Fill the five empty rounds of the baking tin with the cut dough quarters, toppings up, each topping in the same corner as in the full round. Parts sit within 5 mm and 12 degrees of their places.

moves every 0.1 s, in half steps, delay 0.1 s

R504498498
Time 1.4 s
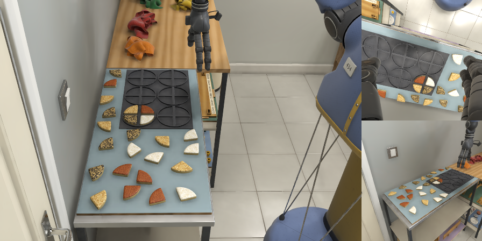C539 R522688586499600500523500403152t500408677i515590678m485590678e588558665

hold
R502496500
R502494502
R503494506500502502500
R503494508
R503494508500504500500
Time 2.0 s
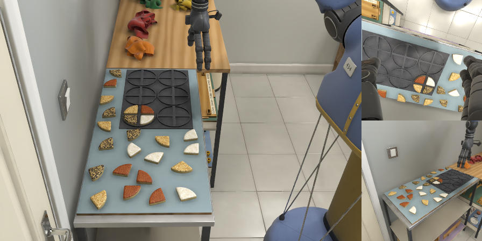C539 R522688587499600500522500403152t500408677i515590678m485590678e589558666

R503492510498504500500
R504490512498504502500
R506490515498506502500e516504518
R506490515498506502500
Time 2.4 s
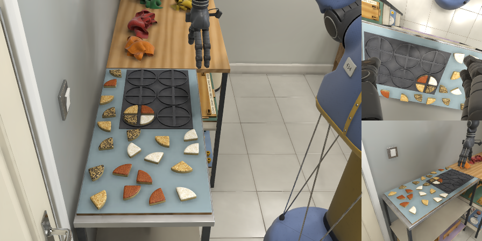C539 R522686590498600499520499402152t500408677i515590678m485590678e592558669

R504490518498506502500
R505490520498506502500
R507490521498508500500
R507490523498508500500e523508521
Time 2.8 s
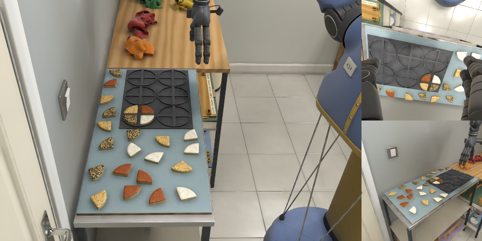C539 R523685594497600497515497401152t500408677i515590678m485590678e596560674

R507488525498508502500e527506523
R509488525498510502500e526512527
R509488525498510502500e526516531
R510490527496510502500e528518533
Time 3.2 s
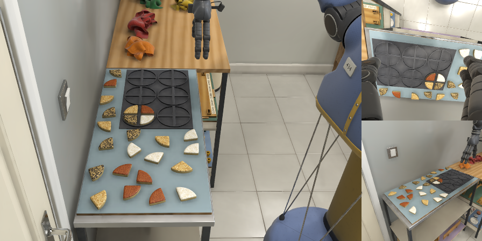C539 R524683600495600495508495400152t500408677i515590678m485590678e603562680

R510492527496510501500e529518535
R512492527496510501500e529522535
R512494527496510501500e529524535
R513492526496510502500e533526536
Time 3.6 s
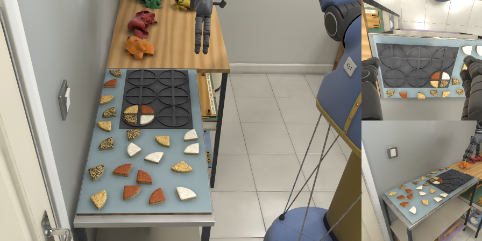C539 R526682606494599492501492400152t500408677i515590678m485590678e609566687

R515494526494510503500e535528538
R515496524494512501500
R515496522494512501500
R515500522494510501500
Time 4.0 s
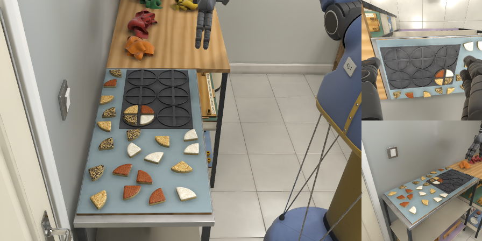C539 R528681612492599488492487401152t500408677i515590678m485590678e617571694

R515500520492510499500e531538536
R516502518492510499500
R516502516494510501500
R516504514492510501500
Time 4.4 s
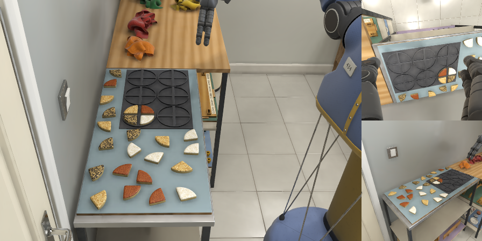C539 R531682617491598482485481403152t500408677i515590678m485590678e624580702

R516506512492510499500
R517508510492510497500
R517508506492508497500
R516508502490508499500
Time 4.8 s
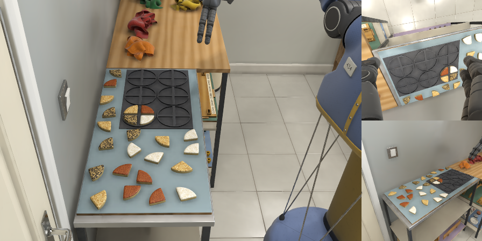C539 R534684620490597477478475406152t500408677i515590678m485590678e629590709

R516510500490508499500
R514510498492506499500
R513512494492506497500e509554523
R513512490490506497500e507562523
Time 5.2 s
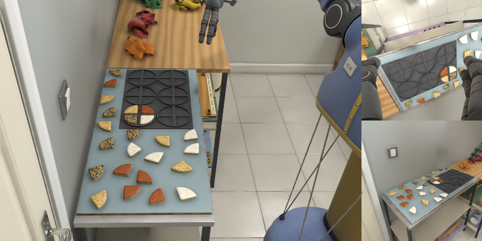C539 R537687620489595470473468409152t500408677i515590678m485590678e632601714

R512512486490504497500e505564524
R512512482490504497500e503560520
R512512480492504497500e498560518
R511512478492502497500e496558515
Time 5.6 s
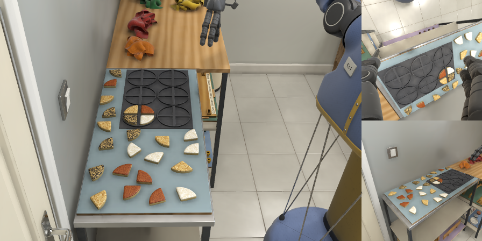C539 R539690617490592463468462413152t500408677i515590678m485590678e632614719

R509510475490500497500e493558511
R508510471490500497500e493556511
R508508469492500497500e489552509
R508508467492500497500e484550504
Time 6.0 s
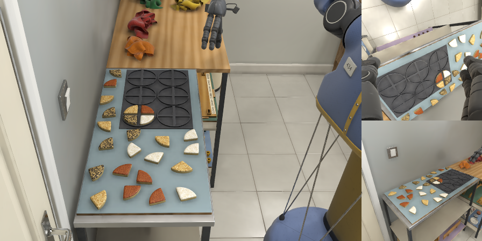C539 R540693612492590456467456416152t500408677i515590678m485590678e629627721

R508508465492500497500e484548502
R507506463492498497500e484542502
R507504461494498497500e478538499
R507504461494498497500e479532497
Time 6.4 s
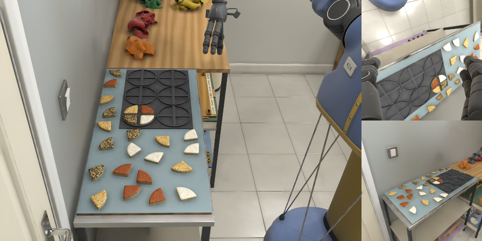C539 R542695605494587451467452419152t500408677i515590678m485590678e623638721

R507504459494496497500e477532497
R507500459494496499500e477530495
R507500459496496499500
R507498457496494499500
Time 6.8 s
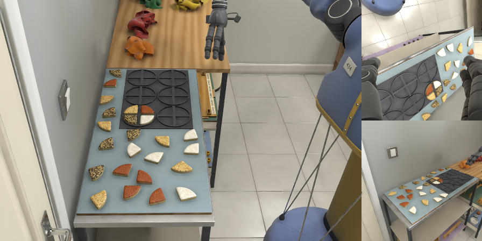C539 R543696596497585447468449420152t500408677i515590678m485590678e616647720

R507498457496494499500
R507496457496494499500e477516493
R509496459496494499500e475512493
R511494456498494498500e472512487
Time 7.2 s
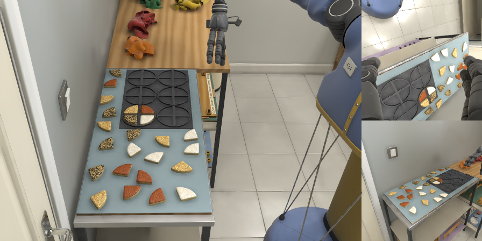C539 R543696588500583444470447421152t500408677i515590678m485590678e608653717

R509496457498494498500e468512488
R507492461498494498500e472510487
R509492463500494500500e468510486
R509494463500494500500e468508486
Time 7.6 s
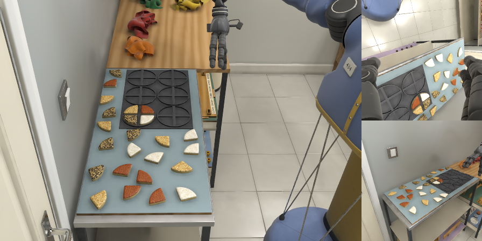C539 R545695579504582443473446420152t500408677i515590678m485590678e599656713

R510494464500494500500e470502488
R510492466500494500500e472502487
R510490466500494500500e472498487
R510492466500494500500e474498487
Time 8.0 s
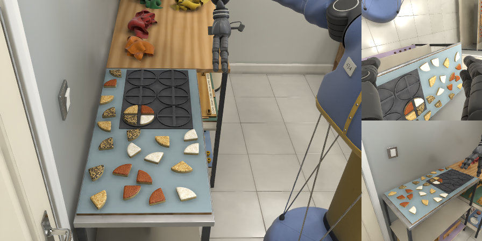C539 R546694572506583444477446419152t500408677i515590678m485590678e591657709

R510490470502494500500e474498485
R511492472502494500500e476494487
R509492473502494502500e478494487
R509492475502494502500e480498486
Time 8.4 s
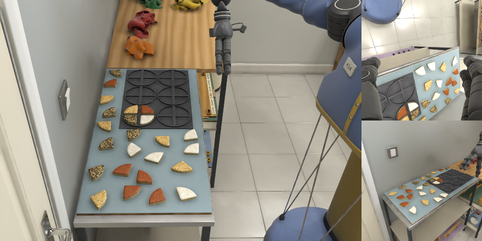C539 R548693566509583445480447417152t500408677i515590678m485590678e583656704

R509492477e483496490
R509492479502496502500e485496490
R509492479502494502500e485490490
R508492481
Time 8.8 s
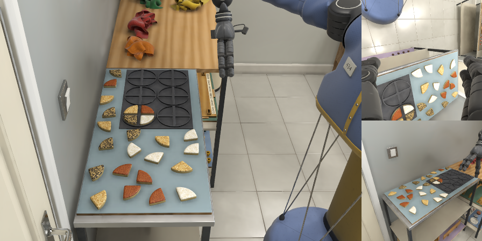C539 R549692561510584447484449416152t500408677i515590678m485590678e578655701

R508492483502496500500
R508494485502496502500e485494494
R506494485502498502500e491492495
R506494487502498502500e492492497
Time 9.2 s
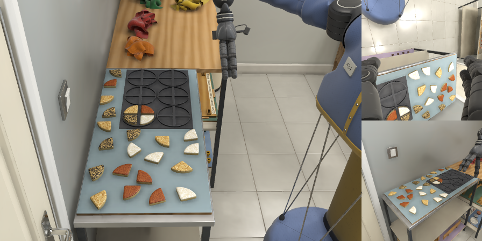C539 R550691558511585448487450415152t500408677i515590678m485590678e574653698

R507494489e494496497
R507494489502498500500e494496497
R507496491502498500500e496494501
R505496493e500498502
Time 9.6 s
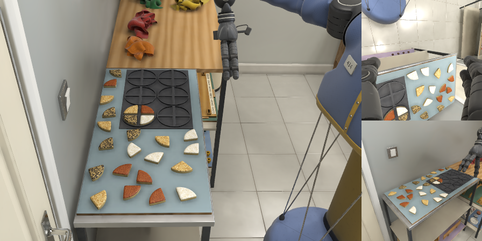C539 R551691556511586450488451414152t500408677i515590678m485590678e571652696

R503492494500498502500e504494503
hold
R503498496
R503496496
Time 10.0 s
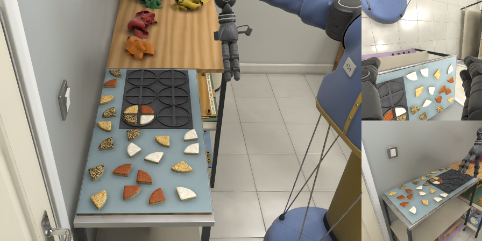C539 R552690555511586450489451413152t500408677i515590678m485590678e570651695

hold
hold
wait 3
R506496497
hold
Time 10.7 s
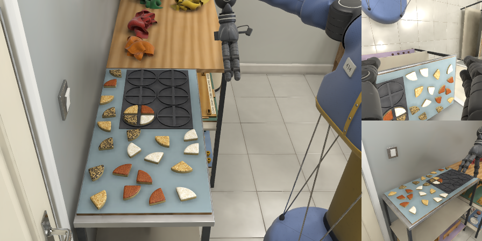C539 R552690555511586450489451413152t500408677i515590678m485590678e570651695

R504496498
hold
hold
R501498496502500500500t500506500i500494500m500494500
R499500496502502500500t500512500i500488500m500488500e505492505
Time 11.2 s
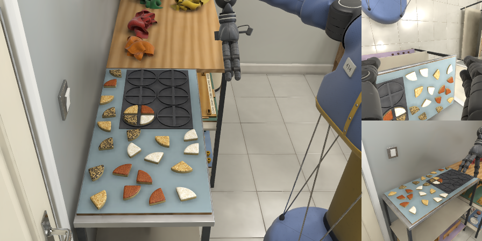C539 R552690554511586451489452413152t500409677i515589678m485589678e569651695

R493502493502504500500i500489500m500489500e507484505
R489504491502506502500t500510499i500490499m500490499e504486503
R485508490504508501500t500507499i500490499m500490499e498486498
R480510488504510501500t500507500i500489500m500489500e498482498
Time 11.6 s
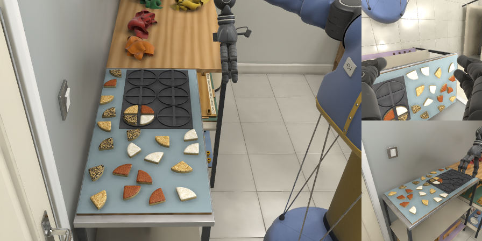C539 R549692553509587452486453413128t500423677i515574678m485574678e568647694

R476512485504512501500t500506500i500488500m500488500e497474494
R472516483506514501500t500507500i500487500m500487500e491474491
R467518480506516501500t500507500i500488500m500488500e486476486
R461520477508518503500t500508500i500488500m500488500e477474481
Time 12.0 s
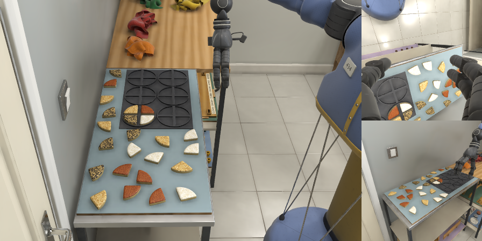C539 R542696550504589455477457413105t500432677i515559678m485559678e565642690

R457522477508520503500t500508500i500488500m500488500e477470475
R455526476510522501500t500509500i500488500m500488500e470474470
R450526474510524501500t500509500i500488500m500488500e465480460
R448528470510524501500t500510500i500489500m500489500e465472460
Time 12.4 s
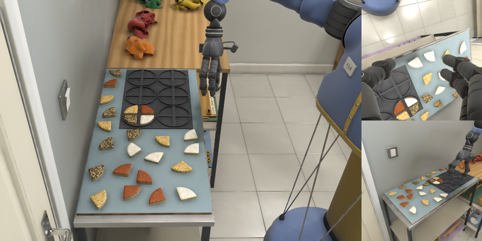C539 R531701545498592461463463415082t500441677i515546678m485546678e557635682

R448528470510524501500t500510500i500495500m500495500e466464458
R448528472510524501500t500511500i500496500m500496500e465464450
R448528472510524501500t500512500e465466448
R448528472510526499500t500502500i500497500m500497500e467460446
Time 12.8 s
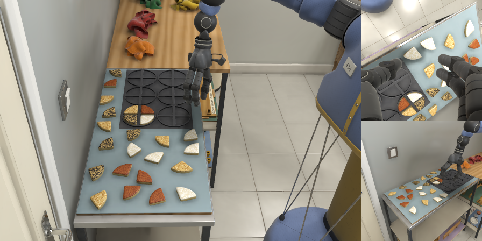C539 R519708539493595469448470420063t500454677i515539678m485539678e548627671

R446528473510526499500t500507499i500492499m500492499e467468444
R446526473510524499500t500501500i500499500m500499500e464482440
R448528472510524499500t500509499i500495499m500495499e466476438
R448528472510524497500t500502500i500504500m500504500e468474436
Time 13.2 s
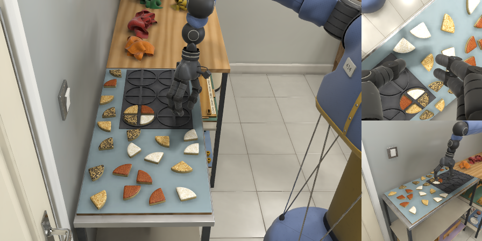C539 R507715534490597477434477429054t500459676i515535678m485535678e541620657

R448528470510524497500e465488434
R446528471510524497500e464506436
R446528471510524497500e467498434
R448530472508524497500e475476429
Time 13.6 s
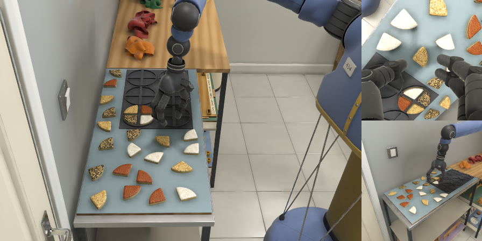C539 R495722529491599486421484441055t500460676i515538678m485538678e533618642

R448528472508524497500e474482427
R446524473508524497500e473502429
R446526473507522495500
R448528474507522495500
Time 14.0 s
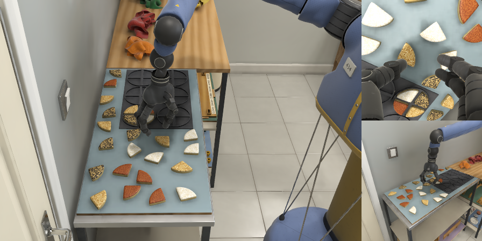C539 R483728523493600493411491455056t500460676i515538678m485538678e528616627

R455526476507522495500
R459522477505520495500
R463518481504516498500
R468516484504514498500e488510451
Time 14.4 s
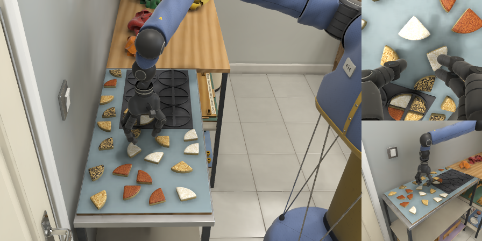C539 R473734519497600498405497468056t500460676i515538678m485538678e523621614

R474512485504512498500e492494451
R478510485504510498500e494488450
R482506488502508500500e495492462
R487504492502506500500
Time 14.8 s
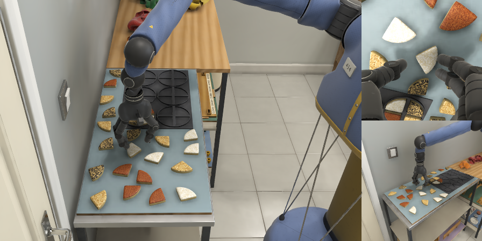C539 R467737516500600500403500475056t500460676i515538678m485538678e522618605

R491502495500504500500
R496502497500502500500
R500498498500502500500
hold
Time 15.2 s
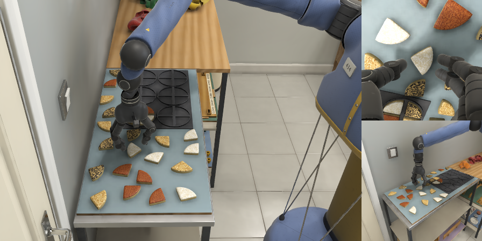C539 R466738516501600500403501477056t500460676i515538678m485538678e522619603

hold
hold
R502510498500502502500
R503522496
R503528496500502500500
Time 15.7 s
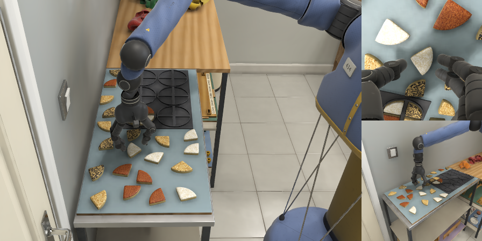C539 R466740515500600500402500479056t500460676i515538678m485538678e521621603

R504526498
R504520499
R504510499
hold
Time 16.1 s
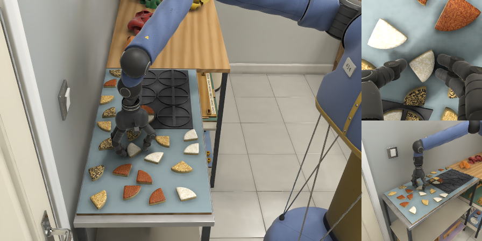C539 R466745515500600500402500479055t500460676i515538677m485538678e521624603

Ri500500501m500500501
hold
hold
Rt500504500i500495500m500495500
hold
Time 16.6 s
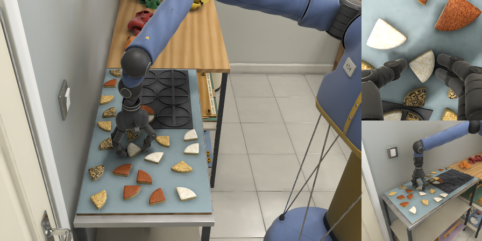C539 R466745515500600500402500479055t500460676i515538678m485538678e521624603

Rt500504500i500495500m500495500
Rt500504500i500495500m500495500
Rt500504500i500495500m500495500
Rt500504501i500495500m500495500
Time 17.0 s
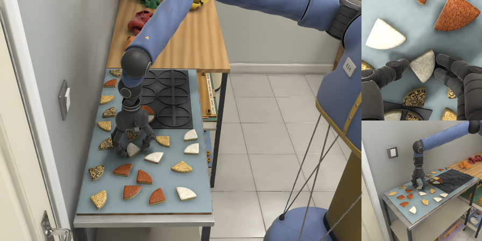C539 R466745515499600500402499479048t500465676i515536678m485535678e521624603

Rt500499501i500494500m500494500
Rt500499500m500499500
Rt500503499i500498499m500497499
Rt500505499
Ri500498499
hold
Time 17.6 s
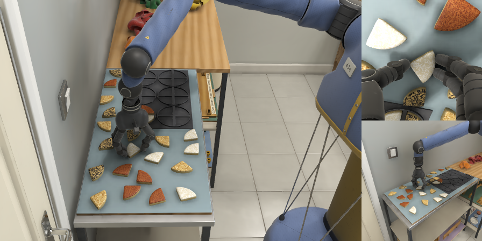C539 R466745515499600500402499479045t500468677i515535678m485534678e521624603

hold
R504490499i500497500
R504478499
R502462504500496500500e504480499
R503452510500490500500e507472505
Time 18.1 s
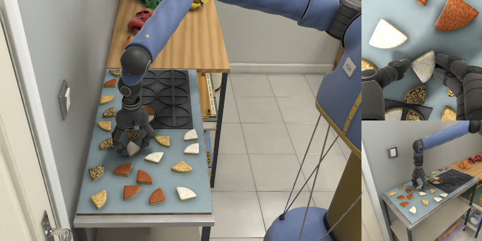C539 R466741515500600500402500478044t500468677i515534678m485534678e521621604

R505450524500480500500e510468517
R507456539500466500500
R508470560500450498500
R508484576500438498500
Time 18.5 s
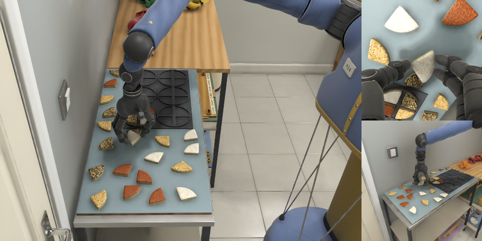C539 R467733524500600500411500455043t500468677i515534678m485533678e524614611

R509494584500430500500e520476558
R511494587500426500500e522474558
R511494589502424500500e524478559
R511496589500424500500e524484559
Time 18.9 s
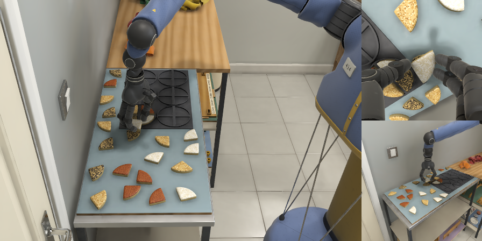C539 R469732543500600500447500415043t500468677i515534678m485533678e530608625

R509498588500424498500e524494563
R510496590500424498500e523512570
R510496590500424500500
R511496589500424500500
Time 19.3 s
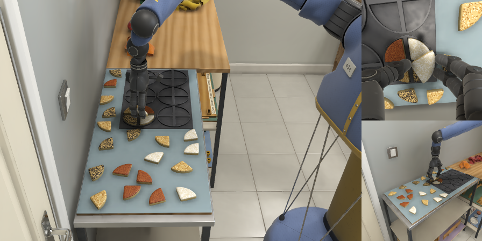C539 R470732562500600500501500400043t500468677i515534678m485533678e536607641

R511500587502424500500
R509504588502424500500e527506557
R511508585500426500500e527526565
R511512583500428500500e527544571
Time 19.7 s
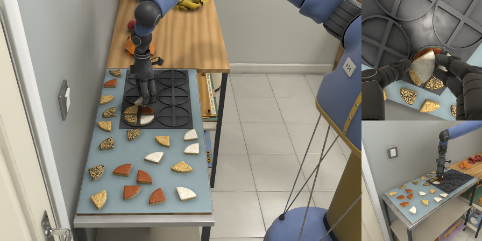C539 R472734581500600500554500416043t500468677i515534678m485533678e543608655

R509514571500438500500e523536555
R507516558500452500500e516522534
R505508536502466500500
R505504520502480500500
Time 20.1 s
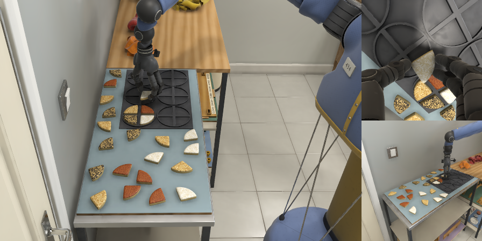C539 R473737595500600500581500441043t500468677i515534678m485533678e548612664

R503500508
R502500502500498502500
R502498500
hold
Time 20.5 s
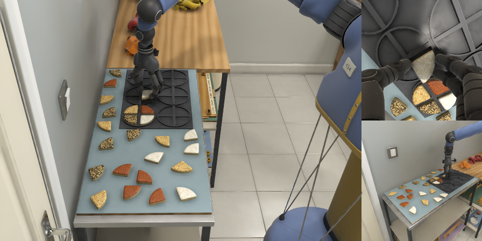C539 R473738596500600500583500445043t500468677i515534678m485533678e548613665

hold
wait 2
R501494496
hold
hold
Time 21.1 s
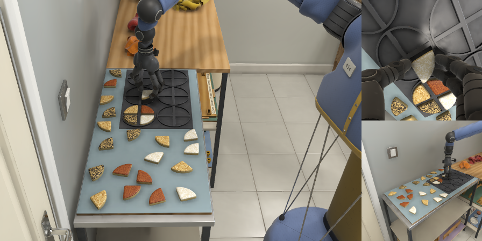C539 R473737596500600500583500444043t500468677i515534678m485533678e548612665

hold
R502506502500498500500
R501514504
R500520502
R502518500e492526501
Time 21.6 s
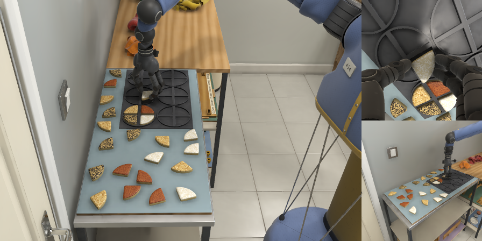C539 R473740596500600500584500445042t500468677i515534678m485533678e548614665

R502512498e493534505
R502506500e495530505
Re496518502
R504500499i500497499m500497500
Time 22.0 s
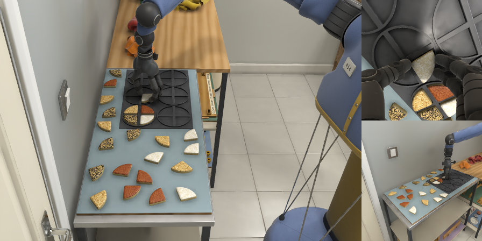C539 R473743596500600500584500445042t500469676i515534678m485533678e547618666

hold
hold
Ri500499500m500499500
Rt500501500
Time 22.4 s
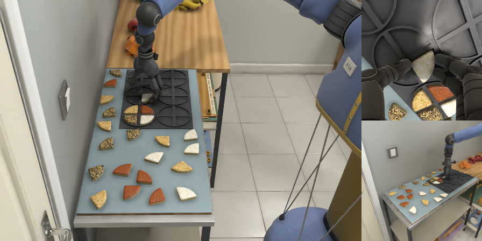C539 R473743596500600500584500445042t500468677i515533678m485532678e547619666

Rt500499500i500501500m500501500
Rt500498500i500503500m500503500
Rt500496500i500504500m500504500
hold
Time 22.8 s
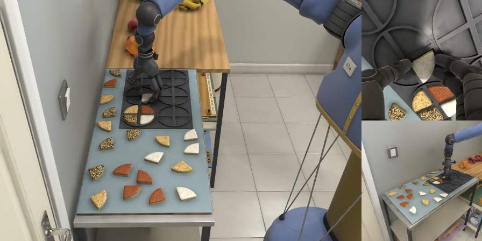C539 R473743596500600500584500445044t500468676i515535678m485533678e547619666

Ri500501500
Rt500496501i500499500m500501500
R502496500t500496501m500499500
R502490500t500496501
R502482498t500496500
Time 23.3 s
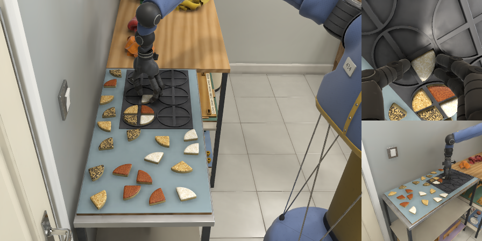C539 R473743596500600500584500445049t500465677i515536678m485536678e547619667

R501468492t500498500m500501500
R498460482m500501500
R487460461t500501500
R476464439
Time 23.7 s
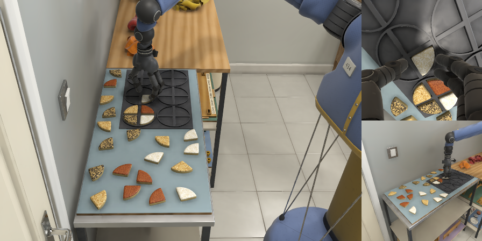C539 R472737594500600500584500445051t500462677i515536678m485536678e546616664

R462476412e451488418
R454486393e443492398
R448494378500502500500e439500385
R447498372e440506375
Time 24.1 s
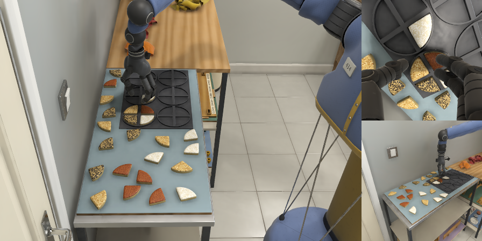C539 R463733574500600500584500445051t500463677i515536678m485536678e535613644

R447500370
R447504372500502502500
R447510374
R450518379
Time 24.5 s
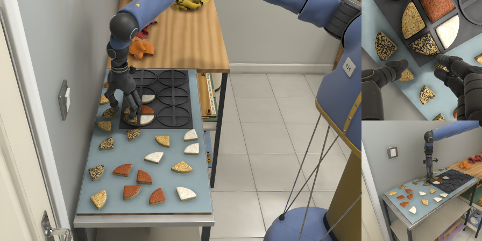C539 R451734547501600500583499444051t500463677i515536678m485536678e525616616

R456520395
R465518416e481528400
R477514445
R488506467
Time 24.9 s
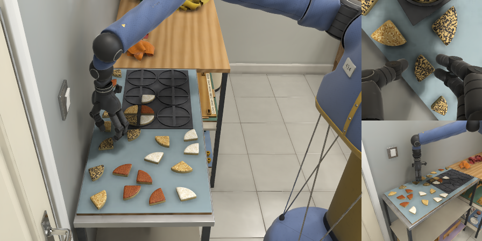C539 R442739526501600501583499444051t500463677i515536678m485536678e520621594

R496502488
hold
hold
hold
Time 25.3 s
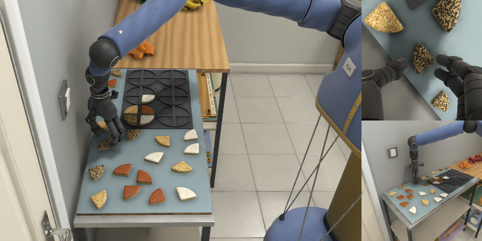C539 R440739523500600500583500444051t500463677i515536678m485536678e520622593

R504506498t500502500i500499500m500499500
R506516499t500503500i500498500m500498500
R506522499t500502500i500499500m500499500
R502520500t500503500i500497500m500498500
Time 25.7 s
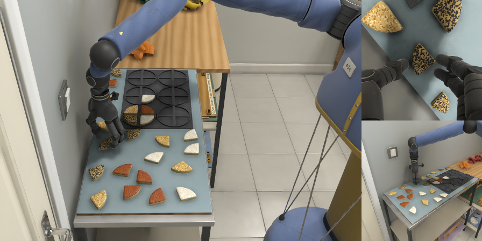C539 R441742523500600500583500444048t500465677i515535678m485535678e520624593

R502514500t500499500i500499500m500499500
R504508499t500499500
Ri500501500
hold
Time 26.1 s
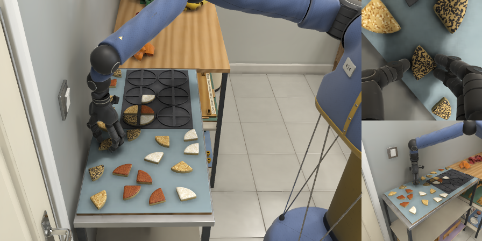C539 R441745523500600500583500444046t500465676i515533678m485534678e519625593

R502500500
Rt500499500
Rt500503500i500496500m500496500
Rt500504500i500495500
Rm500495500
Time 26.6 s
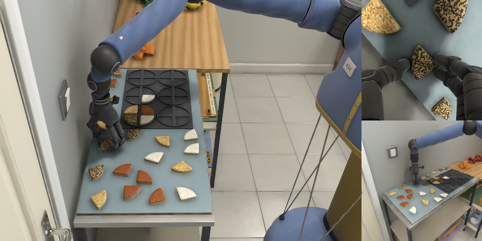C539 R441745523500600500583500444043t500466677i515531678m485532678e519625593

R504498498t500505500i500495500m500495500
Rt500505500i500495500m500495500
Rt500505500i500495500m500495500
Rt500500499i500501500m500499500
Rt500504499i500498500m500499500
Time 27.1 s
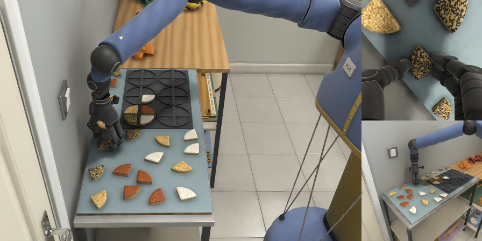C539 R441745523500600500583500444037t500468677i515527678m485527678e519625593

Ri500499499
Ri500498499
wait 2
R504490499
R504478499
R506462503500498500500
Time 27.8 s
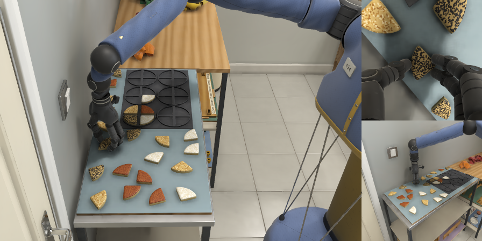C539 R441744523500600500583500444036t500469677i515527678m485528678e520624593

R515450506500492500500m500498499
R530448516500480500500
R546456528500468500500e514460545
R564470544500454500500e518458564
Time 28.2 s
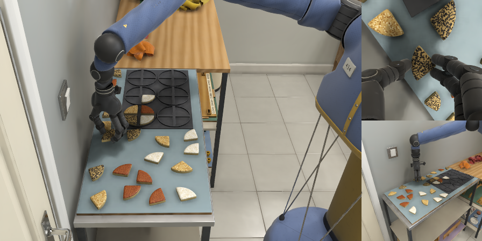C539 R446734527500600500590501456036t500469677i515527678m485528678e522616601

R582484554500442498500e522462578
R593494561500434498500e525470585
R597496562500428498500e529472587
R599500564500428498500e533472584
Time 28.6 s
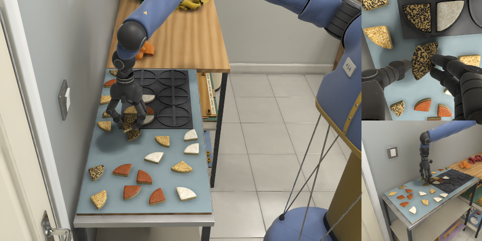C539 R465732540499600500600501502036t500469677i515527678m485528678e528607620

R599504562500428498500e530496589
R597510562500430498500e528516593
R591514561500432498500e529514583
R579514552502442498500
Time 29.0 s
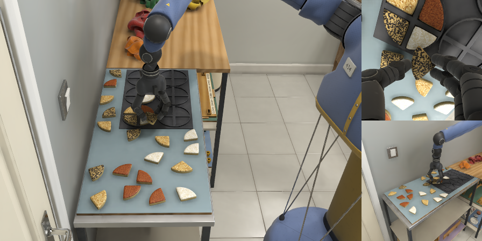C539 R485735553499600500586501552035t500469677i515527678m485528678e536606640

R566514540502454498500
R544510525500468498500
R526506515500480498500e505522526
R513502506e500522514
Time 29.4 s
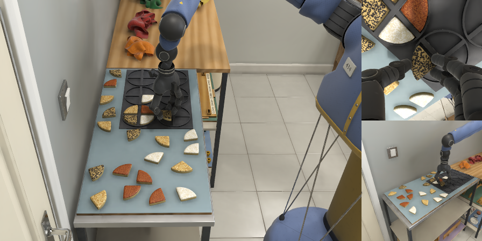C539 R494737559499600500569501572035t500470677i515527678m485528678e539607648

hold
hold
hold
R502504498500502500500
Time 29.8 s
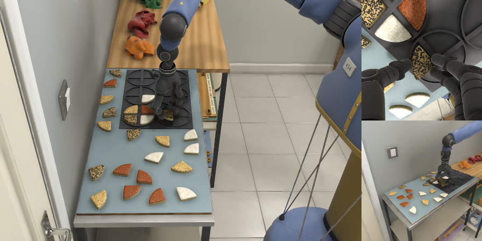C539 R495738560500600500569500572035t500470677i515527678m485528678e540608649

R499514496500504500500
R499518496
R502518498
R502512500
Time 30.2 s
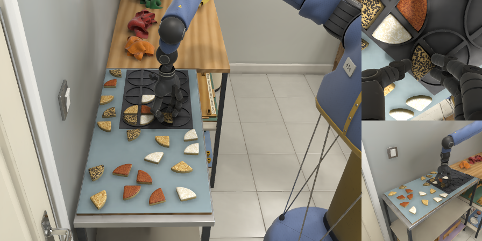C539 R494742559500600500570500571035t500470677i515527678m485527678e538611648

R502506500
hold
hold
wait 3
R504500499
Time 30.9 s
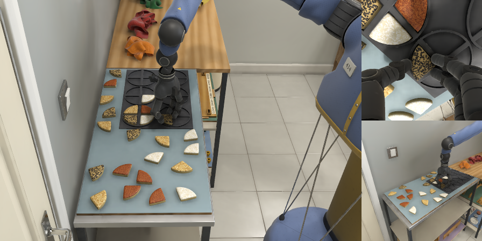C539 R494743560500600500570500571035t500470677i515527678m485527678e538611648

hold
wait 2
Rt500501500i500499500
Rt500499500i500501500m500501500
R502498500t500498500i500503500m500503500
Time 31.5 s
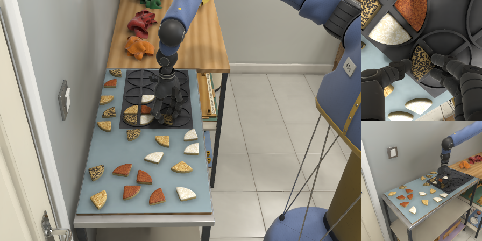C539 R494743560500600500570500571035t500469677i515527677m485527677e538611648

Rt500496500i500504500m500504500
Rt500496500i500505500m500505500
Ri500505500m500505500
hold
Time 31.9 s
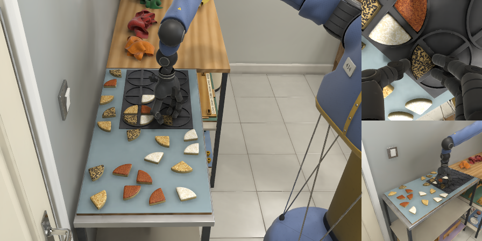C539 R494743560500600500570500571042t500465677i515530677m485530677e538612648

Ri500503501m500503501
R504492498
R504484498m500502501
R501476492
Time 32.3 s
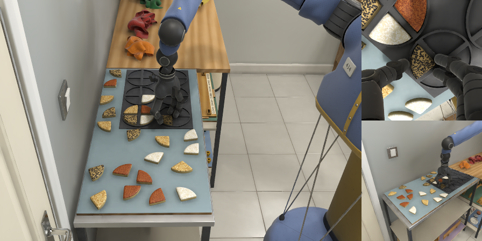C539 R495742560500600500570500571047t500464677i515533678m485534678e538611649

R500470482
R499470462
R497476442502498500500e479486450
R494490420502496500500e468494427
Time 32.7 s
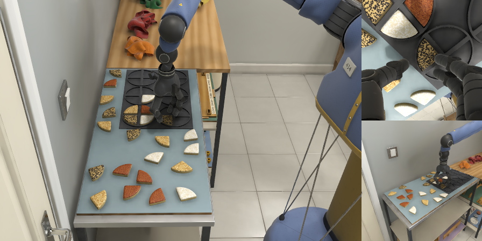C539 R494737553500600500570500572047t500464677i515534678m485534678e536608643

R494502404500496500500e465502418
R496512408500496500500e468508421
R496512422e473510433
R499510444
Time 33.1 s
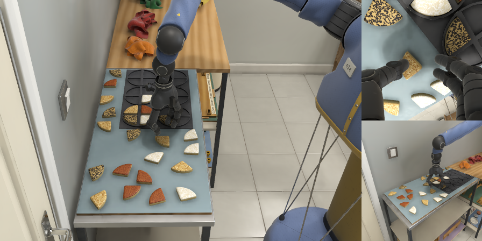C539 R492739534501600501568499573047t500464677i515534678m485534678e530608625

R500504466
R502500486498498500500
R501498496
hold
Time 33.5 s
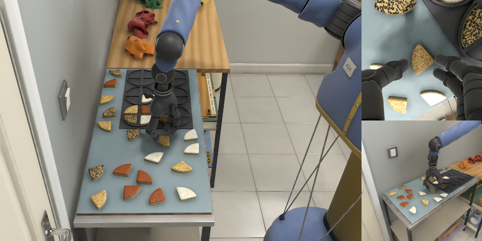C539 R492740529500600500567500574047t500464677i515534678m485534678e528609622

hold
R502508498500502502500
R502516498500504502500
R502522498
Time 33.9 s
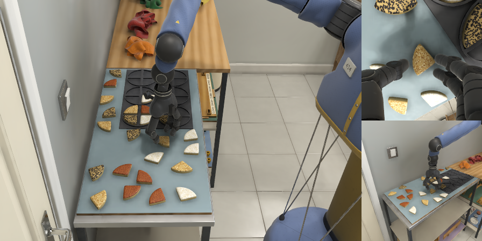C539 R492742529500600500568500573047t500464677i515534678m485534678e528610621

R502520498
R502514500
R502508500
hold
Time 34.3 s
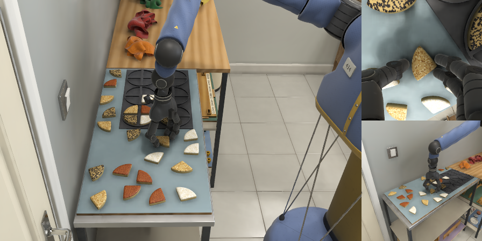C539 R491745529500600500569500573047t500465677i515534678m485534678e527612621

hold
Rt500505500i500495500m500495500
hold
R502500500
R504500499t500506500i500495500m500495500
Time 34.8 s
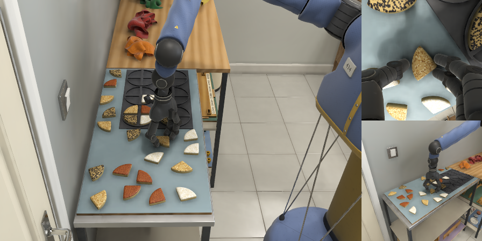C539 R491745529499600500569501573042t500466677i515530678m485530678e527613621

Rt500506500i500495500m500495500
Rt500506499i500495500m500495500
Rt500502499i500499500m500499500
Rt500505498i500499499m500498499
Rm500499499
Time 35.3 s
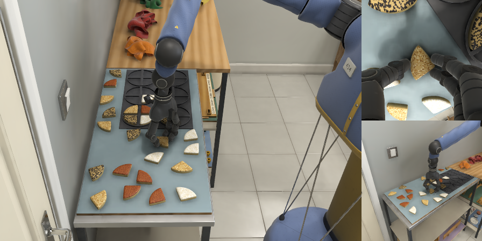C539 R491745529499600500569501573037t500467677i515526678m485527678e527613621

hold
Ri500498500m500498500
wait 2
R502490500
R502478500
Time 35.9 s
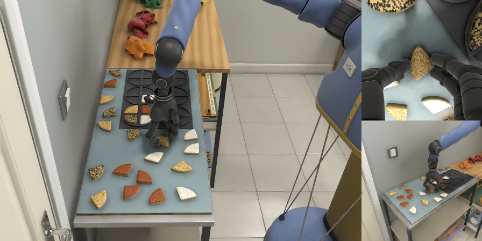C539 R492745529500600500569500573036t500468677i515526678m485527678e527612621

R501464504500504500500
R498454512500508500500
R490450532502518500500e516476528
R480456551502530500500e517484540
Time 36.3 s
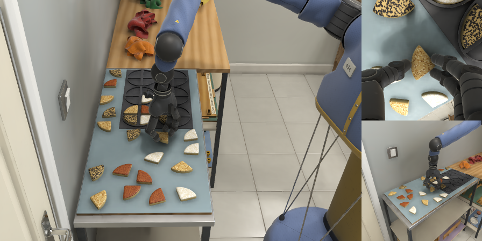C539 R491738531500600500572500570036t500469676i515527678m485527678e530608625

R470470577500544500500e520502560
R460484598500556500500e522518574
R455494609500564500500e524522576
R454498613502566500500e525522571
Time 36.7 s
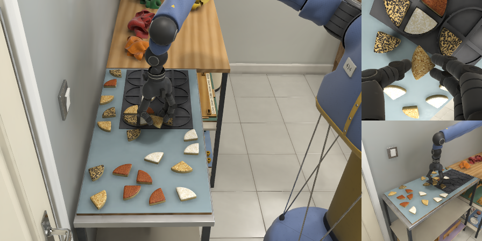C539 R483733549500600500591500540035t500469676i515527678m485527678e535609640

R454496615502566500500e525524567
R454496615502568500500e527526567
R452498615502568502500e526526561
R452504615502566502500e523528552
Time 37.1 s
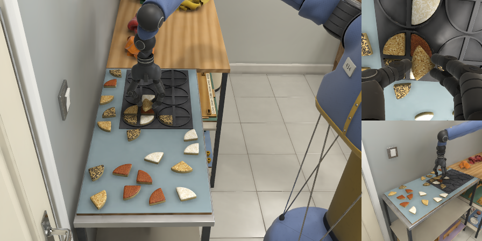C539 R473733575501600500600499491035t500469676i515527678m485527678e541614655

R454508611502564502500e520528544
R457512606502562502500e515530536
R463514591502554502500e512526529
R469514575502544502500i500497499m500497499
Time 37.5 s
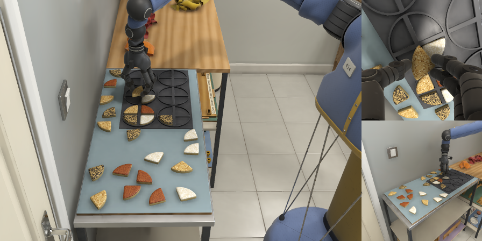C539 R463735599500600500585500447035t500469676i515527678m485527678e545619664

R480510549502530500500
R489504528500516500500
R497500510500506502500
R502498502502502502500
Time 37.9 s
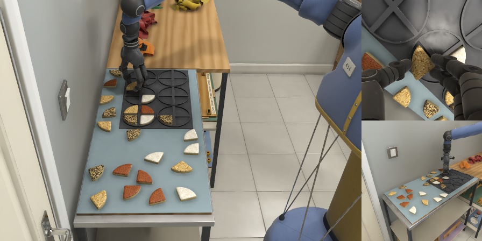C539 R459738609501600500573499431034t500469676i515526678m485527678e546622666

hold
hold
hold
hold
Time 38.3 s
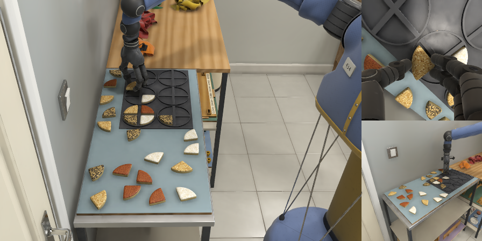C539 R459738609500600501572500431034t500469676i515526678m485526678e546622666

R502494498
hold
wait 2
R506504497
R505512495
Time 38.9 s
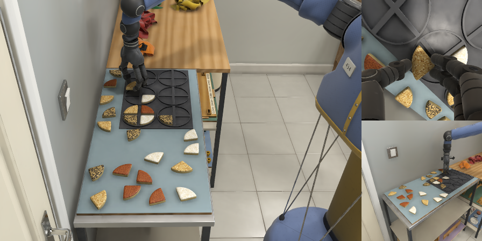C539 R458738609500600501572500431034t500470676i515526678m485526678e546622666

R505516495
R504516498
R504512499
R502506500
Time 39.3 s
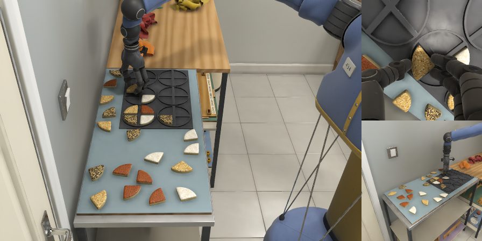C539 R459742608500600501572500431034t500470676i515526678m485526678e545624666

hold
hold
Rt500502500
Rt500501500i500499500m500499500
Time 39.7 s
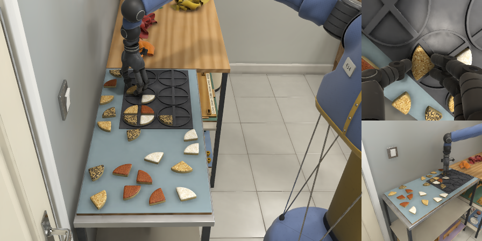C539 R459743608500600500572500431034t500469676i515526678m485526678e545624666

Rt500499500i500501500m500501500
Rt500498500i500503500m500503500
Rt500496500i500504500m500504500
R504496498t500495500i500505500m500505500
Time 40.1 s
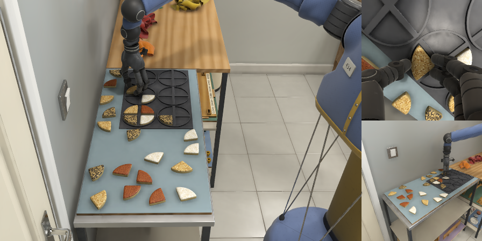C539 R459743608500600500572500431038t500467677i515528678m485528678e545624666

Rt500498500m500505500
hold
Ri500502500
R502490500i500503500m500502500
R502484500
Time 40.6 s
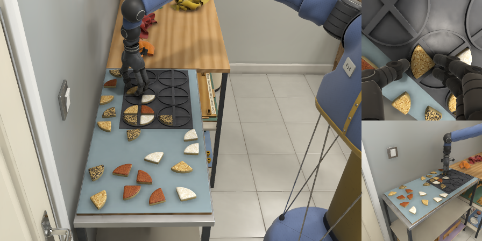C539 R459743608500600501572500431045t500465677i515532678m485533678e546624666

R498474500
R491470505500502500500
R472470516500506500500t500499500
R453478528500510500500e485494476
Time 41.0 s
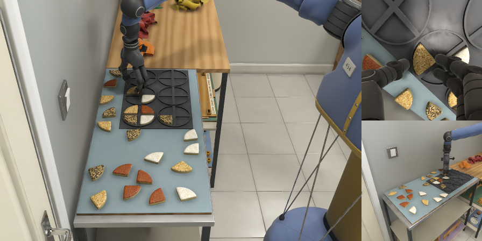C539 R458739609500600500572500431047t500465677i515534678m485534678e546622666

R434490539500512500500
R421502544500514502500
R425510544500512502500
R436512538502510502500
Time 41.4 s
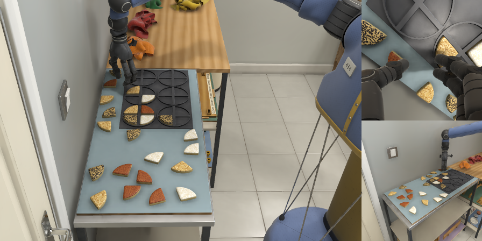C539 R444737617501600500566499425047t500464677i515534678m485534678e541622659

R455506528502508502500
R474504515502506502500
hold
R500498500
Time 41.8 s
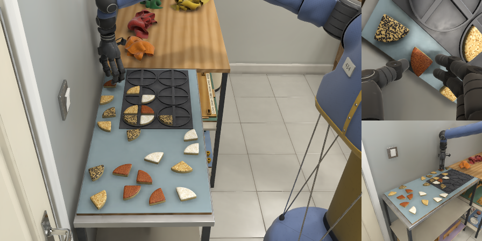C539 R433739624501600500561500421047t500464677i515534678m485534678e536626652

R504496498500500502500
hold
R502498498
R502506498500502500500
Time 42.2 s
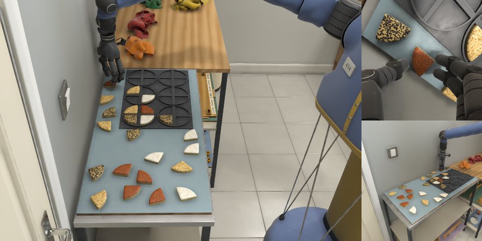C539 R433739624500600500561500421047t500464677i515534678m485534678e536626652

R504516498
R504522498
R504520499
R504514499
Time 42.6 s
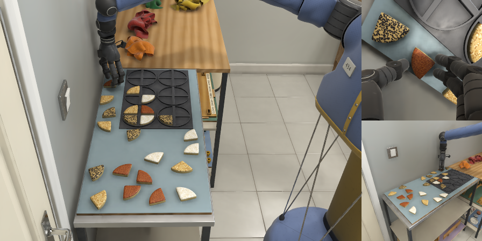C539 R433744623500600500560500420047t500464677i515534678m485534678e536628652

R504508499
R504502498
hold
hold
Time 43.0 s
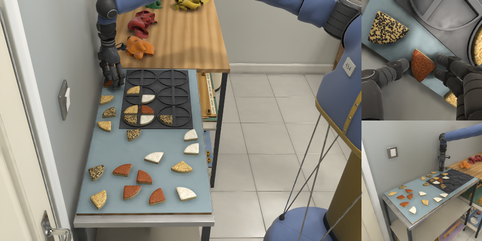C539 R433745624500600500560500420047t500464677i515534678m485534678e536629652

Rt500505500i500495500m500496500
R504498499
hold
Rt500505500i500495500m500496500
Rt500505500i500495500m500496500
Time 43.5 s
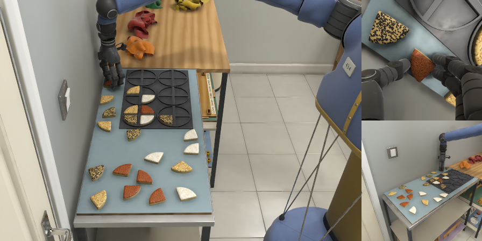C539 R433745624500600500560501420041t500466677i515529678m485530678e536629652

Rm500496500
Rt500501499i500495500m500501500
Ri500496500
Ri500495500
Rt500503500i500500499m500498500
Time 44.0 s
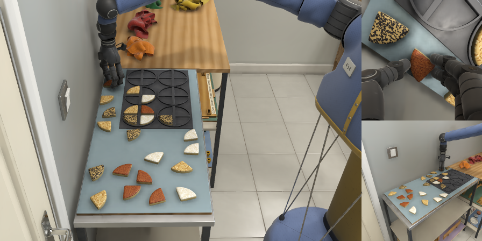C539 R433745624500600500560500420038t500467677i515524678m485529678e536629652

Rt500505499i500500499
hold
Rt500504499i500499500
hold
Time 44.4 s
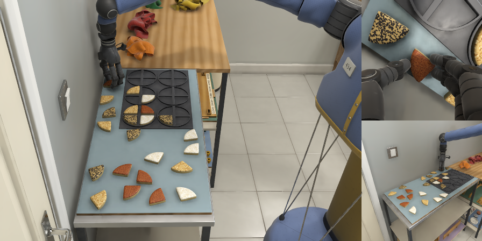C539 R433745624500600500560500420037t500468676i515524677m485529678e536629652

R504496498500502500500i500498500
R504488498
R504476499e497492490
R508462501500504500500
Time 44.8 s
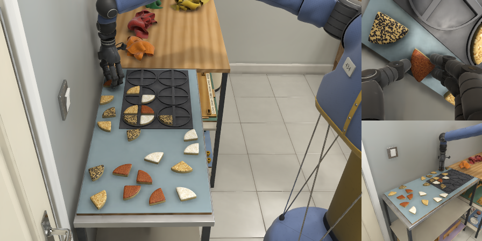C539 R433744624500600500559500420036t500468676i515524678m485529678e536628652

R512452502500510500500
R521450507500522500500
R534456514500534500500
R549470522500552500500
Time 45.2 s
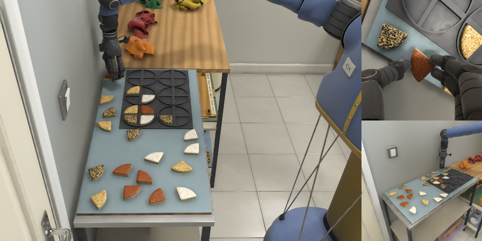C539 R438734625500600500546500411036t500468676i515524678m485529678e540624658

R560484527500566500500e535506556
R566492530500574498500e540506557
R570494529500578498500e541496553
R573500531500580498500e543504555
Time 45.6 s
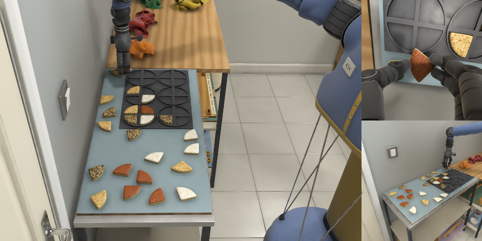C539 R451733632499600500495500400036t500468676i515524678m485529678e550623672

R573504531500580500500e546518559
R571510531500580498500
R567512532500576498500m500497499
R558512525500564498500
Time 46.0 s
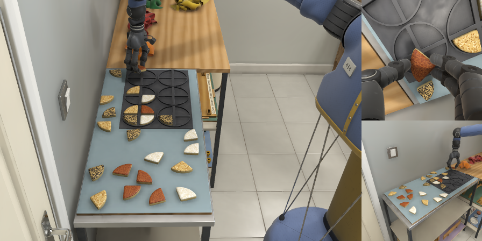C539 R465735639499600500441500420036t500468676i515524678m485529678e562628685

R547514518500552498500
R532510512500536500500
R521506507500520500500
R510500503500508498500
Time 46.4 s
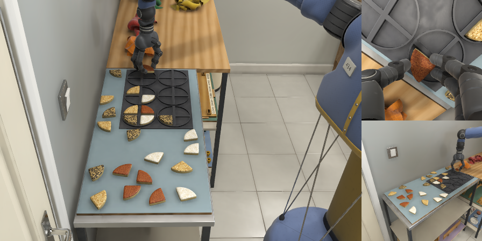C539 R472738642499600500420500439036t500468676i515524678m485529678e567631691

Re496496497
R502496498500500500500
hold
hold
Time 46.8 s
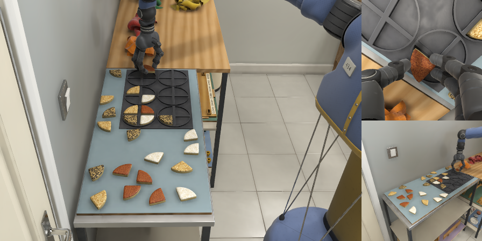C539 R473738642500600500420500440036t500468676i515524678m485529678e567631691

R504504499
R502512500500498500500
R502516500
R502514498
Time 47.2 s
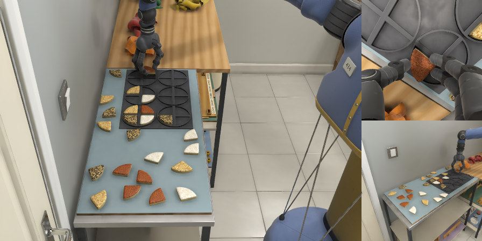C539 R473741643500600500420500440036t500468676i515524678m485529678e567632691

R504510498
R504506498
hold
hold
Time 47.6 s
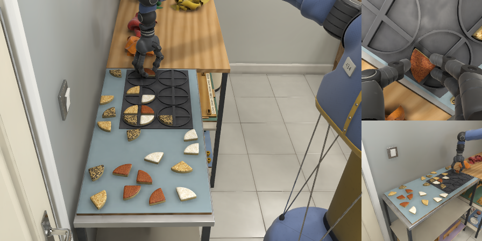C539 R473743642500600500420500440036t500468676i515524678m485529678e567633691

Rt500502500i500499500
R502496500t500501500m500499500
Rt500499500i500501500m500501500
Rt500498500i500502500m500502500
Rt500497500i500504500m500504500
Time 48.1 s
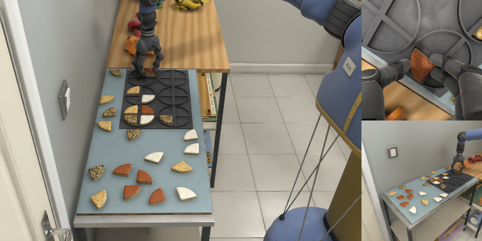C539 R473743643500600500420500440038t500467677i515524678m485529678e567633691

Rt500496500i500505500m500505500
Rt500497500i500509500m500505500
Ri500508500m500505500
Rm500503500
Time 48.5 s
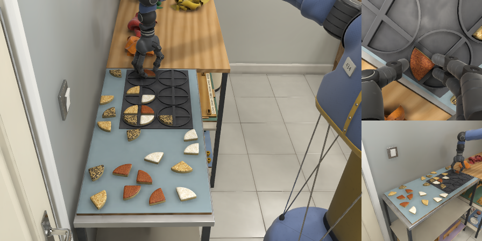C539 R473743643500600500420500440047t500463677i515531678m485534678e567633691

Rm500501500
hold
R502490498
R502482498
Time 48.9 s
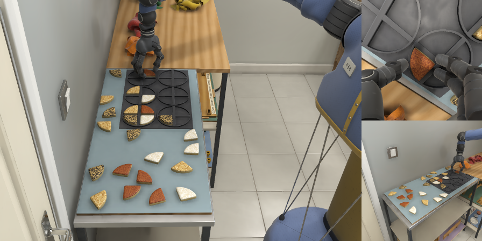C539 R473743643500600500420500440050t500463677i515535678m485536678e567633691

R496472499500498500500e495486493
R486466500500494500500
R460468501500484500500
R434476504500474500500
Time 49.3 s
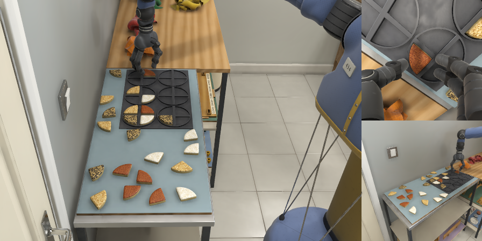C539 R468736643500600500424500435050t500463677i515535678m485536678e565629688

R406492508502466500500
R390504510502460502500e421494415
R394510508500460502500e422500411
R410510508500466502500e433506416
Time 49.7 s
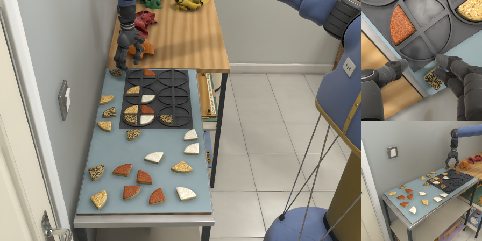C539 R447737645501600499444500417050t500463677i515535678m485536678e550627672

R438508506501476504500
R464504503502484504500
R486500502
hold
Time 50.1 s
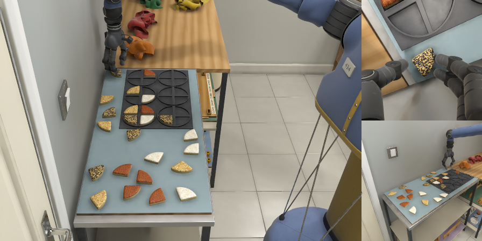C539 R437739646500600500455500410050t500463677i515535678m485536678e543628663

hold
hold
R504506498t500497500i500503500m500502500
R505516495
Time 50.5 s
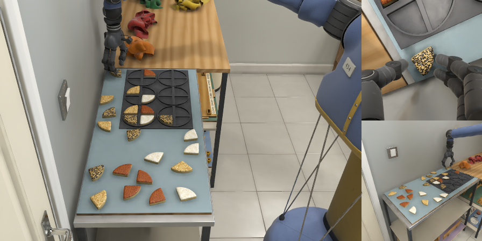C539 R437740646500600500455500411051t500462677i515536678m485536678e543628664

R505520495t500498500
R504520498
R504514498m500501500
R504506498
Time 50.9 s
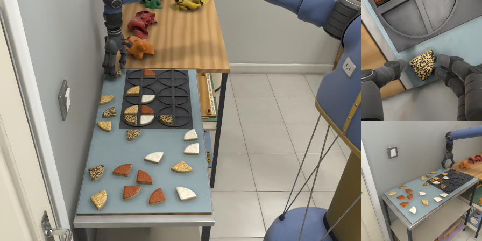C539 R437745646500600500455500411055t500460677i515538678m485538678e543631664

hold
hold
hold
Rt500505500i500496500m500496500
Ri500495500m500495500
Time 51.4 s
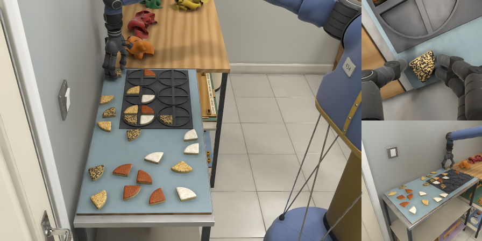C539 R437745645500600500455500411054t500461677i515538678m485538678e543631664

Rt500505500
Rt500506500i500495500m500495500
Ri500495500m500495500
Rt500500499i500499500m500501500
Rt500503499i500498500m500498500
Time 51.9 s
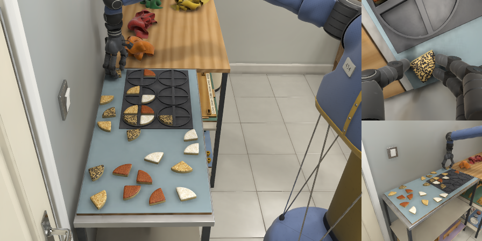C539 R437745646500600500455500411045t500466677i515534678m485533678e543631664

hold
Rt500504499
Ri500498499
hold
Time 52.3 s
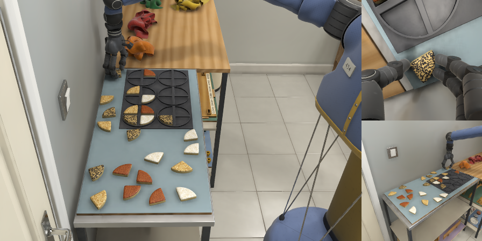C539 R437745645500600500455500411044t500467676i515533678m485533678e543631664

Rm500497499
hold
R502496500
R502488500
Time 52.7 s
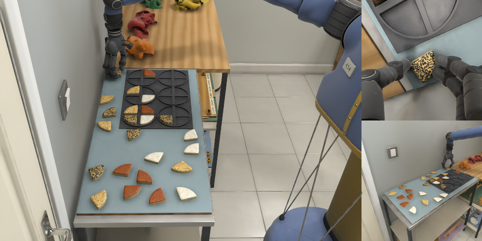C539 R437745646500600500455500411044t500467676i515533678m485533678e543631664

R504478498
R511468493
R522462485500502500500
R544464468500506500500e521482523
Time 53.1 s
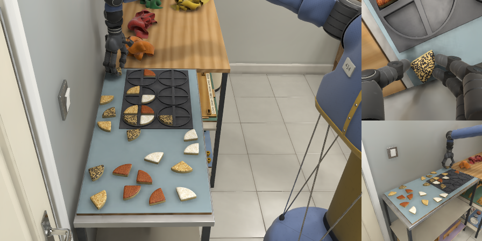C539 R439740644500600500455500411043t500467676i515533678m485532678e545629666

R569472453500512500500
R585484441500514500500
R587496438500514498500
R566502451498510498500
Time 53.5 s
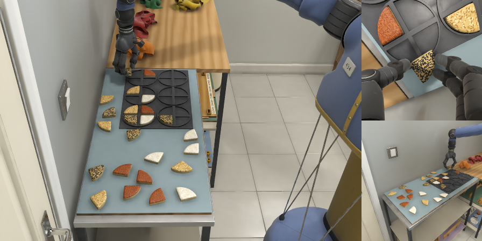C539 R455737633499600501447500415043t500467676i515533678m485532678e553627676

R542504468498506498500
R520502483
R507498493500502498500
hold
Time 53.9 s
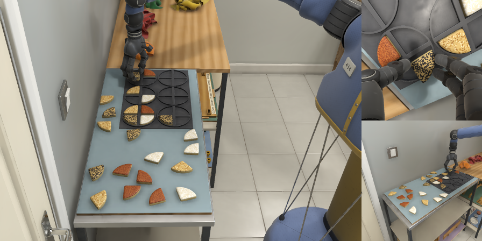C539 R460738629499600500444500417043t500467676i515533678m485532678e554628678

hold
hold
hold
R504504499
R506512499500498500500
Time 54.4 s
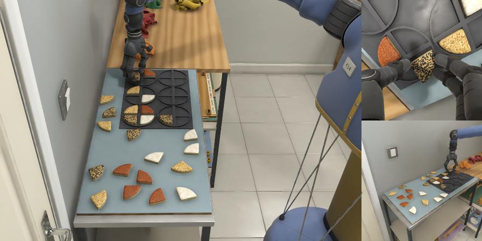C539 R460738629500600500444500417043t500467676i515533678m485532678e554628678

R506518499
R504516499e496506497
R504512499
R504504498
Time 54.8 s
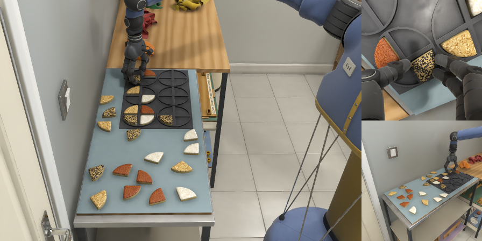C539 R460742629500600500445500417043t500467676i515533678m485532678e554629678

R504502498
hold
R502498500
hold
Rt500502500m500499500
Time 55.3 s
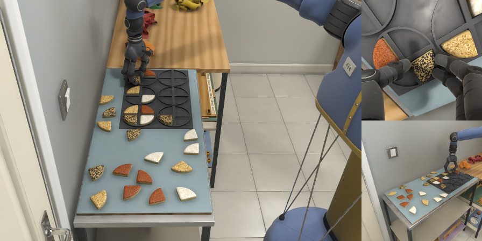C539 R460743629500600500445500417043t500467676i515533678m485532678e554629678

Rt500501500i500499500
Rt500499500i500501500m500501500
Rt500497500i500503500m500502500
R502496498t500496500i500504500m500504500
Rt500495500i500504500m500505500
Ri500502500m500505500
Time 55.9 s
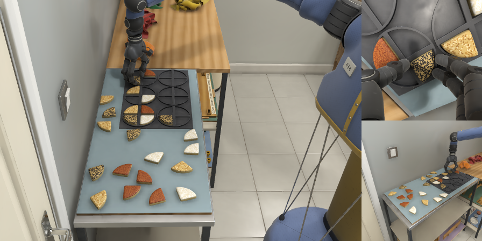C539 R460743629500600500445500417048t500464676i515536678m485534677e554629678

R504496499t500497500i500501500
R504494499i500501500
R504488498
R502480498
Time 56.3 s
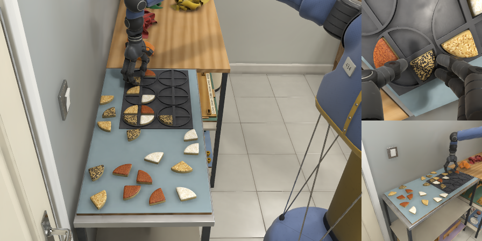C539 R460742629500600500445500417054t500461676i515537678m485538677e554629678

R497470494500498500500
R492462485500494500500
R478460467500486502500
R463464448500478502500
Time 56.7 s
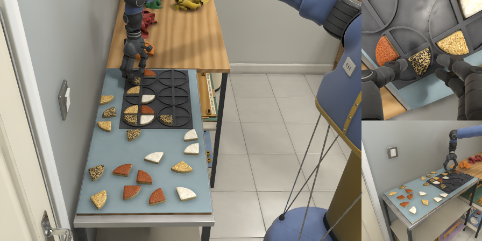C539 R458736626499600500449500414054t500461676i515538678m485538677e552626675

R444478429502468502500e444482423
R430496410502458502500e431488400
R422508399500454502500e427496386
R425514401500454502500
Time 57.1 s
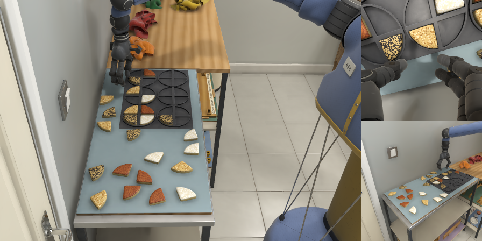C539 R443734608499600500475500403054t500461676i515538678m485538677e539623656

R434516414501458504500
R447516430501466504500
R466512454501478504500
R480508472500488502500
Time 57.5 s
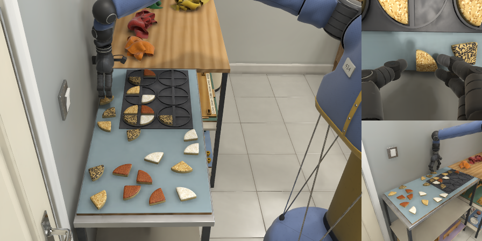C539 R431738593498600500501500400054t500461676i515538678m485538677e530625638

R493502489498494502500
hold
hold
hold
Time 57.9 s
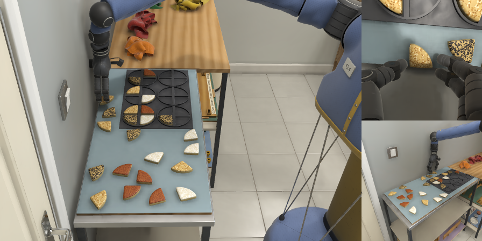C539 R430739592497600500503500400054t500461676i515538678m485538677e529625637

R504506499t500497500i500503500m500503500
R506516499
R504522501
R502520500
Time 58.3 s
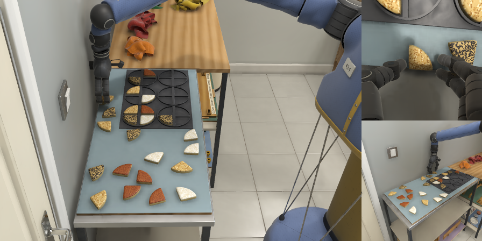C539 R430742592497600500503500400059t500458676i515540678m485540677e529627637

R504514499
R504506498
hold
Rm500500501
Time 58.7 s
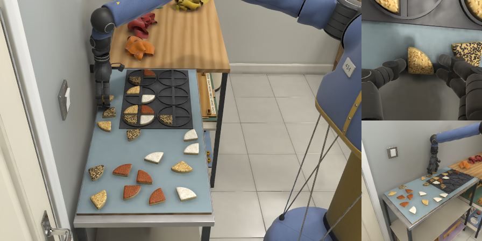C539 R430745592497600500503500400060t500458676i515540678m485541678e529629637

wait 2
Rt500505500i500496500m500495500
hold
R502498500i500496501m500495500
Rt500504500i500496500m500495500
Rt500501500i500499500m500499500
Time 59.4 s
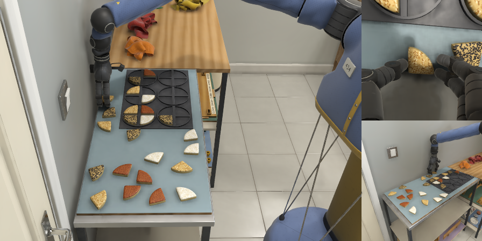C539 R430745592497600499503500400052t500462676i515538678m485536678e529629637

Rt500502500i500498500m500498500
R506498499502504500500
R510496499502508500500t500503500i500497500
R514496500500516500500m500497500e500502502
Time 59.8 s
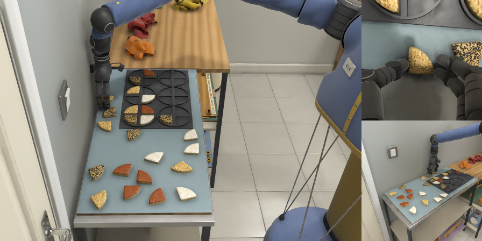C539 R430745592498600500501500400050t500464676i515537678m485535678e529629637

R518496502500522502500m500497499
R522496501502526502500t500503500m500495499
R524496499500528500500i500498500
R520496499500526500500t500503499
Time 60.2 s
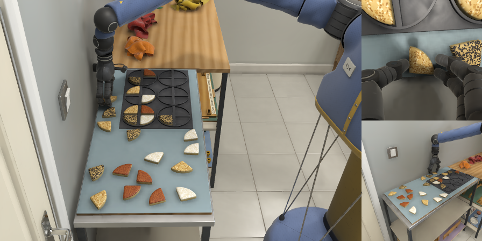C539 R434745592497600501484500401048t500465677i515535678m485535678e531629641

R514498500500520500500
R510496499500512500500t500503499i500499500
hold
hold
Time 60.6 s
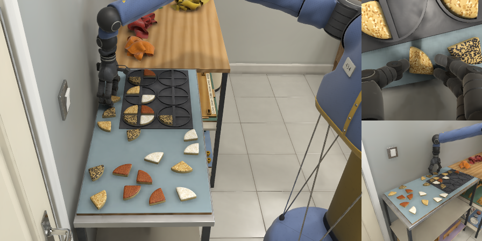C539 R436745593497600501472500404046t500465676i515533678m485535678e531629643

hold
Rt500501500m500498500
Rt500499500m500501500
Rt500498500i500502500m500502500
Rt500497500i500503500m500503500
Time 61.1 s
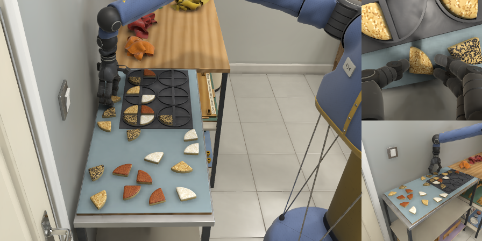C539 R436745593497600501472500404047t500465676i515533678m485535678e531629643

Rt500496500i500504500m500504500
Ri500504500m500502500
hold
hold
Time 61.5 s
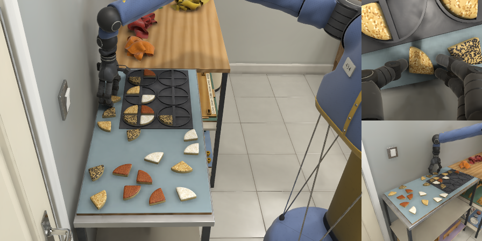C539 R436745593497600501472500404054t500461676i515537678m485538678e531629643

R504494498
R504490498
R502484500500498500500
R502478500500492500500
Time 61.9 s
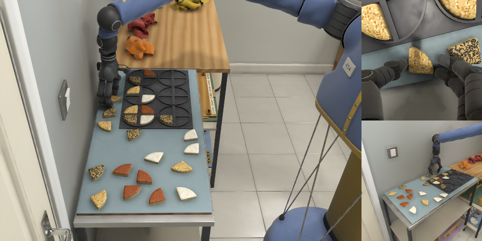C539 R436744593497600501473500404055t500461676i515538678m485538678e531629643

R502476502500480498500
R500476502500462498500
R498482502500448498500
R499488504500440498500e491484475
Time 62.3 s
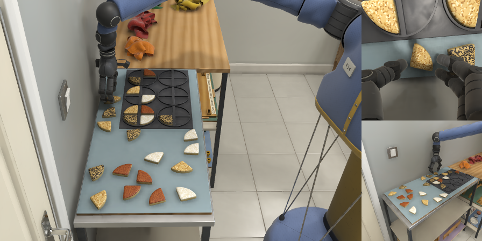C539 R436740593498600500498500400055t500461676i515538678m485538678e532626643

R499494504502448498500
R500494502502464498500
R502498500500480500500
R502496500500492500500
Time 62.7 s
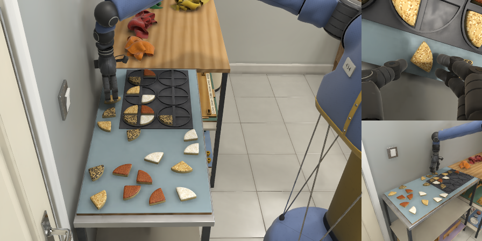C539 R435739594500600500527500404055t500461676i515538678m485538678e531622640

hold
R502496498
hold
R502502500
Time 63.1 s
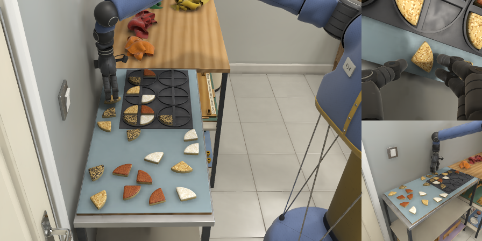C539 R435739594500600500527500404055t500461676i515538678m485538678e531622640

R502510500500496500500
R502518498
R504520498
R504518499
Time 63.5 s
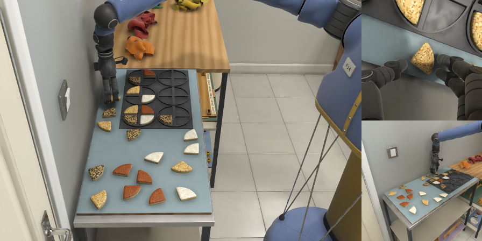C539 R435743594500600500529500404055t500461676i515538678m485538678e530625639

R504510499
R502504498
hold
hold
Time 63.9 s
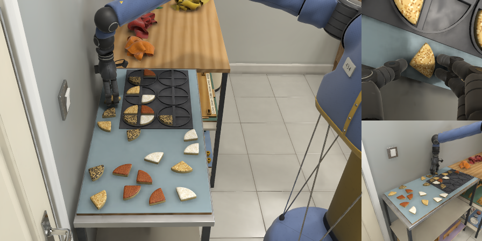C539 R435745594500600500529500404055t500461676i515538678m485538678e530626639

Rt500505500i500495500m500495500
R502498500
hold
Rt500505500i500495500m500495500
Rt500505500i500495500m500495500
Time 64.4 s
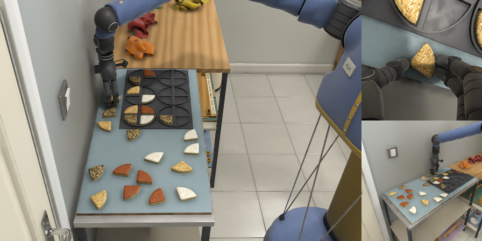C539 R435745594500600500529500404048t500465677i515534678m485535678e530626639

Rt500499500i500501500m500495500
Rt500501500i500499500m500499500
Rt500504499i500497499m500498499
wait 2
R504498498i500498500
Rm500498500
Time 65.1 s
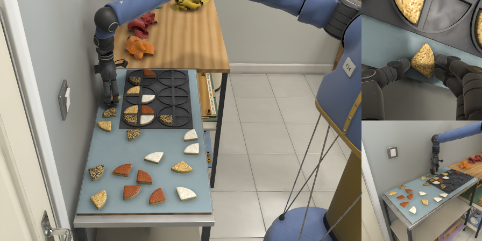C539 R435745594500600500529500404045t500466677i515532678m485534678e530626639

hold
R504492498
R504482499
R504468499500496502500
R508456497500494502500
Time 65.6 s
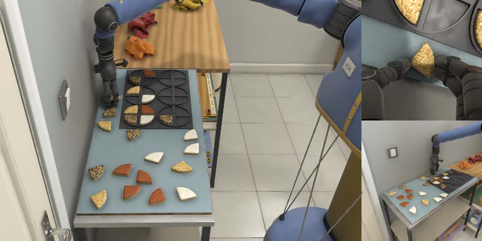C539 R435743594500600500529500404044t500467677i515532678m485533678e531624640

R513450494500486500500
R519452493500472498500e505470495
R527462490500458500500
R537476487500444500500i500497499m500497499
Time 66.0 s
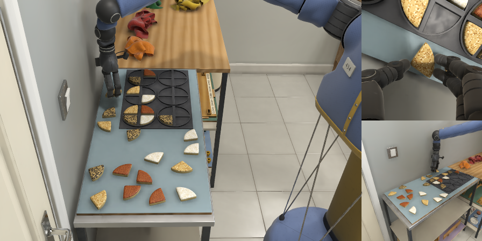C539 R438734593500600500544500410044t500467676i515532678m485533678e533617642

R545490486500434498500
R546494484500428498500
R548496484500424500500e511476509
R550496483500424500500e512488517
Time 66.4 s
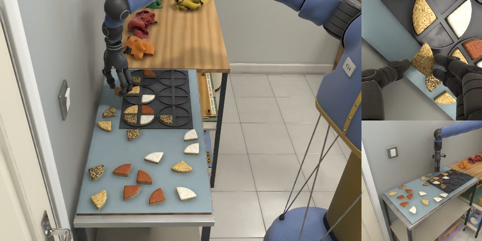C539 R447732590500600500582500442043t500467676i515532678m485533678e537611646

R550496483500424500500e509506521
R548498484500426500500
R548498484500426498500
R548496482500424498500e507496511
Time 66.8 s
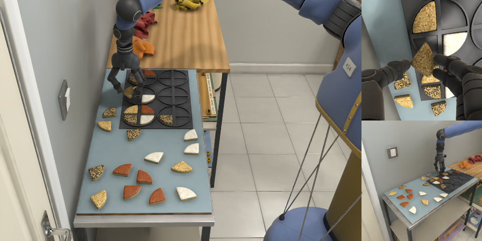C539 R456732587499600500600501495043t500467676i515531678m485532678e540610650

R550496483500424498500e509510521
R548496484500424500500
R548496484500424500500
R548496482500424498500
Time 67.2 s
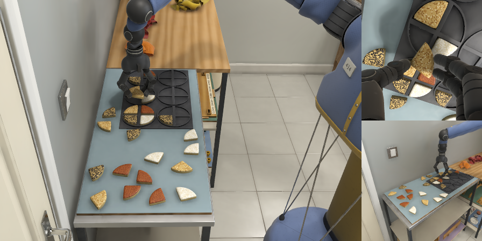C539 R466733584499600501587500550043t500467676i515531678m485532678e542609654

R548496484498426498500e508504515
R548498484498426498500e507514519
R549498486500424500500
R548496484500424500500
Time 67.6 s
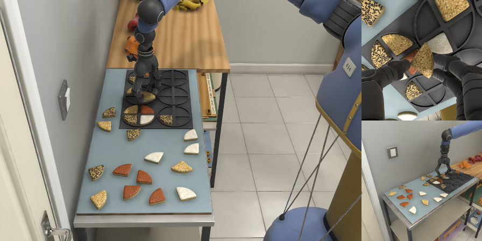C539 R476732580500600500547500588042t500467676i515531678m485532678e545608658

R550498481500424498500
R550500481500424498500
R548506484500426498500e502518514
R546512484500428500500e500526514
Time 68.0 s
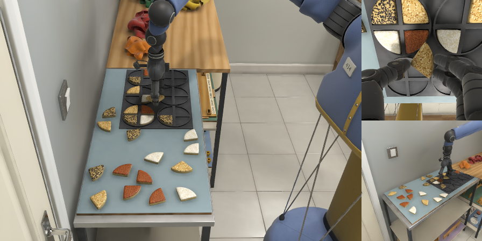C539 R486733577500600500492500600042t500467676i515531678m485532678e546608659

R541516487498434500500e501516508
R535514487498446498500
R527510490500460498500
R517508494500474500500
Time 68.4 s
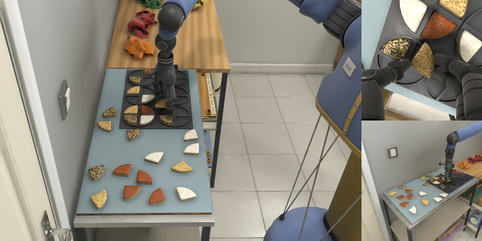C539 R494737574500600500449500586042t500467676i515531678m485532678e546609660

R510504497500486500500
Rm500499501
hold
R504496498
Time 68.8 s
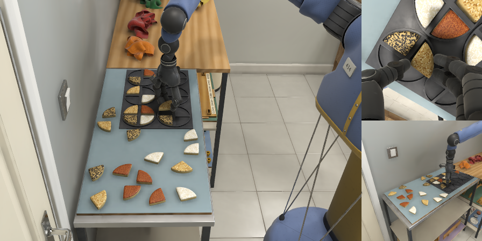C539 R496738574500600500441500581042t500467676i515531678m485532678e546609660

hold
R504502498
R504508499500502500500
R502514500500504500500
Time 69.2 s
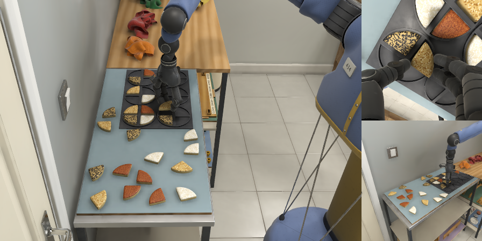C539 R496739574500600500442500581042t500467676i515531678m485532679e546610660

R502516498
R504516498
R502508498500500502500
R502502500
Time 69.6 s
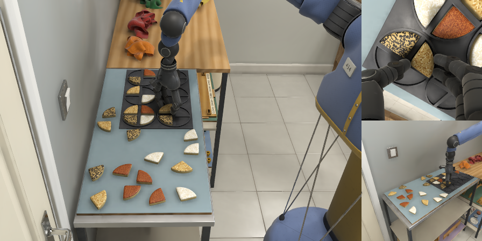C539 R496743574500600500443500582042t500467676i515531678m485533679e545612660

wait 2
R502498498
hold
Ri500498500m500498499
Ri500499500
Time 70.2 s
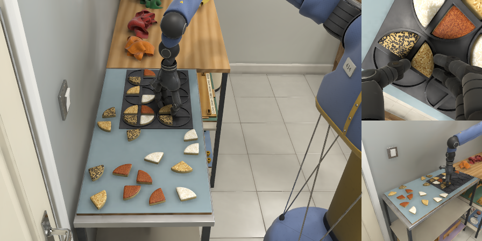C539 R496743574500600500443500582042t500467676i515531678m485532679e545612660

Rt500501500m500499500
Rt500499500i500501500m500501500
Rt500498500i500503500m500503500
Rt500496500i500504500m500504500
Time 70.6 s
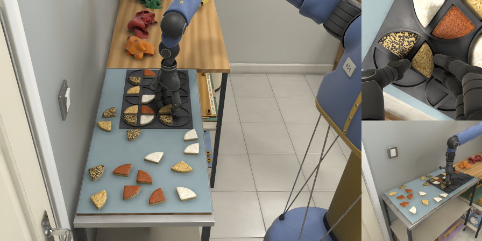C539 R496743574500600500443500582043t500467676i515531678m485533678e545612660

Rt500495500i500505500m500505500
Rt500494500i500505500m500504500
Rt500494500
hold
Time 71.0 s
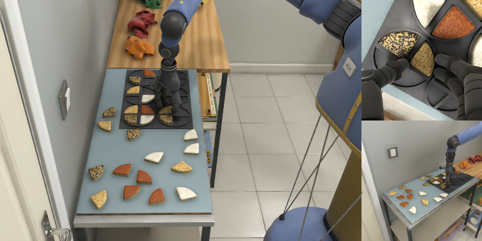C539 R496743574500600500443500582053t500462676i515537678m485538678e545612660

hold
R504494498
R504490498
R502482498t500501501
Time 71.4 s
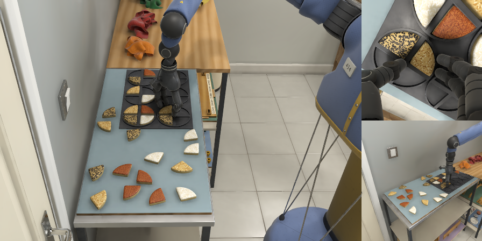C539 R496742574500600500443500582057t500459676i515538678m485538678e545612660

R505472493500498500500
R510464487500496500500t500502500
R520462469500492500500e498476484
R532466452500486500500
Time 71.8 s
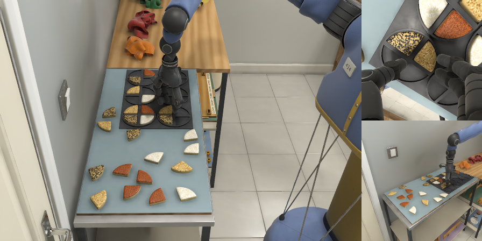C539 R498736570500600500440500580055t500460677i515538678m485538678e546608659

R545480428502480500500
R555498412502474500500
R560510402500472500500e463496428
R562514401500472498500e462498426
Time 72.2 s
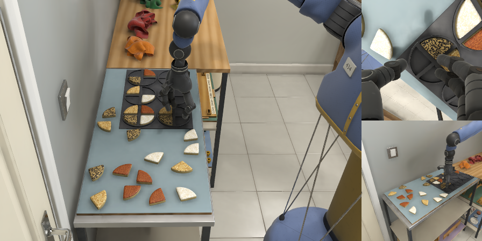C539 R508735553499600501427499569055t500461677i515538678m485538678e539604646

R556516414498476498500e467506434
R544518432498480500500e475508447
R531514456498486500500
R520508471498492500500
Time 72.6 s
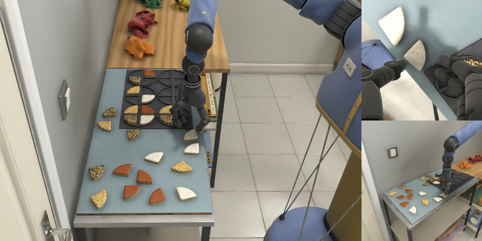C539 R518739538499600500418499557055t500461677i515538678m485538678e534604633

R510502487
hold
hold
R502506498500498500500
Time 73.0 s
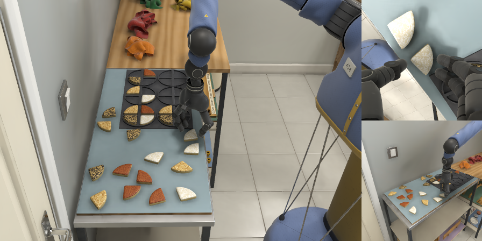C539 R519740536499600500417500556055t500461677i515538678m485538678e533605632

R502516498
R502522498
R502520498
R504514499
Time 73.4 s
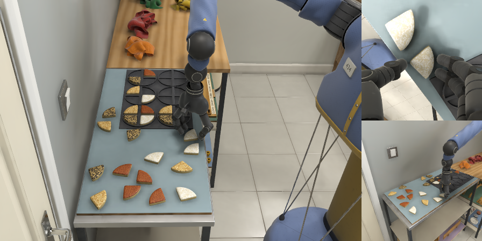C539 R519744536499600500416500555055t500461677i515538678m485538678e532608631

R504508499
R502502500500500500500
R502500498
hold
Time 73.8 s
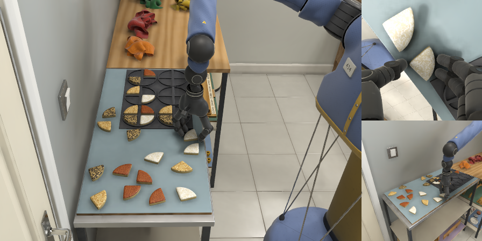C539 R519745536499600500416500555055t500461677i515538678m485538678e531609631

hold
Rt500505500i500496500m500495500
hold
Rt500505500
Rt500505500i500496501m500495500
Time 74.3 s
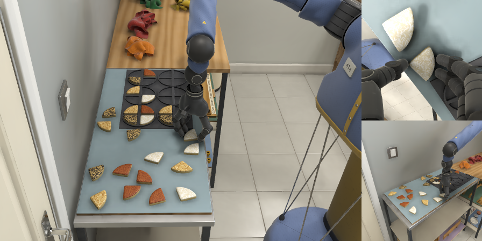C539 R519745536499600500416499555049t500464677i515535678m485537678e531609631

Rt500505500i500496501m500495500
Rt500501500i500501500m500499500
Rt500502499i500498499m500500499
hold
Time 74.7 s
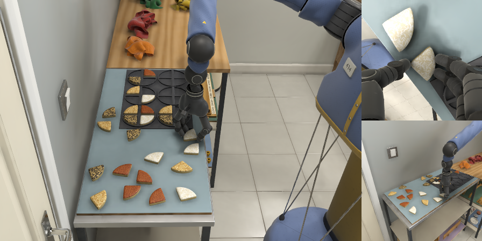C539 R519745536499600500416499555046t500467676i515535678m485536678e531609631

Rt500503499i500495499m500498499
Ri500496500m500497500
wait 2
R502488498
R502478500
R500462502500504500500
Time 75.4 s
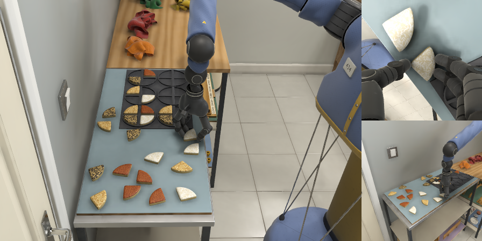C539 R518744536499600500416500555044t500467676i515534678m485534678e532608631

R499454508500510498500
R492452519500522500500e517480526
R484456532502536500500e521482536
R476470549502552500500e523498550
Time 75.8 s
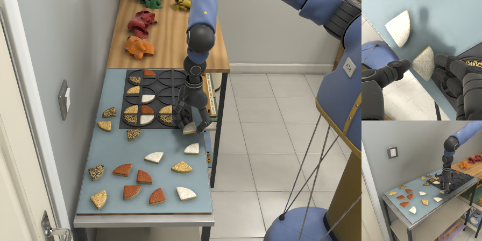C539 R517735539500600500424500564044t500467676i515533678m485534678e536603637

R470484562500564500500e524514561
R467494571500572500500e525520565
R465498573502578500500e525522565
R465498575502578500500e526524563
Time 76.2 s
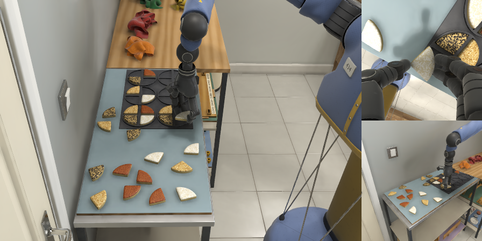C539 R510733553500600499463501593044t500467676i515533678m485534678e541606651

R463496573502578502500e526526559
R463496575502578502500e527524557
R463498575502580500500e527524553
R463498575502580500500e527524551
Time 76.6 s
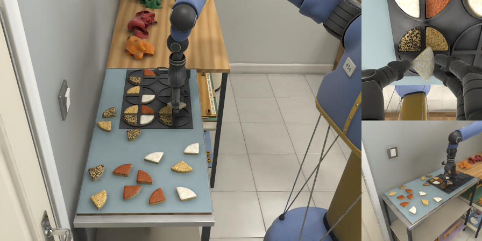C539 R502732570500600500521500598043t500468676i515533678m485534678e548611663

R463498575502578502500e526524547
R463498573502578502500e526522543
R463496575502578502500e525522541
R463496575502578500500e523522537
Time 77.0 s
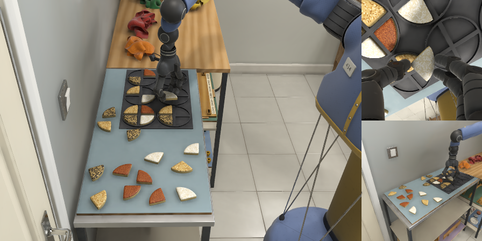C539 R493733587500600499572500569043t500468676i515533678m485534678e554615673

R465496573502578500500e520522532
R463498573502580502500e520522530
R463496575502580502500e517522526
R463498575502578500500e515518522
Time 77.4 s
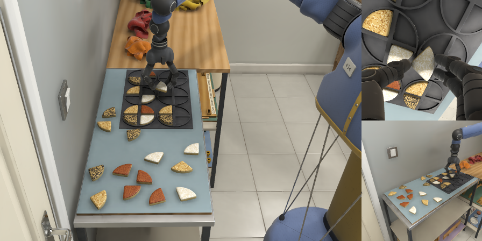C539 R485733604500600499599500517043t500468676i515533678m485534678e558619680

R463504575502578500500
R463508573502576502500
R467512569502572502500
R471514560502562502500t500502500i500497499
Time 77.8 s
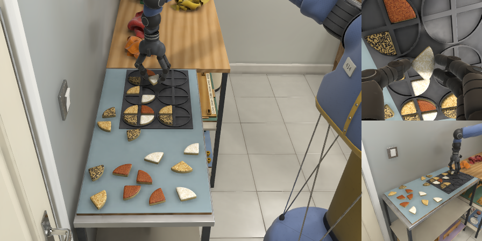C539 R477734620500600499592499461043t500468676i515533678m485534678e561624684

R478514547502550502500e501514504
R486510530502534502500
R492504517500520502500
R499500506500510500500
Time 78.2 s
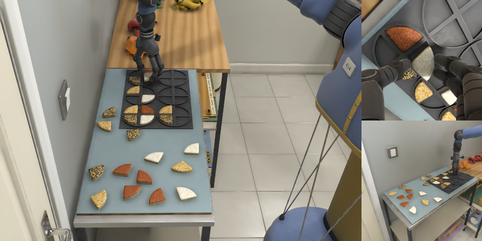C539 R472738629500600500574500433043t500468676i515532678m485534678e562626685

R502498502
hold
hold
R502502500500502502500
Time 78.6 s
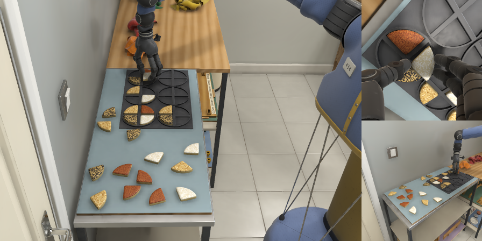C539 R472738630500600500572500431043t500468676i515532678m485534678e562626685

R502510500500504502500
R502516502
R502516500
R502510500
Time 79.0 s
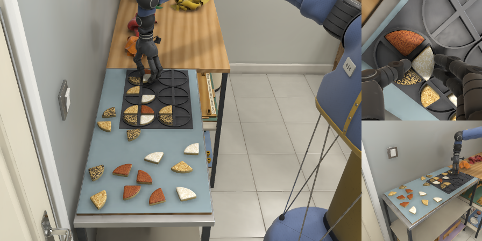C539 R472742631500600500571500430043t500468676i515532678m485533678e562628685

R502504498
hold
hold
hold
Rt500501500i500499500
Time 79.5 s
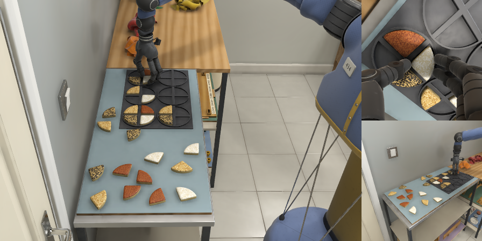C539 R472743630500600500571500430042t500468676i515532678m485533678e561628685

Rt500499500i500500501m500501500
Rt500498500i500502500m500502500
Rt500497500i500503500m500503500
Rt500494500i500505499m500505500
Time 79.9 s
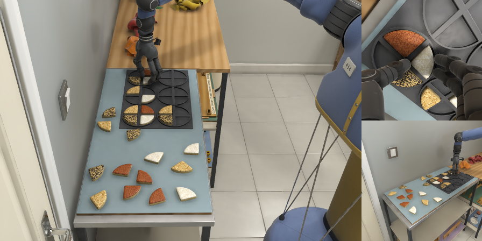C539 R472743630500600500571500430046t500466677i515534678m485535678e561628685

Ri500504500m500503500
Rt500496500
hold
R504492499
R504486499i500501500
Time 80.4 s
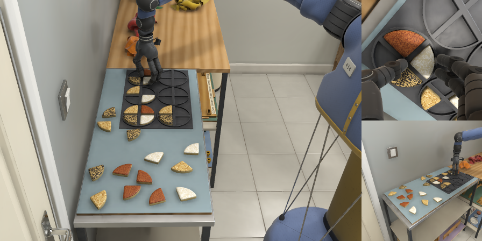C539 R472743630500600500571500430054t500461677i515537678m485538678e562628685

R501476496
R497466490500502500500
R489460477502506500500
R481462460502510500500e469478464
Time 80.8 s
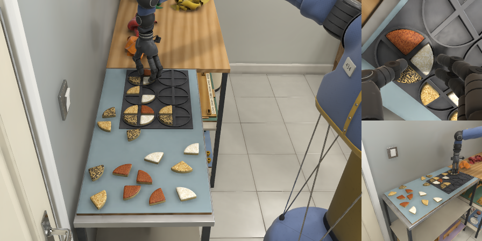C539 R471738629500600500570500429054t500461677i515538678m485538678e561626684

R468470438500514500500
R457480419500518500500
R450492406500520500500
R444494396500524500500
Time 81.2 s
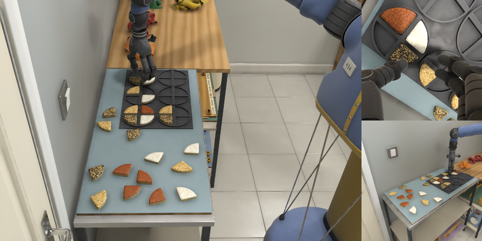C539 R463733615500600500562500421055t500461677i515538678m485538678e550622671

R444500394500524500500e430484396
R442502393500524502500e435476389
R442506395500524502500e440494391
R444512396500524502500
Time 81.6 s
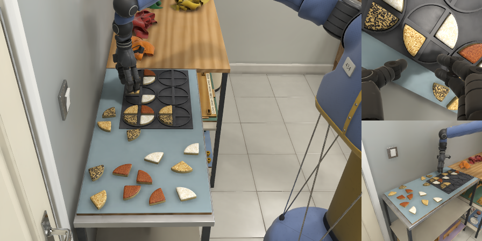C539 R451733596500600500549500413055t500461677i515538678m485538678e539619654

R450518408500522502500
R460518422500518502500
R471516443500512502500
R483510464498508502500
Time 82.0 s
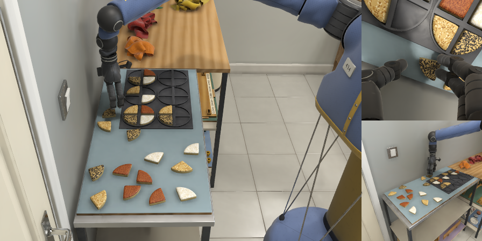C539 R439738574501600501533500406055t500461677i515538678m485538678e527624631

R491502481498504502500
R499500494
hold
hold
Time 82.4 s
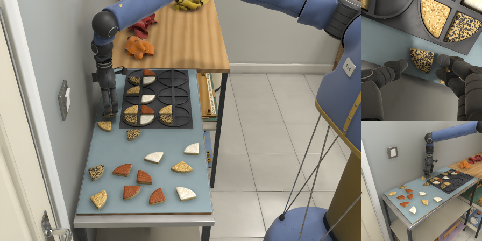C539 R437740571500600500530500405055t500461677i515538678m485538678e526625629

R502496498
R502500498500502500500
R503510496500504500500
R503518496500506500500
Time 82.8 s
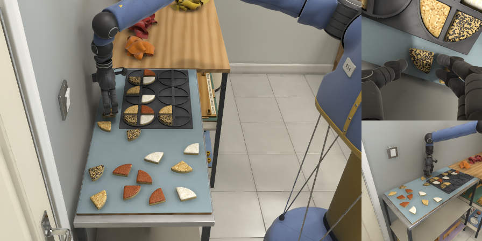C539 R437741570500600500529500404055t500461677i515538678m485538678e526626628

R502520498
R502516500
R504510499
R504504498
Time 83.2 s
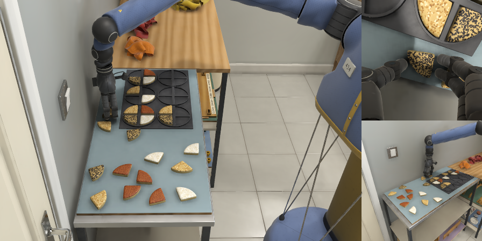C539 R437745570500600500527500404055t500461677i515538678m485538678e525628628

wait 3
R504498499
Rt500504500i500496500m500496500
Rt500505500i500495500
R504498499m500495500
Rt500505500i500495500m500495500
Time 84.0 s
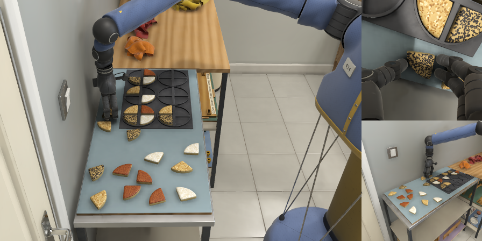C539 R437745570500600500527500404050t500463677i515535678m485535678e525628628

Rt500502500i500499500m500499500
Rt500504499i500498500m500499500
Rm500499500
R504496498500506500500
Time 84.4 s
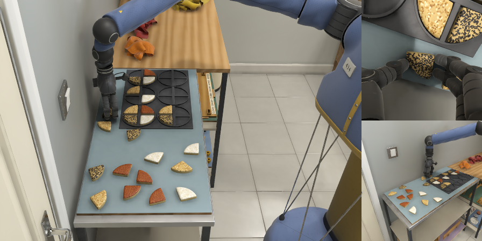C539 R437745570500600500527500404045t500465676i515532678m485532678e525628628

R504496498500514500500i500498500
R502496498500522500500
R500496498500528500500e497508492
R500496498500532502500m500499500
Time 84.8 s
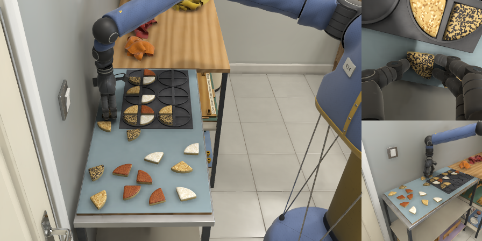C539 R437745570500600500513500401044t500466676i515532678m485532678e525629628

R499496496500530502500
R502496498500524500500
R502496498500518500500
Ri500498499
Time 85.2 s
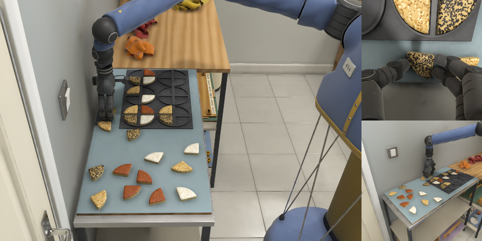C539 R437745570500600500494500400044t500466676i515532678m485532678e525631629

hold
hold
Rt500501500i500499500
Rt500499500i500500501
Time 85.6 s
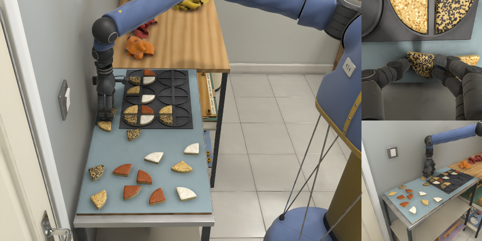C539 R437745570500600500493500400043t500466676i515532678m485531678e525631629

Rt500498500i500502500m500502500
Rt500497500i500503500m500503500
Rt500498500
Rm500503500
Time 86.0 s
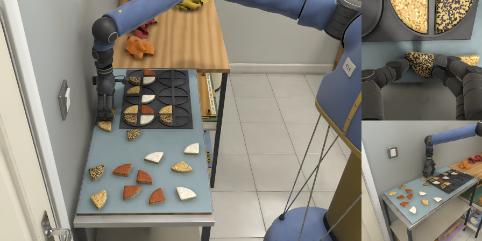C539 R437745570500600500493500400047t500464676i515534678m485533678e525631629

R502494500
R502490500i500501500
R504484498
R504478498500496500500
R504476499500484500500
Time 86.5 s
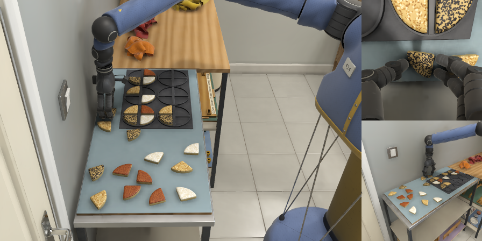C539 R437743570500600500494500400050t500463676i515535678m485535678e526629629

R504478499500468500500
R506482499500452500500
R508488499502440500500e498484486
R506494499502436500500e498484484
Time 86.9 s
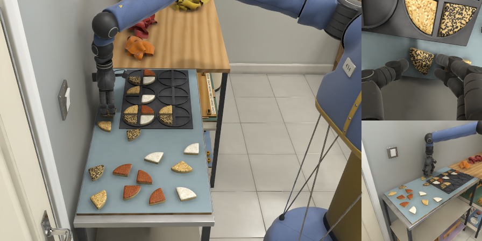C539 R437740570500600500521500402050t500463676i515535678m485535678e526625629

R504496498500442500500
R500498498500454500500
R498496498500470500500
R499494496500484500500
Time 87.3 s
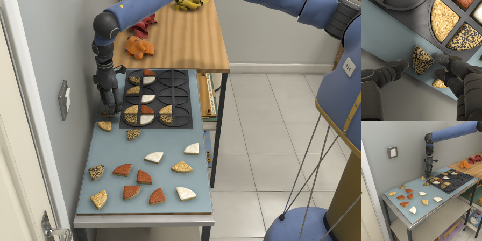C539 R437740570500600500557500418050t500463676i515535678m485536678e526623627

hold
hold
hold
R502506500t500501500i500499500m500499500
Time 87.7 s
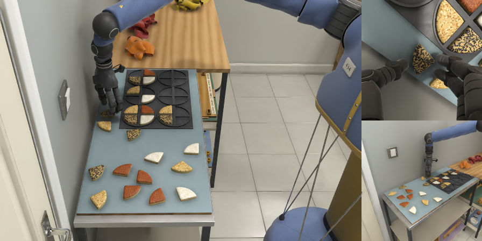C539 R437739570500600500560500420050t500463676i515535678m485536678e526622627

R500516500t500502500i500498500m500498500
R502522498t500501500i500499500m500499500
R502520498t500502500i500498500m500498500
R504514499t500500501i500499500m500499500
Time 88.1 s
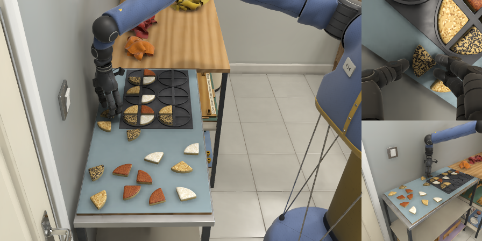C539 R437744570500600500560500420047t500464676i515534678m485534678e525625626

R504508499i500500501e497508492
Ri500501500
Rm500501500
hold
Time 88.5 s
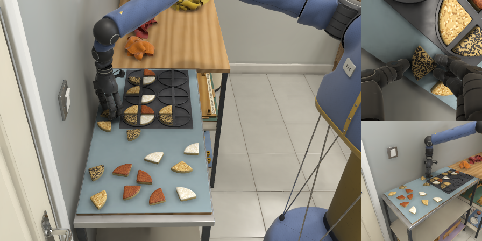C539 R437745570500600500560501420047t500465677i515534678m485534678e525625626

Rt500500499
Rt500505499i500496500m500496500
Ri500495500
Rm500495500
Rt500504500i500495500m500495500
Rt500504500i500495500m500495500
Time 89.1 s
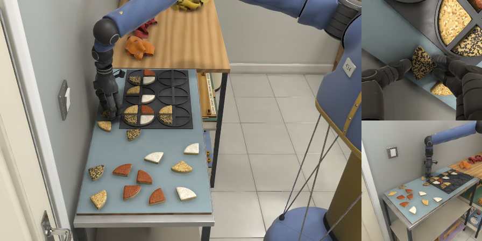C539 R437745570500600500560500420040t500469676i515530678m485532678e525625626

Rt500499500i500499500m500495500
Rm500494500
Rt500501500i500499500m500499500
Rt500504499i500497499m500497499
hold
hold
R502498500t500502500
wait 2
R502488500
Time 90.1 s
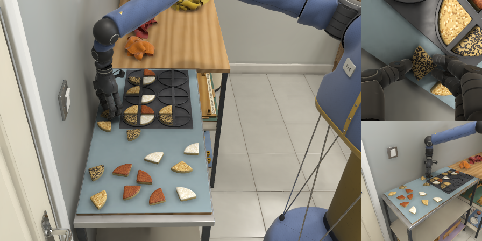C539 R437745570500600500560500420036t500471676i515529678m485530678e525625626

R502476500500498500500
R506462503500496500500
R513452508500492500500
R527448523500480500500
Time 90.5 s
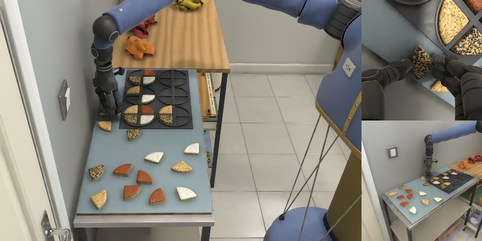C539 R437740571500600500562500421036t500470677i515529678m485529678e527621628

R541454539500466500500
R558470559500452500500e535468568
R572484571500440500500e543472581
R581494582500432498500e550478590
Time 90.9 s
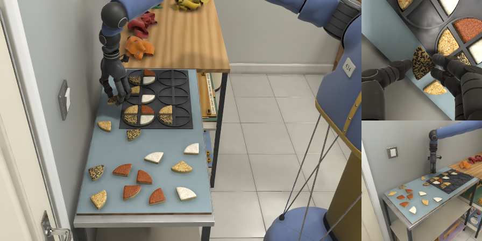C539 R447733581499600500582501442036t500470677i515528678m485529678e535613644

R584496586500428498500t500503499m500499500e554484592
R584496586500426498500e558490591
R586496586500426498500e562492589
R586500588500426498500e566498588
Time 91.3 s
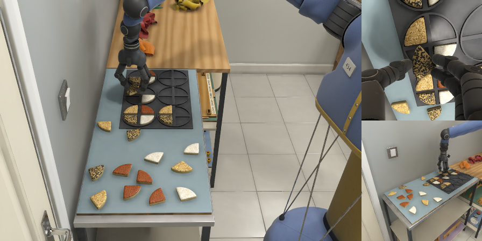C539 R464732599499600500600501493036t500471676i515529678m485529678e549610665

R586504588500428500500e570502586
R584510586500428500500
R579512581502430498500
R569514568502440498500e557540569
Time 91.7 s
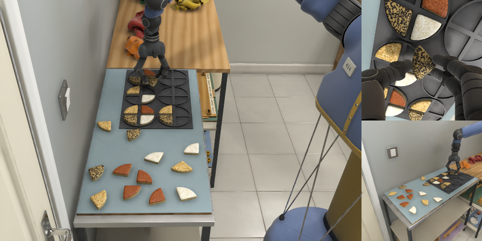C539 R482734618499600499589501545036t500471676i515529678m485529678e565611684

R555514553500454498500e548558562
R537512538500468498500e534556546
R521506522502480500500e517536524
R511500509
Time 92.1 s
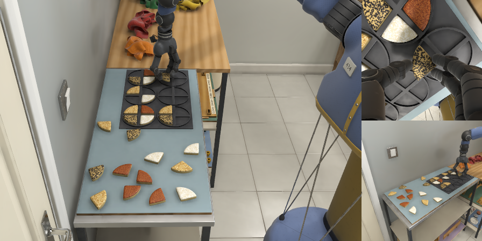C539 R492738629500600499571501570035t500471676i515528678m485529678e574621694

hold
R504496498
hold
hold
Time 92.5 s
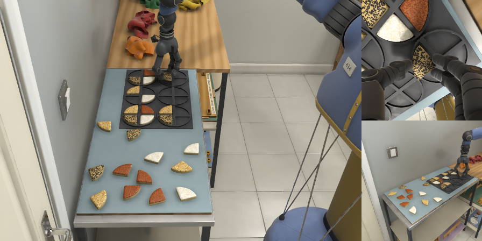C539 R493738630500600500570500572035t500471676i515528678m485529678e574622695

hold
R500504498500502500500
R500510500500504500500
R502516500
R502516500
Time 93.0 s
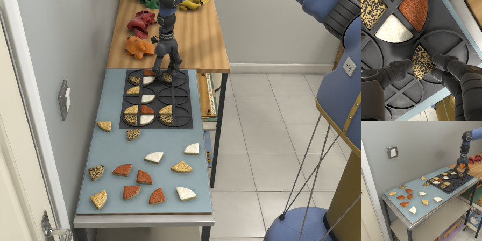C539 R493740630500600500571500570035t500471676i515528678m485529678e574622694

R502512498
R502504498
hold
hold
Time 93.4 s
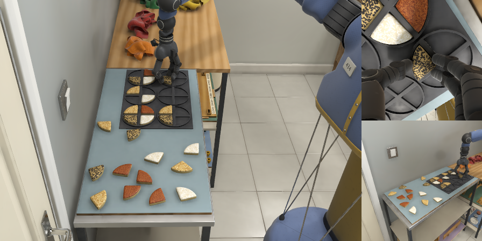C539 R493743630500600500571500570035t500471676i515528678m485529678e573623694

Rt500501500i500499500
Rt500499500i500499500m500501500
Rt500498500i500502500m500502500
Rt500497500i500503500m500503500
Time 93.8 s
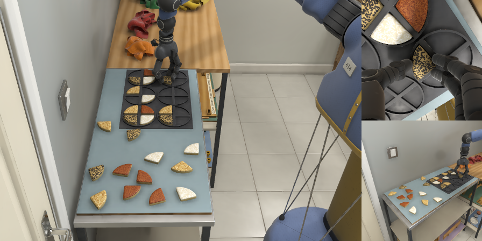C539 R493743630500600500571500570037t500470676i515529678m485530678e573623694

Rt500496500i500505500m500505500
hold
hold
hold
R502492498
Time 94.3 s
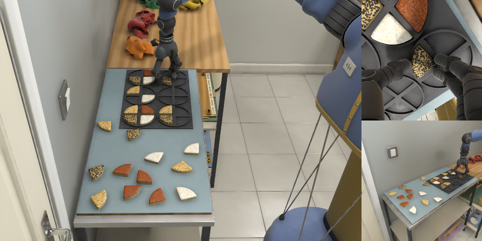C539 R493743630500600500571500570045t500466676i515533678m485534678e573623694

R502486498
R501476496t500499500
R501466490500498500500
R497460474500492500500
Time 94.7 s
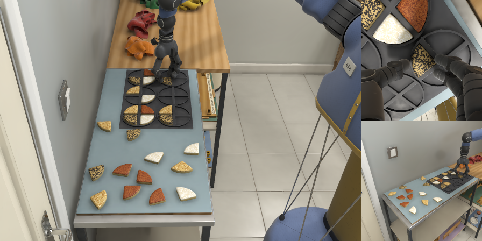C539 R492740629500600500571500571046t500466676i515533678m485534678e573622694

R492462453500486500500t500499500e474472471
R486470425500480500500
R479480402500474500500
R475490386500468500500
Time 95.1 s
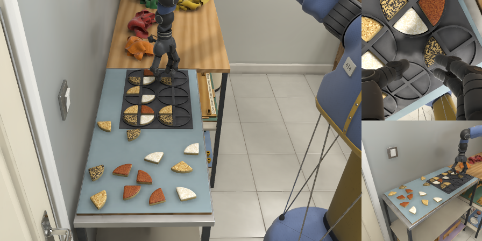C539 R490733617500600500562500578047t500465676i515534678m485534678e565615685

R474496378500464500500e427474415
R474496374500464500500e427474406
R473496372498464500500e431480404
R473496372498464500500e435486403
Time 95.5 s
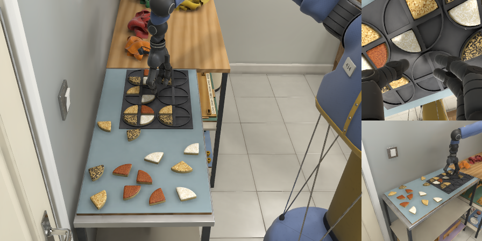C539 R483733591500600501540499592047t500465676i515534678m485534678e549609665

R473496372498464500500e439488399
R473496372498464500500e442490395
R472496373498464502500
R473496372498464502500
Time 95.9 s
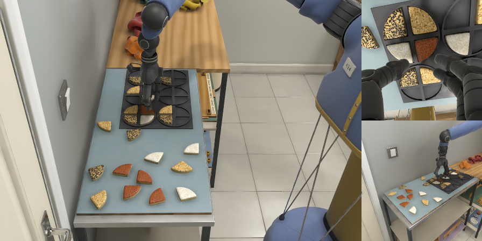C539 R477732564501600500513500599047t500465676i515534678m485534678e537606641

R474496374500464502500
R472498375500464500500e461498382
R472498373498464500500e466500379
R472498373498464502500e470506379
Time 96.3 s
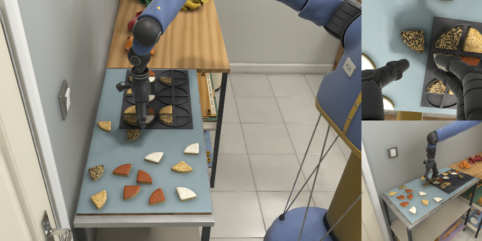C539 R470733536501600501486499599047t500465676i515534678m485534678e528605616

R473502372498464502500e476508378
R474508374498464502500
R472514377498466502500
R476518390500470502500
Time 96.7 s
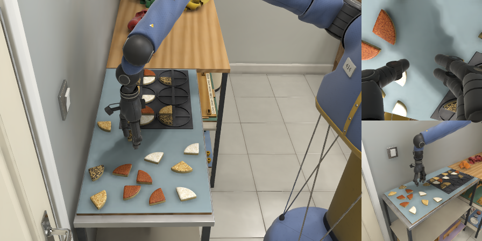C539 R464734509500600500460500592047t500465676i515534678m485534678e524606588

R482518408500474502500
R487514431498480502500
R493512459498488502500
R495506480498494502500
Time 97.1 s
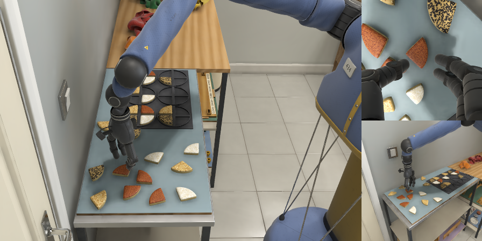C539 R460738491500600500445500583047t500465676i515534678m485534678e523610572

R501500492
hold
hold
R502506498500502500500t500496500i500505500m500504500
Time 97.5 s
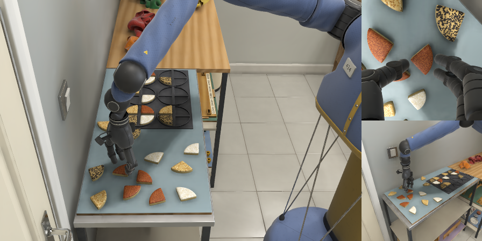C539 R459739490500600500443500582047t500465676i515534678m485534678e523611571

R502516498
R504522498500502500500i500504500m500503500
R504522498500502500500
R504516499
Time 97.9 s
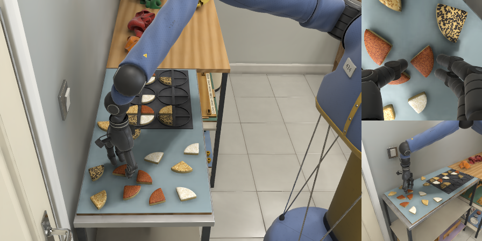C539 R459743489500600500444500583054t500461676i515538678m485538678e522614570

R502508500
hold
hold
Rt500505500i500495500m500495500
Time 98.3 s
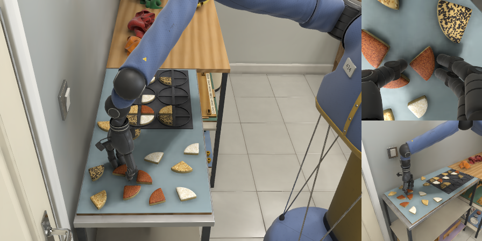C539 R459745489500600500445500583054t500461676i515538678m485538678e522615570

hold
hold
Rt500505500i500495500m500495500
Rt500499500i500495500m500499500
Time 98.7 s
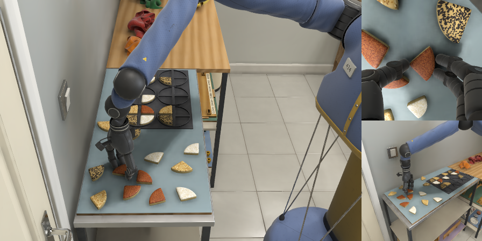C539 R459745490500600500445500583046t500466677i515534678m485534678e522615570

Rt500499500i500495500m500500499
Rt500502500i500499500m500498500
Rt500505499
Rm500497500
Ri500498499
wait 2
R502488498t500503500
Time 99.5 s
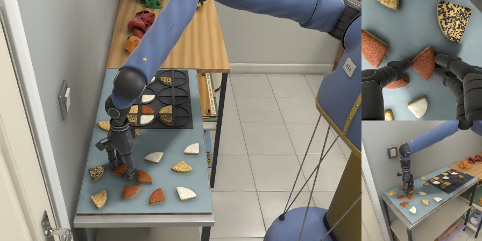C539 R459745489500600500445500583045t500466676i515534678m485534678e522615570

R504476499
R507462505500504500500
R512452515500508500500
R522452533500516500500
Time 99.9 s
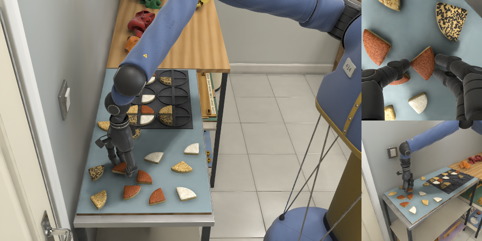C539 R460740490500600500446500584045t500466677i515534678m485534678e523610573

R535458556500526500500
R549470582500538500500
R561484601500546498500
R569492614502552498500
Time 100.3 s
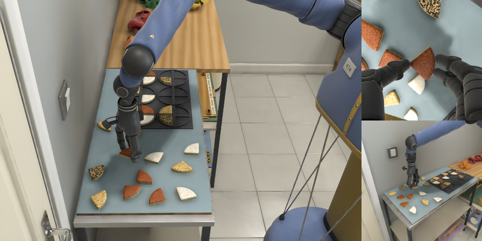C539 R468732504499600500466500594045t500466677i515534678m485534678e524606595

R574498622502556498500e517504633
R574498624502558498500e526504636
R574498624502560498500
R574502624502558498500
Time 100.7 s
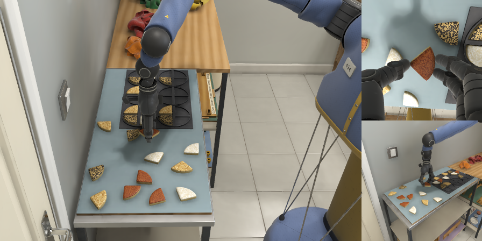C539 R483732530499600500507501600045t500466677i515534678m485534678e530606625

R574506624502558498500
R572510622502558498500e549526627
R569514616502554498500e554524620
R561516599502546498500e549526599
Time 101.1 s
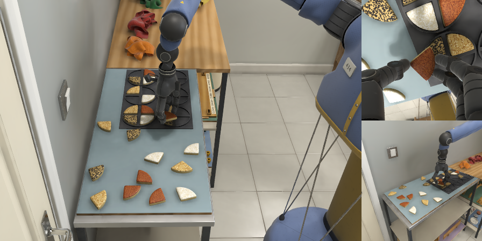C539 R498734557499600500548501588045t500466677i515534678m485534678e541611653

R548516576502538498500e540526578
R533512550502526498500
R520508530502514498500
R512502513502506500500
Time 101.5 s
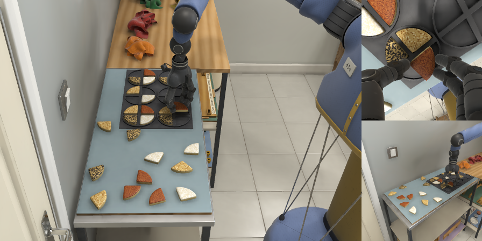C539 R507737572500600499568501573045t500466677i515534678m485534678e548615666

hold
R502496500
hold
hold
hold
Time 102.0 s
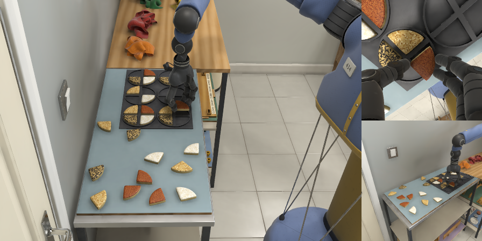C539 R508738573500600500569500572045t500466677i515534678m485534678e548615666

R502506500
R502514500500498500500
R502518498
R502516498
R504512498
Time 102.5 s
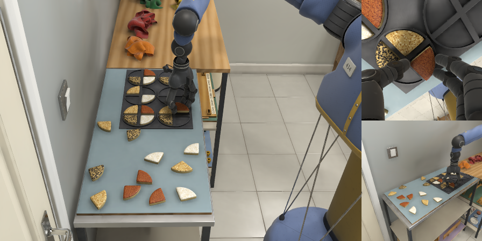C539 R507741573500600500568500573045t500466677i515534678m485534678e547617666

R504506499
hold
hold
R502500498t500502499i500499500
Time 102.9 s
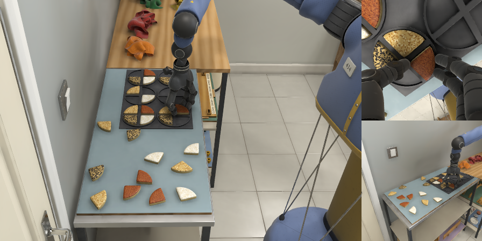C539 R508743573500600500569500573045t500466677i515534678m485534678e547618666

Rt500501500m500499500
Rt500499500i500501500m500501500
Rt500497500i500502500m500502500
Rt500496500i500504500m500504500
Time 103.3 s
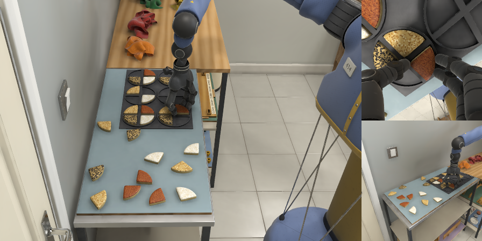C539 R507743573500600500569500573046t500466677i515535678m485535678e547618666

Rt500495501i500504500m500504500
R502498498t500495501i500502500m500503500
Rt500495501
R502498498t500495501i500499500
R502492498
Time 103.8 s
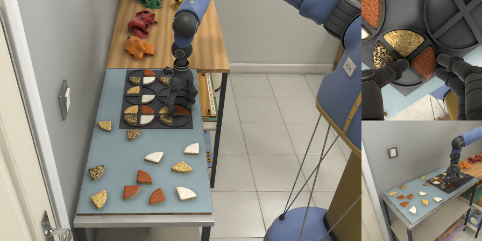C539 R507743573500600500569500573053t500462677i515538678m485538678e547618666

R502482498t500496500
R501470492500496500500t500499500
R498462484500492500500e498478488
R492460467500484500500t500501500
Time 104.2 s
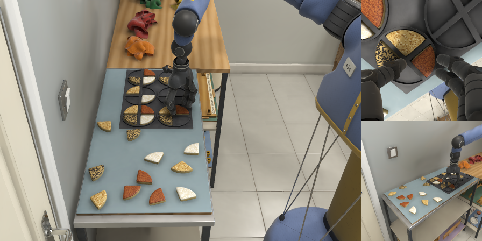C539 R507739572500600500567501574057t500459677i515537678m485538678e547615665

R485464443500474500500i500501500
R477476418502460500500t500501499
R469488399502450500500e449480404
R465494386500446500500e450480395
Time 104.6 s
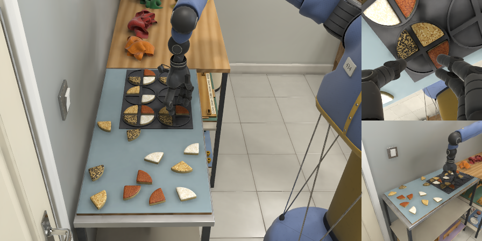C539 R503733559500600500548500588056t500460677i515538678m485539678e539609649

R465496382498442500500e453486389
R464500380498440500500e455494385
R464504380498440502500e459500382
R465512382498442502500e465502382
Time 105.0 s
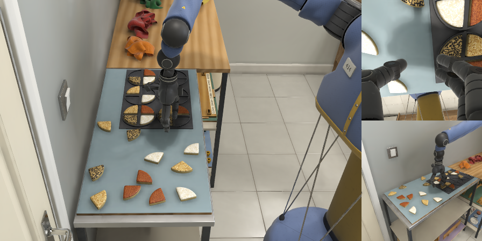C539 R494733534501600501507499600056t500460676i515538678m485539678e530606624

R465516388498446502500e471506385
R469518403498452502500e477510402
R478518424498462500500e484512421
R485514449498474500500e489514447
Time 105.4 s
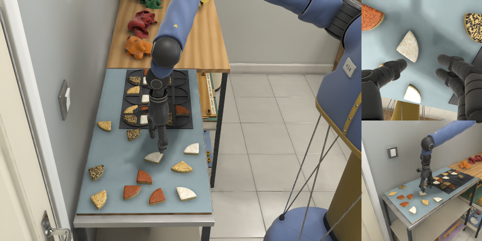C539 R487737511501600501469500595056t500460676i515538678m485539678e525607601

R492508469498484502500
R498502486
hold
hold
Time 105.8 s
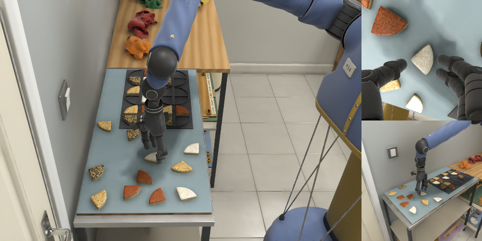C539 R485739505500600500459500591056t500460676i515538678m485539678e524608597

hold
hold
R502498500
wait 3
R504506499
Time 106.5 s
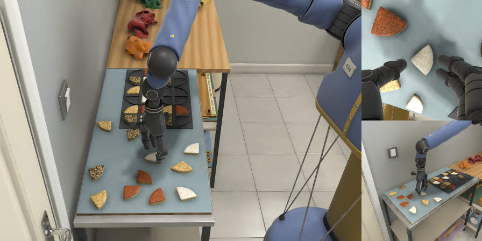C539 R485739505500600500459500591056t500460676i515538678m485539678e524608597

R504516499500502500500
R502522500
R502522498
R502516498
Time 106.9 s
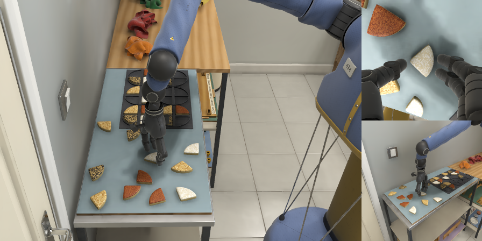C539 R485743506500600500460500592056t500460676i515538678m485539678e523610597

R504508498
hold
Rm500499500
R502500500
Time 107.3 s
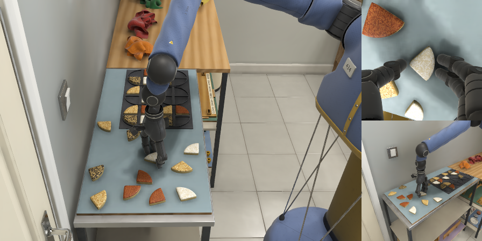C539 R485745505500600500460500592056t500460676i515538678m485539678e523611597

hold
Rt500504500i500496500m500495500
Ri500495500m500495500
Rt500504500m500495500
Rt500504500i500495500m500495500
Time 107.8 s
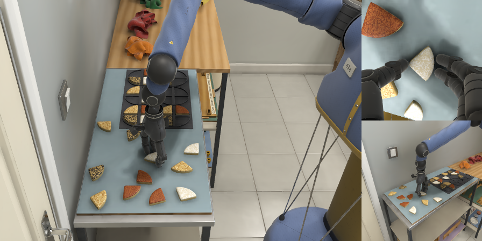C539 R485745506500600500460500592050t500464676i515535678m485537678e523611597

Rt500504500i500495500m500495500
Rt500505500
Rt500499500i500501500m500494500
Rm500494500
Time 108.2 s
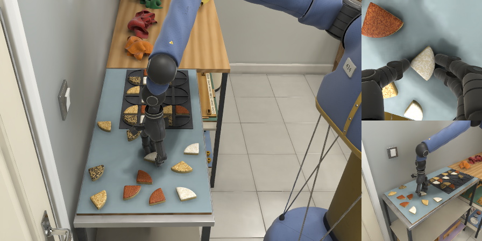C539 R485745506500600500460499592046t500465677i515534678m485535678e523611597

Rm500494500
hold
hold
Rm500493499
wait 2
Rt500501500i500499500m500498499
Rt500503500i500498500m500496499
hold
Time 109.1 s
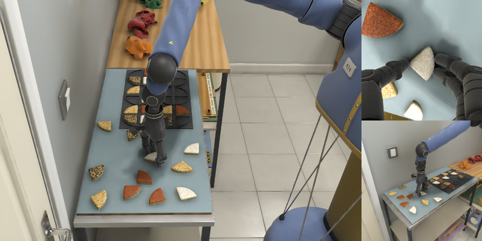C539 R485745506500600501460499592047t500464677i515534678m485533678e523611596

hold
Ri500497499
Rt500503499
hold
R504498498
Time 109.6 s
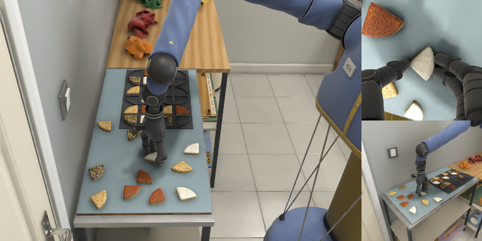C539 R485745506500600500460500592045t500465676i515533678m485533678e523611597

R504490498
R504478498
R502462504500504500500
R505452511500510500500
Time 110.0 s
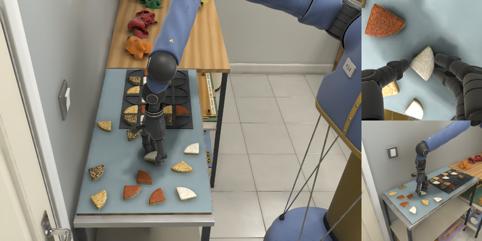C539 R485741506500600500461500592045t500466676i515533677m485532678e524609598

R509452525500522500500
R513456541500536500500
R516470558500552500500
R520486574502564500500e509510573
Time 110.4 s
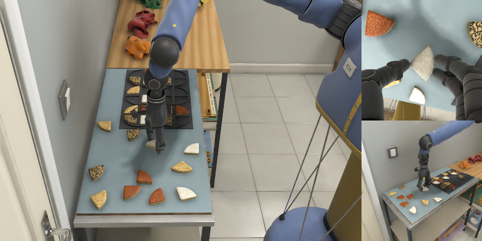C539 R487733514499600499486500599044t500466676i515533677m485532678e526606609

R523494582502574500500e512514581
R523496586502578500500e517516588
R525498587500578498500e519524588
R526498589502580498500e524522592
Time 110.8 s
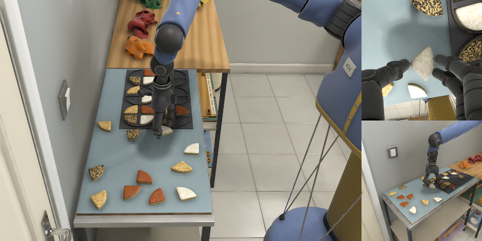C539 R492732533500600499541501591044t500466676i515533677m485532678e530609628

R524498590502580500500
R523498588502578500500
R525496587502578500500
R523496588502580500500e537522584
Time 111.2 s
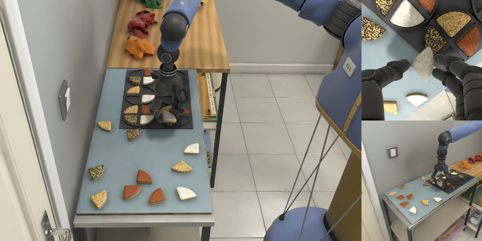C539 R497732553499600500585501553044t500466676i515533677m485532678e537614648

R524498590502580498500e544494575
R524498590502580498500e547488571
R523498588502580500500e548508574
R525504587502578500500e548524576
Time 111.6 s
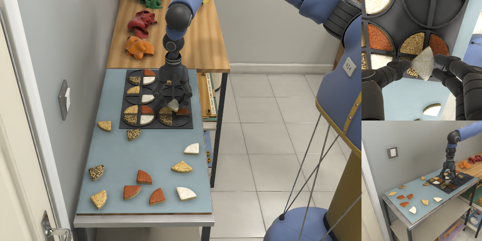C539 R501733572500600500600500496044t500466676i515532677m485532678e547614665

R523510588502576500500e550530576
R523512582502574500500e550532572
R519514570502564500500e542530557
R515514555502550500500e534524546
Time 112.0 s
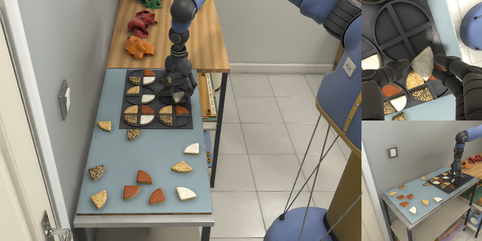C539 R506736590500600500584500445044t500466676i515532677m485532678e558620680

R513512535502534500500
R509506521502520500500
R505502509500510500500
hold
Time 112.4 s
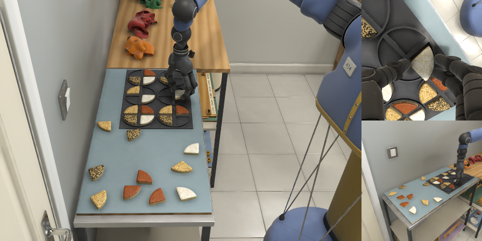C539 R507738596500600500572500431044t500466676i515532677m485532678e562623684

hold
hold
R502496498
hold
R502496498
hold
R502496498
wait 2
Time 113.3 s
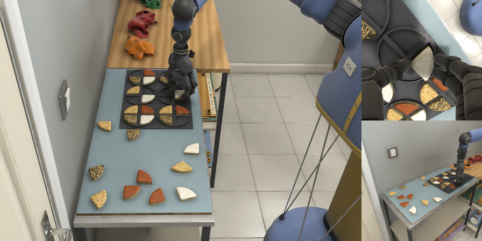C539 R507738596500600500572500431043t500466676i515532677m485532678e562623684

R504504498
R506512497
R504516498
R502516498
R504510498
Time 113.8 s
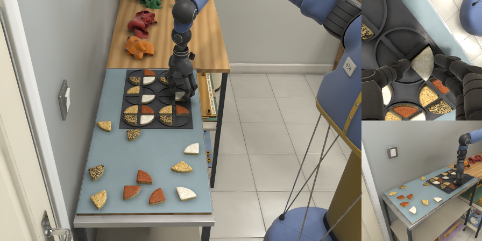C539 R507741596500600500572500431043t500466676i515532677m485532678e561624684

R504506499
hold
hold
hold
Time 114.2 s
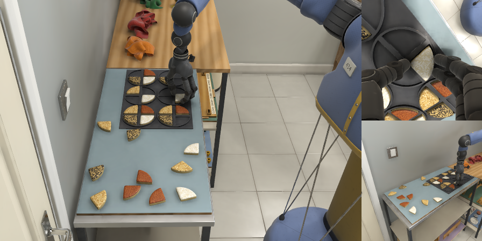C539 R507743596500600500572500431043t500466676i515532677m485532678e561625684

Rt500501500m500499500
Rt500501500m500499500
Rt500498500i500502500m500502500
Rt500497500i500503500m500503500
Rt500495500i500505500m500505500
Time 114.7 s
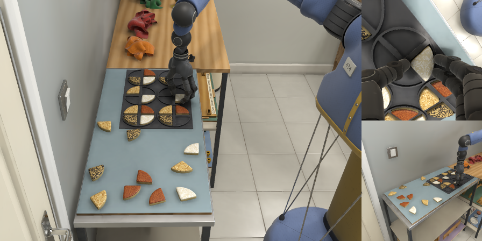C539 R507743596500600500572500431046t500465676i515533677m485533678e561625684

Rm500505500
hold
R502496498
R502492498i500501501
R504486498
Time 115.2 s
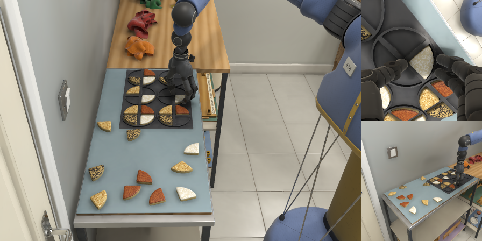C539 R507743596500600500572500431054t500461676i515537677m485538678e561625684

R501476496
R497466492
R485460478500498500500e487476479
R473462461500496500500
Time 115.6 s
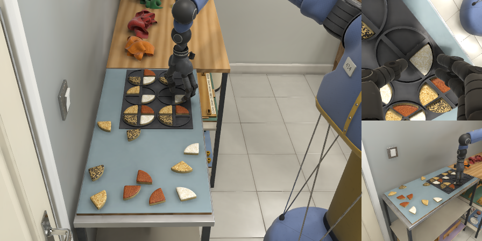C539 R507738595500600500572500431054t500461676i515538678m485538678e560622682

R456470441502494500500
R442482423502494500500
R430490408500492500500e432484408
R425496403500492500500e433486402
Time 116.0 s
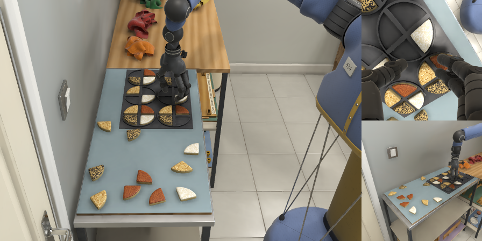C539 R496733581501600500575500434054t500461676i515538678m485538678e548616666

R422498399500492502500e434492396
R424504397500492502500e438500393
R424508399498490502500e442506391
R425514401498490502500e448512392
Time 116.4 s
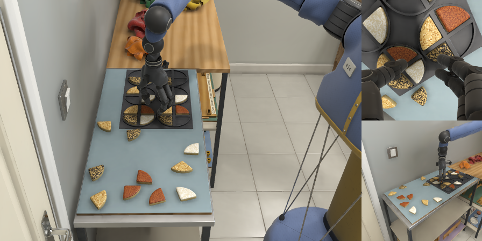C539 R479734560501600501579499439054t500461676i515538678m485538678e534615642

R430516412498492502500
R444520427501494504500
R459516447501496504500
R475510465
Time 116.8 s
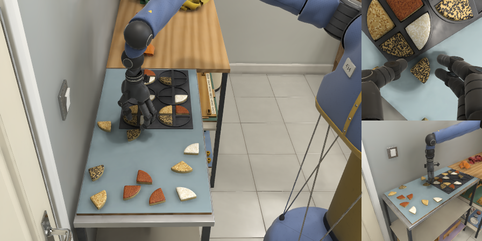C539 R465738542501600501583500444054t500461676i515538678m485538678e526618623

R488504481498498502500
hold
hold
hold
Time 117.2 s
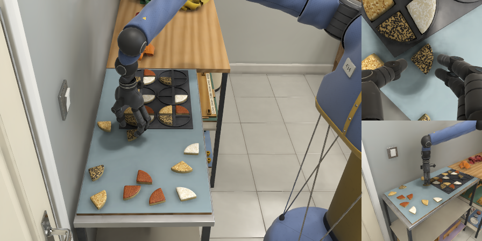C539 R462739539500600500583500445054t500461676i515538678m485538678e525619621

hold
hold
R502498500
R502498502
hold
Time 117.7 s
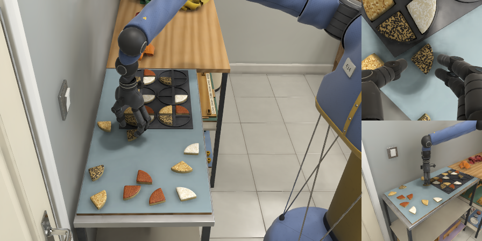C539 R462739539500600500583500445054t500461676i515538678m485538678e525619621

hold
hold
R504506498
R504516498
R504522498
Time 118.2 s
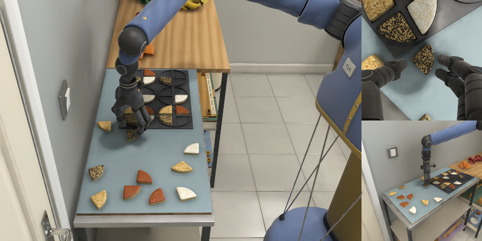C539 R462741539500600500583500445054t500461676i515538678m485538678e525620621

R504520499500502500500
R504514499
R502506498
R502502498
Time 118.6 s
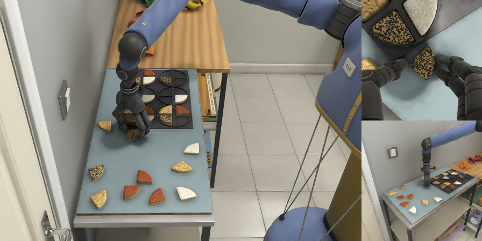C539 R462745539500600500583500444054t500461676i515538678m485538678e524622621

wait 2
Rt500504500i500495500m500495500
hold
Rt500504500
Rt500504500i500494500m500495500
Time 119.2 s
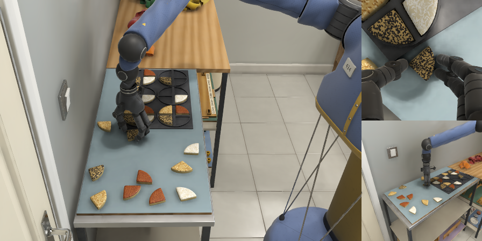C539 R462745539500600500583500444049t500464676i515536678m485534678e524622621

R502498500t500504500m500495500
Rt500499500i500494500m500499500
Rt500499500i500499500
Rt500503499i500498499m500497499
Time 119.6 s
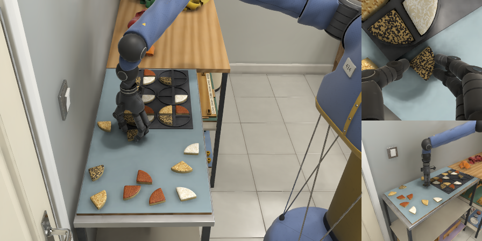C539 R462745539500600500583500444046t500464676i515533679m485533678e524622621

hold
Ri500497499
hold
Rt500503500
hold
R502492498
R502484498e499492492
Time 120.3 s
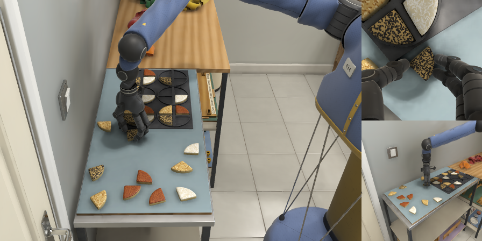C539 R462745539500600500583500444045t500465676i515532678m485532678e524622621

R502470500
R502456504500504500500
R504450516500514500500
R502452530500528500500
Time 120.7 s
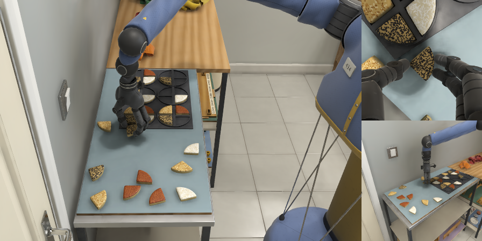C539 R462737540500600500580500440044t500466677i515532678m485532678e526618623

R500462546500542500500
R500478561502556500500e513500541
R499490573502566500500e517488540
R500494577500572500500e520492548
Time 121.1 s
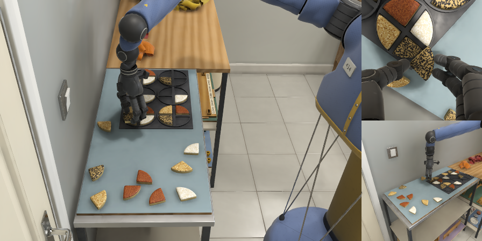C539 R461733553500600500551500414044t500466677i515532678m485532678e530616633

R500494579500574500500e519510556
R501498583502574500500e520520558
R499500583502574500500
R498502581502574500500e521524554
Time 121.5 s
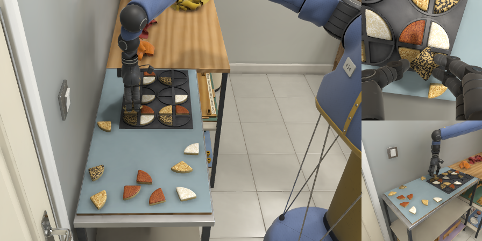C539 R461733571500600500498500400044t500466677i515532678m485532678e535618646

R500506581502574500500e522504544
R500510579500572500500e521502542
R499512569500566500500e519514540
R499514559502554500500
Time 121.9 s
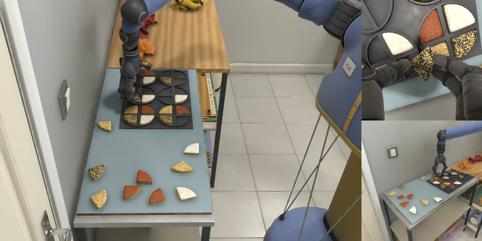C539 R460735588500600500448500415043t500466677i515532678m485532678e540619656

R501512542502540500500
R501508526500526502500
R502504514500514502500t500503499m500497500
hold
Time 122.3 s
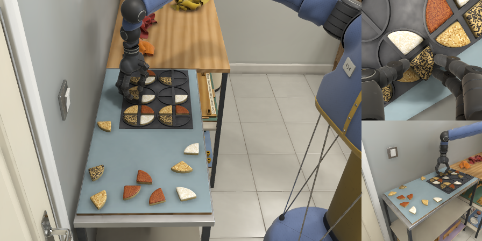C539 R460738595500600500431500428043t500466677i515532678m485531678e542622661

hold
Ri500498500
hold
R504500498
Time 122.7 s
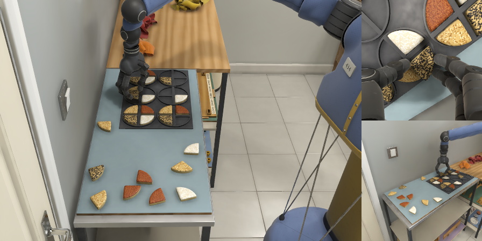C539 R460738595500600500430500428042t500467676i515531678m485531678e542622661

R504508498500498500500
R502516498
R502518498
R502514498
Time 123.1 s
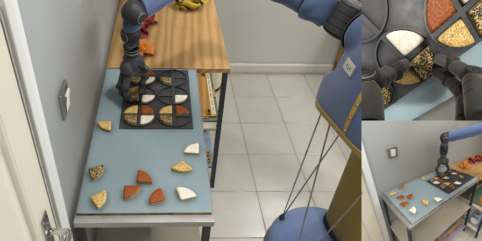C539 R460741595500600500431500428042t500467676i515531678m485531678e542624660

R504508498
R504502498
hold
R502500500
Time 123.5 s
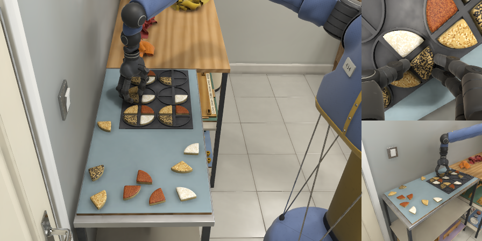C539 R460743595500600500431500428042t500467676i515531678m485531678e541625660

hold
hold
Rt500501500i500499500m500499500
Rt500501500i500501500m500500501
Rt500498500i500502500m500502500
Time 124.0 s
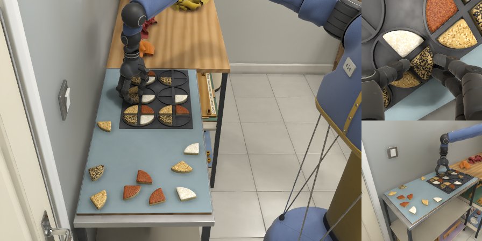C539 R460743595499600500431499427042t500466676i515531678m485530678e541625660

Rt500497500i500503500m500503500
R502498500t500496500i500504500m500505500
Rt500494500i500506500m500508500
Rt500494500
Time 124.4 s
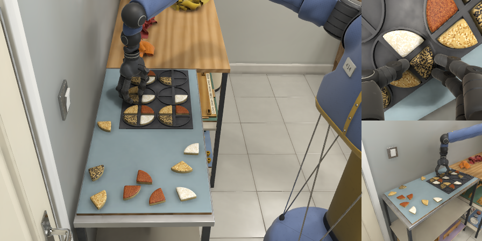C539 R460743595500600500431500428048t500464676i515534678m485533678e541625660

Rt500494500i500503500m500504500
hold
Rt500497501
R504492498
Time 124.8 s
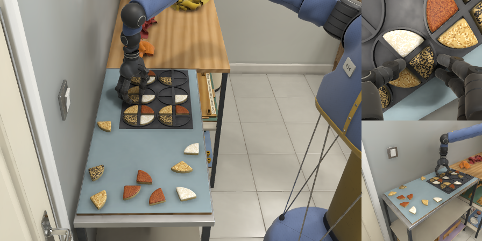C539 R460743595500600500431500428058t500458676i515538678m485538678e541625660

R504486498t500499501
R501476496t500503500
R497464490500498500500e494486487
R490460473500494500500t500503500e486478470
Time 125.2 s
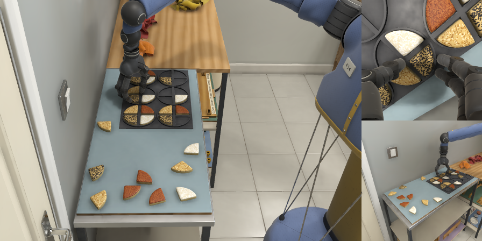C539 R459739594500600500431500427057t500459677i515538678m485538678e542623660

R479460450500490500500
R466472426502486500500t500501500
R455488403502482500500
R447504388500478500500
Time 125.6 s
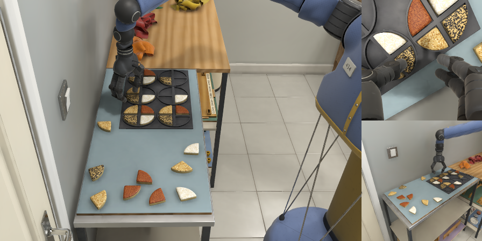C539 R452734579500600500439501421056t500460677i515538678m485538678e534619645

R442512380500476500500e448510376
R447516388500478502500e452516375
R457516403500480502500e464518392
R471516431498486502500e476518422
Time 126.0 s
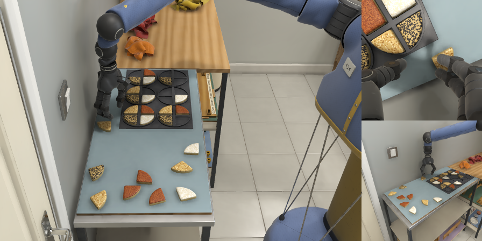C539 R441737556501600501453501412056t500460677i515538678m485538678e524621620

R480510456498492502500e485516449
R491504479500496502500e490518469
R499500490e496512486
hold
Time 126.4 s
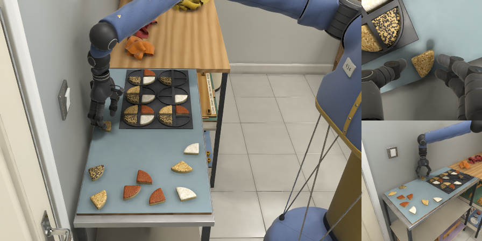C539 R438740550501600500457501410056t500460677i515538678m485538678e522623613

hold
hold
R502506498
R502516500
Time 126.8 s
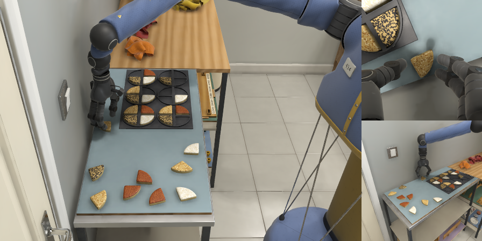C539 R438739550500600500457500410056t500460677i515538678m485538678e522623613

R502522500
R502520500
R502512498
R504506499
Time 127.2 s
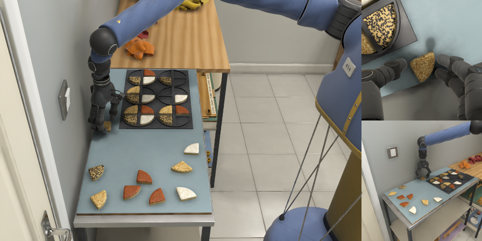C539 R437745550500600500457501410056t500460677i515538678m485538678e522626612

R504502499
hold
hold
R504498499500500500500t500506500i500495500m500496500
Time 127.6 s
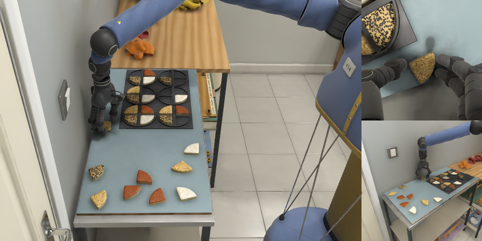C539 R437745550500600500456500410056t500460677i515538678m485538678e522626613

hold
Rt500506500m500496501
Rt500506500i500495500m500496501
R502498498t500506500i500495500m500495500
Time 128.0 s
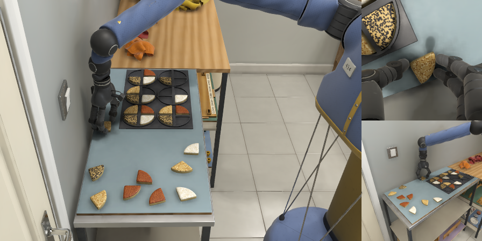C539 R438745550500600500456500410047t500466677i515535678m485534678e522626613

Rt500500499i500500499m500494500
Rt500503498i500498499m500498499
Rt500504498i500497499
Rt500505499
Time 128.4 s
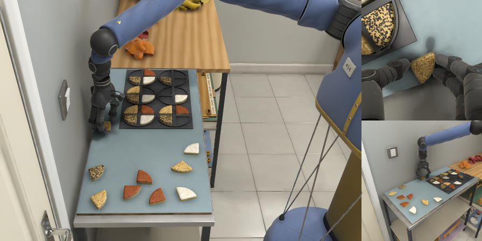C539 R437745550500600500457500410045t500466676i515534678m485533678e522626613

hold
Rm500498500
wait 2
R504488499
R504476499
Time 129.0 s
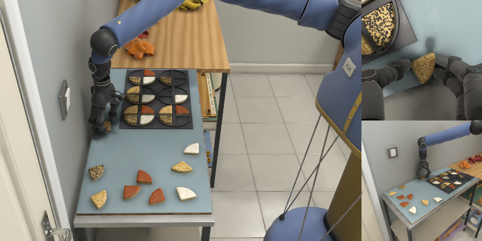C539 R438745550500600500456500410044t500468676i515534678m485534678e522626613

R505462505500504500500
R508452515500508500500
R515448536500520500500e512478533
R522454560500532500500
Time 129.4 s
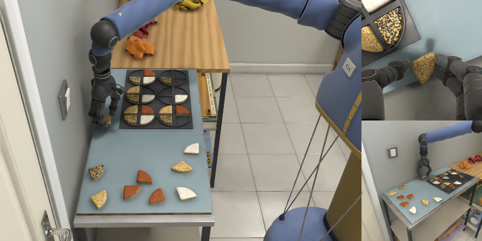C539 R439736554500600500450500413043t500468676i515534678m485533678e524621618

R526470589500546500500
R528484611500556500500e530496589
R530494627502564498500e536490588
R531494629502568498500e540502594
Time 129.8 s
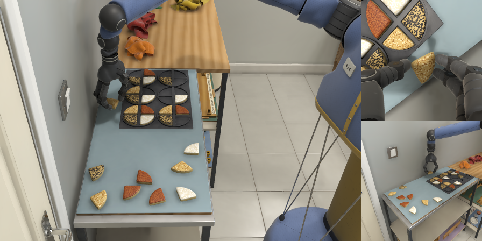C539 R444732577500600500420500440043t500468676i515534678m485533678e531618638

R531498633500568500500e541516596
R531498635500568500500e547520597
R530498635502568500500e548526591
R529502631502568500500e547528583
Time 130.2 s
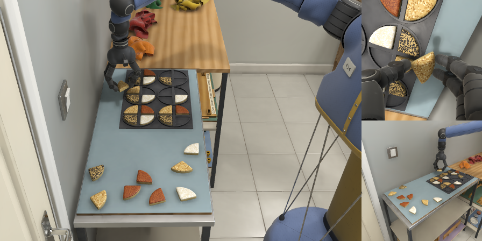C539 R450732606499600500401499487043t500468676i515534678m485533678e542622661

R529510629502568498500e546526573
R528512623500564498500e545528567
R524514606500556500500e539526555
R519514586502544500500
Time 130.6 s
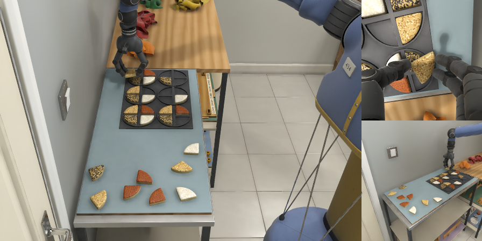C539 R456736632500600499406500533043t500468676i515534678m485533678e553626677

R513510557502530500500
R510506531502518500500
R506500513
hold
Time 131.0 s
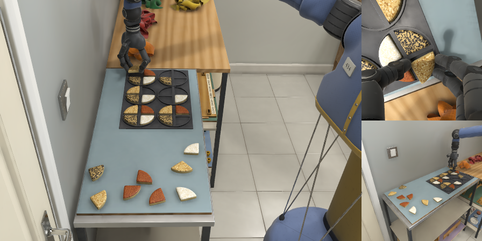C539 R458738641500600500412500548043t500468676i515534678m485533678e557629681

hold
Rt500502500m500497500
hold
hold
hold
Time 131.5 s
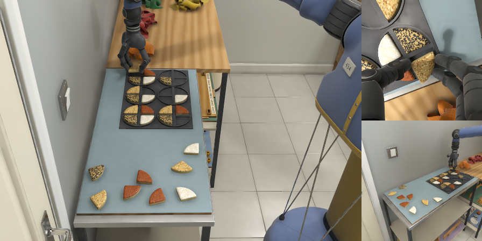C539 R458738642500600500412500547042t500468677i515533678m485532678e557629681

R501494496
hold
hold
hold
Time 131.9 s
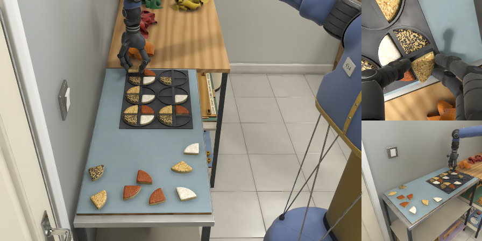C539 R458738641500600500412500547042t500468677i515533678m485532678e557629680

R506506499500504500500
R506514499
R504518499
R504518499500502502500
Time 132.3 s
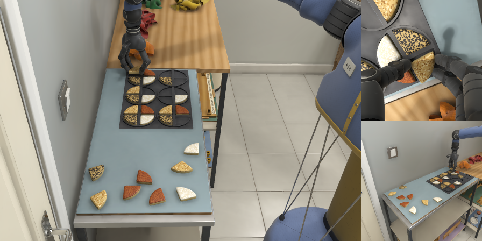C539 R458741641500600500413500549042t500468677i515533678m485532678e556630681

R504514499
R504506499
hold
R502500498
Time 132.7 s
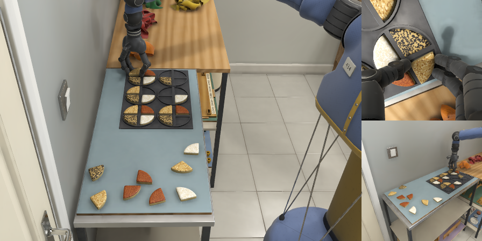C539 R458743641499600500413499550042t500468677i515533678m485532678e557631681

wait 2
Rt500502500m500499500
Rt500501500i500501500m500500501
Rt500498500i500502500m500502500
Rt500497500i500503500m500503500
Rt500496500i500504500m500505500
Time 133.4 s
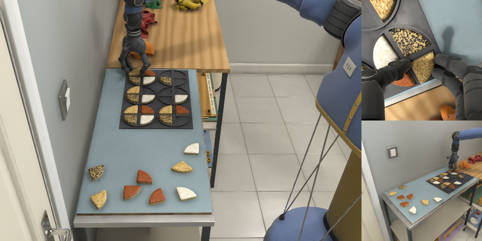C539 R458743641500600500413499550044t500467677i515535678m485532678e556631681

Ri500501500
Rt500496500
R504498498500500500500t500495501m500501500
R504494498
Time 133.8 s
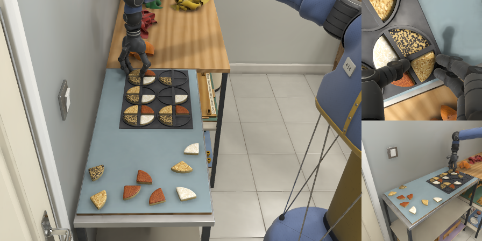C539 R458743641500600500413500550048t500465676i515536678m485536678e556631681

R504486498t500496501
R503474496t500497500
R503462490t500500499
R500458472500498500500e488482483
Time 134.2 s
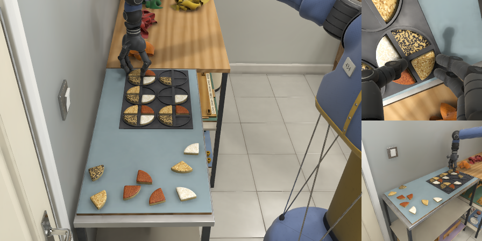C539 R458739641500600500413500550052t500461677i515536678m485536678e557630681

R499460448500496500500e478480473
R495468418500494500500t500501500e467486460
R494482394500494500500e457488447
R492490376500492500500e448470428
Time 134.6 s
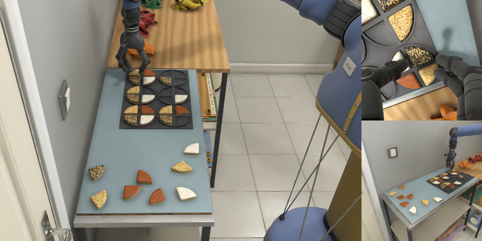C539 R457733625500600500411500546051t500462676i515536678m485536678e551625674

R493494366500492500500e445474420
R492494362500492500500e445488418
R492496362500492500500e445496414
R492496362500492500500e446498410
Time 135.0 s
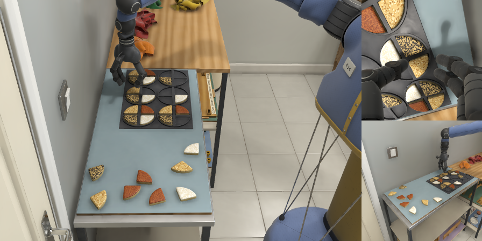C539 R454732596500600501409500541051t500463676i515536678m485536678e540620657

R492498360498492500500e450500408
R490498360498492500500e451504401
R490496360500490500500e455506399
R492496360500490502500e458504394
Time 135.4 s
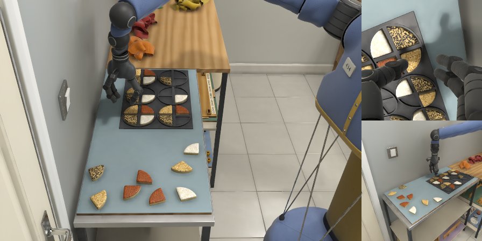C539 R452732566501600501406500535051t500463676i515536678m485536678e530619636

R492496360498492502500e462506392
R492496362498492500500e465510388
R492496362500492500500e471510381
R492498362500492502500e474514376
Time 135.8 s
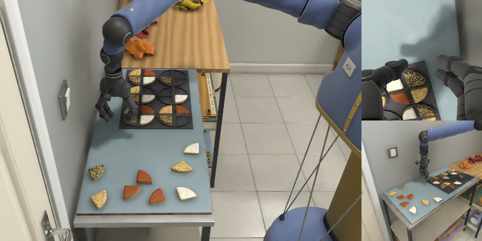C539 R449733536501600500404501529051t500463676i515536678m485536678e523619611

R490496360498492502500e480514374
R490496360498490502500e485516369
R492496360500490502500e492520360
R492500362500492502500e499522353
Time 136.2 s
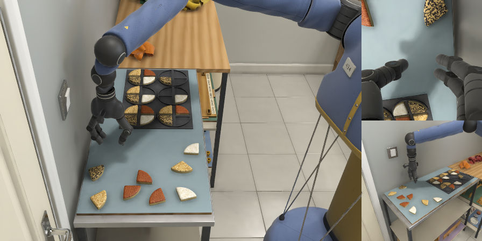C539 R447732506500600501403500522051t500463676i515536678m485536678e520622583

R490502360498492500500e509526348
R491506366498492502500
R492514376500492502500
R494518388500492502500
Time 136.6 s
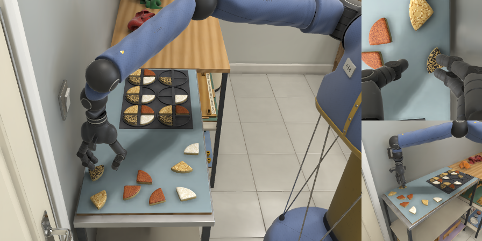C539 R444735477501600500401501517051t500463676i515536678m485536678e523627551

R495518402500494502500
R496518422500496502500
R499512446e537546398
R502506469499498504500e526532438
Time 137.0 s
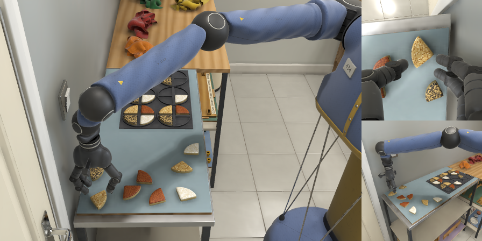C539 R443739460501600500401501513051t500463676i515536678m485536678e531637525

R501500490e516522470
Re510520483
hold
R504494503500500500500
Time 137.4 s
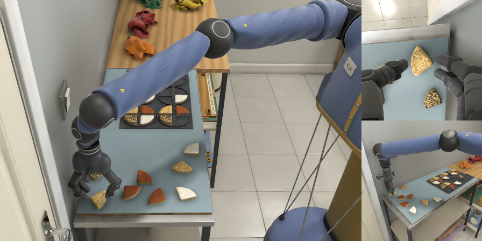C539 R442739458500600500401500513051t500463676i515536678m485536678e532639523

hold
R508498501
R508498503
R511502505500502500500t500502500i500498500m500498500
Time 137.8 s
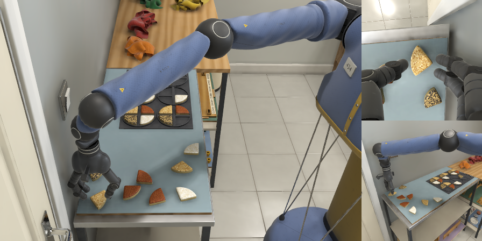C539 R442739458500600500401500513051t500463676i515536678m485536678e532639523

R513506506t500500501i500500501m500499500
R513512504500502500500t500502500i500498500m500498500
R513518504t500501500i500499500m500499500
R508520503
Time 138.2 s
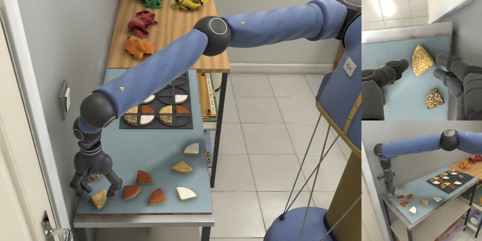C539 R444742459500600500401500514048t500464677i515535678m485534678e530639526

R506518501
R506512499
R506506501
hold
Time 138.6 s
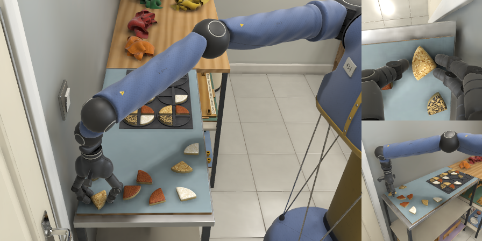C539 R444745459500600500401500514047t500464677i515534678m485534678e530641526

R506500503
hold
hold
Rt500505500i500495500m500495500
hold
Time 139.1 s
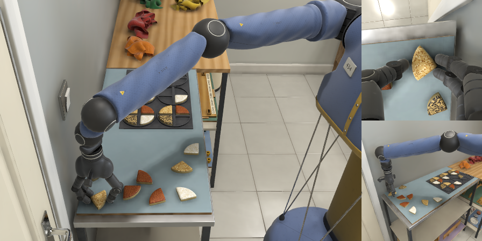C539 R444745459500600500401500514047t500464677i515534678m485534678e530641527

R506498501t500505500
Rt500505500i500495500m500495500
Rt500505500i500495500m500495500
Rt500499500i500495500m500501500
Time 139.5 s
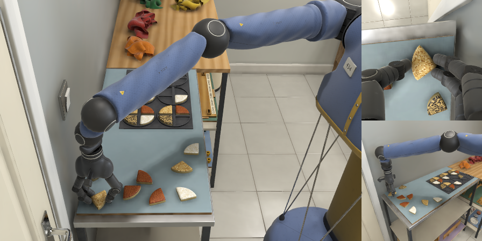C539 R444745459500600500401500514037t500470677i515530678m485529678e530641527

Rt500501500i500499500m500499500
Rt500504499i500498499m500497499
Ri500499499
Ri500498499
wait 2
R506488501
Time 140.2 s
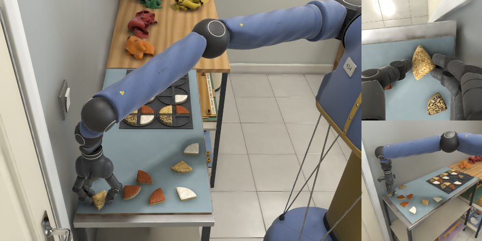C539 R444745459500600500401500514036t500471677i515529678m485529678e530641526

R506478501
R507462507500498502500
R510454517500494502500e495468521
R515450538500484500500e485452552
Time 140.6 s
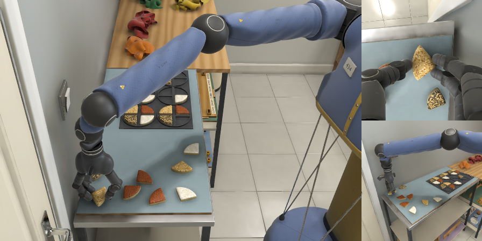C539 R444738460499600500401499512035t500471677i515529678m485529678e528635531

R524458557500474498500
R529468581500462498500
R535484596500454498500
R538494610500448498500e480460630
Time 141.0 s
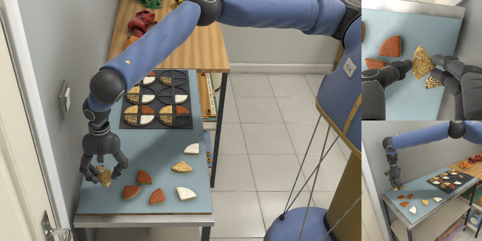C539 R449732476499600500401499486035t500471677i515529678m485529678e523622556

R543498617500442498500e489458631
R544496623500440498500e497460630
R544496625500440498500e504464625
R544498625500440498500e509470618
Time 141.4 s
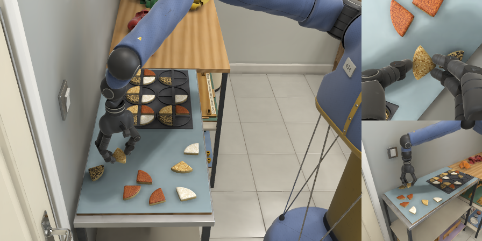C539 R458732502499600500416499445035t500471677i515529678m485529678e522612586

R542496624502440498500e517470613
R542496624502440498500e522470608
R542498624500440498500e526472606
R542498624500440498500e530474605
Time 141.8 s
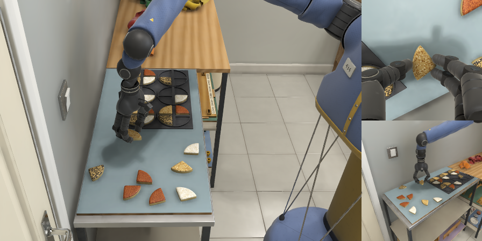C539 R467732529499600500448499414035t500471677i515529678m485529678e528604612

R542496624502440498500e533478603
R544496623502440498500e539480598
R544496621500440498500e543482597
R542496622500440500500e547484597
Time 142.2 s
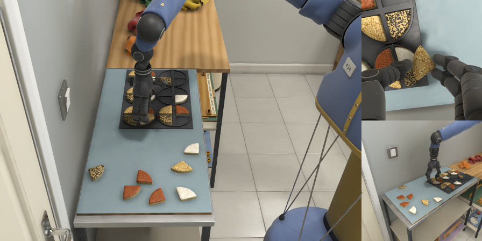C539 R475732552500600500485500401035t500471677i515529678m485529678e534600629

R542496622502440500500e550484592
R542500622502440498500e552492590
R542502622502440498500e554498590
R542506620502442500500e556502588
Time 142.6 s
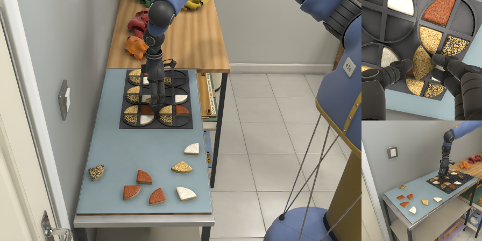C539 R484733582500600500535500406035t500471677i515529678m485529678e549596656

R541512616500444500500e557506583
R535514600500450500500e549530580
R528514579502458500500e538558578
R519512556502472500500e526558559
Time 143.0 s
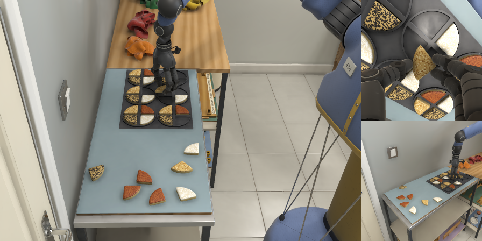C539 R492736604499600499567500426035t500471677i515528678m485529678e561601675

R512508533502482500500e515540536
R508500513e504522516
R506498501
hold
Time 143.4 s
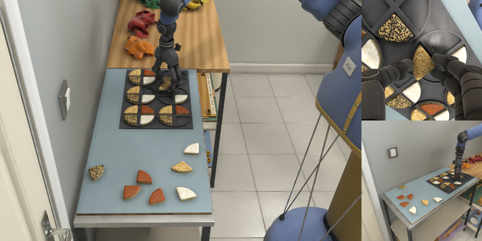C539 R493738609500600500573500431035t500471677i515528678m485529678e563607680

hold
hold
hold
R502504500500498500500
R500512500500496500500e492526503
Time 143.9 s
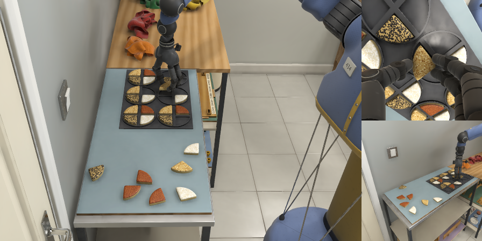C539 R493738609500600500573500431035t500472677i515528678m485529678e563607680

R500516500e493534507
R502516500e495534509
R502512498e497532510
R504506498e497526506
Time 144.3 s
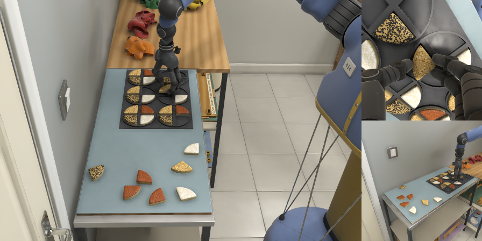C539 R493742609500600500574500432035t500472677i515528678m485529678e562613682

R502500500e499514504
Re498506500
hold
hold
hold
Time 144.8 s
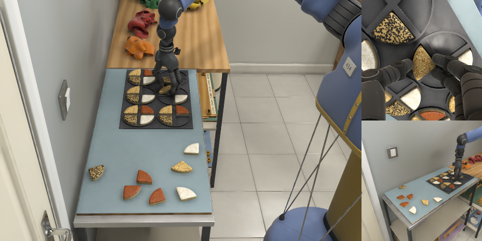C539 R493743610500600500574500432035t500472677i515528678m485529678e562614682

hold
R504498499
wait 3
Rt500502500i500499500m500499500
Rt500499500i500500501m500500501e499516504
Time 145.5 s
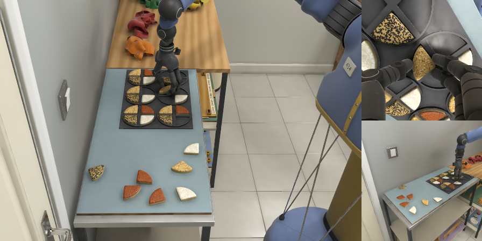C539 R493743610500600500574500432034t500472677i515528678m485528678e562614682

Rt500498500i500502500m500502500
Rt500497500i500503500m500503500
Rt500496500i500505500m500505500
R502496498t500495500i500506500m500506500
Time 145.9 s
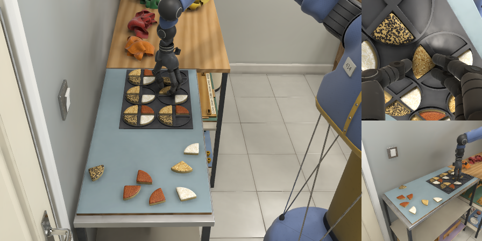C539 R493743610500600500574500432039t500469677i515530678m485530678e563616683

Ri500507500m500506500
Ri500504500
Ri500501500m500501500
Ri500498500m500499500
R502492498e501514506
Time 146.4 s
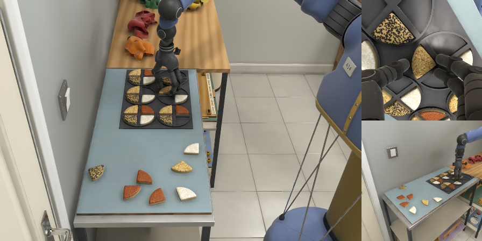C539 R493743610500600500574500432048t500465677i515536678m485535678e562616683

R502486498i500499500e501516506
R501476496e503508506
R499466490500502500500
R493460475500506500500
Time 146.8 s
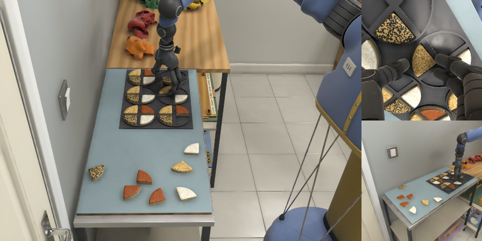C539 R493740609500600500574500432047t500465677i515534678m485534678e563617684

R482462454502512500500
R471470429502520500500
R462482406500528500500e440482425
R454492393500532500500e432486412
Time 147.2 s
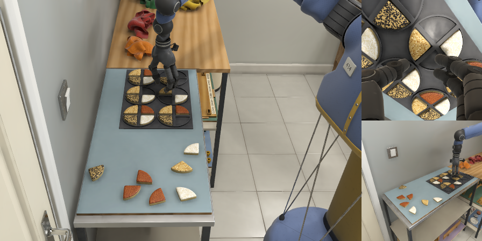C539 R488733598500600500565500424047t500465677i515534678m485534678e554612672

R449494384500534500500e429494402
R448496380500534500500e430500396
R450496377500534502500
R450496377500534502500
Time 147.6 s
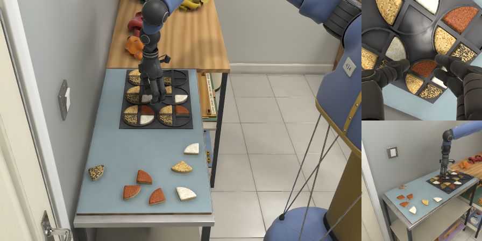C539 R476733573501600500544500410047t500465677i515534678m485534678e539611649

R448498380500536502500
R448498382498534502500e453502387
R451496385498532502500e459500384
R451494387500532502500e463510384
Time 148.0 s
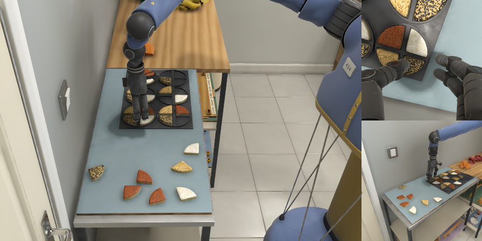C539 R465733547501600500520500402047t500465677i515534678m485534678e528611624

R451496383500534502500e465524382
R448498380500534502500e470528375
R448502378500534502500
R448508380500534502500
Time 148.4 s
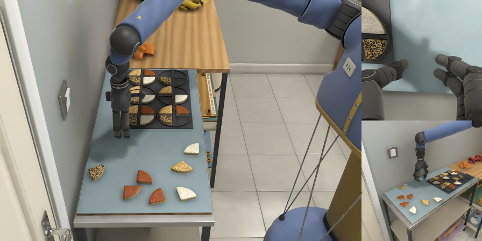C539 R453733522501600500494501400047t500465677i515534678m485534678e522616597

R448512382499534504500
R454518391501532504500
R462520408501528504500
R471516429501520504500
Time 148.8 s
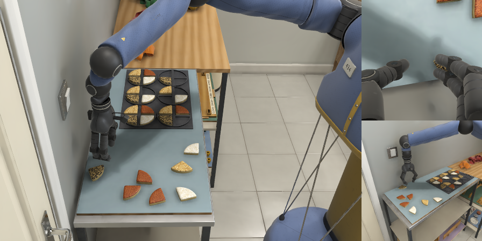C539 R443737498501600500470501405047t500465677i515534678m485534678e520626568

R480510456500512502500
R491506475498506502500e504522453
Re502508482
hold
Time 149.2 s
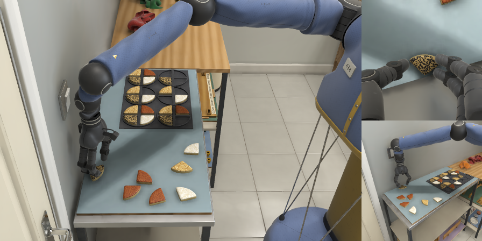C539 R439740489501600500462500407047t500465677i515534678m485534678e521629559

R502496502
hold
R502500498500502500500t500493499i500507500m500506500
R502504498t500489499i500511500m500511500
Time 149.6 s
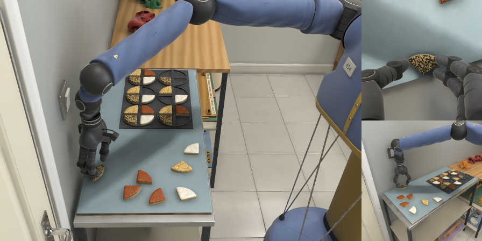C539 R439739489500600500462500407047t500465677i515534678m485534678e521629559

R502506500500502500500t500490500
R502506500500502502500
R502510500
R504516499
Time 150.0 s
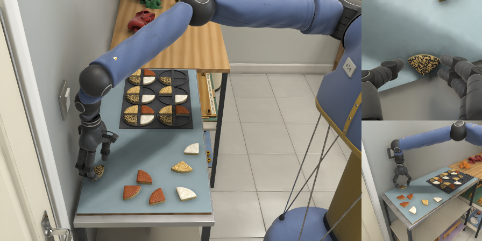C539 R438741489500600500461500408068t500454677i515544678m485545678e521631559

R504518498
R504514498
R504508499
hold
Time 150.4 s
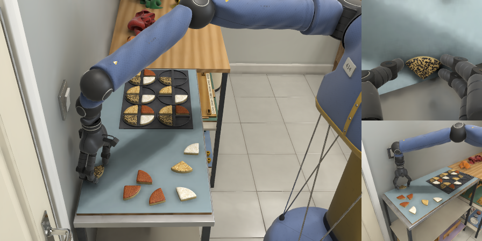C539 R438745489500600500461500408068t500454677i515545678m485545678e520633559

hold
R502498500
Rt500503500i500498501m500498501
Rt500505500i500495500m500495500
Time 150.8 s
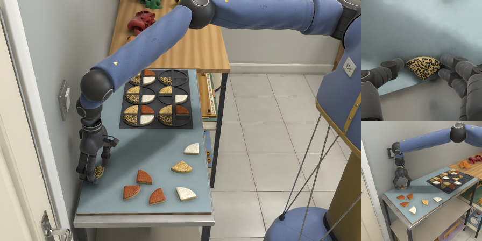C539 R438745489500600500461499408069t500454677i515545678m485545678e520633559

Rt500505500
Rt500505500i500495500m500495500
Ri500496500m500495500
R504500499i500499500m500499500
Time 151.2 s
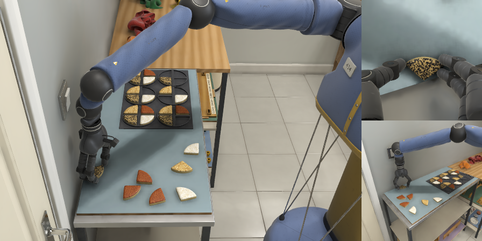C539 R438745489499600500461499408060t500459677i515541678m485541678e520633559

Ri500498500m500499500
R508498499t500504499i500497499m500497499
R512498500t500503499
R520498499i500497500m500497500
R526498501
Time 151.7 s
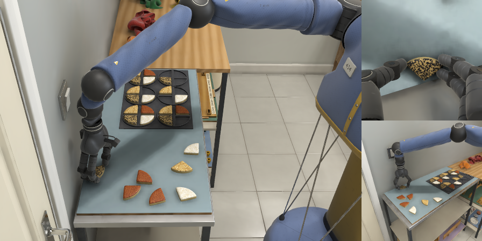C539 R440745489499600500461500408058t500460676i515540678m485541678e520632561

R532496500
R534498500
R532498500
R530498498
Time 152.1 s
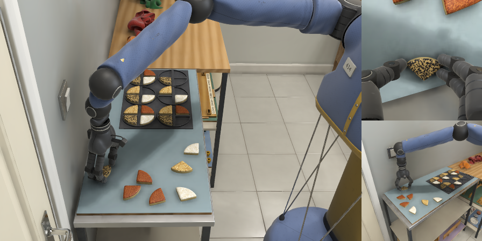C539 R446745489499600500461499408058t500460676i515540678m485541678e519631568

R524498499
R518498500502500498500
hold
R506498497
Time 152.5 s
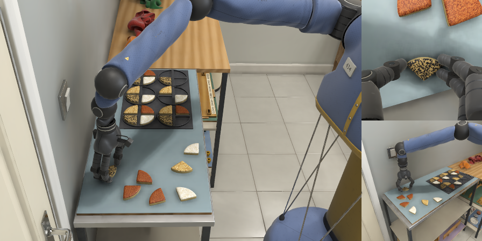C539 R449745489500600500460500408058t500460676i515539678m485541678e519630569

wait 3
R504498499t500501500i500499500m500499500
Rt500499500i500501500m500501500
Rt500498500i500502500m500502500
Rt500497500i500503500m500503500
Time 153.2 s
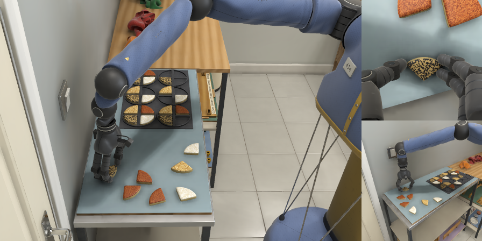C539 R449745489500600500460500408058t500459676i515539678m485541678e519630569

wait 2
Ri500502500m500503500
Ri500502500
R502494498
R502490498i500502500
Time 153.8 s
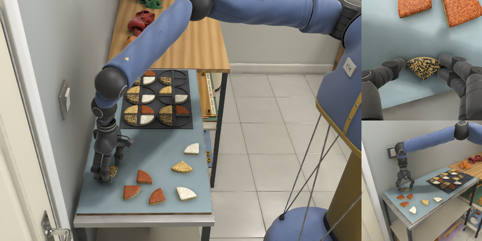C539 R449745489500600500461500408064t500457676i515542678m485544678e519630569

R504482499500498500500i500501500m500499500
R504474499500492500500t500499500
R500472500500480500500e506478487
R500476498500466500500i500499500e506480483
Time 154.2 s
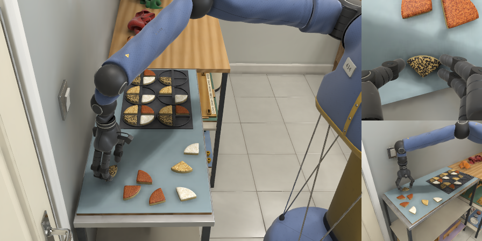C539 R449741489500600500467500406064t500456676i515543678m485543678e520627569

R500482498500450500500e506484483
R498488498500436500500e506486481
R498496498500426500500e507482477
R496496501500422500500
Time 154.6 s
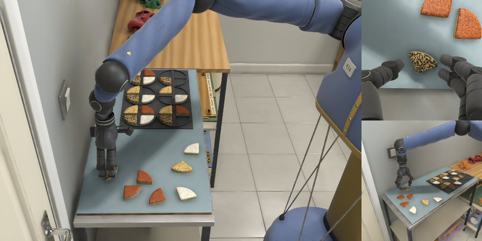C539 R449739489500600500512500401064t500456676i515543678m485543678e521621567

R496496499500420500500
R498498498500418500500
R498498498500420500500e504500483
R496498501498422500500e499512490
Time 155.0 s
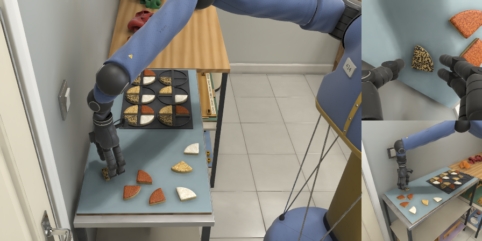C539 R447739489500600500566500425064t500456676i515542678m485543678e523617563

R496500499498432500500e497520492
R498500498500444500500
R502498498500462502500e498510488
R502496498500476502500
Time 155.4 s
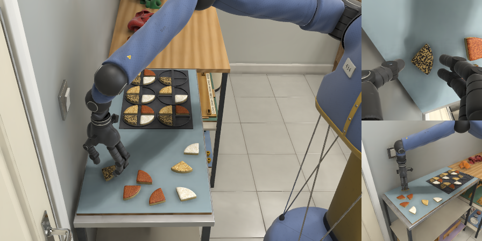C539 R446739489500600500591500458064t500456676i515542678m485543678e522618563

R502498500500488500500
hold
hold
hold
R504506499t500504500i500496500m500495500
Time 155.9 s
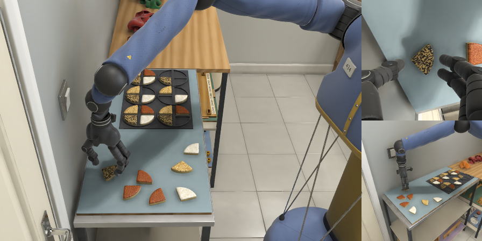C539 R446739489500600500593500463064t500456676i515542678m485543678e522618563

R504514499500502500500
R504520499t500502500i500499500m500499500
R504520499t500503500i500498500m500498500
R504516499t500501500
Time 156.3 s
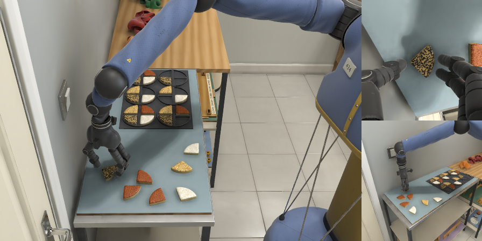C539 R446744489500600500593500462058t500459676i515540678m485540678e522621563

R502508500t500503500i500497500m500497500
R502502500t500501500i500499500m500499500
Rt500500501
Rt500499500
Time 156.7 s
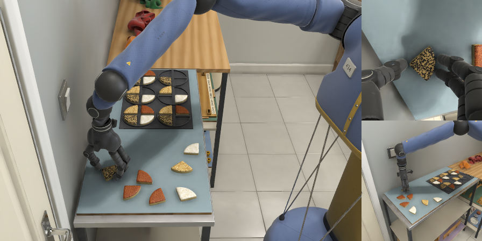C539 R446745489500600500593500462055t500461677i515538678m485538678e522622563

hold
Rt500505500i500496500m500496500
Ri500495500m500495500
Ri500495500
Rt500506500i500495500m500495500
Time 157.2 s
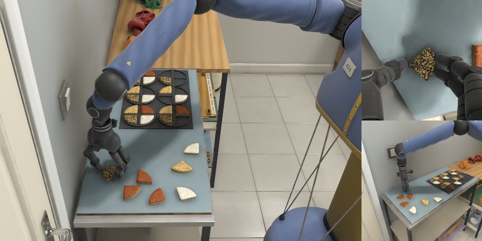C539 R446745489500600500593500462050t500462677i515535678m485535678e522622563

Rt500506500i500495500m500495500
Ri500495500m500495500
Rt500503499i500499500m500499500
Rt500504498i500499499m500499499
hold
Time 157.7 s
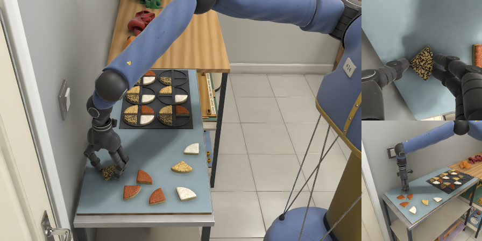C539 R446745489500600500593500462045t500464677i515531678m485532678e522622563

Rt500506499i500497499m500498499
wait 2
R504488499
R504476499500502500500
R506462503500504500500
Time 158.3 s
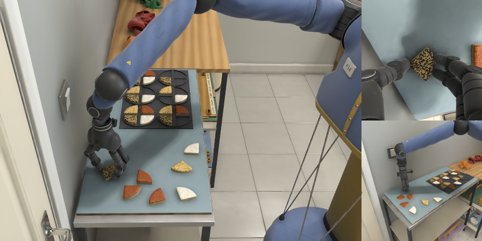C539 R446743489500600500592500462043t500466677i515531678m485532678e522620563

R510454513500508500500
R518450532500518500500
R527456555500528500500
R538472580500540500500
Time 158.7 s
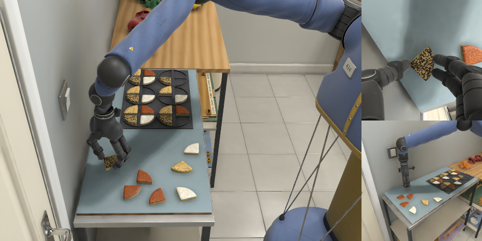C539 R450734496499600500587501450043t500466677i515531678m485532678e522614574

R547484599500552498500
R553492612500558498500
R557496618502562498500
R557498618502564498500e514512627
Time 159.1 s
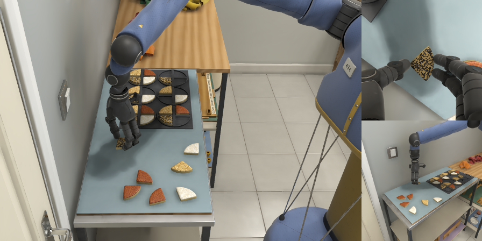C539 R460732519499600500560500420042t500467677i515531678m485532678e523614604

R557498618502564498500e522510626
R557498618500564498500e528514627
R558498620500562498500e536510622
R558498622502562498500e545490611
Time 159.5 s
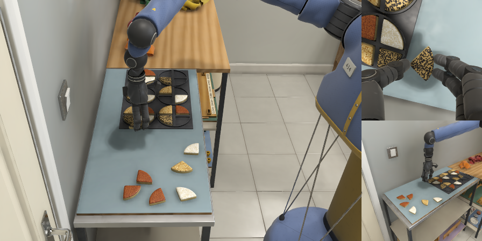C539 R472732545499600499516500401042t500467677i515531678m485532678e530615632

R558498620502564498500e548494607
R557500618502564498500e551510610
R557504618500562498500e554524610
R555510616500562498500e558530605
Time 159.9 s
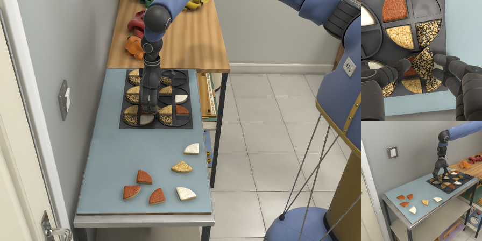C539 R484733571499600500470499405042t500467677i515531678m485532678e542615657

R552514610502558498500e559534599
R546514593502550498500e553532582
R536514574502540500500e544526563
R524510549502528500500
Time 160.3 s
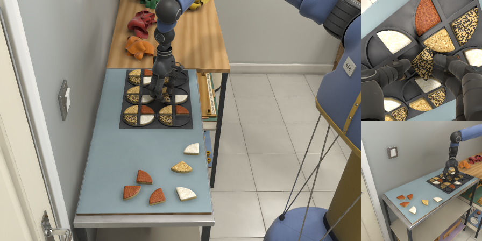C539 R493737592499600500436499423042t500467677i515531678m485531678e554621676

R516506528502516498500
R509502511
R504498501500502500500
hold
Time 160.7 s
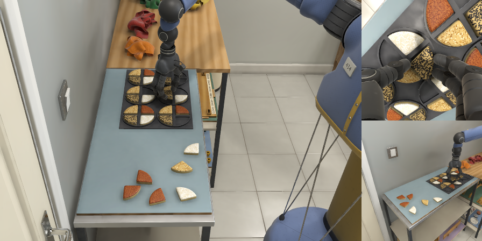C539 R495738596500600500431500428042t500467677i515531678m485531678e557623679

hold
R502506498
R500514498
R500516498
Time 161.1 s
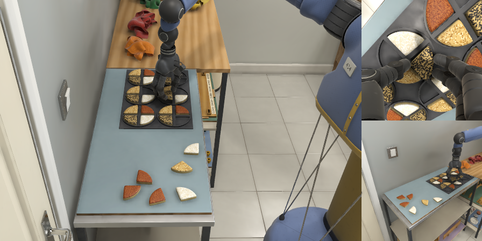C539 R495740596500600500431500428042t500467677i515531678m485531678e556624679

R502514498
R504512498
R504506498
hold
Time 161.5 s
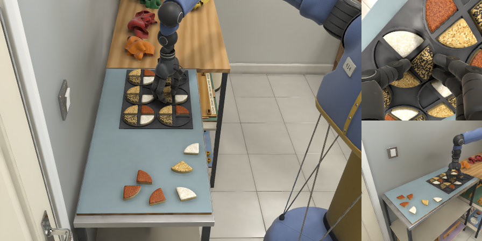C539 R495743595500600500431500428042t500467677i515531678m485531678e556625679

R502498500
Rt500502500m500497500
R502498500500502500500
hold
hold
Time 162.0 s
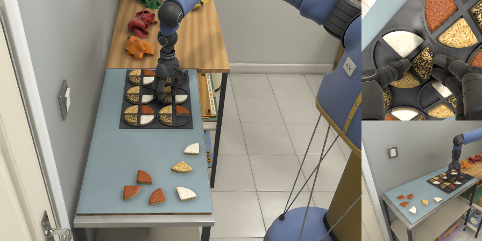C539 R494743595500600500430500428041t500467677i515531678m485531678e556625679

Rm500498500
Rt500501500i500499500m500499500
R504498498t500499500i500501500m500501500
Rt500497500i500502500m500502500
Rt500496500i500504500m500504500
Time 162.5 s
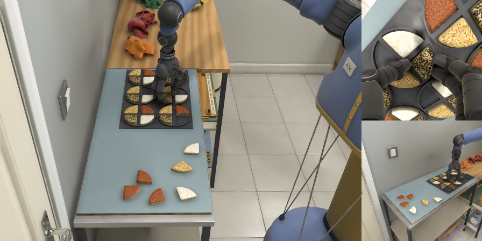C539 R495743595500600500430500428042t500467677i515531678m485532678e556625679

Rt500495500i500505500m500505500
Rt500493500i500505500m500505500
Rt500494500
Rt500495500i500502500
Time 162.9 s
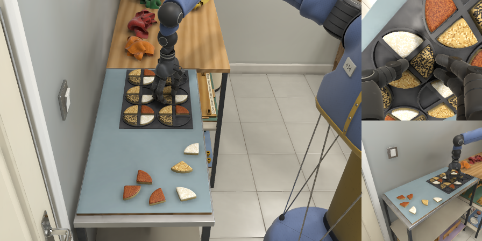C539 R495743595500600500430500428053t500461677i515536678m485537678e556625679

hold
R502494500
R502488500
R502480498t500502500
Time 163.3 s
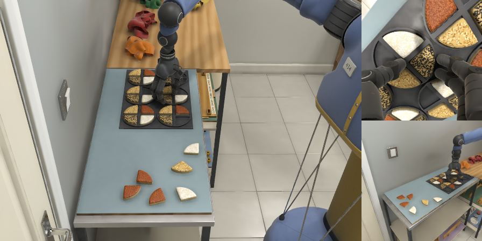C539 R495742596500600500430500428057t500458677i515537678m485538678e556625679

R501470492500498500500
R500462482502494500500e495478489
R495462460502486500500e480474470
R488464439500480500500t500501500e468478456
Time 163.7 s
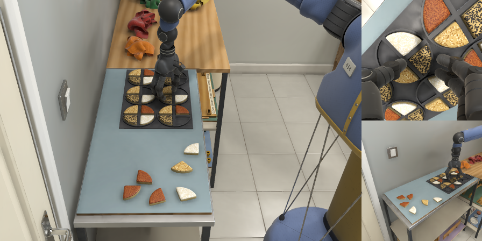C539 R494735592500600500434500425056t500460677i515538678m485538678e554621676

R483476413500470500500e453480435
R478486394500462500500e443480417
R476494380500458500500e437484403
R476496374500456500500e438486395
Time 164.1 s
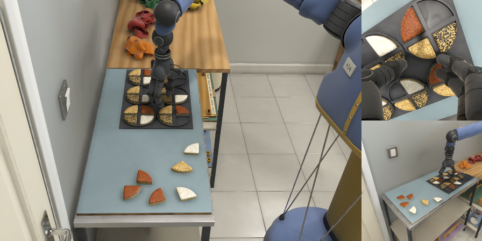C539 R489733570501600500455501411055t500460677i515538678m485538678e543616658

R473496372500454502500e442490391
R473498372498454502500e447494388
R475498372498456500500e453494387
R475496372498456500500e459494384
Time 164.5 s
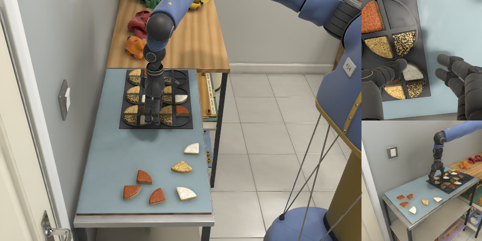C539 R483733543501600501488501401055t500460677i515538678m485538678e531613633

R475496372498454502500e465494382
R475498372498454502500e471496381
R473496372498456502500e474500376
R473498372498456500500e479504372
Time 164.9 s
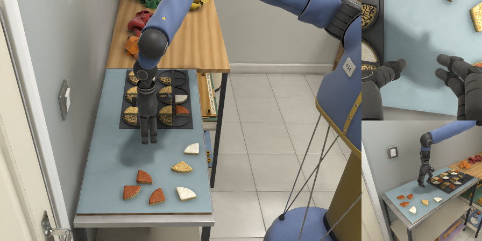C539 R477733515500600501521500402055t500460677i515538678m485538678e524611606

R475502372498456500500e485506369
R475506372500456502500
R474510376498456502500
R476516380498458502500
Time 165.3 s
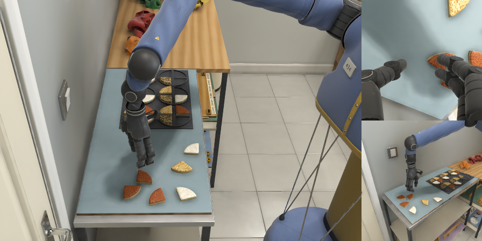C539 R471734488501600501552500415055t500460677i515538678m485538678e522612578

R479520398498464502500e507522384
R483518417498470502500
R489512447498480502500
R496508470498490502500
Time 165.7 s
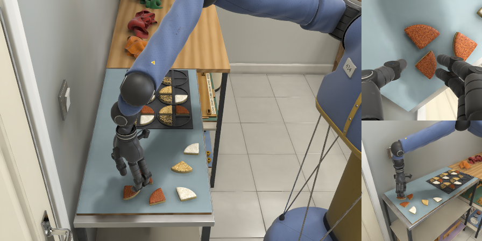C539 R467739470501600500570500429055t500460677i515538678m485538678e524615557

R500504488500496502500
hold
hold
hold
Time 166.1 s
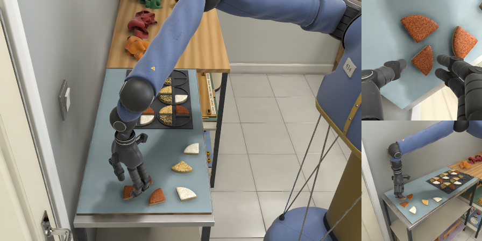C539 R466739468500600500572500430055t500460677i515538678m485538678e524616555

R502506498
R499516496
R500522498
R502520498
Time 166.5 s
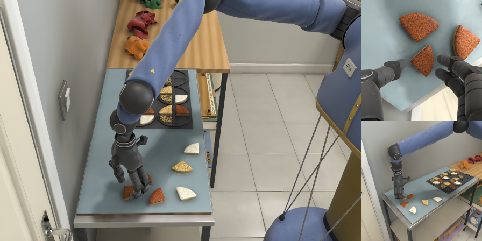C539 R466743468500600501571500430055t500460677i515538678m485538678e524618554

R502514498
R502508498
R502502500
hold
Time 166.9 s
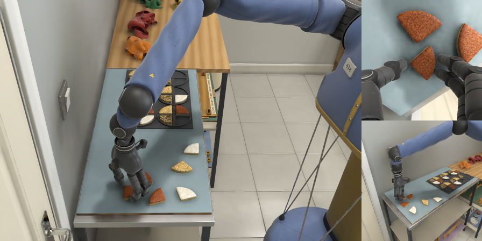C539 R466745468500600500571500430055t500460677i515538678m485538678e524620554

hold
Rt500504500i500496500m500496500
R504500499t500505500i500495500m500495500
R504498499t500505500
Rt500505500i500495500m500495500
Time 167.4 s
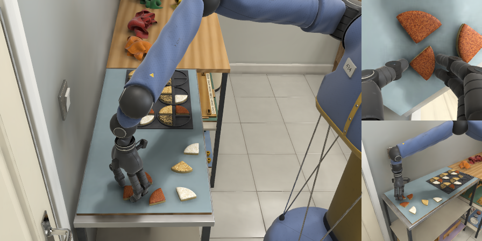C539 R466745468500600500571500430050t500463677i515534678m485537678e524620555

Rt500505500i500495500m500495500
Rt500501500i500501500m500495500
Ri500501500m500499500
Rt500504499i500497499m500498499
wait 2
R504490499
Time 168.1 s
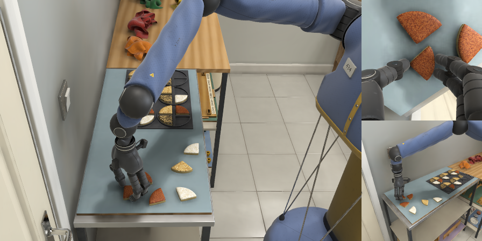C539 R466745468500600500571500430045t500466677i515533678m485534678e524620554

R504478499
R503462506500498500500
R504452516500494500500
R505452540500488500500
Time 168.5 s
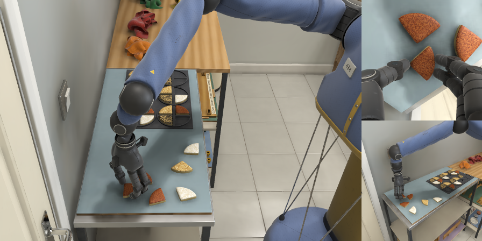C539 R466740469500600500572500431045t500466677i515533678m485534678e524615557

R504458564500480500500e501460556
R506472594500470500500e500458579
R507484614500462500500e500464597
R507492630500458498500e504468606
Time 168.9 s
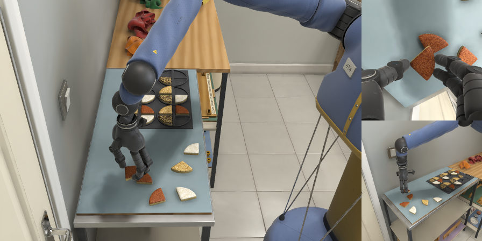C539 R467733485499600500583501445045t500466677i515533678m485534678e524606575

R507496636500456498500
R510496638500454498500
R510496638500454500500
R510496638502454500500e521476598
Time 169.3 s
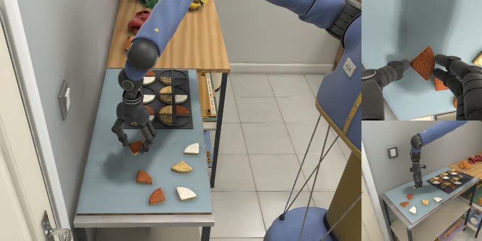C539 R468733514500600499597500476045t500466677i515533678m485534678e528599601

R508496638502456498500e526474591
R507496636502456498500e530476591
R508498638500454500500e532482593
R510498638500454500500e534484590
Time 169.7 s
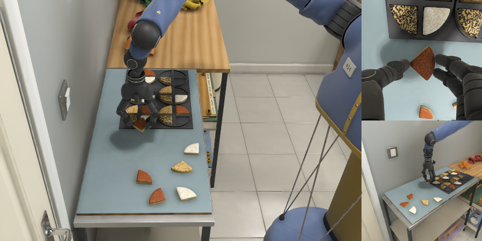C539 R469733545500600500600500509045t500466677i515533678m485534678e535593622

R510496638500454500500e535488586
R508498638502454500500e537490582
R507504636502456500500e535508586
R507508634502456500500e533532597
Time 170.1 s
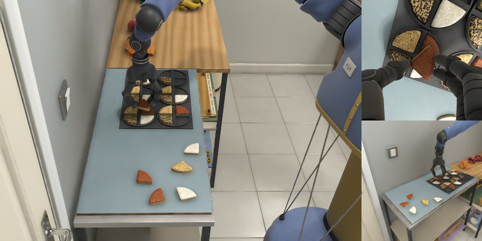C539 R471733575500600500591501542045t500466677i515533678m485534678e544590642

R506512628500458500500e533546599
R506514610500464500500e528554589
R507514586502470500500e522558574
R505510556502480500500e512548549
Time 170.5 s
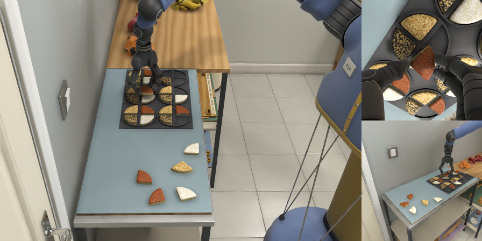C539 R472736601500600499575501566045t500466677i515533678m485534678e551600662

R502506532502488500500e506534528
R502500512
hold
hold
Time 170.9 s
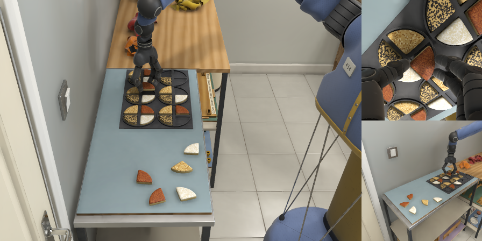C539 R472738608500600500569500572045t500466677i515533678m485534678e552604666

R504496499
R502498500
R502504500500502502500e494518503
R500510500e493528507
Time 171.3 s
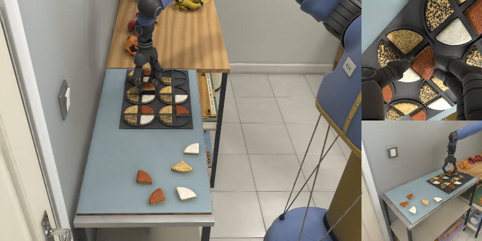C539 R472738608500600500570500572045t500466677i515533678m485534678e552605667

R500514500500502500500e493534509
R502516498500502500500e491536505
R504512498e495530507
R504504499e497522506
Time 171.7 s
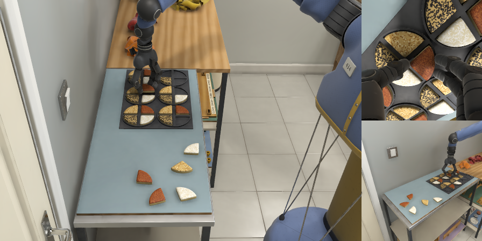C539 R472742608500600500571500571045t500466677i515533678m485534678e551611669

R502498498e497516504
hold
hold
hold
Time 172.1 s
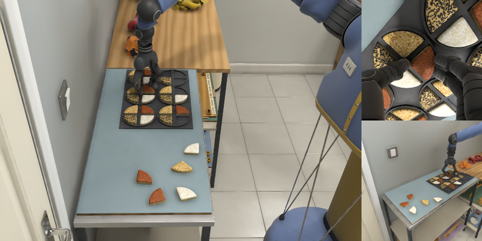C539 R472743608500600500571500571045t500466677i515533678m485534678e551612669

Rt500502500i500499500m500499500
Rt500499500i500499500m500499500e496518502
Rt500498500i500502500m500502500
Rt500497500i500503500m500503500
Rt500496500i500504500m500505500
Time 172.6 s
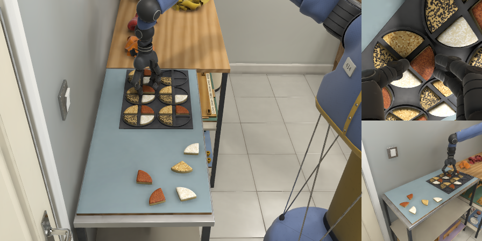C539 R472743608500600500571500571048t500465677i515535678m485535678e552614670

R502496498t500496500m500503500
Rt500496500m500501500
Rt500497500
R502492500t500499500i500501500
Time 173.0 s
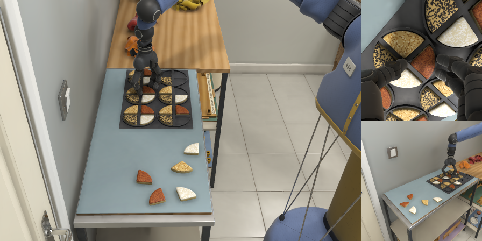C539 R472743608500600500571500571055t500460677i515537678m485538678e551614670

R502486500e501514506
R503476494e501512506
R503466490
R502460469
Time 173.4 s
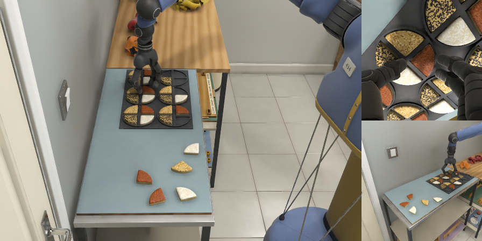C539 R472738607500600500571500571055t500460677i515538678m485538678e552614671

R505462447
R506470419
R506480390500502500500e457488435
R506490372e449490420
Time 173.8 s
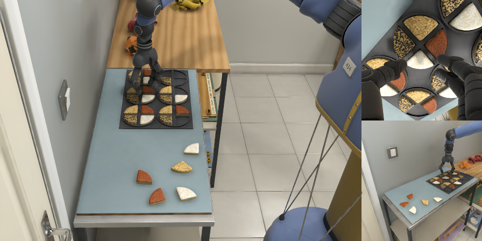C539 R472733591500600500571500570055t500460677i515538678m485538678e547610662

R506496362500502500500e446494410
R508498360500502500500e448498406
R508496358e449502402
R508496358498502500500e453504399
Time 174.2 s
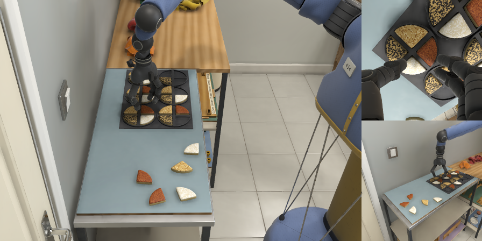C539 R473732561500600501572500569055t500460677i515538678m485538678e536608642

R508498358e456506395
R508498358500502500500e460508390
R506496356e463512386
R506498356498502502500e469512385
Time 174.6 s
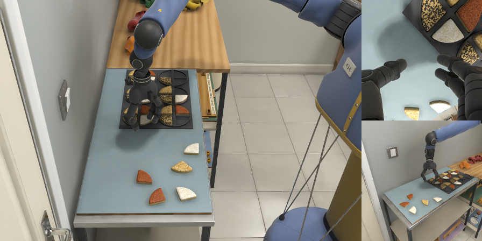C539 R474732530500600501573499568055t500460677i515538678m485538678e527609617

R508504358498504502500e473518383
R506508360e476522380
R506514362e482526377
R506518376498502500500e487528387
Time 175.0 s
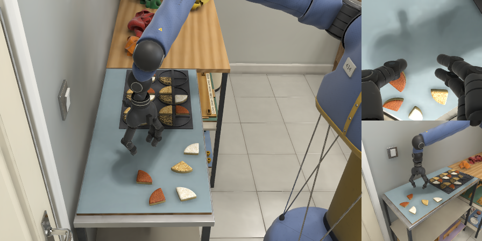C539 R475735500500600501574500567055t500460677i515538678m485538678e522612591

R507520396
R504516425
R504510453
R503504475
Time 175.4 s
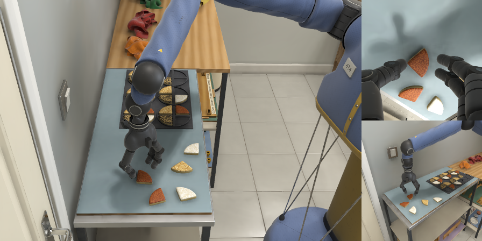C539 R475739483500600500575500566055t500460677i515538678m485538678e521616575

R505500489
R503498496
hold
hold
R500506500500502500500
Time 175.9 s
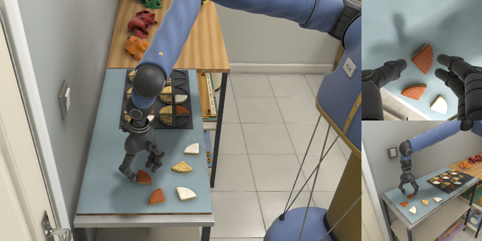C539 R476739481500600500575500566055t500460677i515538678m485538678e521616574

R500516500500504500500
R500522500
R502520498
R502516500
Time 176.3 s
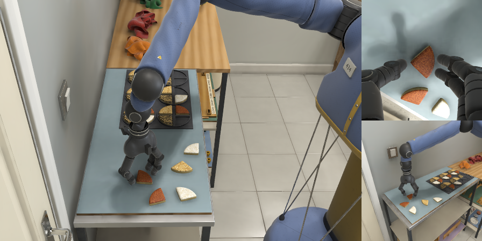C539 R475744481500600500576500565055t500460677i515538678m485538678e521619574

R504508499
R504502499
hold
hold
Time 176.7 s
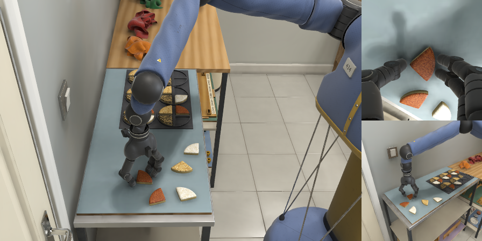C539 R475745482500600500576500565055t500460677i515538678m485538678e521620574

Rt500505500i500495500m500495500
hold
Rt500505500m500495500
Rt500505500i500495500m500495500
Rt500506500i500495500m500495500
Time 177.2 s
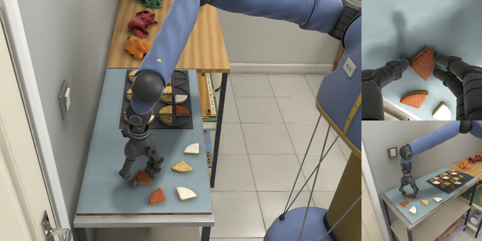C539 R475745481500600499576500565046t500464677i515533678m485532678e521620574

Rt500501500i500495500m500499500
Rt500503499i500499499m500499499
R504500498502500500500t500504498i500498499m500498499
Rm500497499
hold
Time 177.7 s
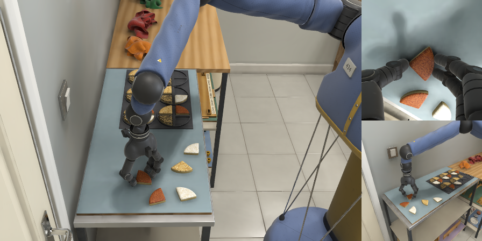C539 R475745481500600500576500565045t500464676i515532678m485532678e521620574

Rt500504500
hold
hold
R502490500
R502478500
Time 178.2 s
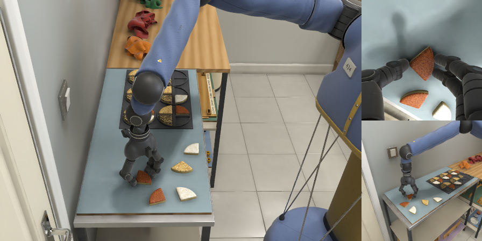C539 R475745481500600500576500565045t500464677i515532678m485532678e521620574

R505462505
R508452515
R511450535
R515456557
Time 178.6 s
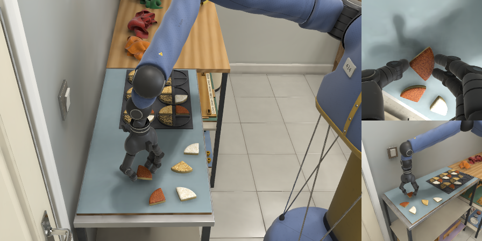C539 R476737484500600500576500565045t500465677i515532678m485532678e522614579

R521472584500498500500e506476582
R528484605e509480602
R531494619500498498500
R534496623500496498500
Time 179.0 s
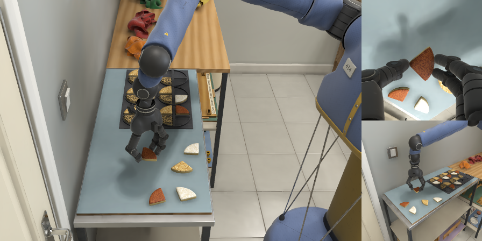C539 R481732503499600500575501566045t500465677i515532678m485532678e524609601

R534498625
R534496625502496498500e527496614
R532496625e533496613
R534496625502498500500e539500614
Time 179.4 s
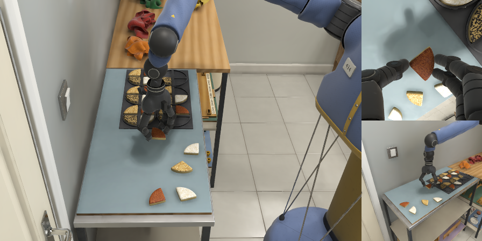C539 R487732530499600499573501568045t500465677i515532678m485532678e530608627

R534498627502496500500e545502617
R532498627e549506613
R532498625502498498500e552510610
R534498625502498498500e558514607
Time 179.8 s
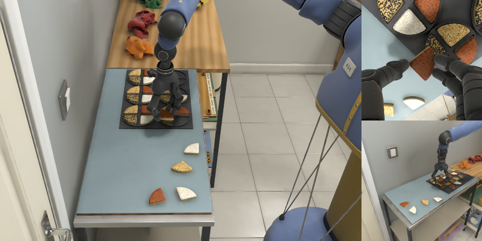C539 R494732558499600500572501569045t500465677i515532678m485532678e541609653

R534500625502496500500e564518607
R534502625502496500500e568524602
R532508621e569530598
R529512617502498500500e570534592
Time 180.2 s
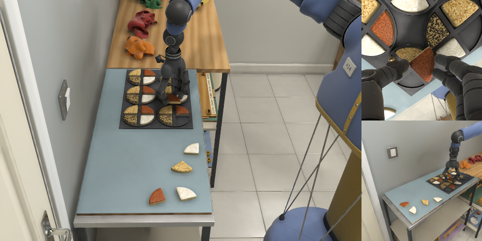C539 R501733585499600500570501571045t500465677i515532678m485532678e557613676

R527516599e562530575
R522514578502498500500
R515510551
R510506529
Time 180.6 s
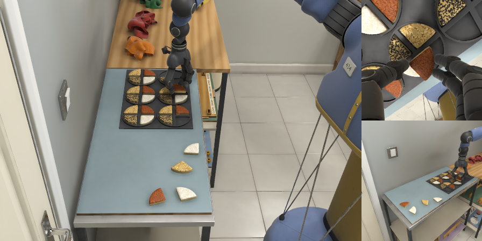C539 R506737606499600500569501572045t500465677i515532678m485532678e568619689

R505500511
R504498503
hold
hold
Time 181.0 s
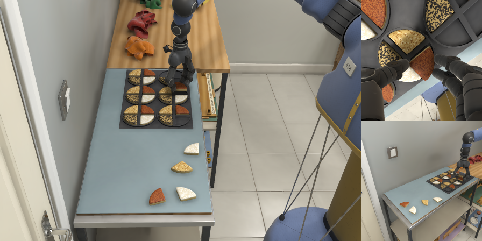C539 R507738609500600500569500572045t500465677i515532678m485532678e569620690

R502504500500496500500
R502512500500494500500
R502516500500494500500
R502516500
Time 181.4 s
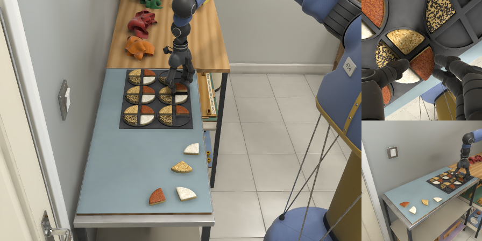C539 R507741609500600500567500574045t500465677i515532678m485532678e569621690

R504512499
R504506499
hold
hold
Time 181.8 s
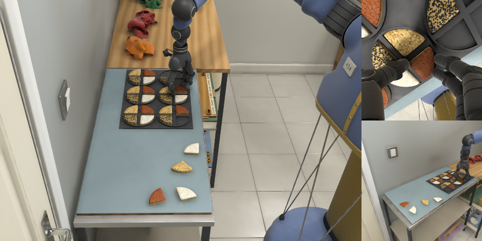C539 R507743609500600500566500575045t500465677i515532678m485532678e569622690

R502498498t500502500i500499500m500499500
Rt500501500i500500501m500500501
Rt500498500i500502500m500502500
Rt500496500i500503500m500503500
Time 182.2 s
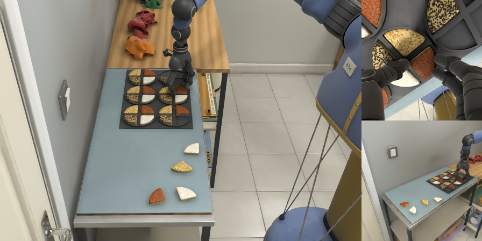C539 R507743609499600500566500575046t500465677i515534679m485533679e569622690

Rt500495500i500504499m500504499
hold
Rt500496500
hold
R502494498t500497500
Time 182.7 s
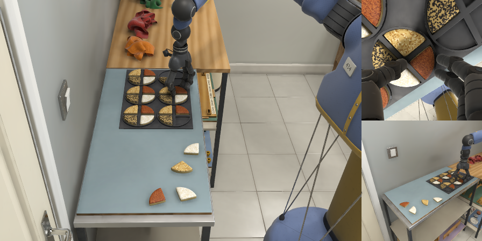C539 R507743609500600500567500575055t500460677i515537678m485537678e569622690

R502486498
R501476496t500500501
R503466490500498500500t500502500m500501500e502486498
R500460472500492500500e490478485
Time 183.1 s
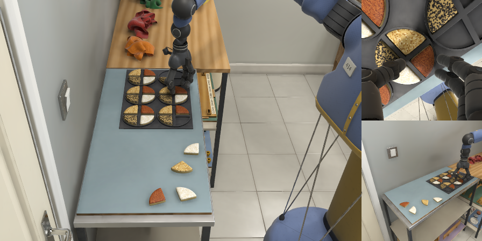C539 R507739608500600500566500575056t500459677i515538678m485537678e569620690

R498462450500484500500e476472471
R494470422500474500500
R491482398500466500500
R489492380500462500500e428472412
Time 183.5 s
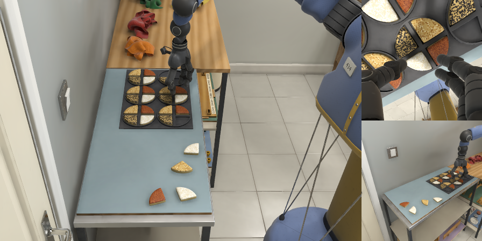C539 R505733593499600500552500586055t500460677i515538678m485538678e560613679

R488496373500458500500e427472403
R489496366500456500500e428476394
R489496366498456500500e434482392
R489496366498456500500e440482391
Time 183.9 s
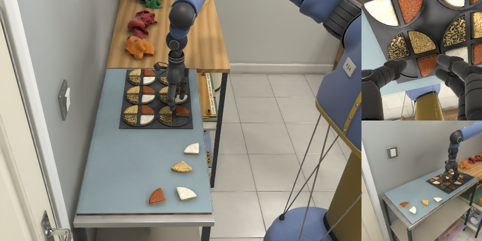C539 R502733565500600501522499598055t500460677i515538678m485538678e544607656

R489496368498456500500
R487496367498458500500
R487498367498458500500e455494383
R487496367498456500500e460494378
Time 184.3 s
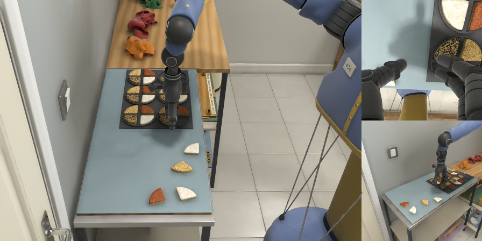C539 R499733536500600501490499599055t500460677i515538678m485538678e533603629

R489496366498456500500e466496377
R489498366498456500500e472498377
R489498366498456502500e480498374
R489500366498456502500
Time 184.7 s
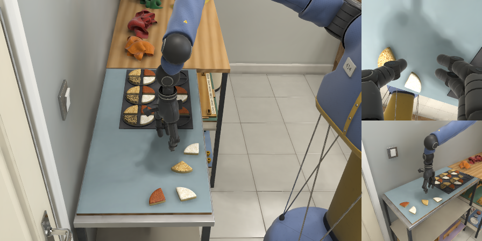C539 R496733507500600501458500591055t500460677i515538678m485538678e527601601

R487502367498458502500
R487508369498458500500
R487514371498458500500
R489518382498462502500
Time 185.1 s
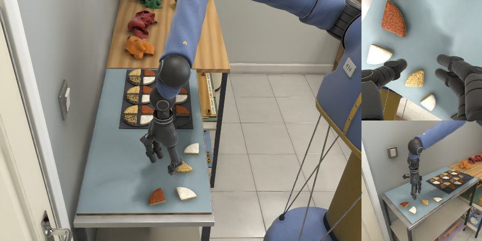C539 R492735479501600501431500573055t500460677i515538678m485538678e525604573

R491520402498468502500
R495516430498476502500
R497510458498486502500
R499506478498494502500
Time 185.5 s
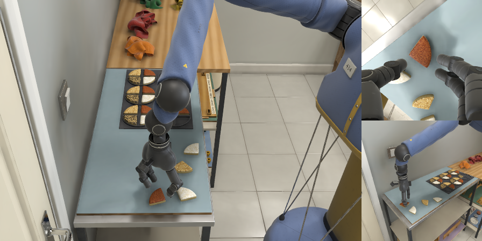C539 R491739463500600500419500559055t500460677i515538678m485538678e527607557

hold
hold
R502496500500500500500
hold
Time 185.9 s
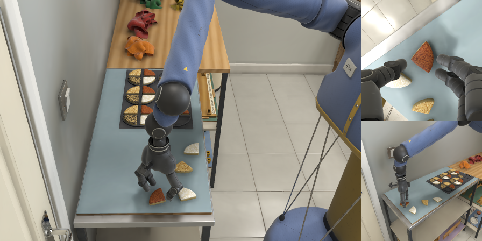C539 R491739462500600500419500558055t500460677i515538678m485538678e527607556

hold
R502508500500502500500
R502518500500504500500
R502522500
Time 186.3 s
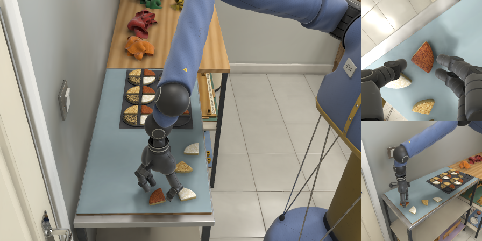C539 R490741462500600500419500559055t500460677i515538678m485538678e526609556

R502520498
R502514498
R502508500
R502502500
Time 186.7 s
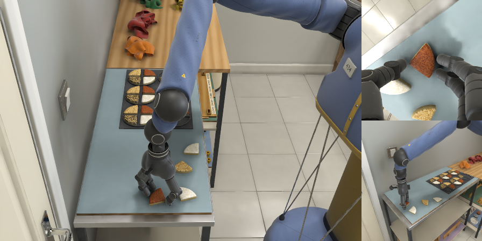C539 R490745462500600500420500560055t500460677i515538678m485538678e526611555

hold
Ri500501501
hold
Rt500505500i500497501m500497501
Ri500495500m500496500
Rt500505500m500495500
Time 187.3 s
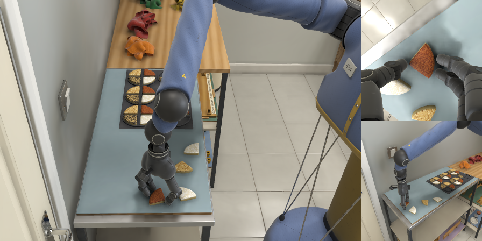C539 R490745462500600500420500560051t500463677i515537678m485536678e526611555

Rt500505500i500495500m500495500
Rt500506500i500495500m500495500
Rt500501500i500495500m500501500
Ri500494500m500501500
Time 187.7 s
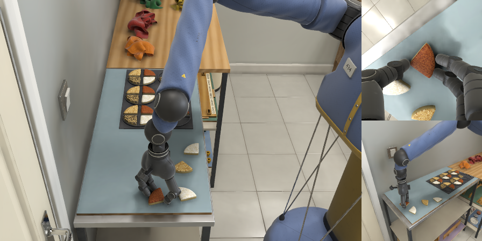C539 R490745462500600500420500560046t500466677i515534678m485535678e526611555

Rt500502499i500499499m500498499
Rt500505499i500498499m500496499
hold
Ri500497500
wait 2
R504490499e503494494
R504478499
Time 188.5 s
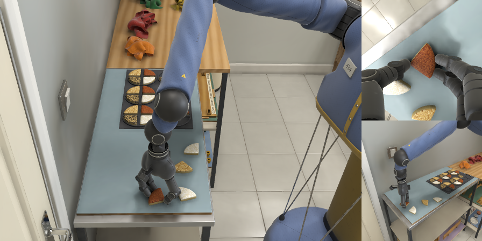C539 R490745462500600500420500560045t500467677i515534678m485534678e526610555

R502462504500502500500
R504452516500506500500
R507450539500512500500
R508456563500518500500
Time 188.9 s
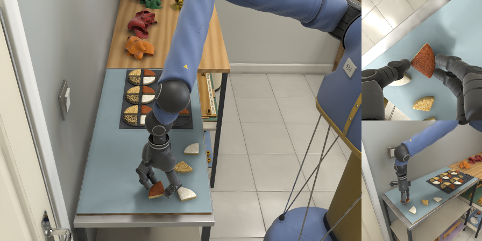C539 R491736466500600500423500563045t500467677i515534678m485534678e527604561

R510470590500526500500
R512486611502534500500
R512494627502538498500
R515496633500540498500
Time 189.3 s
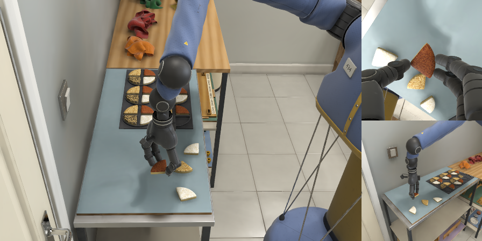C539 R493732489499600500439500579045t500467677i515534678m485534678e526602584

R515496635500540500500
R515496635502540500500e512504625
R515498635502540498500e520504622
R515498633502540498500e524510624
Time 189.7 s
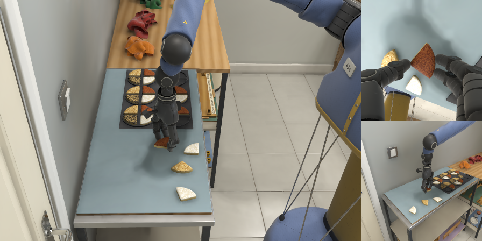C539 R495732515499600499462500593045t500467677i515534678m485534678e527602607

R513498635502540500500e530514625
R513496635502542500500e536516620
R515498635502542498500e544516621
R515498635502540500500e550518619
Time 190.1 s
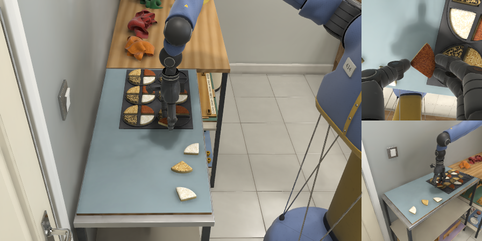C539 R498732548500600499496501600045t500467677i515534678m485534678e537604641

R513496635502540500500e555520618
R515496633502540500500e561524615
R513498633502540500500e567526610
R513498635502540500500e570530604
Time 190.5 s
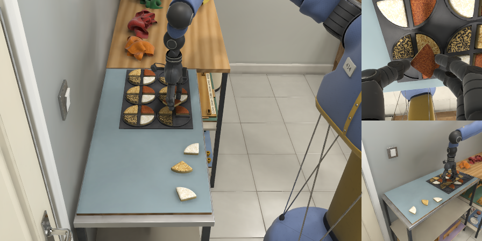C539 R501732578499600499526501597045t500467677i515534678m485534678e551609667

R513496635502540498500e576532603
R515498635502540500500e579536597
R513500633502540500500e580542591
R513502633502540500500e579546581
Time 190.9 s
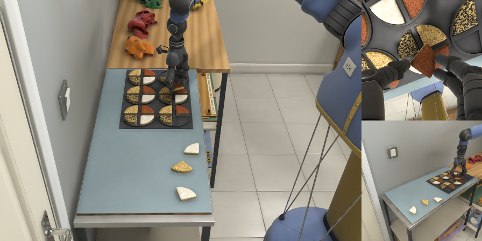C539 R504733607500600499553501585045t500467677i515534678m485534678e569617689

R513508631502540500500e580546574
R512512625502538500500
R510514608504532499500
R509514586504526499500
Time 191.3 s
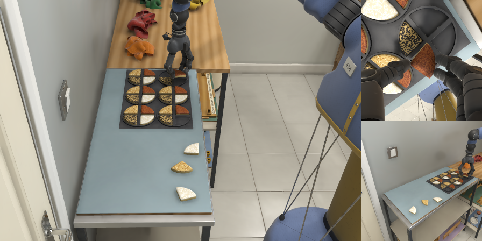C539 R506735632500600498573501569045t500467677i515534678m485534678e583624701

R505510556502518500500
R502504532502510502500
R502500514
hold
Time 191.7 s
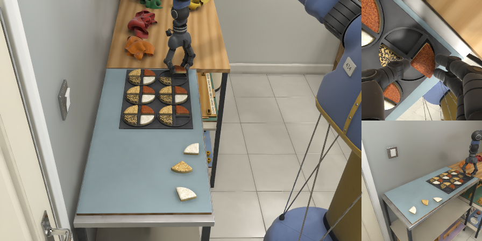C539 R507738643500600499580501560045t500467677i515534678m485534678e591631708

R502496500502500500500
hold
R502498498
R501504496
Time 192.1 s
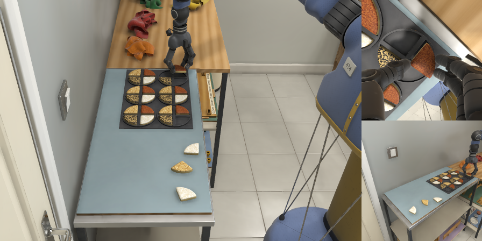C539 R507738643500600500580500560045t500467677i515534678m485534678e591631707

R501510496500502500500
R502516498
R502516500
R502512500
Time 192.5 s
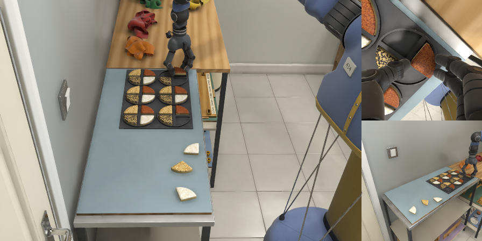C539 R507742643500600500581500559045t500467677i515534678m485534678e590632707

R502506498
hold
hold
hold
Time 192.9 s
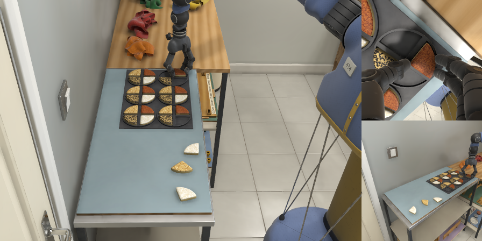C539 R507743643500600500581500559045t500467677i515534678m485534678e590632707

Rt500502500i500498500m500498500
Rt500499500i500499500m500499500
Rt500498500i500502500m500502500
Rt500497500i500503500m500503500
Rt500496500i500505500m500504500
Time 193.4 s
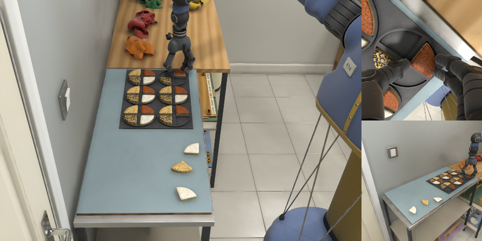C539 R507743643500600500581500559047t500466677i515535679m485536678e590632707

Rt500495500i500503500
Rt500495500m500501500
Rt500496500
R502492498
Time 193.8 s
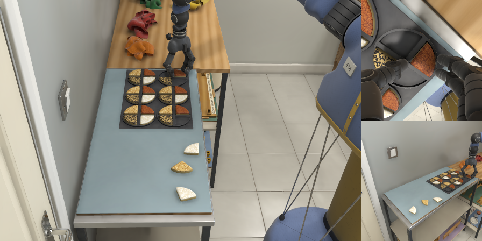C539 R507743643500600500581500559054t500461677i515538679m485538678e590632707

R502486498e502494502
R503476496500498500500t500499500e502490500
R504464487500496500500
R506460471500490500500
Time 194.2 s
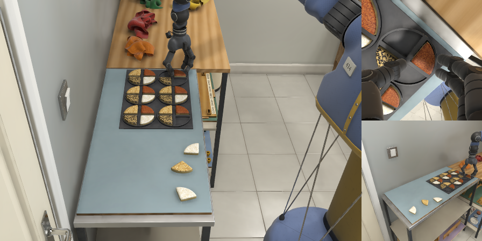C539 R507739642500600500580500560056t500460677i515538679m485538678e590630707

R507462447500480500500t500501500
R512472418500470500500
R512482392500460500500e444460457
R516490373500452500500e432452444
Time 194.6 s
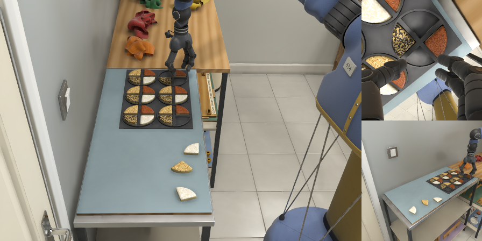C539 R508733626499600500565500576055t500461677i515538679m485538678e582624701

R519494363500448498500e423456433
R518498359500448498500e418462424
R518498359498446500500e418462414
R518496357498446500500e422462411
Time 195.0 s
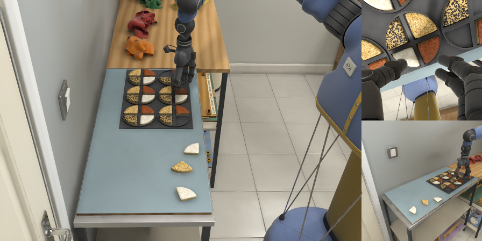C539 R511733596500600501532499595055t500461677i515538679m485538678e564613683

R518496357498446500500e423468403
R518498357498446498500e424474397
R516496357498446498500e428478392
R516500357498446498500e433478390
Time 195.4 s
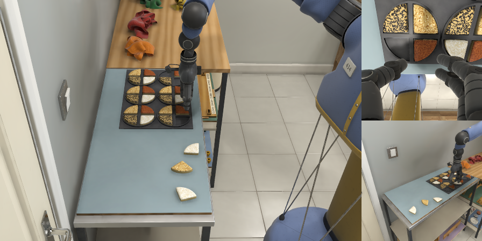C539 R515733566500600501492499600055t500461677i515538679m485538678e547605659

R516504357498446500500e436486381
R516508357496448501500e442494378
R516514361496448501500e448500378
R516518375498452500500e457504387
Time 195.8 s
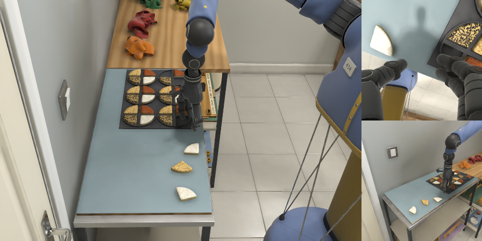C539 R517734539500600501459499591055t500461677i515538679m485538678e536602638

R511518396498460500500e467510403
R508516424498472500500e477512432
R506512453498482500500e485512462
R505506475498490500500e491508481
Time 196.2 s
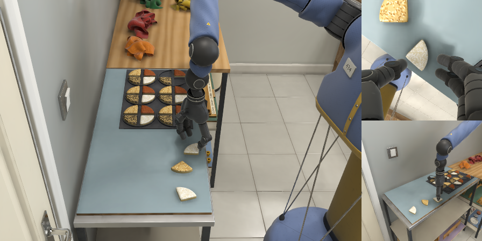C539 R519739518500600501435499576055t500461677i515538679m485538678e528603614

R503502490
R503498496
hold
hold
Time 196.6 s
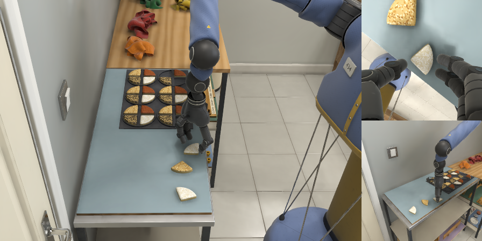C539 R520740517500600500434500575055t500461677i515538679m485538678e528603612

R502506498
R501516496
R502522498
R502520498
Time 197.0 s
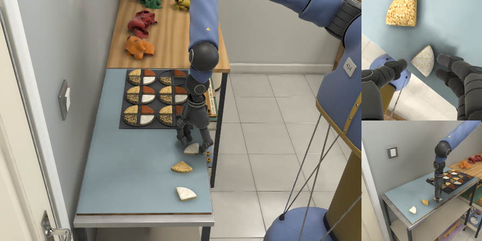C539 R519743516500600500434500575055t500461677i515538679m485538678e527605612

R502514500
R502508500
hold
hold
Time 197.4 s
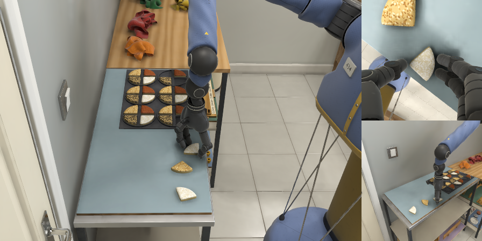C539 R519745517500600500434500575055t500461677i515538678m485538678e526607611

R504500498
hold
Rt500505500i500494500m500495500
R502498500i500494500
Rt500505500m500495500
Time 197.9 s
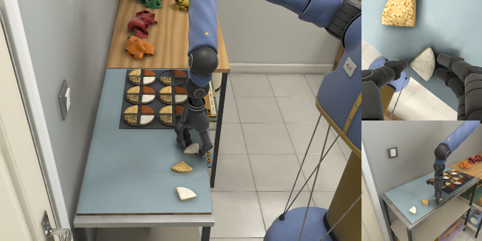C539 R519745516500600500434499575052t500463677i515538679m485536678e526607611

Rt500505500i500494500m500495500
Rt500501500i500494500m500499500
Ri500494500
Rt500501499i500498499m500498499
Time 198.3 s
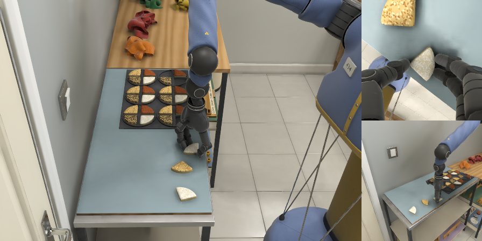C539 R519745517500600500434500575046t500466677i515534679m485534679e526607611

Rt500505499i500497499m500496499
Ri500498499m500497499
hold
hold
R504488499t500503499i500497499
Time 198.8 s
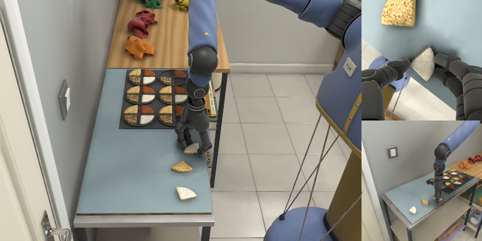C539 R519745517500600500434500575044t500467677i515533678m485533678e526607611

R504476499
R502462504500504500500
R501454510500510500500
R497452527500522500500
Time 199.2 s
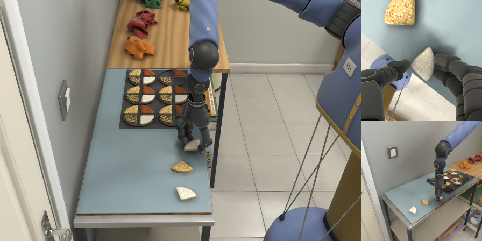C539 R519738518500600500437500577043t500467676i515533678m485533678e528603614

R496458547500536500500e521484556
R495470567500552500500e524494574
R493484584500566500500e525510587
R490494594502574500500e527520597
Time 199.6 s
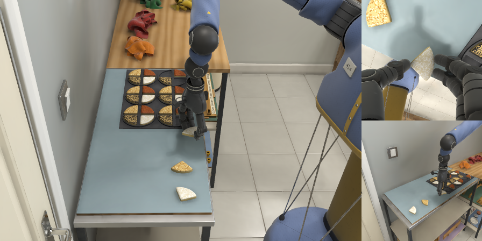C539 R518732532500600499469501595043t500467676i515532678m485533678e533602630

R491496600502578500500e533522599
R491496600502580500500e537524598
R491498600502580500500e541524600
R491498600502578500500e545524597
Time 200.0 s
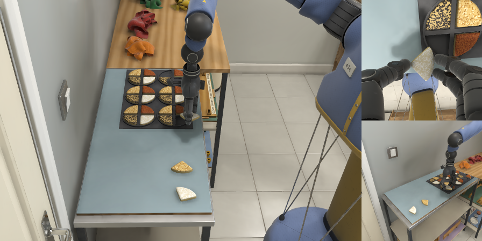C539 R515732554500600499527501596043t500467676i515532678m485533678e542606651

R491498600502578500500e546530591
R491498602502580500500e549532586
R489496600502580500500e553528584
R489496600502580500500e554530578
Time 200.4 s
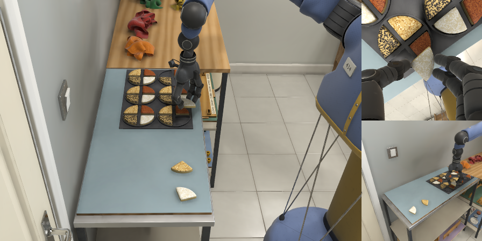C539 R513732576500600499576500565043t500467676i515532678m485532678e553612671

R491496600502580500500e556532573
R491498602504580499500e558532573
R491498600502578502500e559532567
R491500600502578502500e558532561
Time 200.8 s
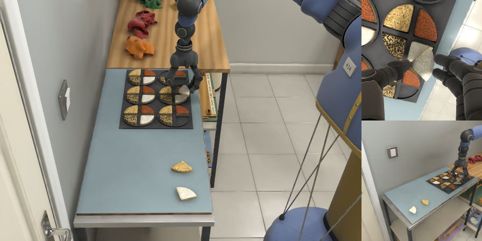C539 R510732599500600499599500511042t500467676i515532678m485532678e566618687

R491504600502578500500
R491510600502578500500
R490512594502574500500
R492514580502564500500
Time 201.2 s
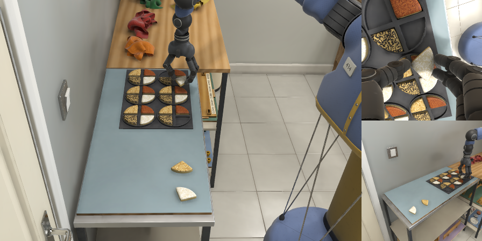C539 R508735620500600499589499455042t500468676i515532678m485532678e578627699

R494514563502550500500e529520522
R497510543504534499500
R499504524502520502500
R501500508502510502500
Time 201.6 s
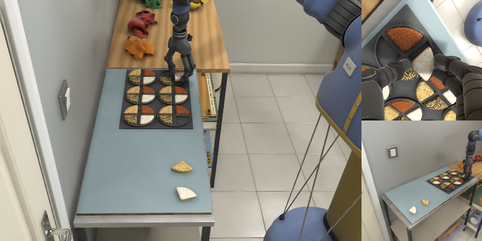C539 R507738631500600499573499432042t500468676i515532678m485532678e584630703

R502498502
hold
hold
R502504498500498500500
R504512499
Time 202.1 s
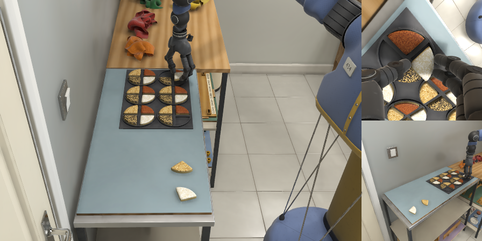C539 R507738631500600500572500431042t500468676i515532678m485532678e583630703

R504516499
R504516499
R502512498
R502506498
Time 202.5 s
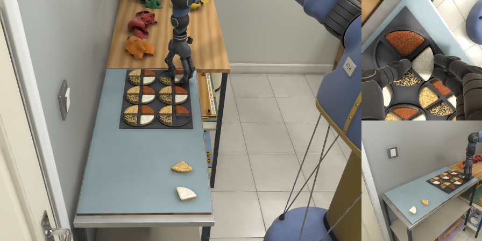C539 R507742631500600500572500431042t500468676i515532678m485532678e583631703

hold
hold
hold
Rt500501500i500499500m500499500
Rt500499500i500499500m500499500
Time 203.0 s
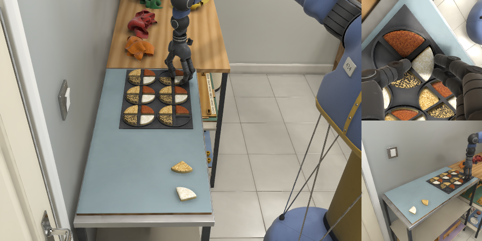C539 R507743631500600500572500431042t500467676i515532678m485532678e583632703

Rt500498500i500502500m500502500
Rt500497500i500503500m500503500
Rt500496500i500505500m500505500
Rt500496500
Rt500496500i500503500m500503500
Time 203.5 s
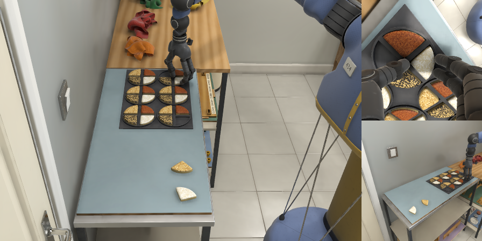C539 R507743631500600500572500431049t500464676i515536678m485536678e583632703

hold
R502492498
R502486498
R503476496500498500500
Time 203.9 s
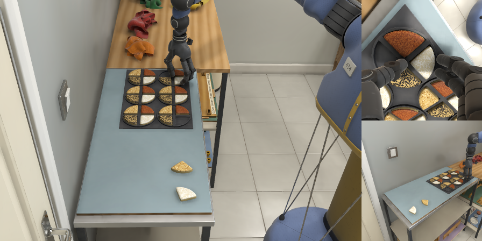C539 R507742631500600500572500431054t500461676i515537678m485538678e583631703

R503466490500496500500
R502460471500492500500
R503462447500484500500e475474479
R504472421500476500500e457466463
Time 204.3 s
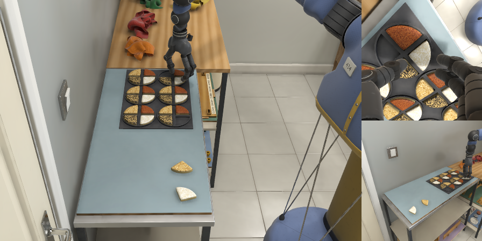C539 R507735625500600500577500436054t500461676i515537678m485538678e581628701

R505482395500468500500e439464447
R506490376500460500500e427464435
R507494366500458500500e419466422
R506498362500456500500e419470416
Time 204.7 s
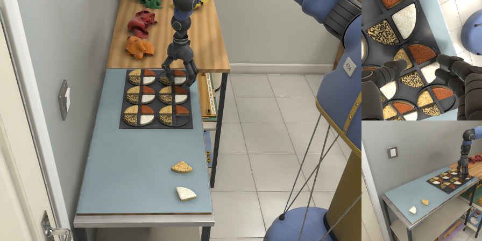C539 R507733601500600501591500459054t500461676i515537678m485538678e565619686

R506496360498456500500e420476408
R506496362498456500500e425476407
R506496362498456500500e429478400
R506498362498456498500e432478396
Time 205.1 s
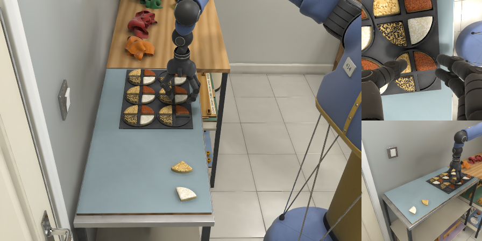C539 R508733575500600501599501487054t500461676i515537678m485538678e552614670

R504498362498456498500e435484389
R502496361498456500500e441488387
R506498360498456500500e447490384
R506496362498456500500e452492381
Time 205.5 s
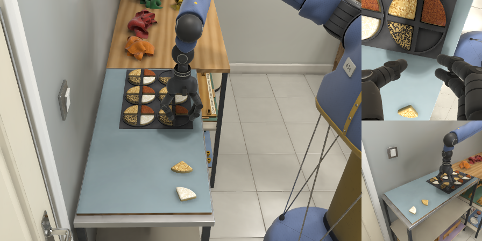C539 R509733541500600501597499524054t500461676i515537678m485538678e534608638

R504496362498456500500e458494378
R504498362498458500500e466494377
R506496360498458502500e472496375
R506498360498456502500e478498374
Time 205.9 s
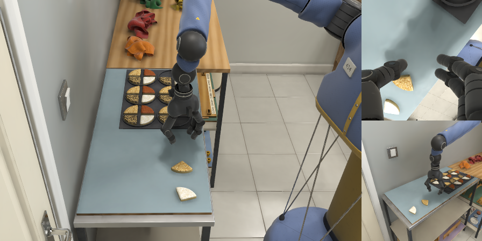C539 R509733515501600501587499550054t500461676i515537678m485538678e528606616

R504504362498456500500e483502371
R505510364498458500500e490508372
R505514366498458500500e494514374
R505518380498462500500e499516385
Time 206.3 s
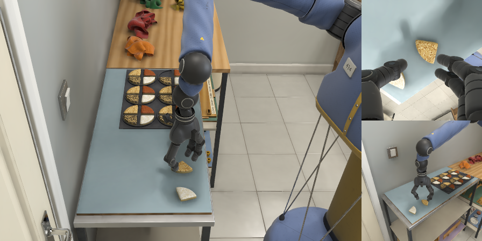C539 R510735482501600501563499578054t500461676i515538678m485538678e524606580

R505520401498468502500
R505518429498478502500
R502512453498486502500
R501506476498492500500
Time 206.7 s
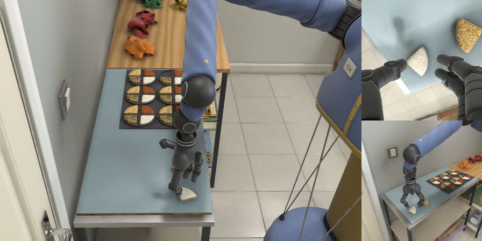C539 R510739465500600501548499588054t500461676i515538678m485538678e525608563

hold
hold
hold
R504506498
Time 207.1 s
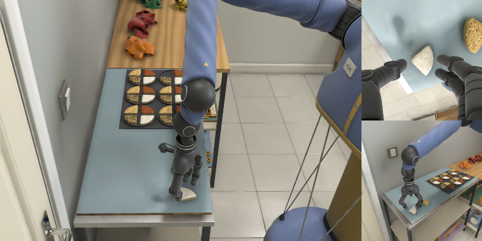C539 R510739464500600500546500589054t500461676i515538678m485538678e525609563

R504516498500502502500
R504522499
R504520499
R504516499
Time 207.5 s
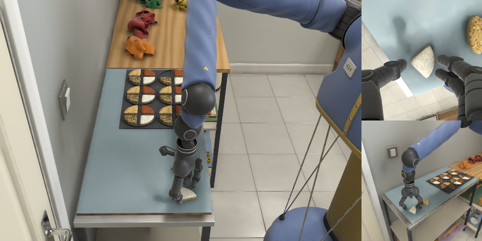C539 R510744464500600500547500588054t500461676i515538678m485538678e524611562

R502508498
R502502498
hold
hold
Rt500504500i500495500m500495500
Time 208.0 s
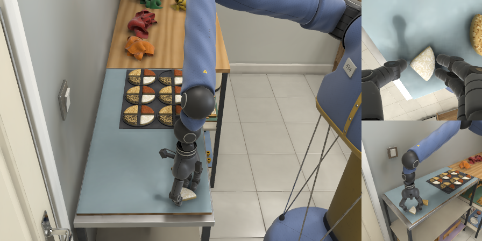C539 R510745464500600500547500588054t500461676i515537678m485538678e524612562

hold
Rt500504500
Rt500504500i500495500m500495500
R504498499t500504500
Rt500499500i500500501m500500501
Rt500502500i500499500m500499500
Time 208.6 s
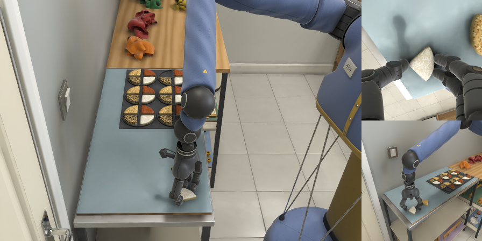C539 R510745464500600500547500588046t500464677i515532678m485532678e524612562

Rt500503499
Rt500504499i500498499m500498499
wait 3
R502488498
R502476500
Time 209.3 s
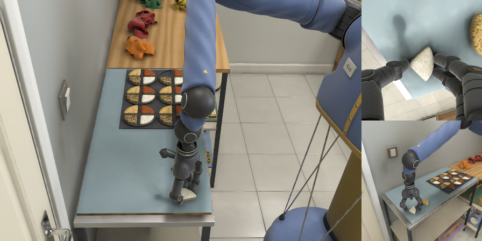C539 R510745464500600500547500588044t500465676i515531678m485532678e524612562

R503462506500504500500
R502454516500510500500
R501452540500522500500e502476544
R500458564500536500500e499478569
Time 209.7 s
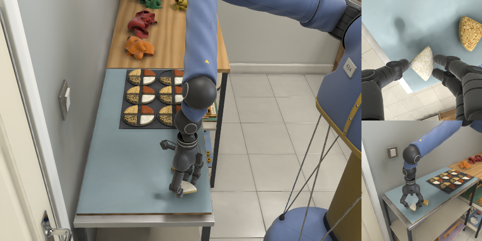C539 R510736468499600500555500584044t500465676i515531678m485532678e525607568

R500472595500552500500
R499484617502564500500
R497494633502572498500
R498498639500578498500e504518639
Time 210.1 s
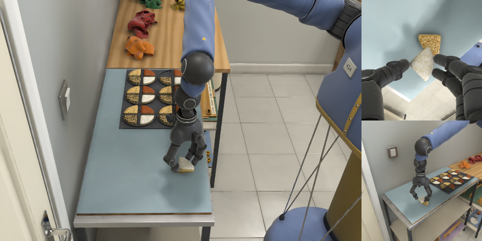C539 R510732492499600500586501552044t500465676i515531678m485531678e524607593

R498498641500578500500
R500496641502578500500
R500500641504578498500
R498506641502578498500e533526633
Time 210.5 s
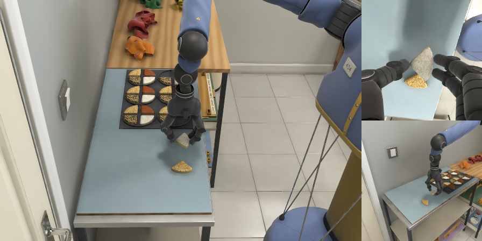C539 R509732523500600499600500496044t500465676i515531678m485531678e528611624

R498512639502578500500e541524630
R499514631502574500500t500502500e544530619
R498514613502564500500e541530600
R499514589502550500500
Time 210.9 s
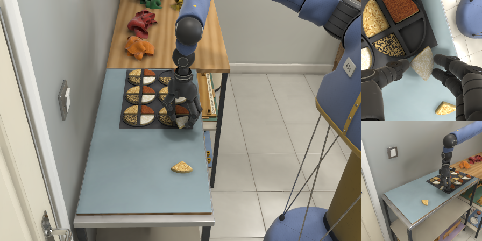C539 R508736552500600499583500445044t500465676i515531678m485531678e538617650

R499510559502534500500
R500506534502520500500
R502502514502508500500
R502500504502502500500
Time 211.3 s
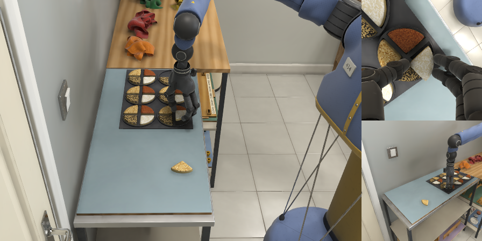C539 R508738561500600499572500431043t500466676i515531678m485531678e541620658

hold
hold
R505504495i500498500
R507512495500502500500
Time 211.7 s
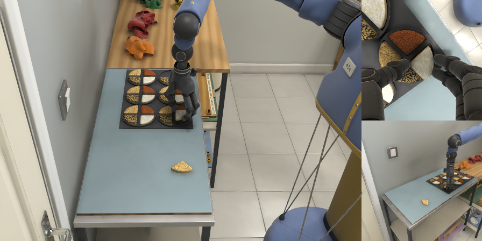C539 R508739561500600500572500431043t500466676i515531678m485531678e541620658

R505516495
R502516498t500502500m500498500
R502510498
R502506500
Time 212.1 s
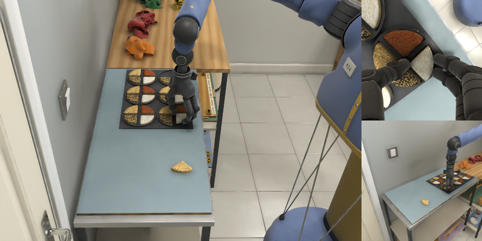C539 R508742560500600500572500430043t500466677i515531678m485531678e540622657

hold
R504498499
hold
hold
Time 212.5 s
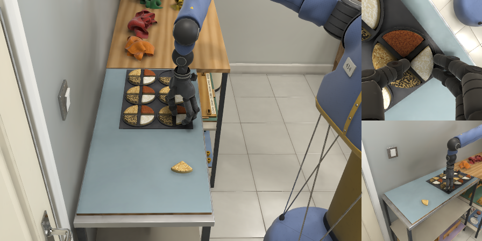C539 R508743561500600500572500430043t500466677i515531678m485531678e540622657

hold
Rt500501500i500499500m500499500
Rt500499500i500501500m500501500
Rt500497500i500503500m500503500
Rt500496500i500504500m500504500
Rt500495500i500505500m500505500
Rt500496500
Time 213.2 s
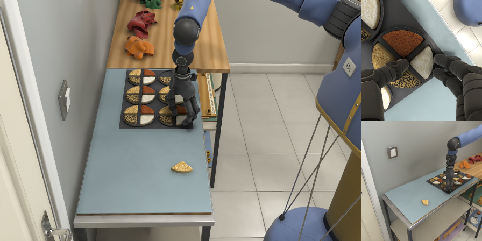C539 R508743561500600500572500430048t500463677i515534678m485534678e540622657

Rt500496500
R502496498
R502490498t500499500
R502480498t500501500i500501500m500501500
R503470492500502500500e504480498
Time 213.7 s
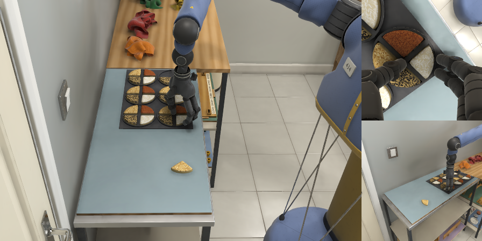C539 R508741560500600500572500430055t500459677i515537678m485537678e540622658

R504462481500504500500i500501500e500462482
R503460459500512500500t500501500i500501500m500501500e491450459
R503464433500520500500e478462440
R504476405502528500500e463480420
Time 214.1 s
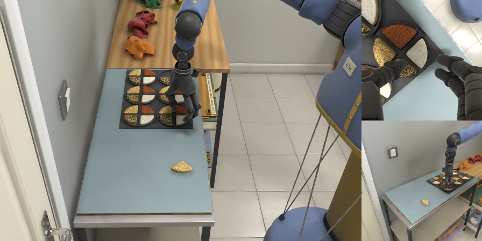C539 R509734552500600500566500424055t500460677i515538678m485538678e538612650

R505488382502536500500e453498401
R503498367500540502500e451504387
R506506362500542502500e454510381
R506512362498542500500e460516378
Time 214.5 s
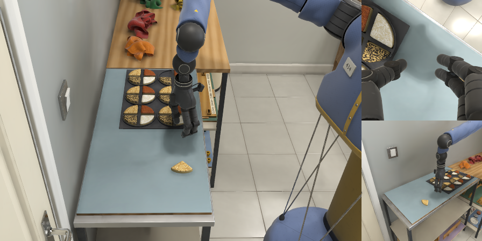C539 R509733525500600501541501409055t500460677i515538678m485538678e528611625

R507516366498540500500
R506518386498534502500
R505520411500528502500e483512413
R504514439498518500500e496486434
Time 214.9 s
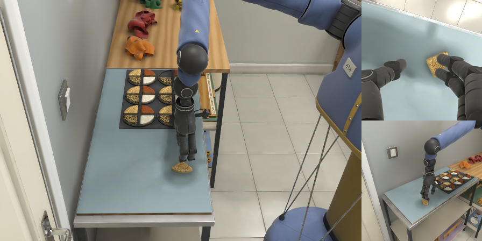C539 R510738501500600501516501401055t500460677i515538678m485538678e522615601

R503506463498510500500e499488464
R502502484498506502500e498502488
Re498508498
hold
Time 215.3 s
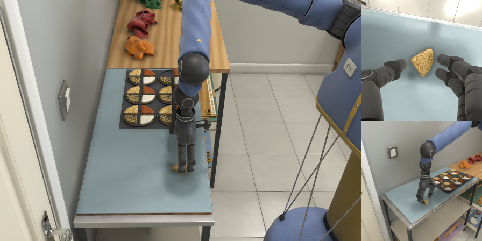C539 R510739495500600500511500401055t500460677i515538678m485538678e522613595

hold
R502506500
R504516499
R504522499
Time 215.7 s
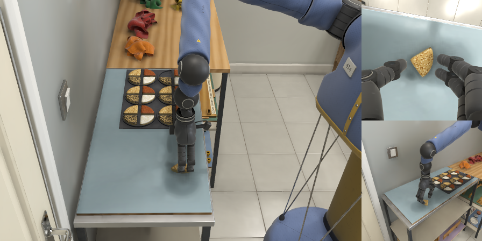C539 R510741496500600500511500401055t500460677i515538678m485538678e522614595

R502520500
R502516500
R504510499
hold
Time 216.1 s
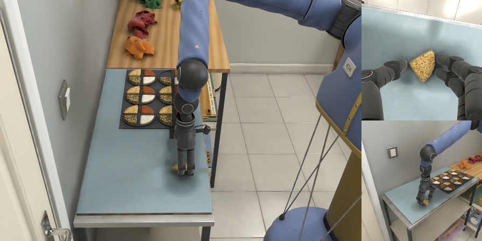C539 R510745496500600500511500401055t500460677i515538678m485538678e521616595

R502498500
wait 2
Rt500505500i500495500m500495500
hold
Rt500505500
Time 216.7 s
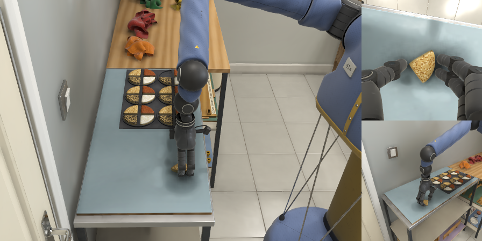C539 R510745496500600500511500401052t500462677i515536678m485537678e521617595

Rt500505500i500495500m500495500
Rt500501500i500499500m500495500
Rm500495500
Rt500503499i500498499m500499499
Rt500504499
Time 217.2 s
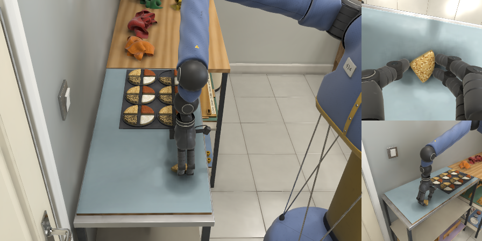C539 R510745496500600500511500401045t500466677i515533678m485533678e521617595

hold
Ri500498500m500498500
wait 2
R502488500
R502476500e504484503
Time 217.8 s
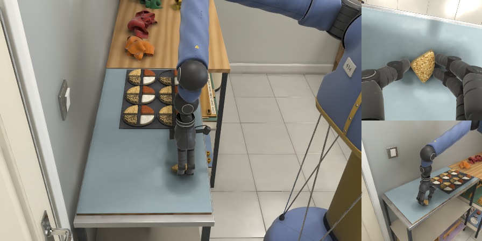C539 R510745496500600500511500401044t500466676i515533678m485533678e521617595

R502462504500504500500
R502454514500508500500
R499452536500516500500
R496458559500526498500
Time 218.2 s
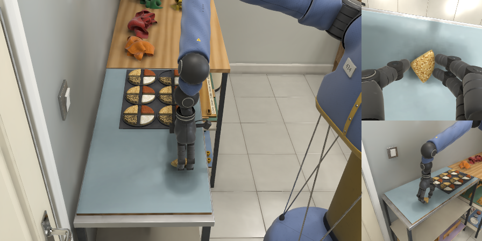C539 R510737498499600500507500400044t500466676i515533678m485533678e523611601

R491470586502538498500e515492585
R488484608502548500500e519502602
R487494621502556500500e523514616
R488498629500558500500e532516623
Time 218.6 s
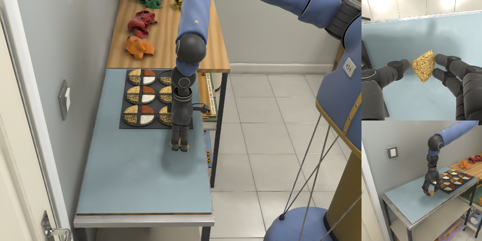C539 R507732519500600500477500403044t500467676i515533678m485532678e528611623

R487498631502558500500e539504616
R489496631502558500500e548486607
R486496629502560500500e552490606
R486496629502560500500e552512608
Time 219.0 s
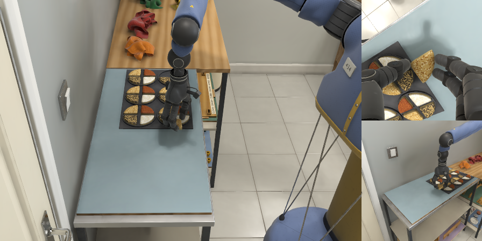C539 R504732547500600499437499422043t500467676i515533678m485532678e538610647

R486498629502558500500e554526606
R487498631502558500500i500498500e557526602
R487498631502558500500e561528597
R486496629502558500500e564528593
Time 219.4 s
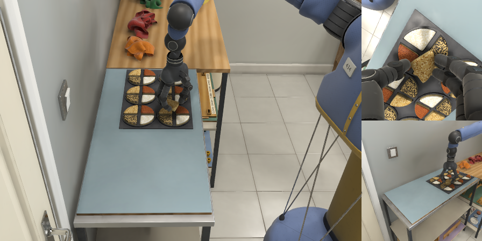C539 R501732576500600499410500457043t500467676i515533678m485532678e551615670

R484496629502558500500t500503500e566530586
R484496629502560502500e567530580
R486500629502560502500m500498500e564532570
R486504629502558500500i500497499e561534563
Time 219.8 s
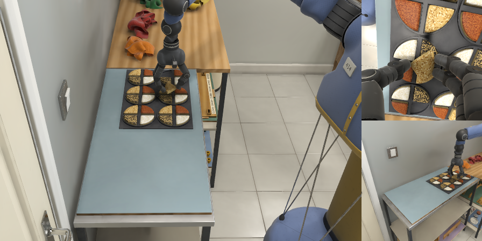C539 R497733604500600499400500500043t500467677i515533678m485532678e566621688

R486508627502556500500e558536557
R487514621504554499500e551536548
R489514604504548499500e541530537
R490514582502538502500e529522524
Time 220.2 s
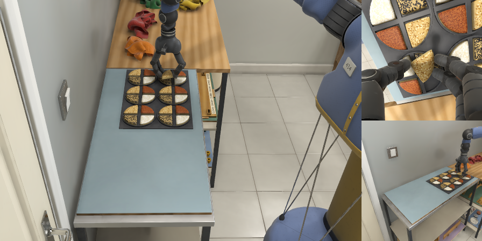C539 R494735631501600499408501540042t500467677i515532678m485532678e578628699

R493510553502524502500
R498506531502514502500
R500500512
R502498502502502500500
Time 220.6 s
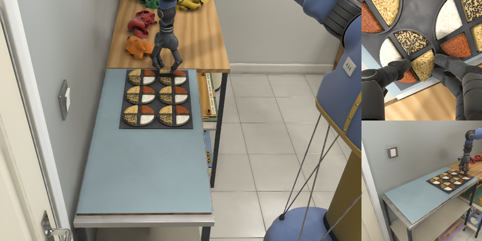C539 R493738642500600499416500555042t500467677i515532678m485532678e581631701

R502496498
hold
hold
hold
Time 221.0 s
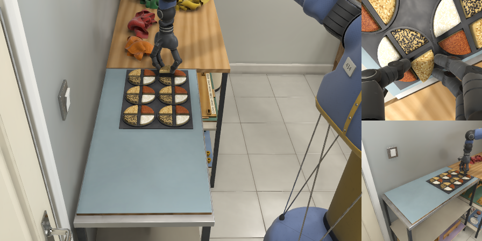C539 R493738643500600500417500555042t500467677i515532678m485532678e581630701

Rt500503499i500498500m500497499
hold
hold
R504504498500502500500
R504512498
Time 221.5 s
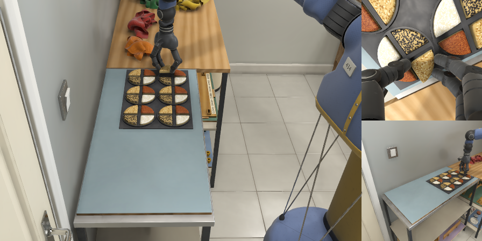C539 R493739642500600500417500556041t500468677i515532678m485531678e580630701

R504516498500502502500
R502516498500502502500
R502512500
R502506500
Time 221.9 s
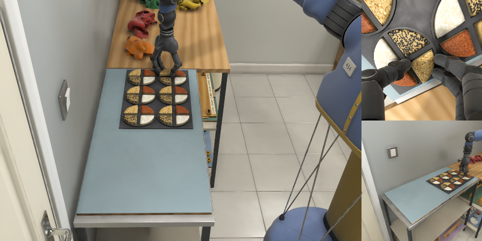C539 R493743642500600500418500557041t500468677i515532678m485531678e580632701

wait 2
Rt500501500i500499500m500499500
Rt500499500i500499500m500499500
R504498498t500498500i500502500m500502500
Rt500497500i500503500m500503500
Rt500496500i500505500m500505500
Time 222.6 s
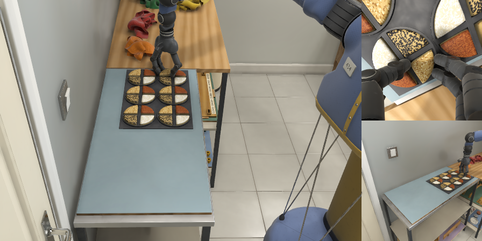C539 R493743642500600500418500557043t500467676i515533678m485531678e580632701

Rt500493500i500505500m500507500
Rt500493500m500508501
Rt500494500m500504501
Rt500496500
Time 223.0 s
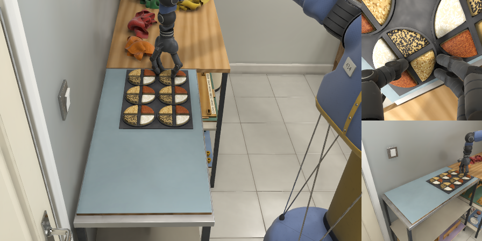C539 R493743642500600500418500557055t500461676i515538678m485538678e580632701

hold
R502492500
R502482500
R506468497t500500501
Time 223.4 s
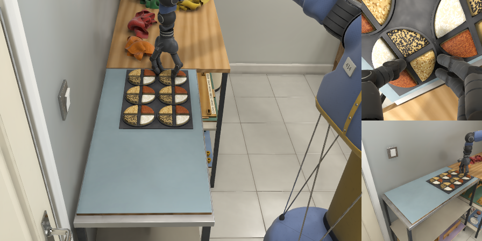C539 R493742643500600500418500557058t500458676i515538678m485539678e581632701

R509452493500498500500t500502501
R516442486500492500500t500502500
R529442478500484500500e511486505
R543446472500480500500e515476504
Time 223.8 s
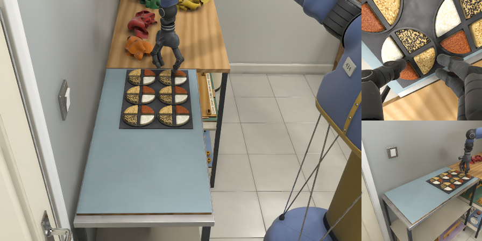C539 R495733641499600500415500553056t500460677i515538678m485539678e583630703

R550446465500476500500e517468504
R559446458500472498500e516462502
R565446453500468498500e516452498
R576448446500462498500e520452499
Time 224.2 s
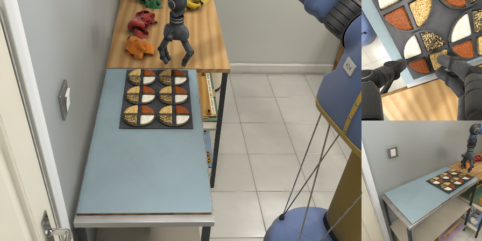C539 R506722633499600500407499536056t500460676i515538678m485539678e587621704

R591446436500454498500e522456501
R596454433500452498500e518466500
R591468436500454498500e510478499
R572482448500464498500e504490499
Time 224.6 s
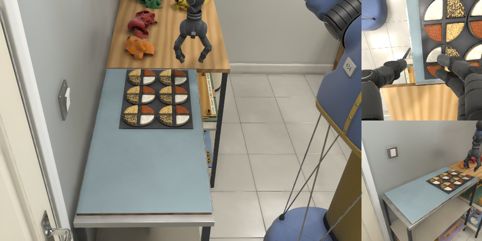C539 R524712620499600500400499504056t500460676i515538678m485539678e591613703

R552492463500474498500
R529498478499484496500
R513498490
hold
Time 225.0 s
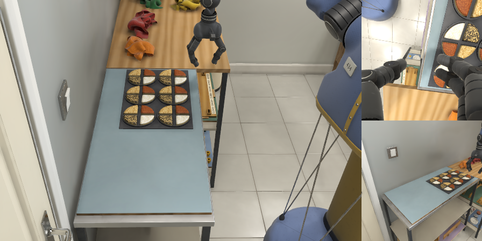C539 R534711613500600500401500487056t500460676i515538678m485539678e591611703

hold
hold
hold
hold
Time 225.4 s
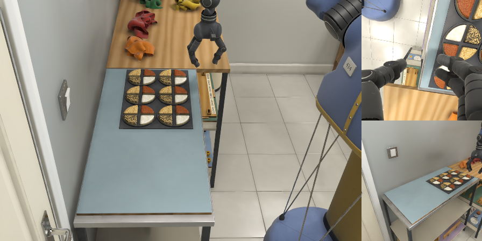C539 R534711613500600500401500487056t500460676i515538678m485539678e591611703

hold
hold
hold
hold
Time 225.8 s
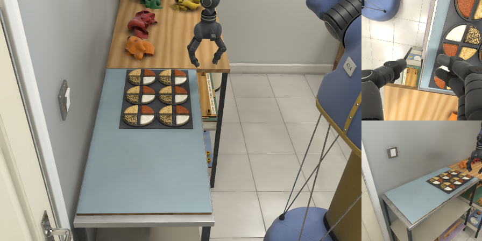C539 R534711613500600500401500487056t500460676i515538678m485539678e591611703

hold
hold
hold
hold
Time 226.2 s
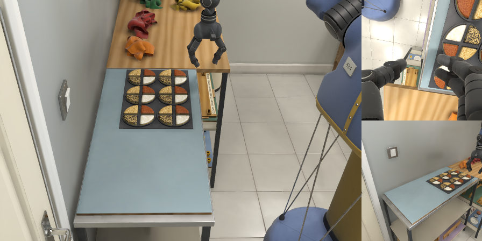C539 R534711613500600500401500487056t500460676i515538678m485539678e591611703

done
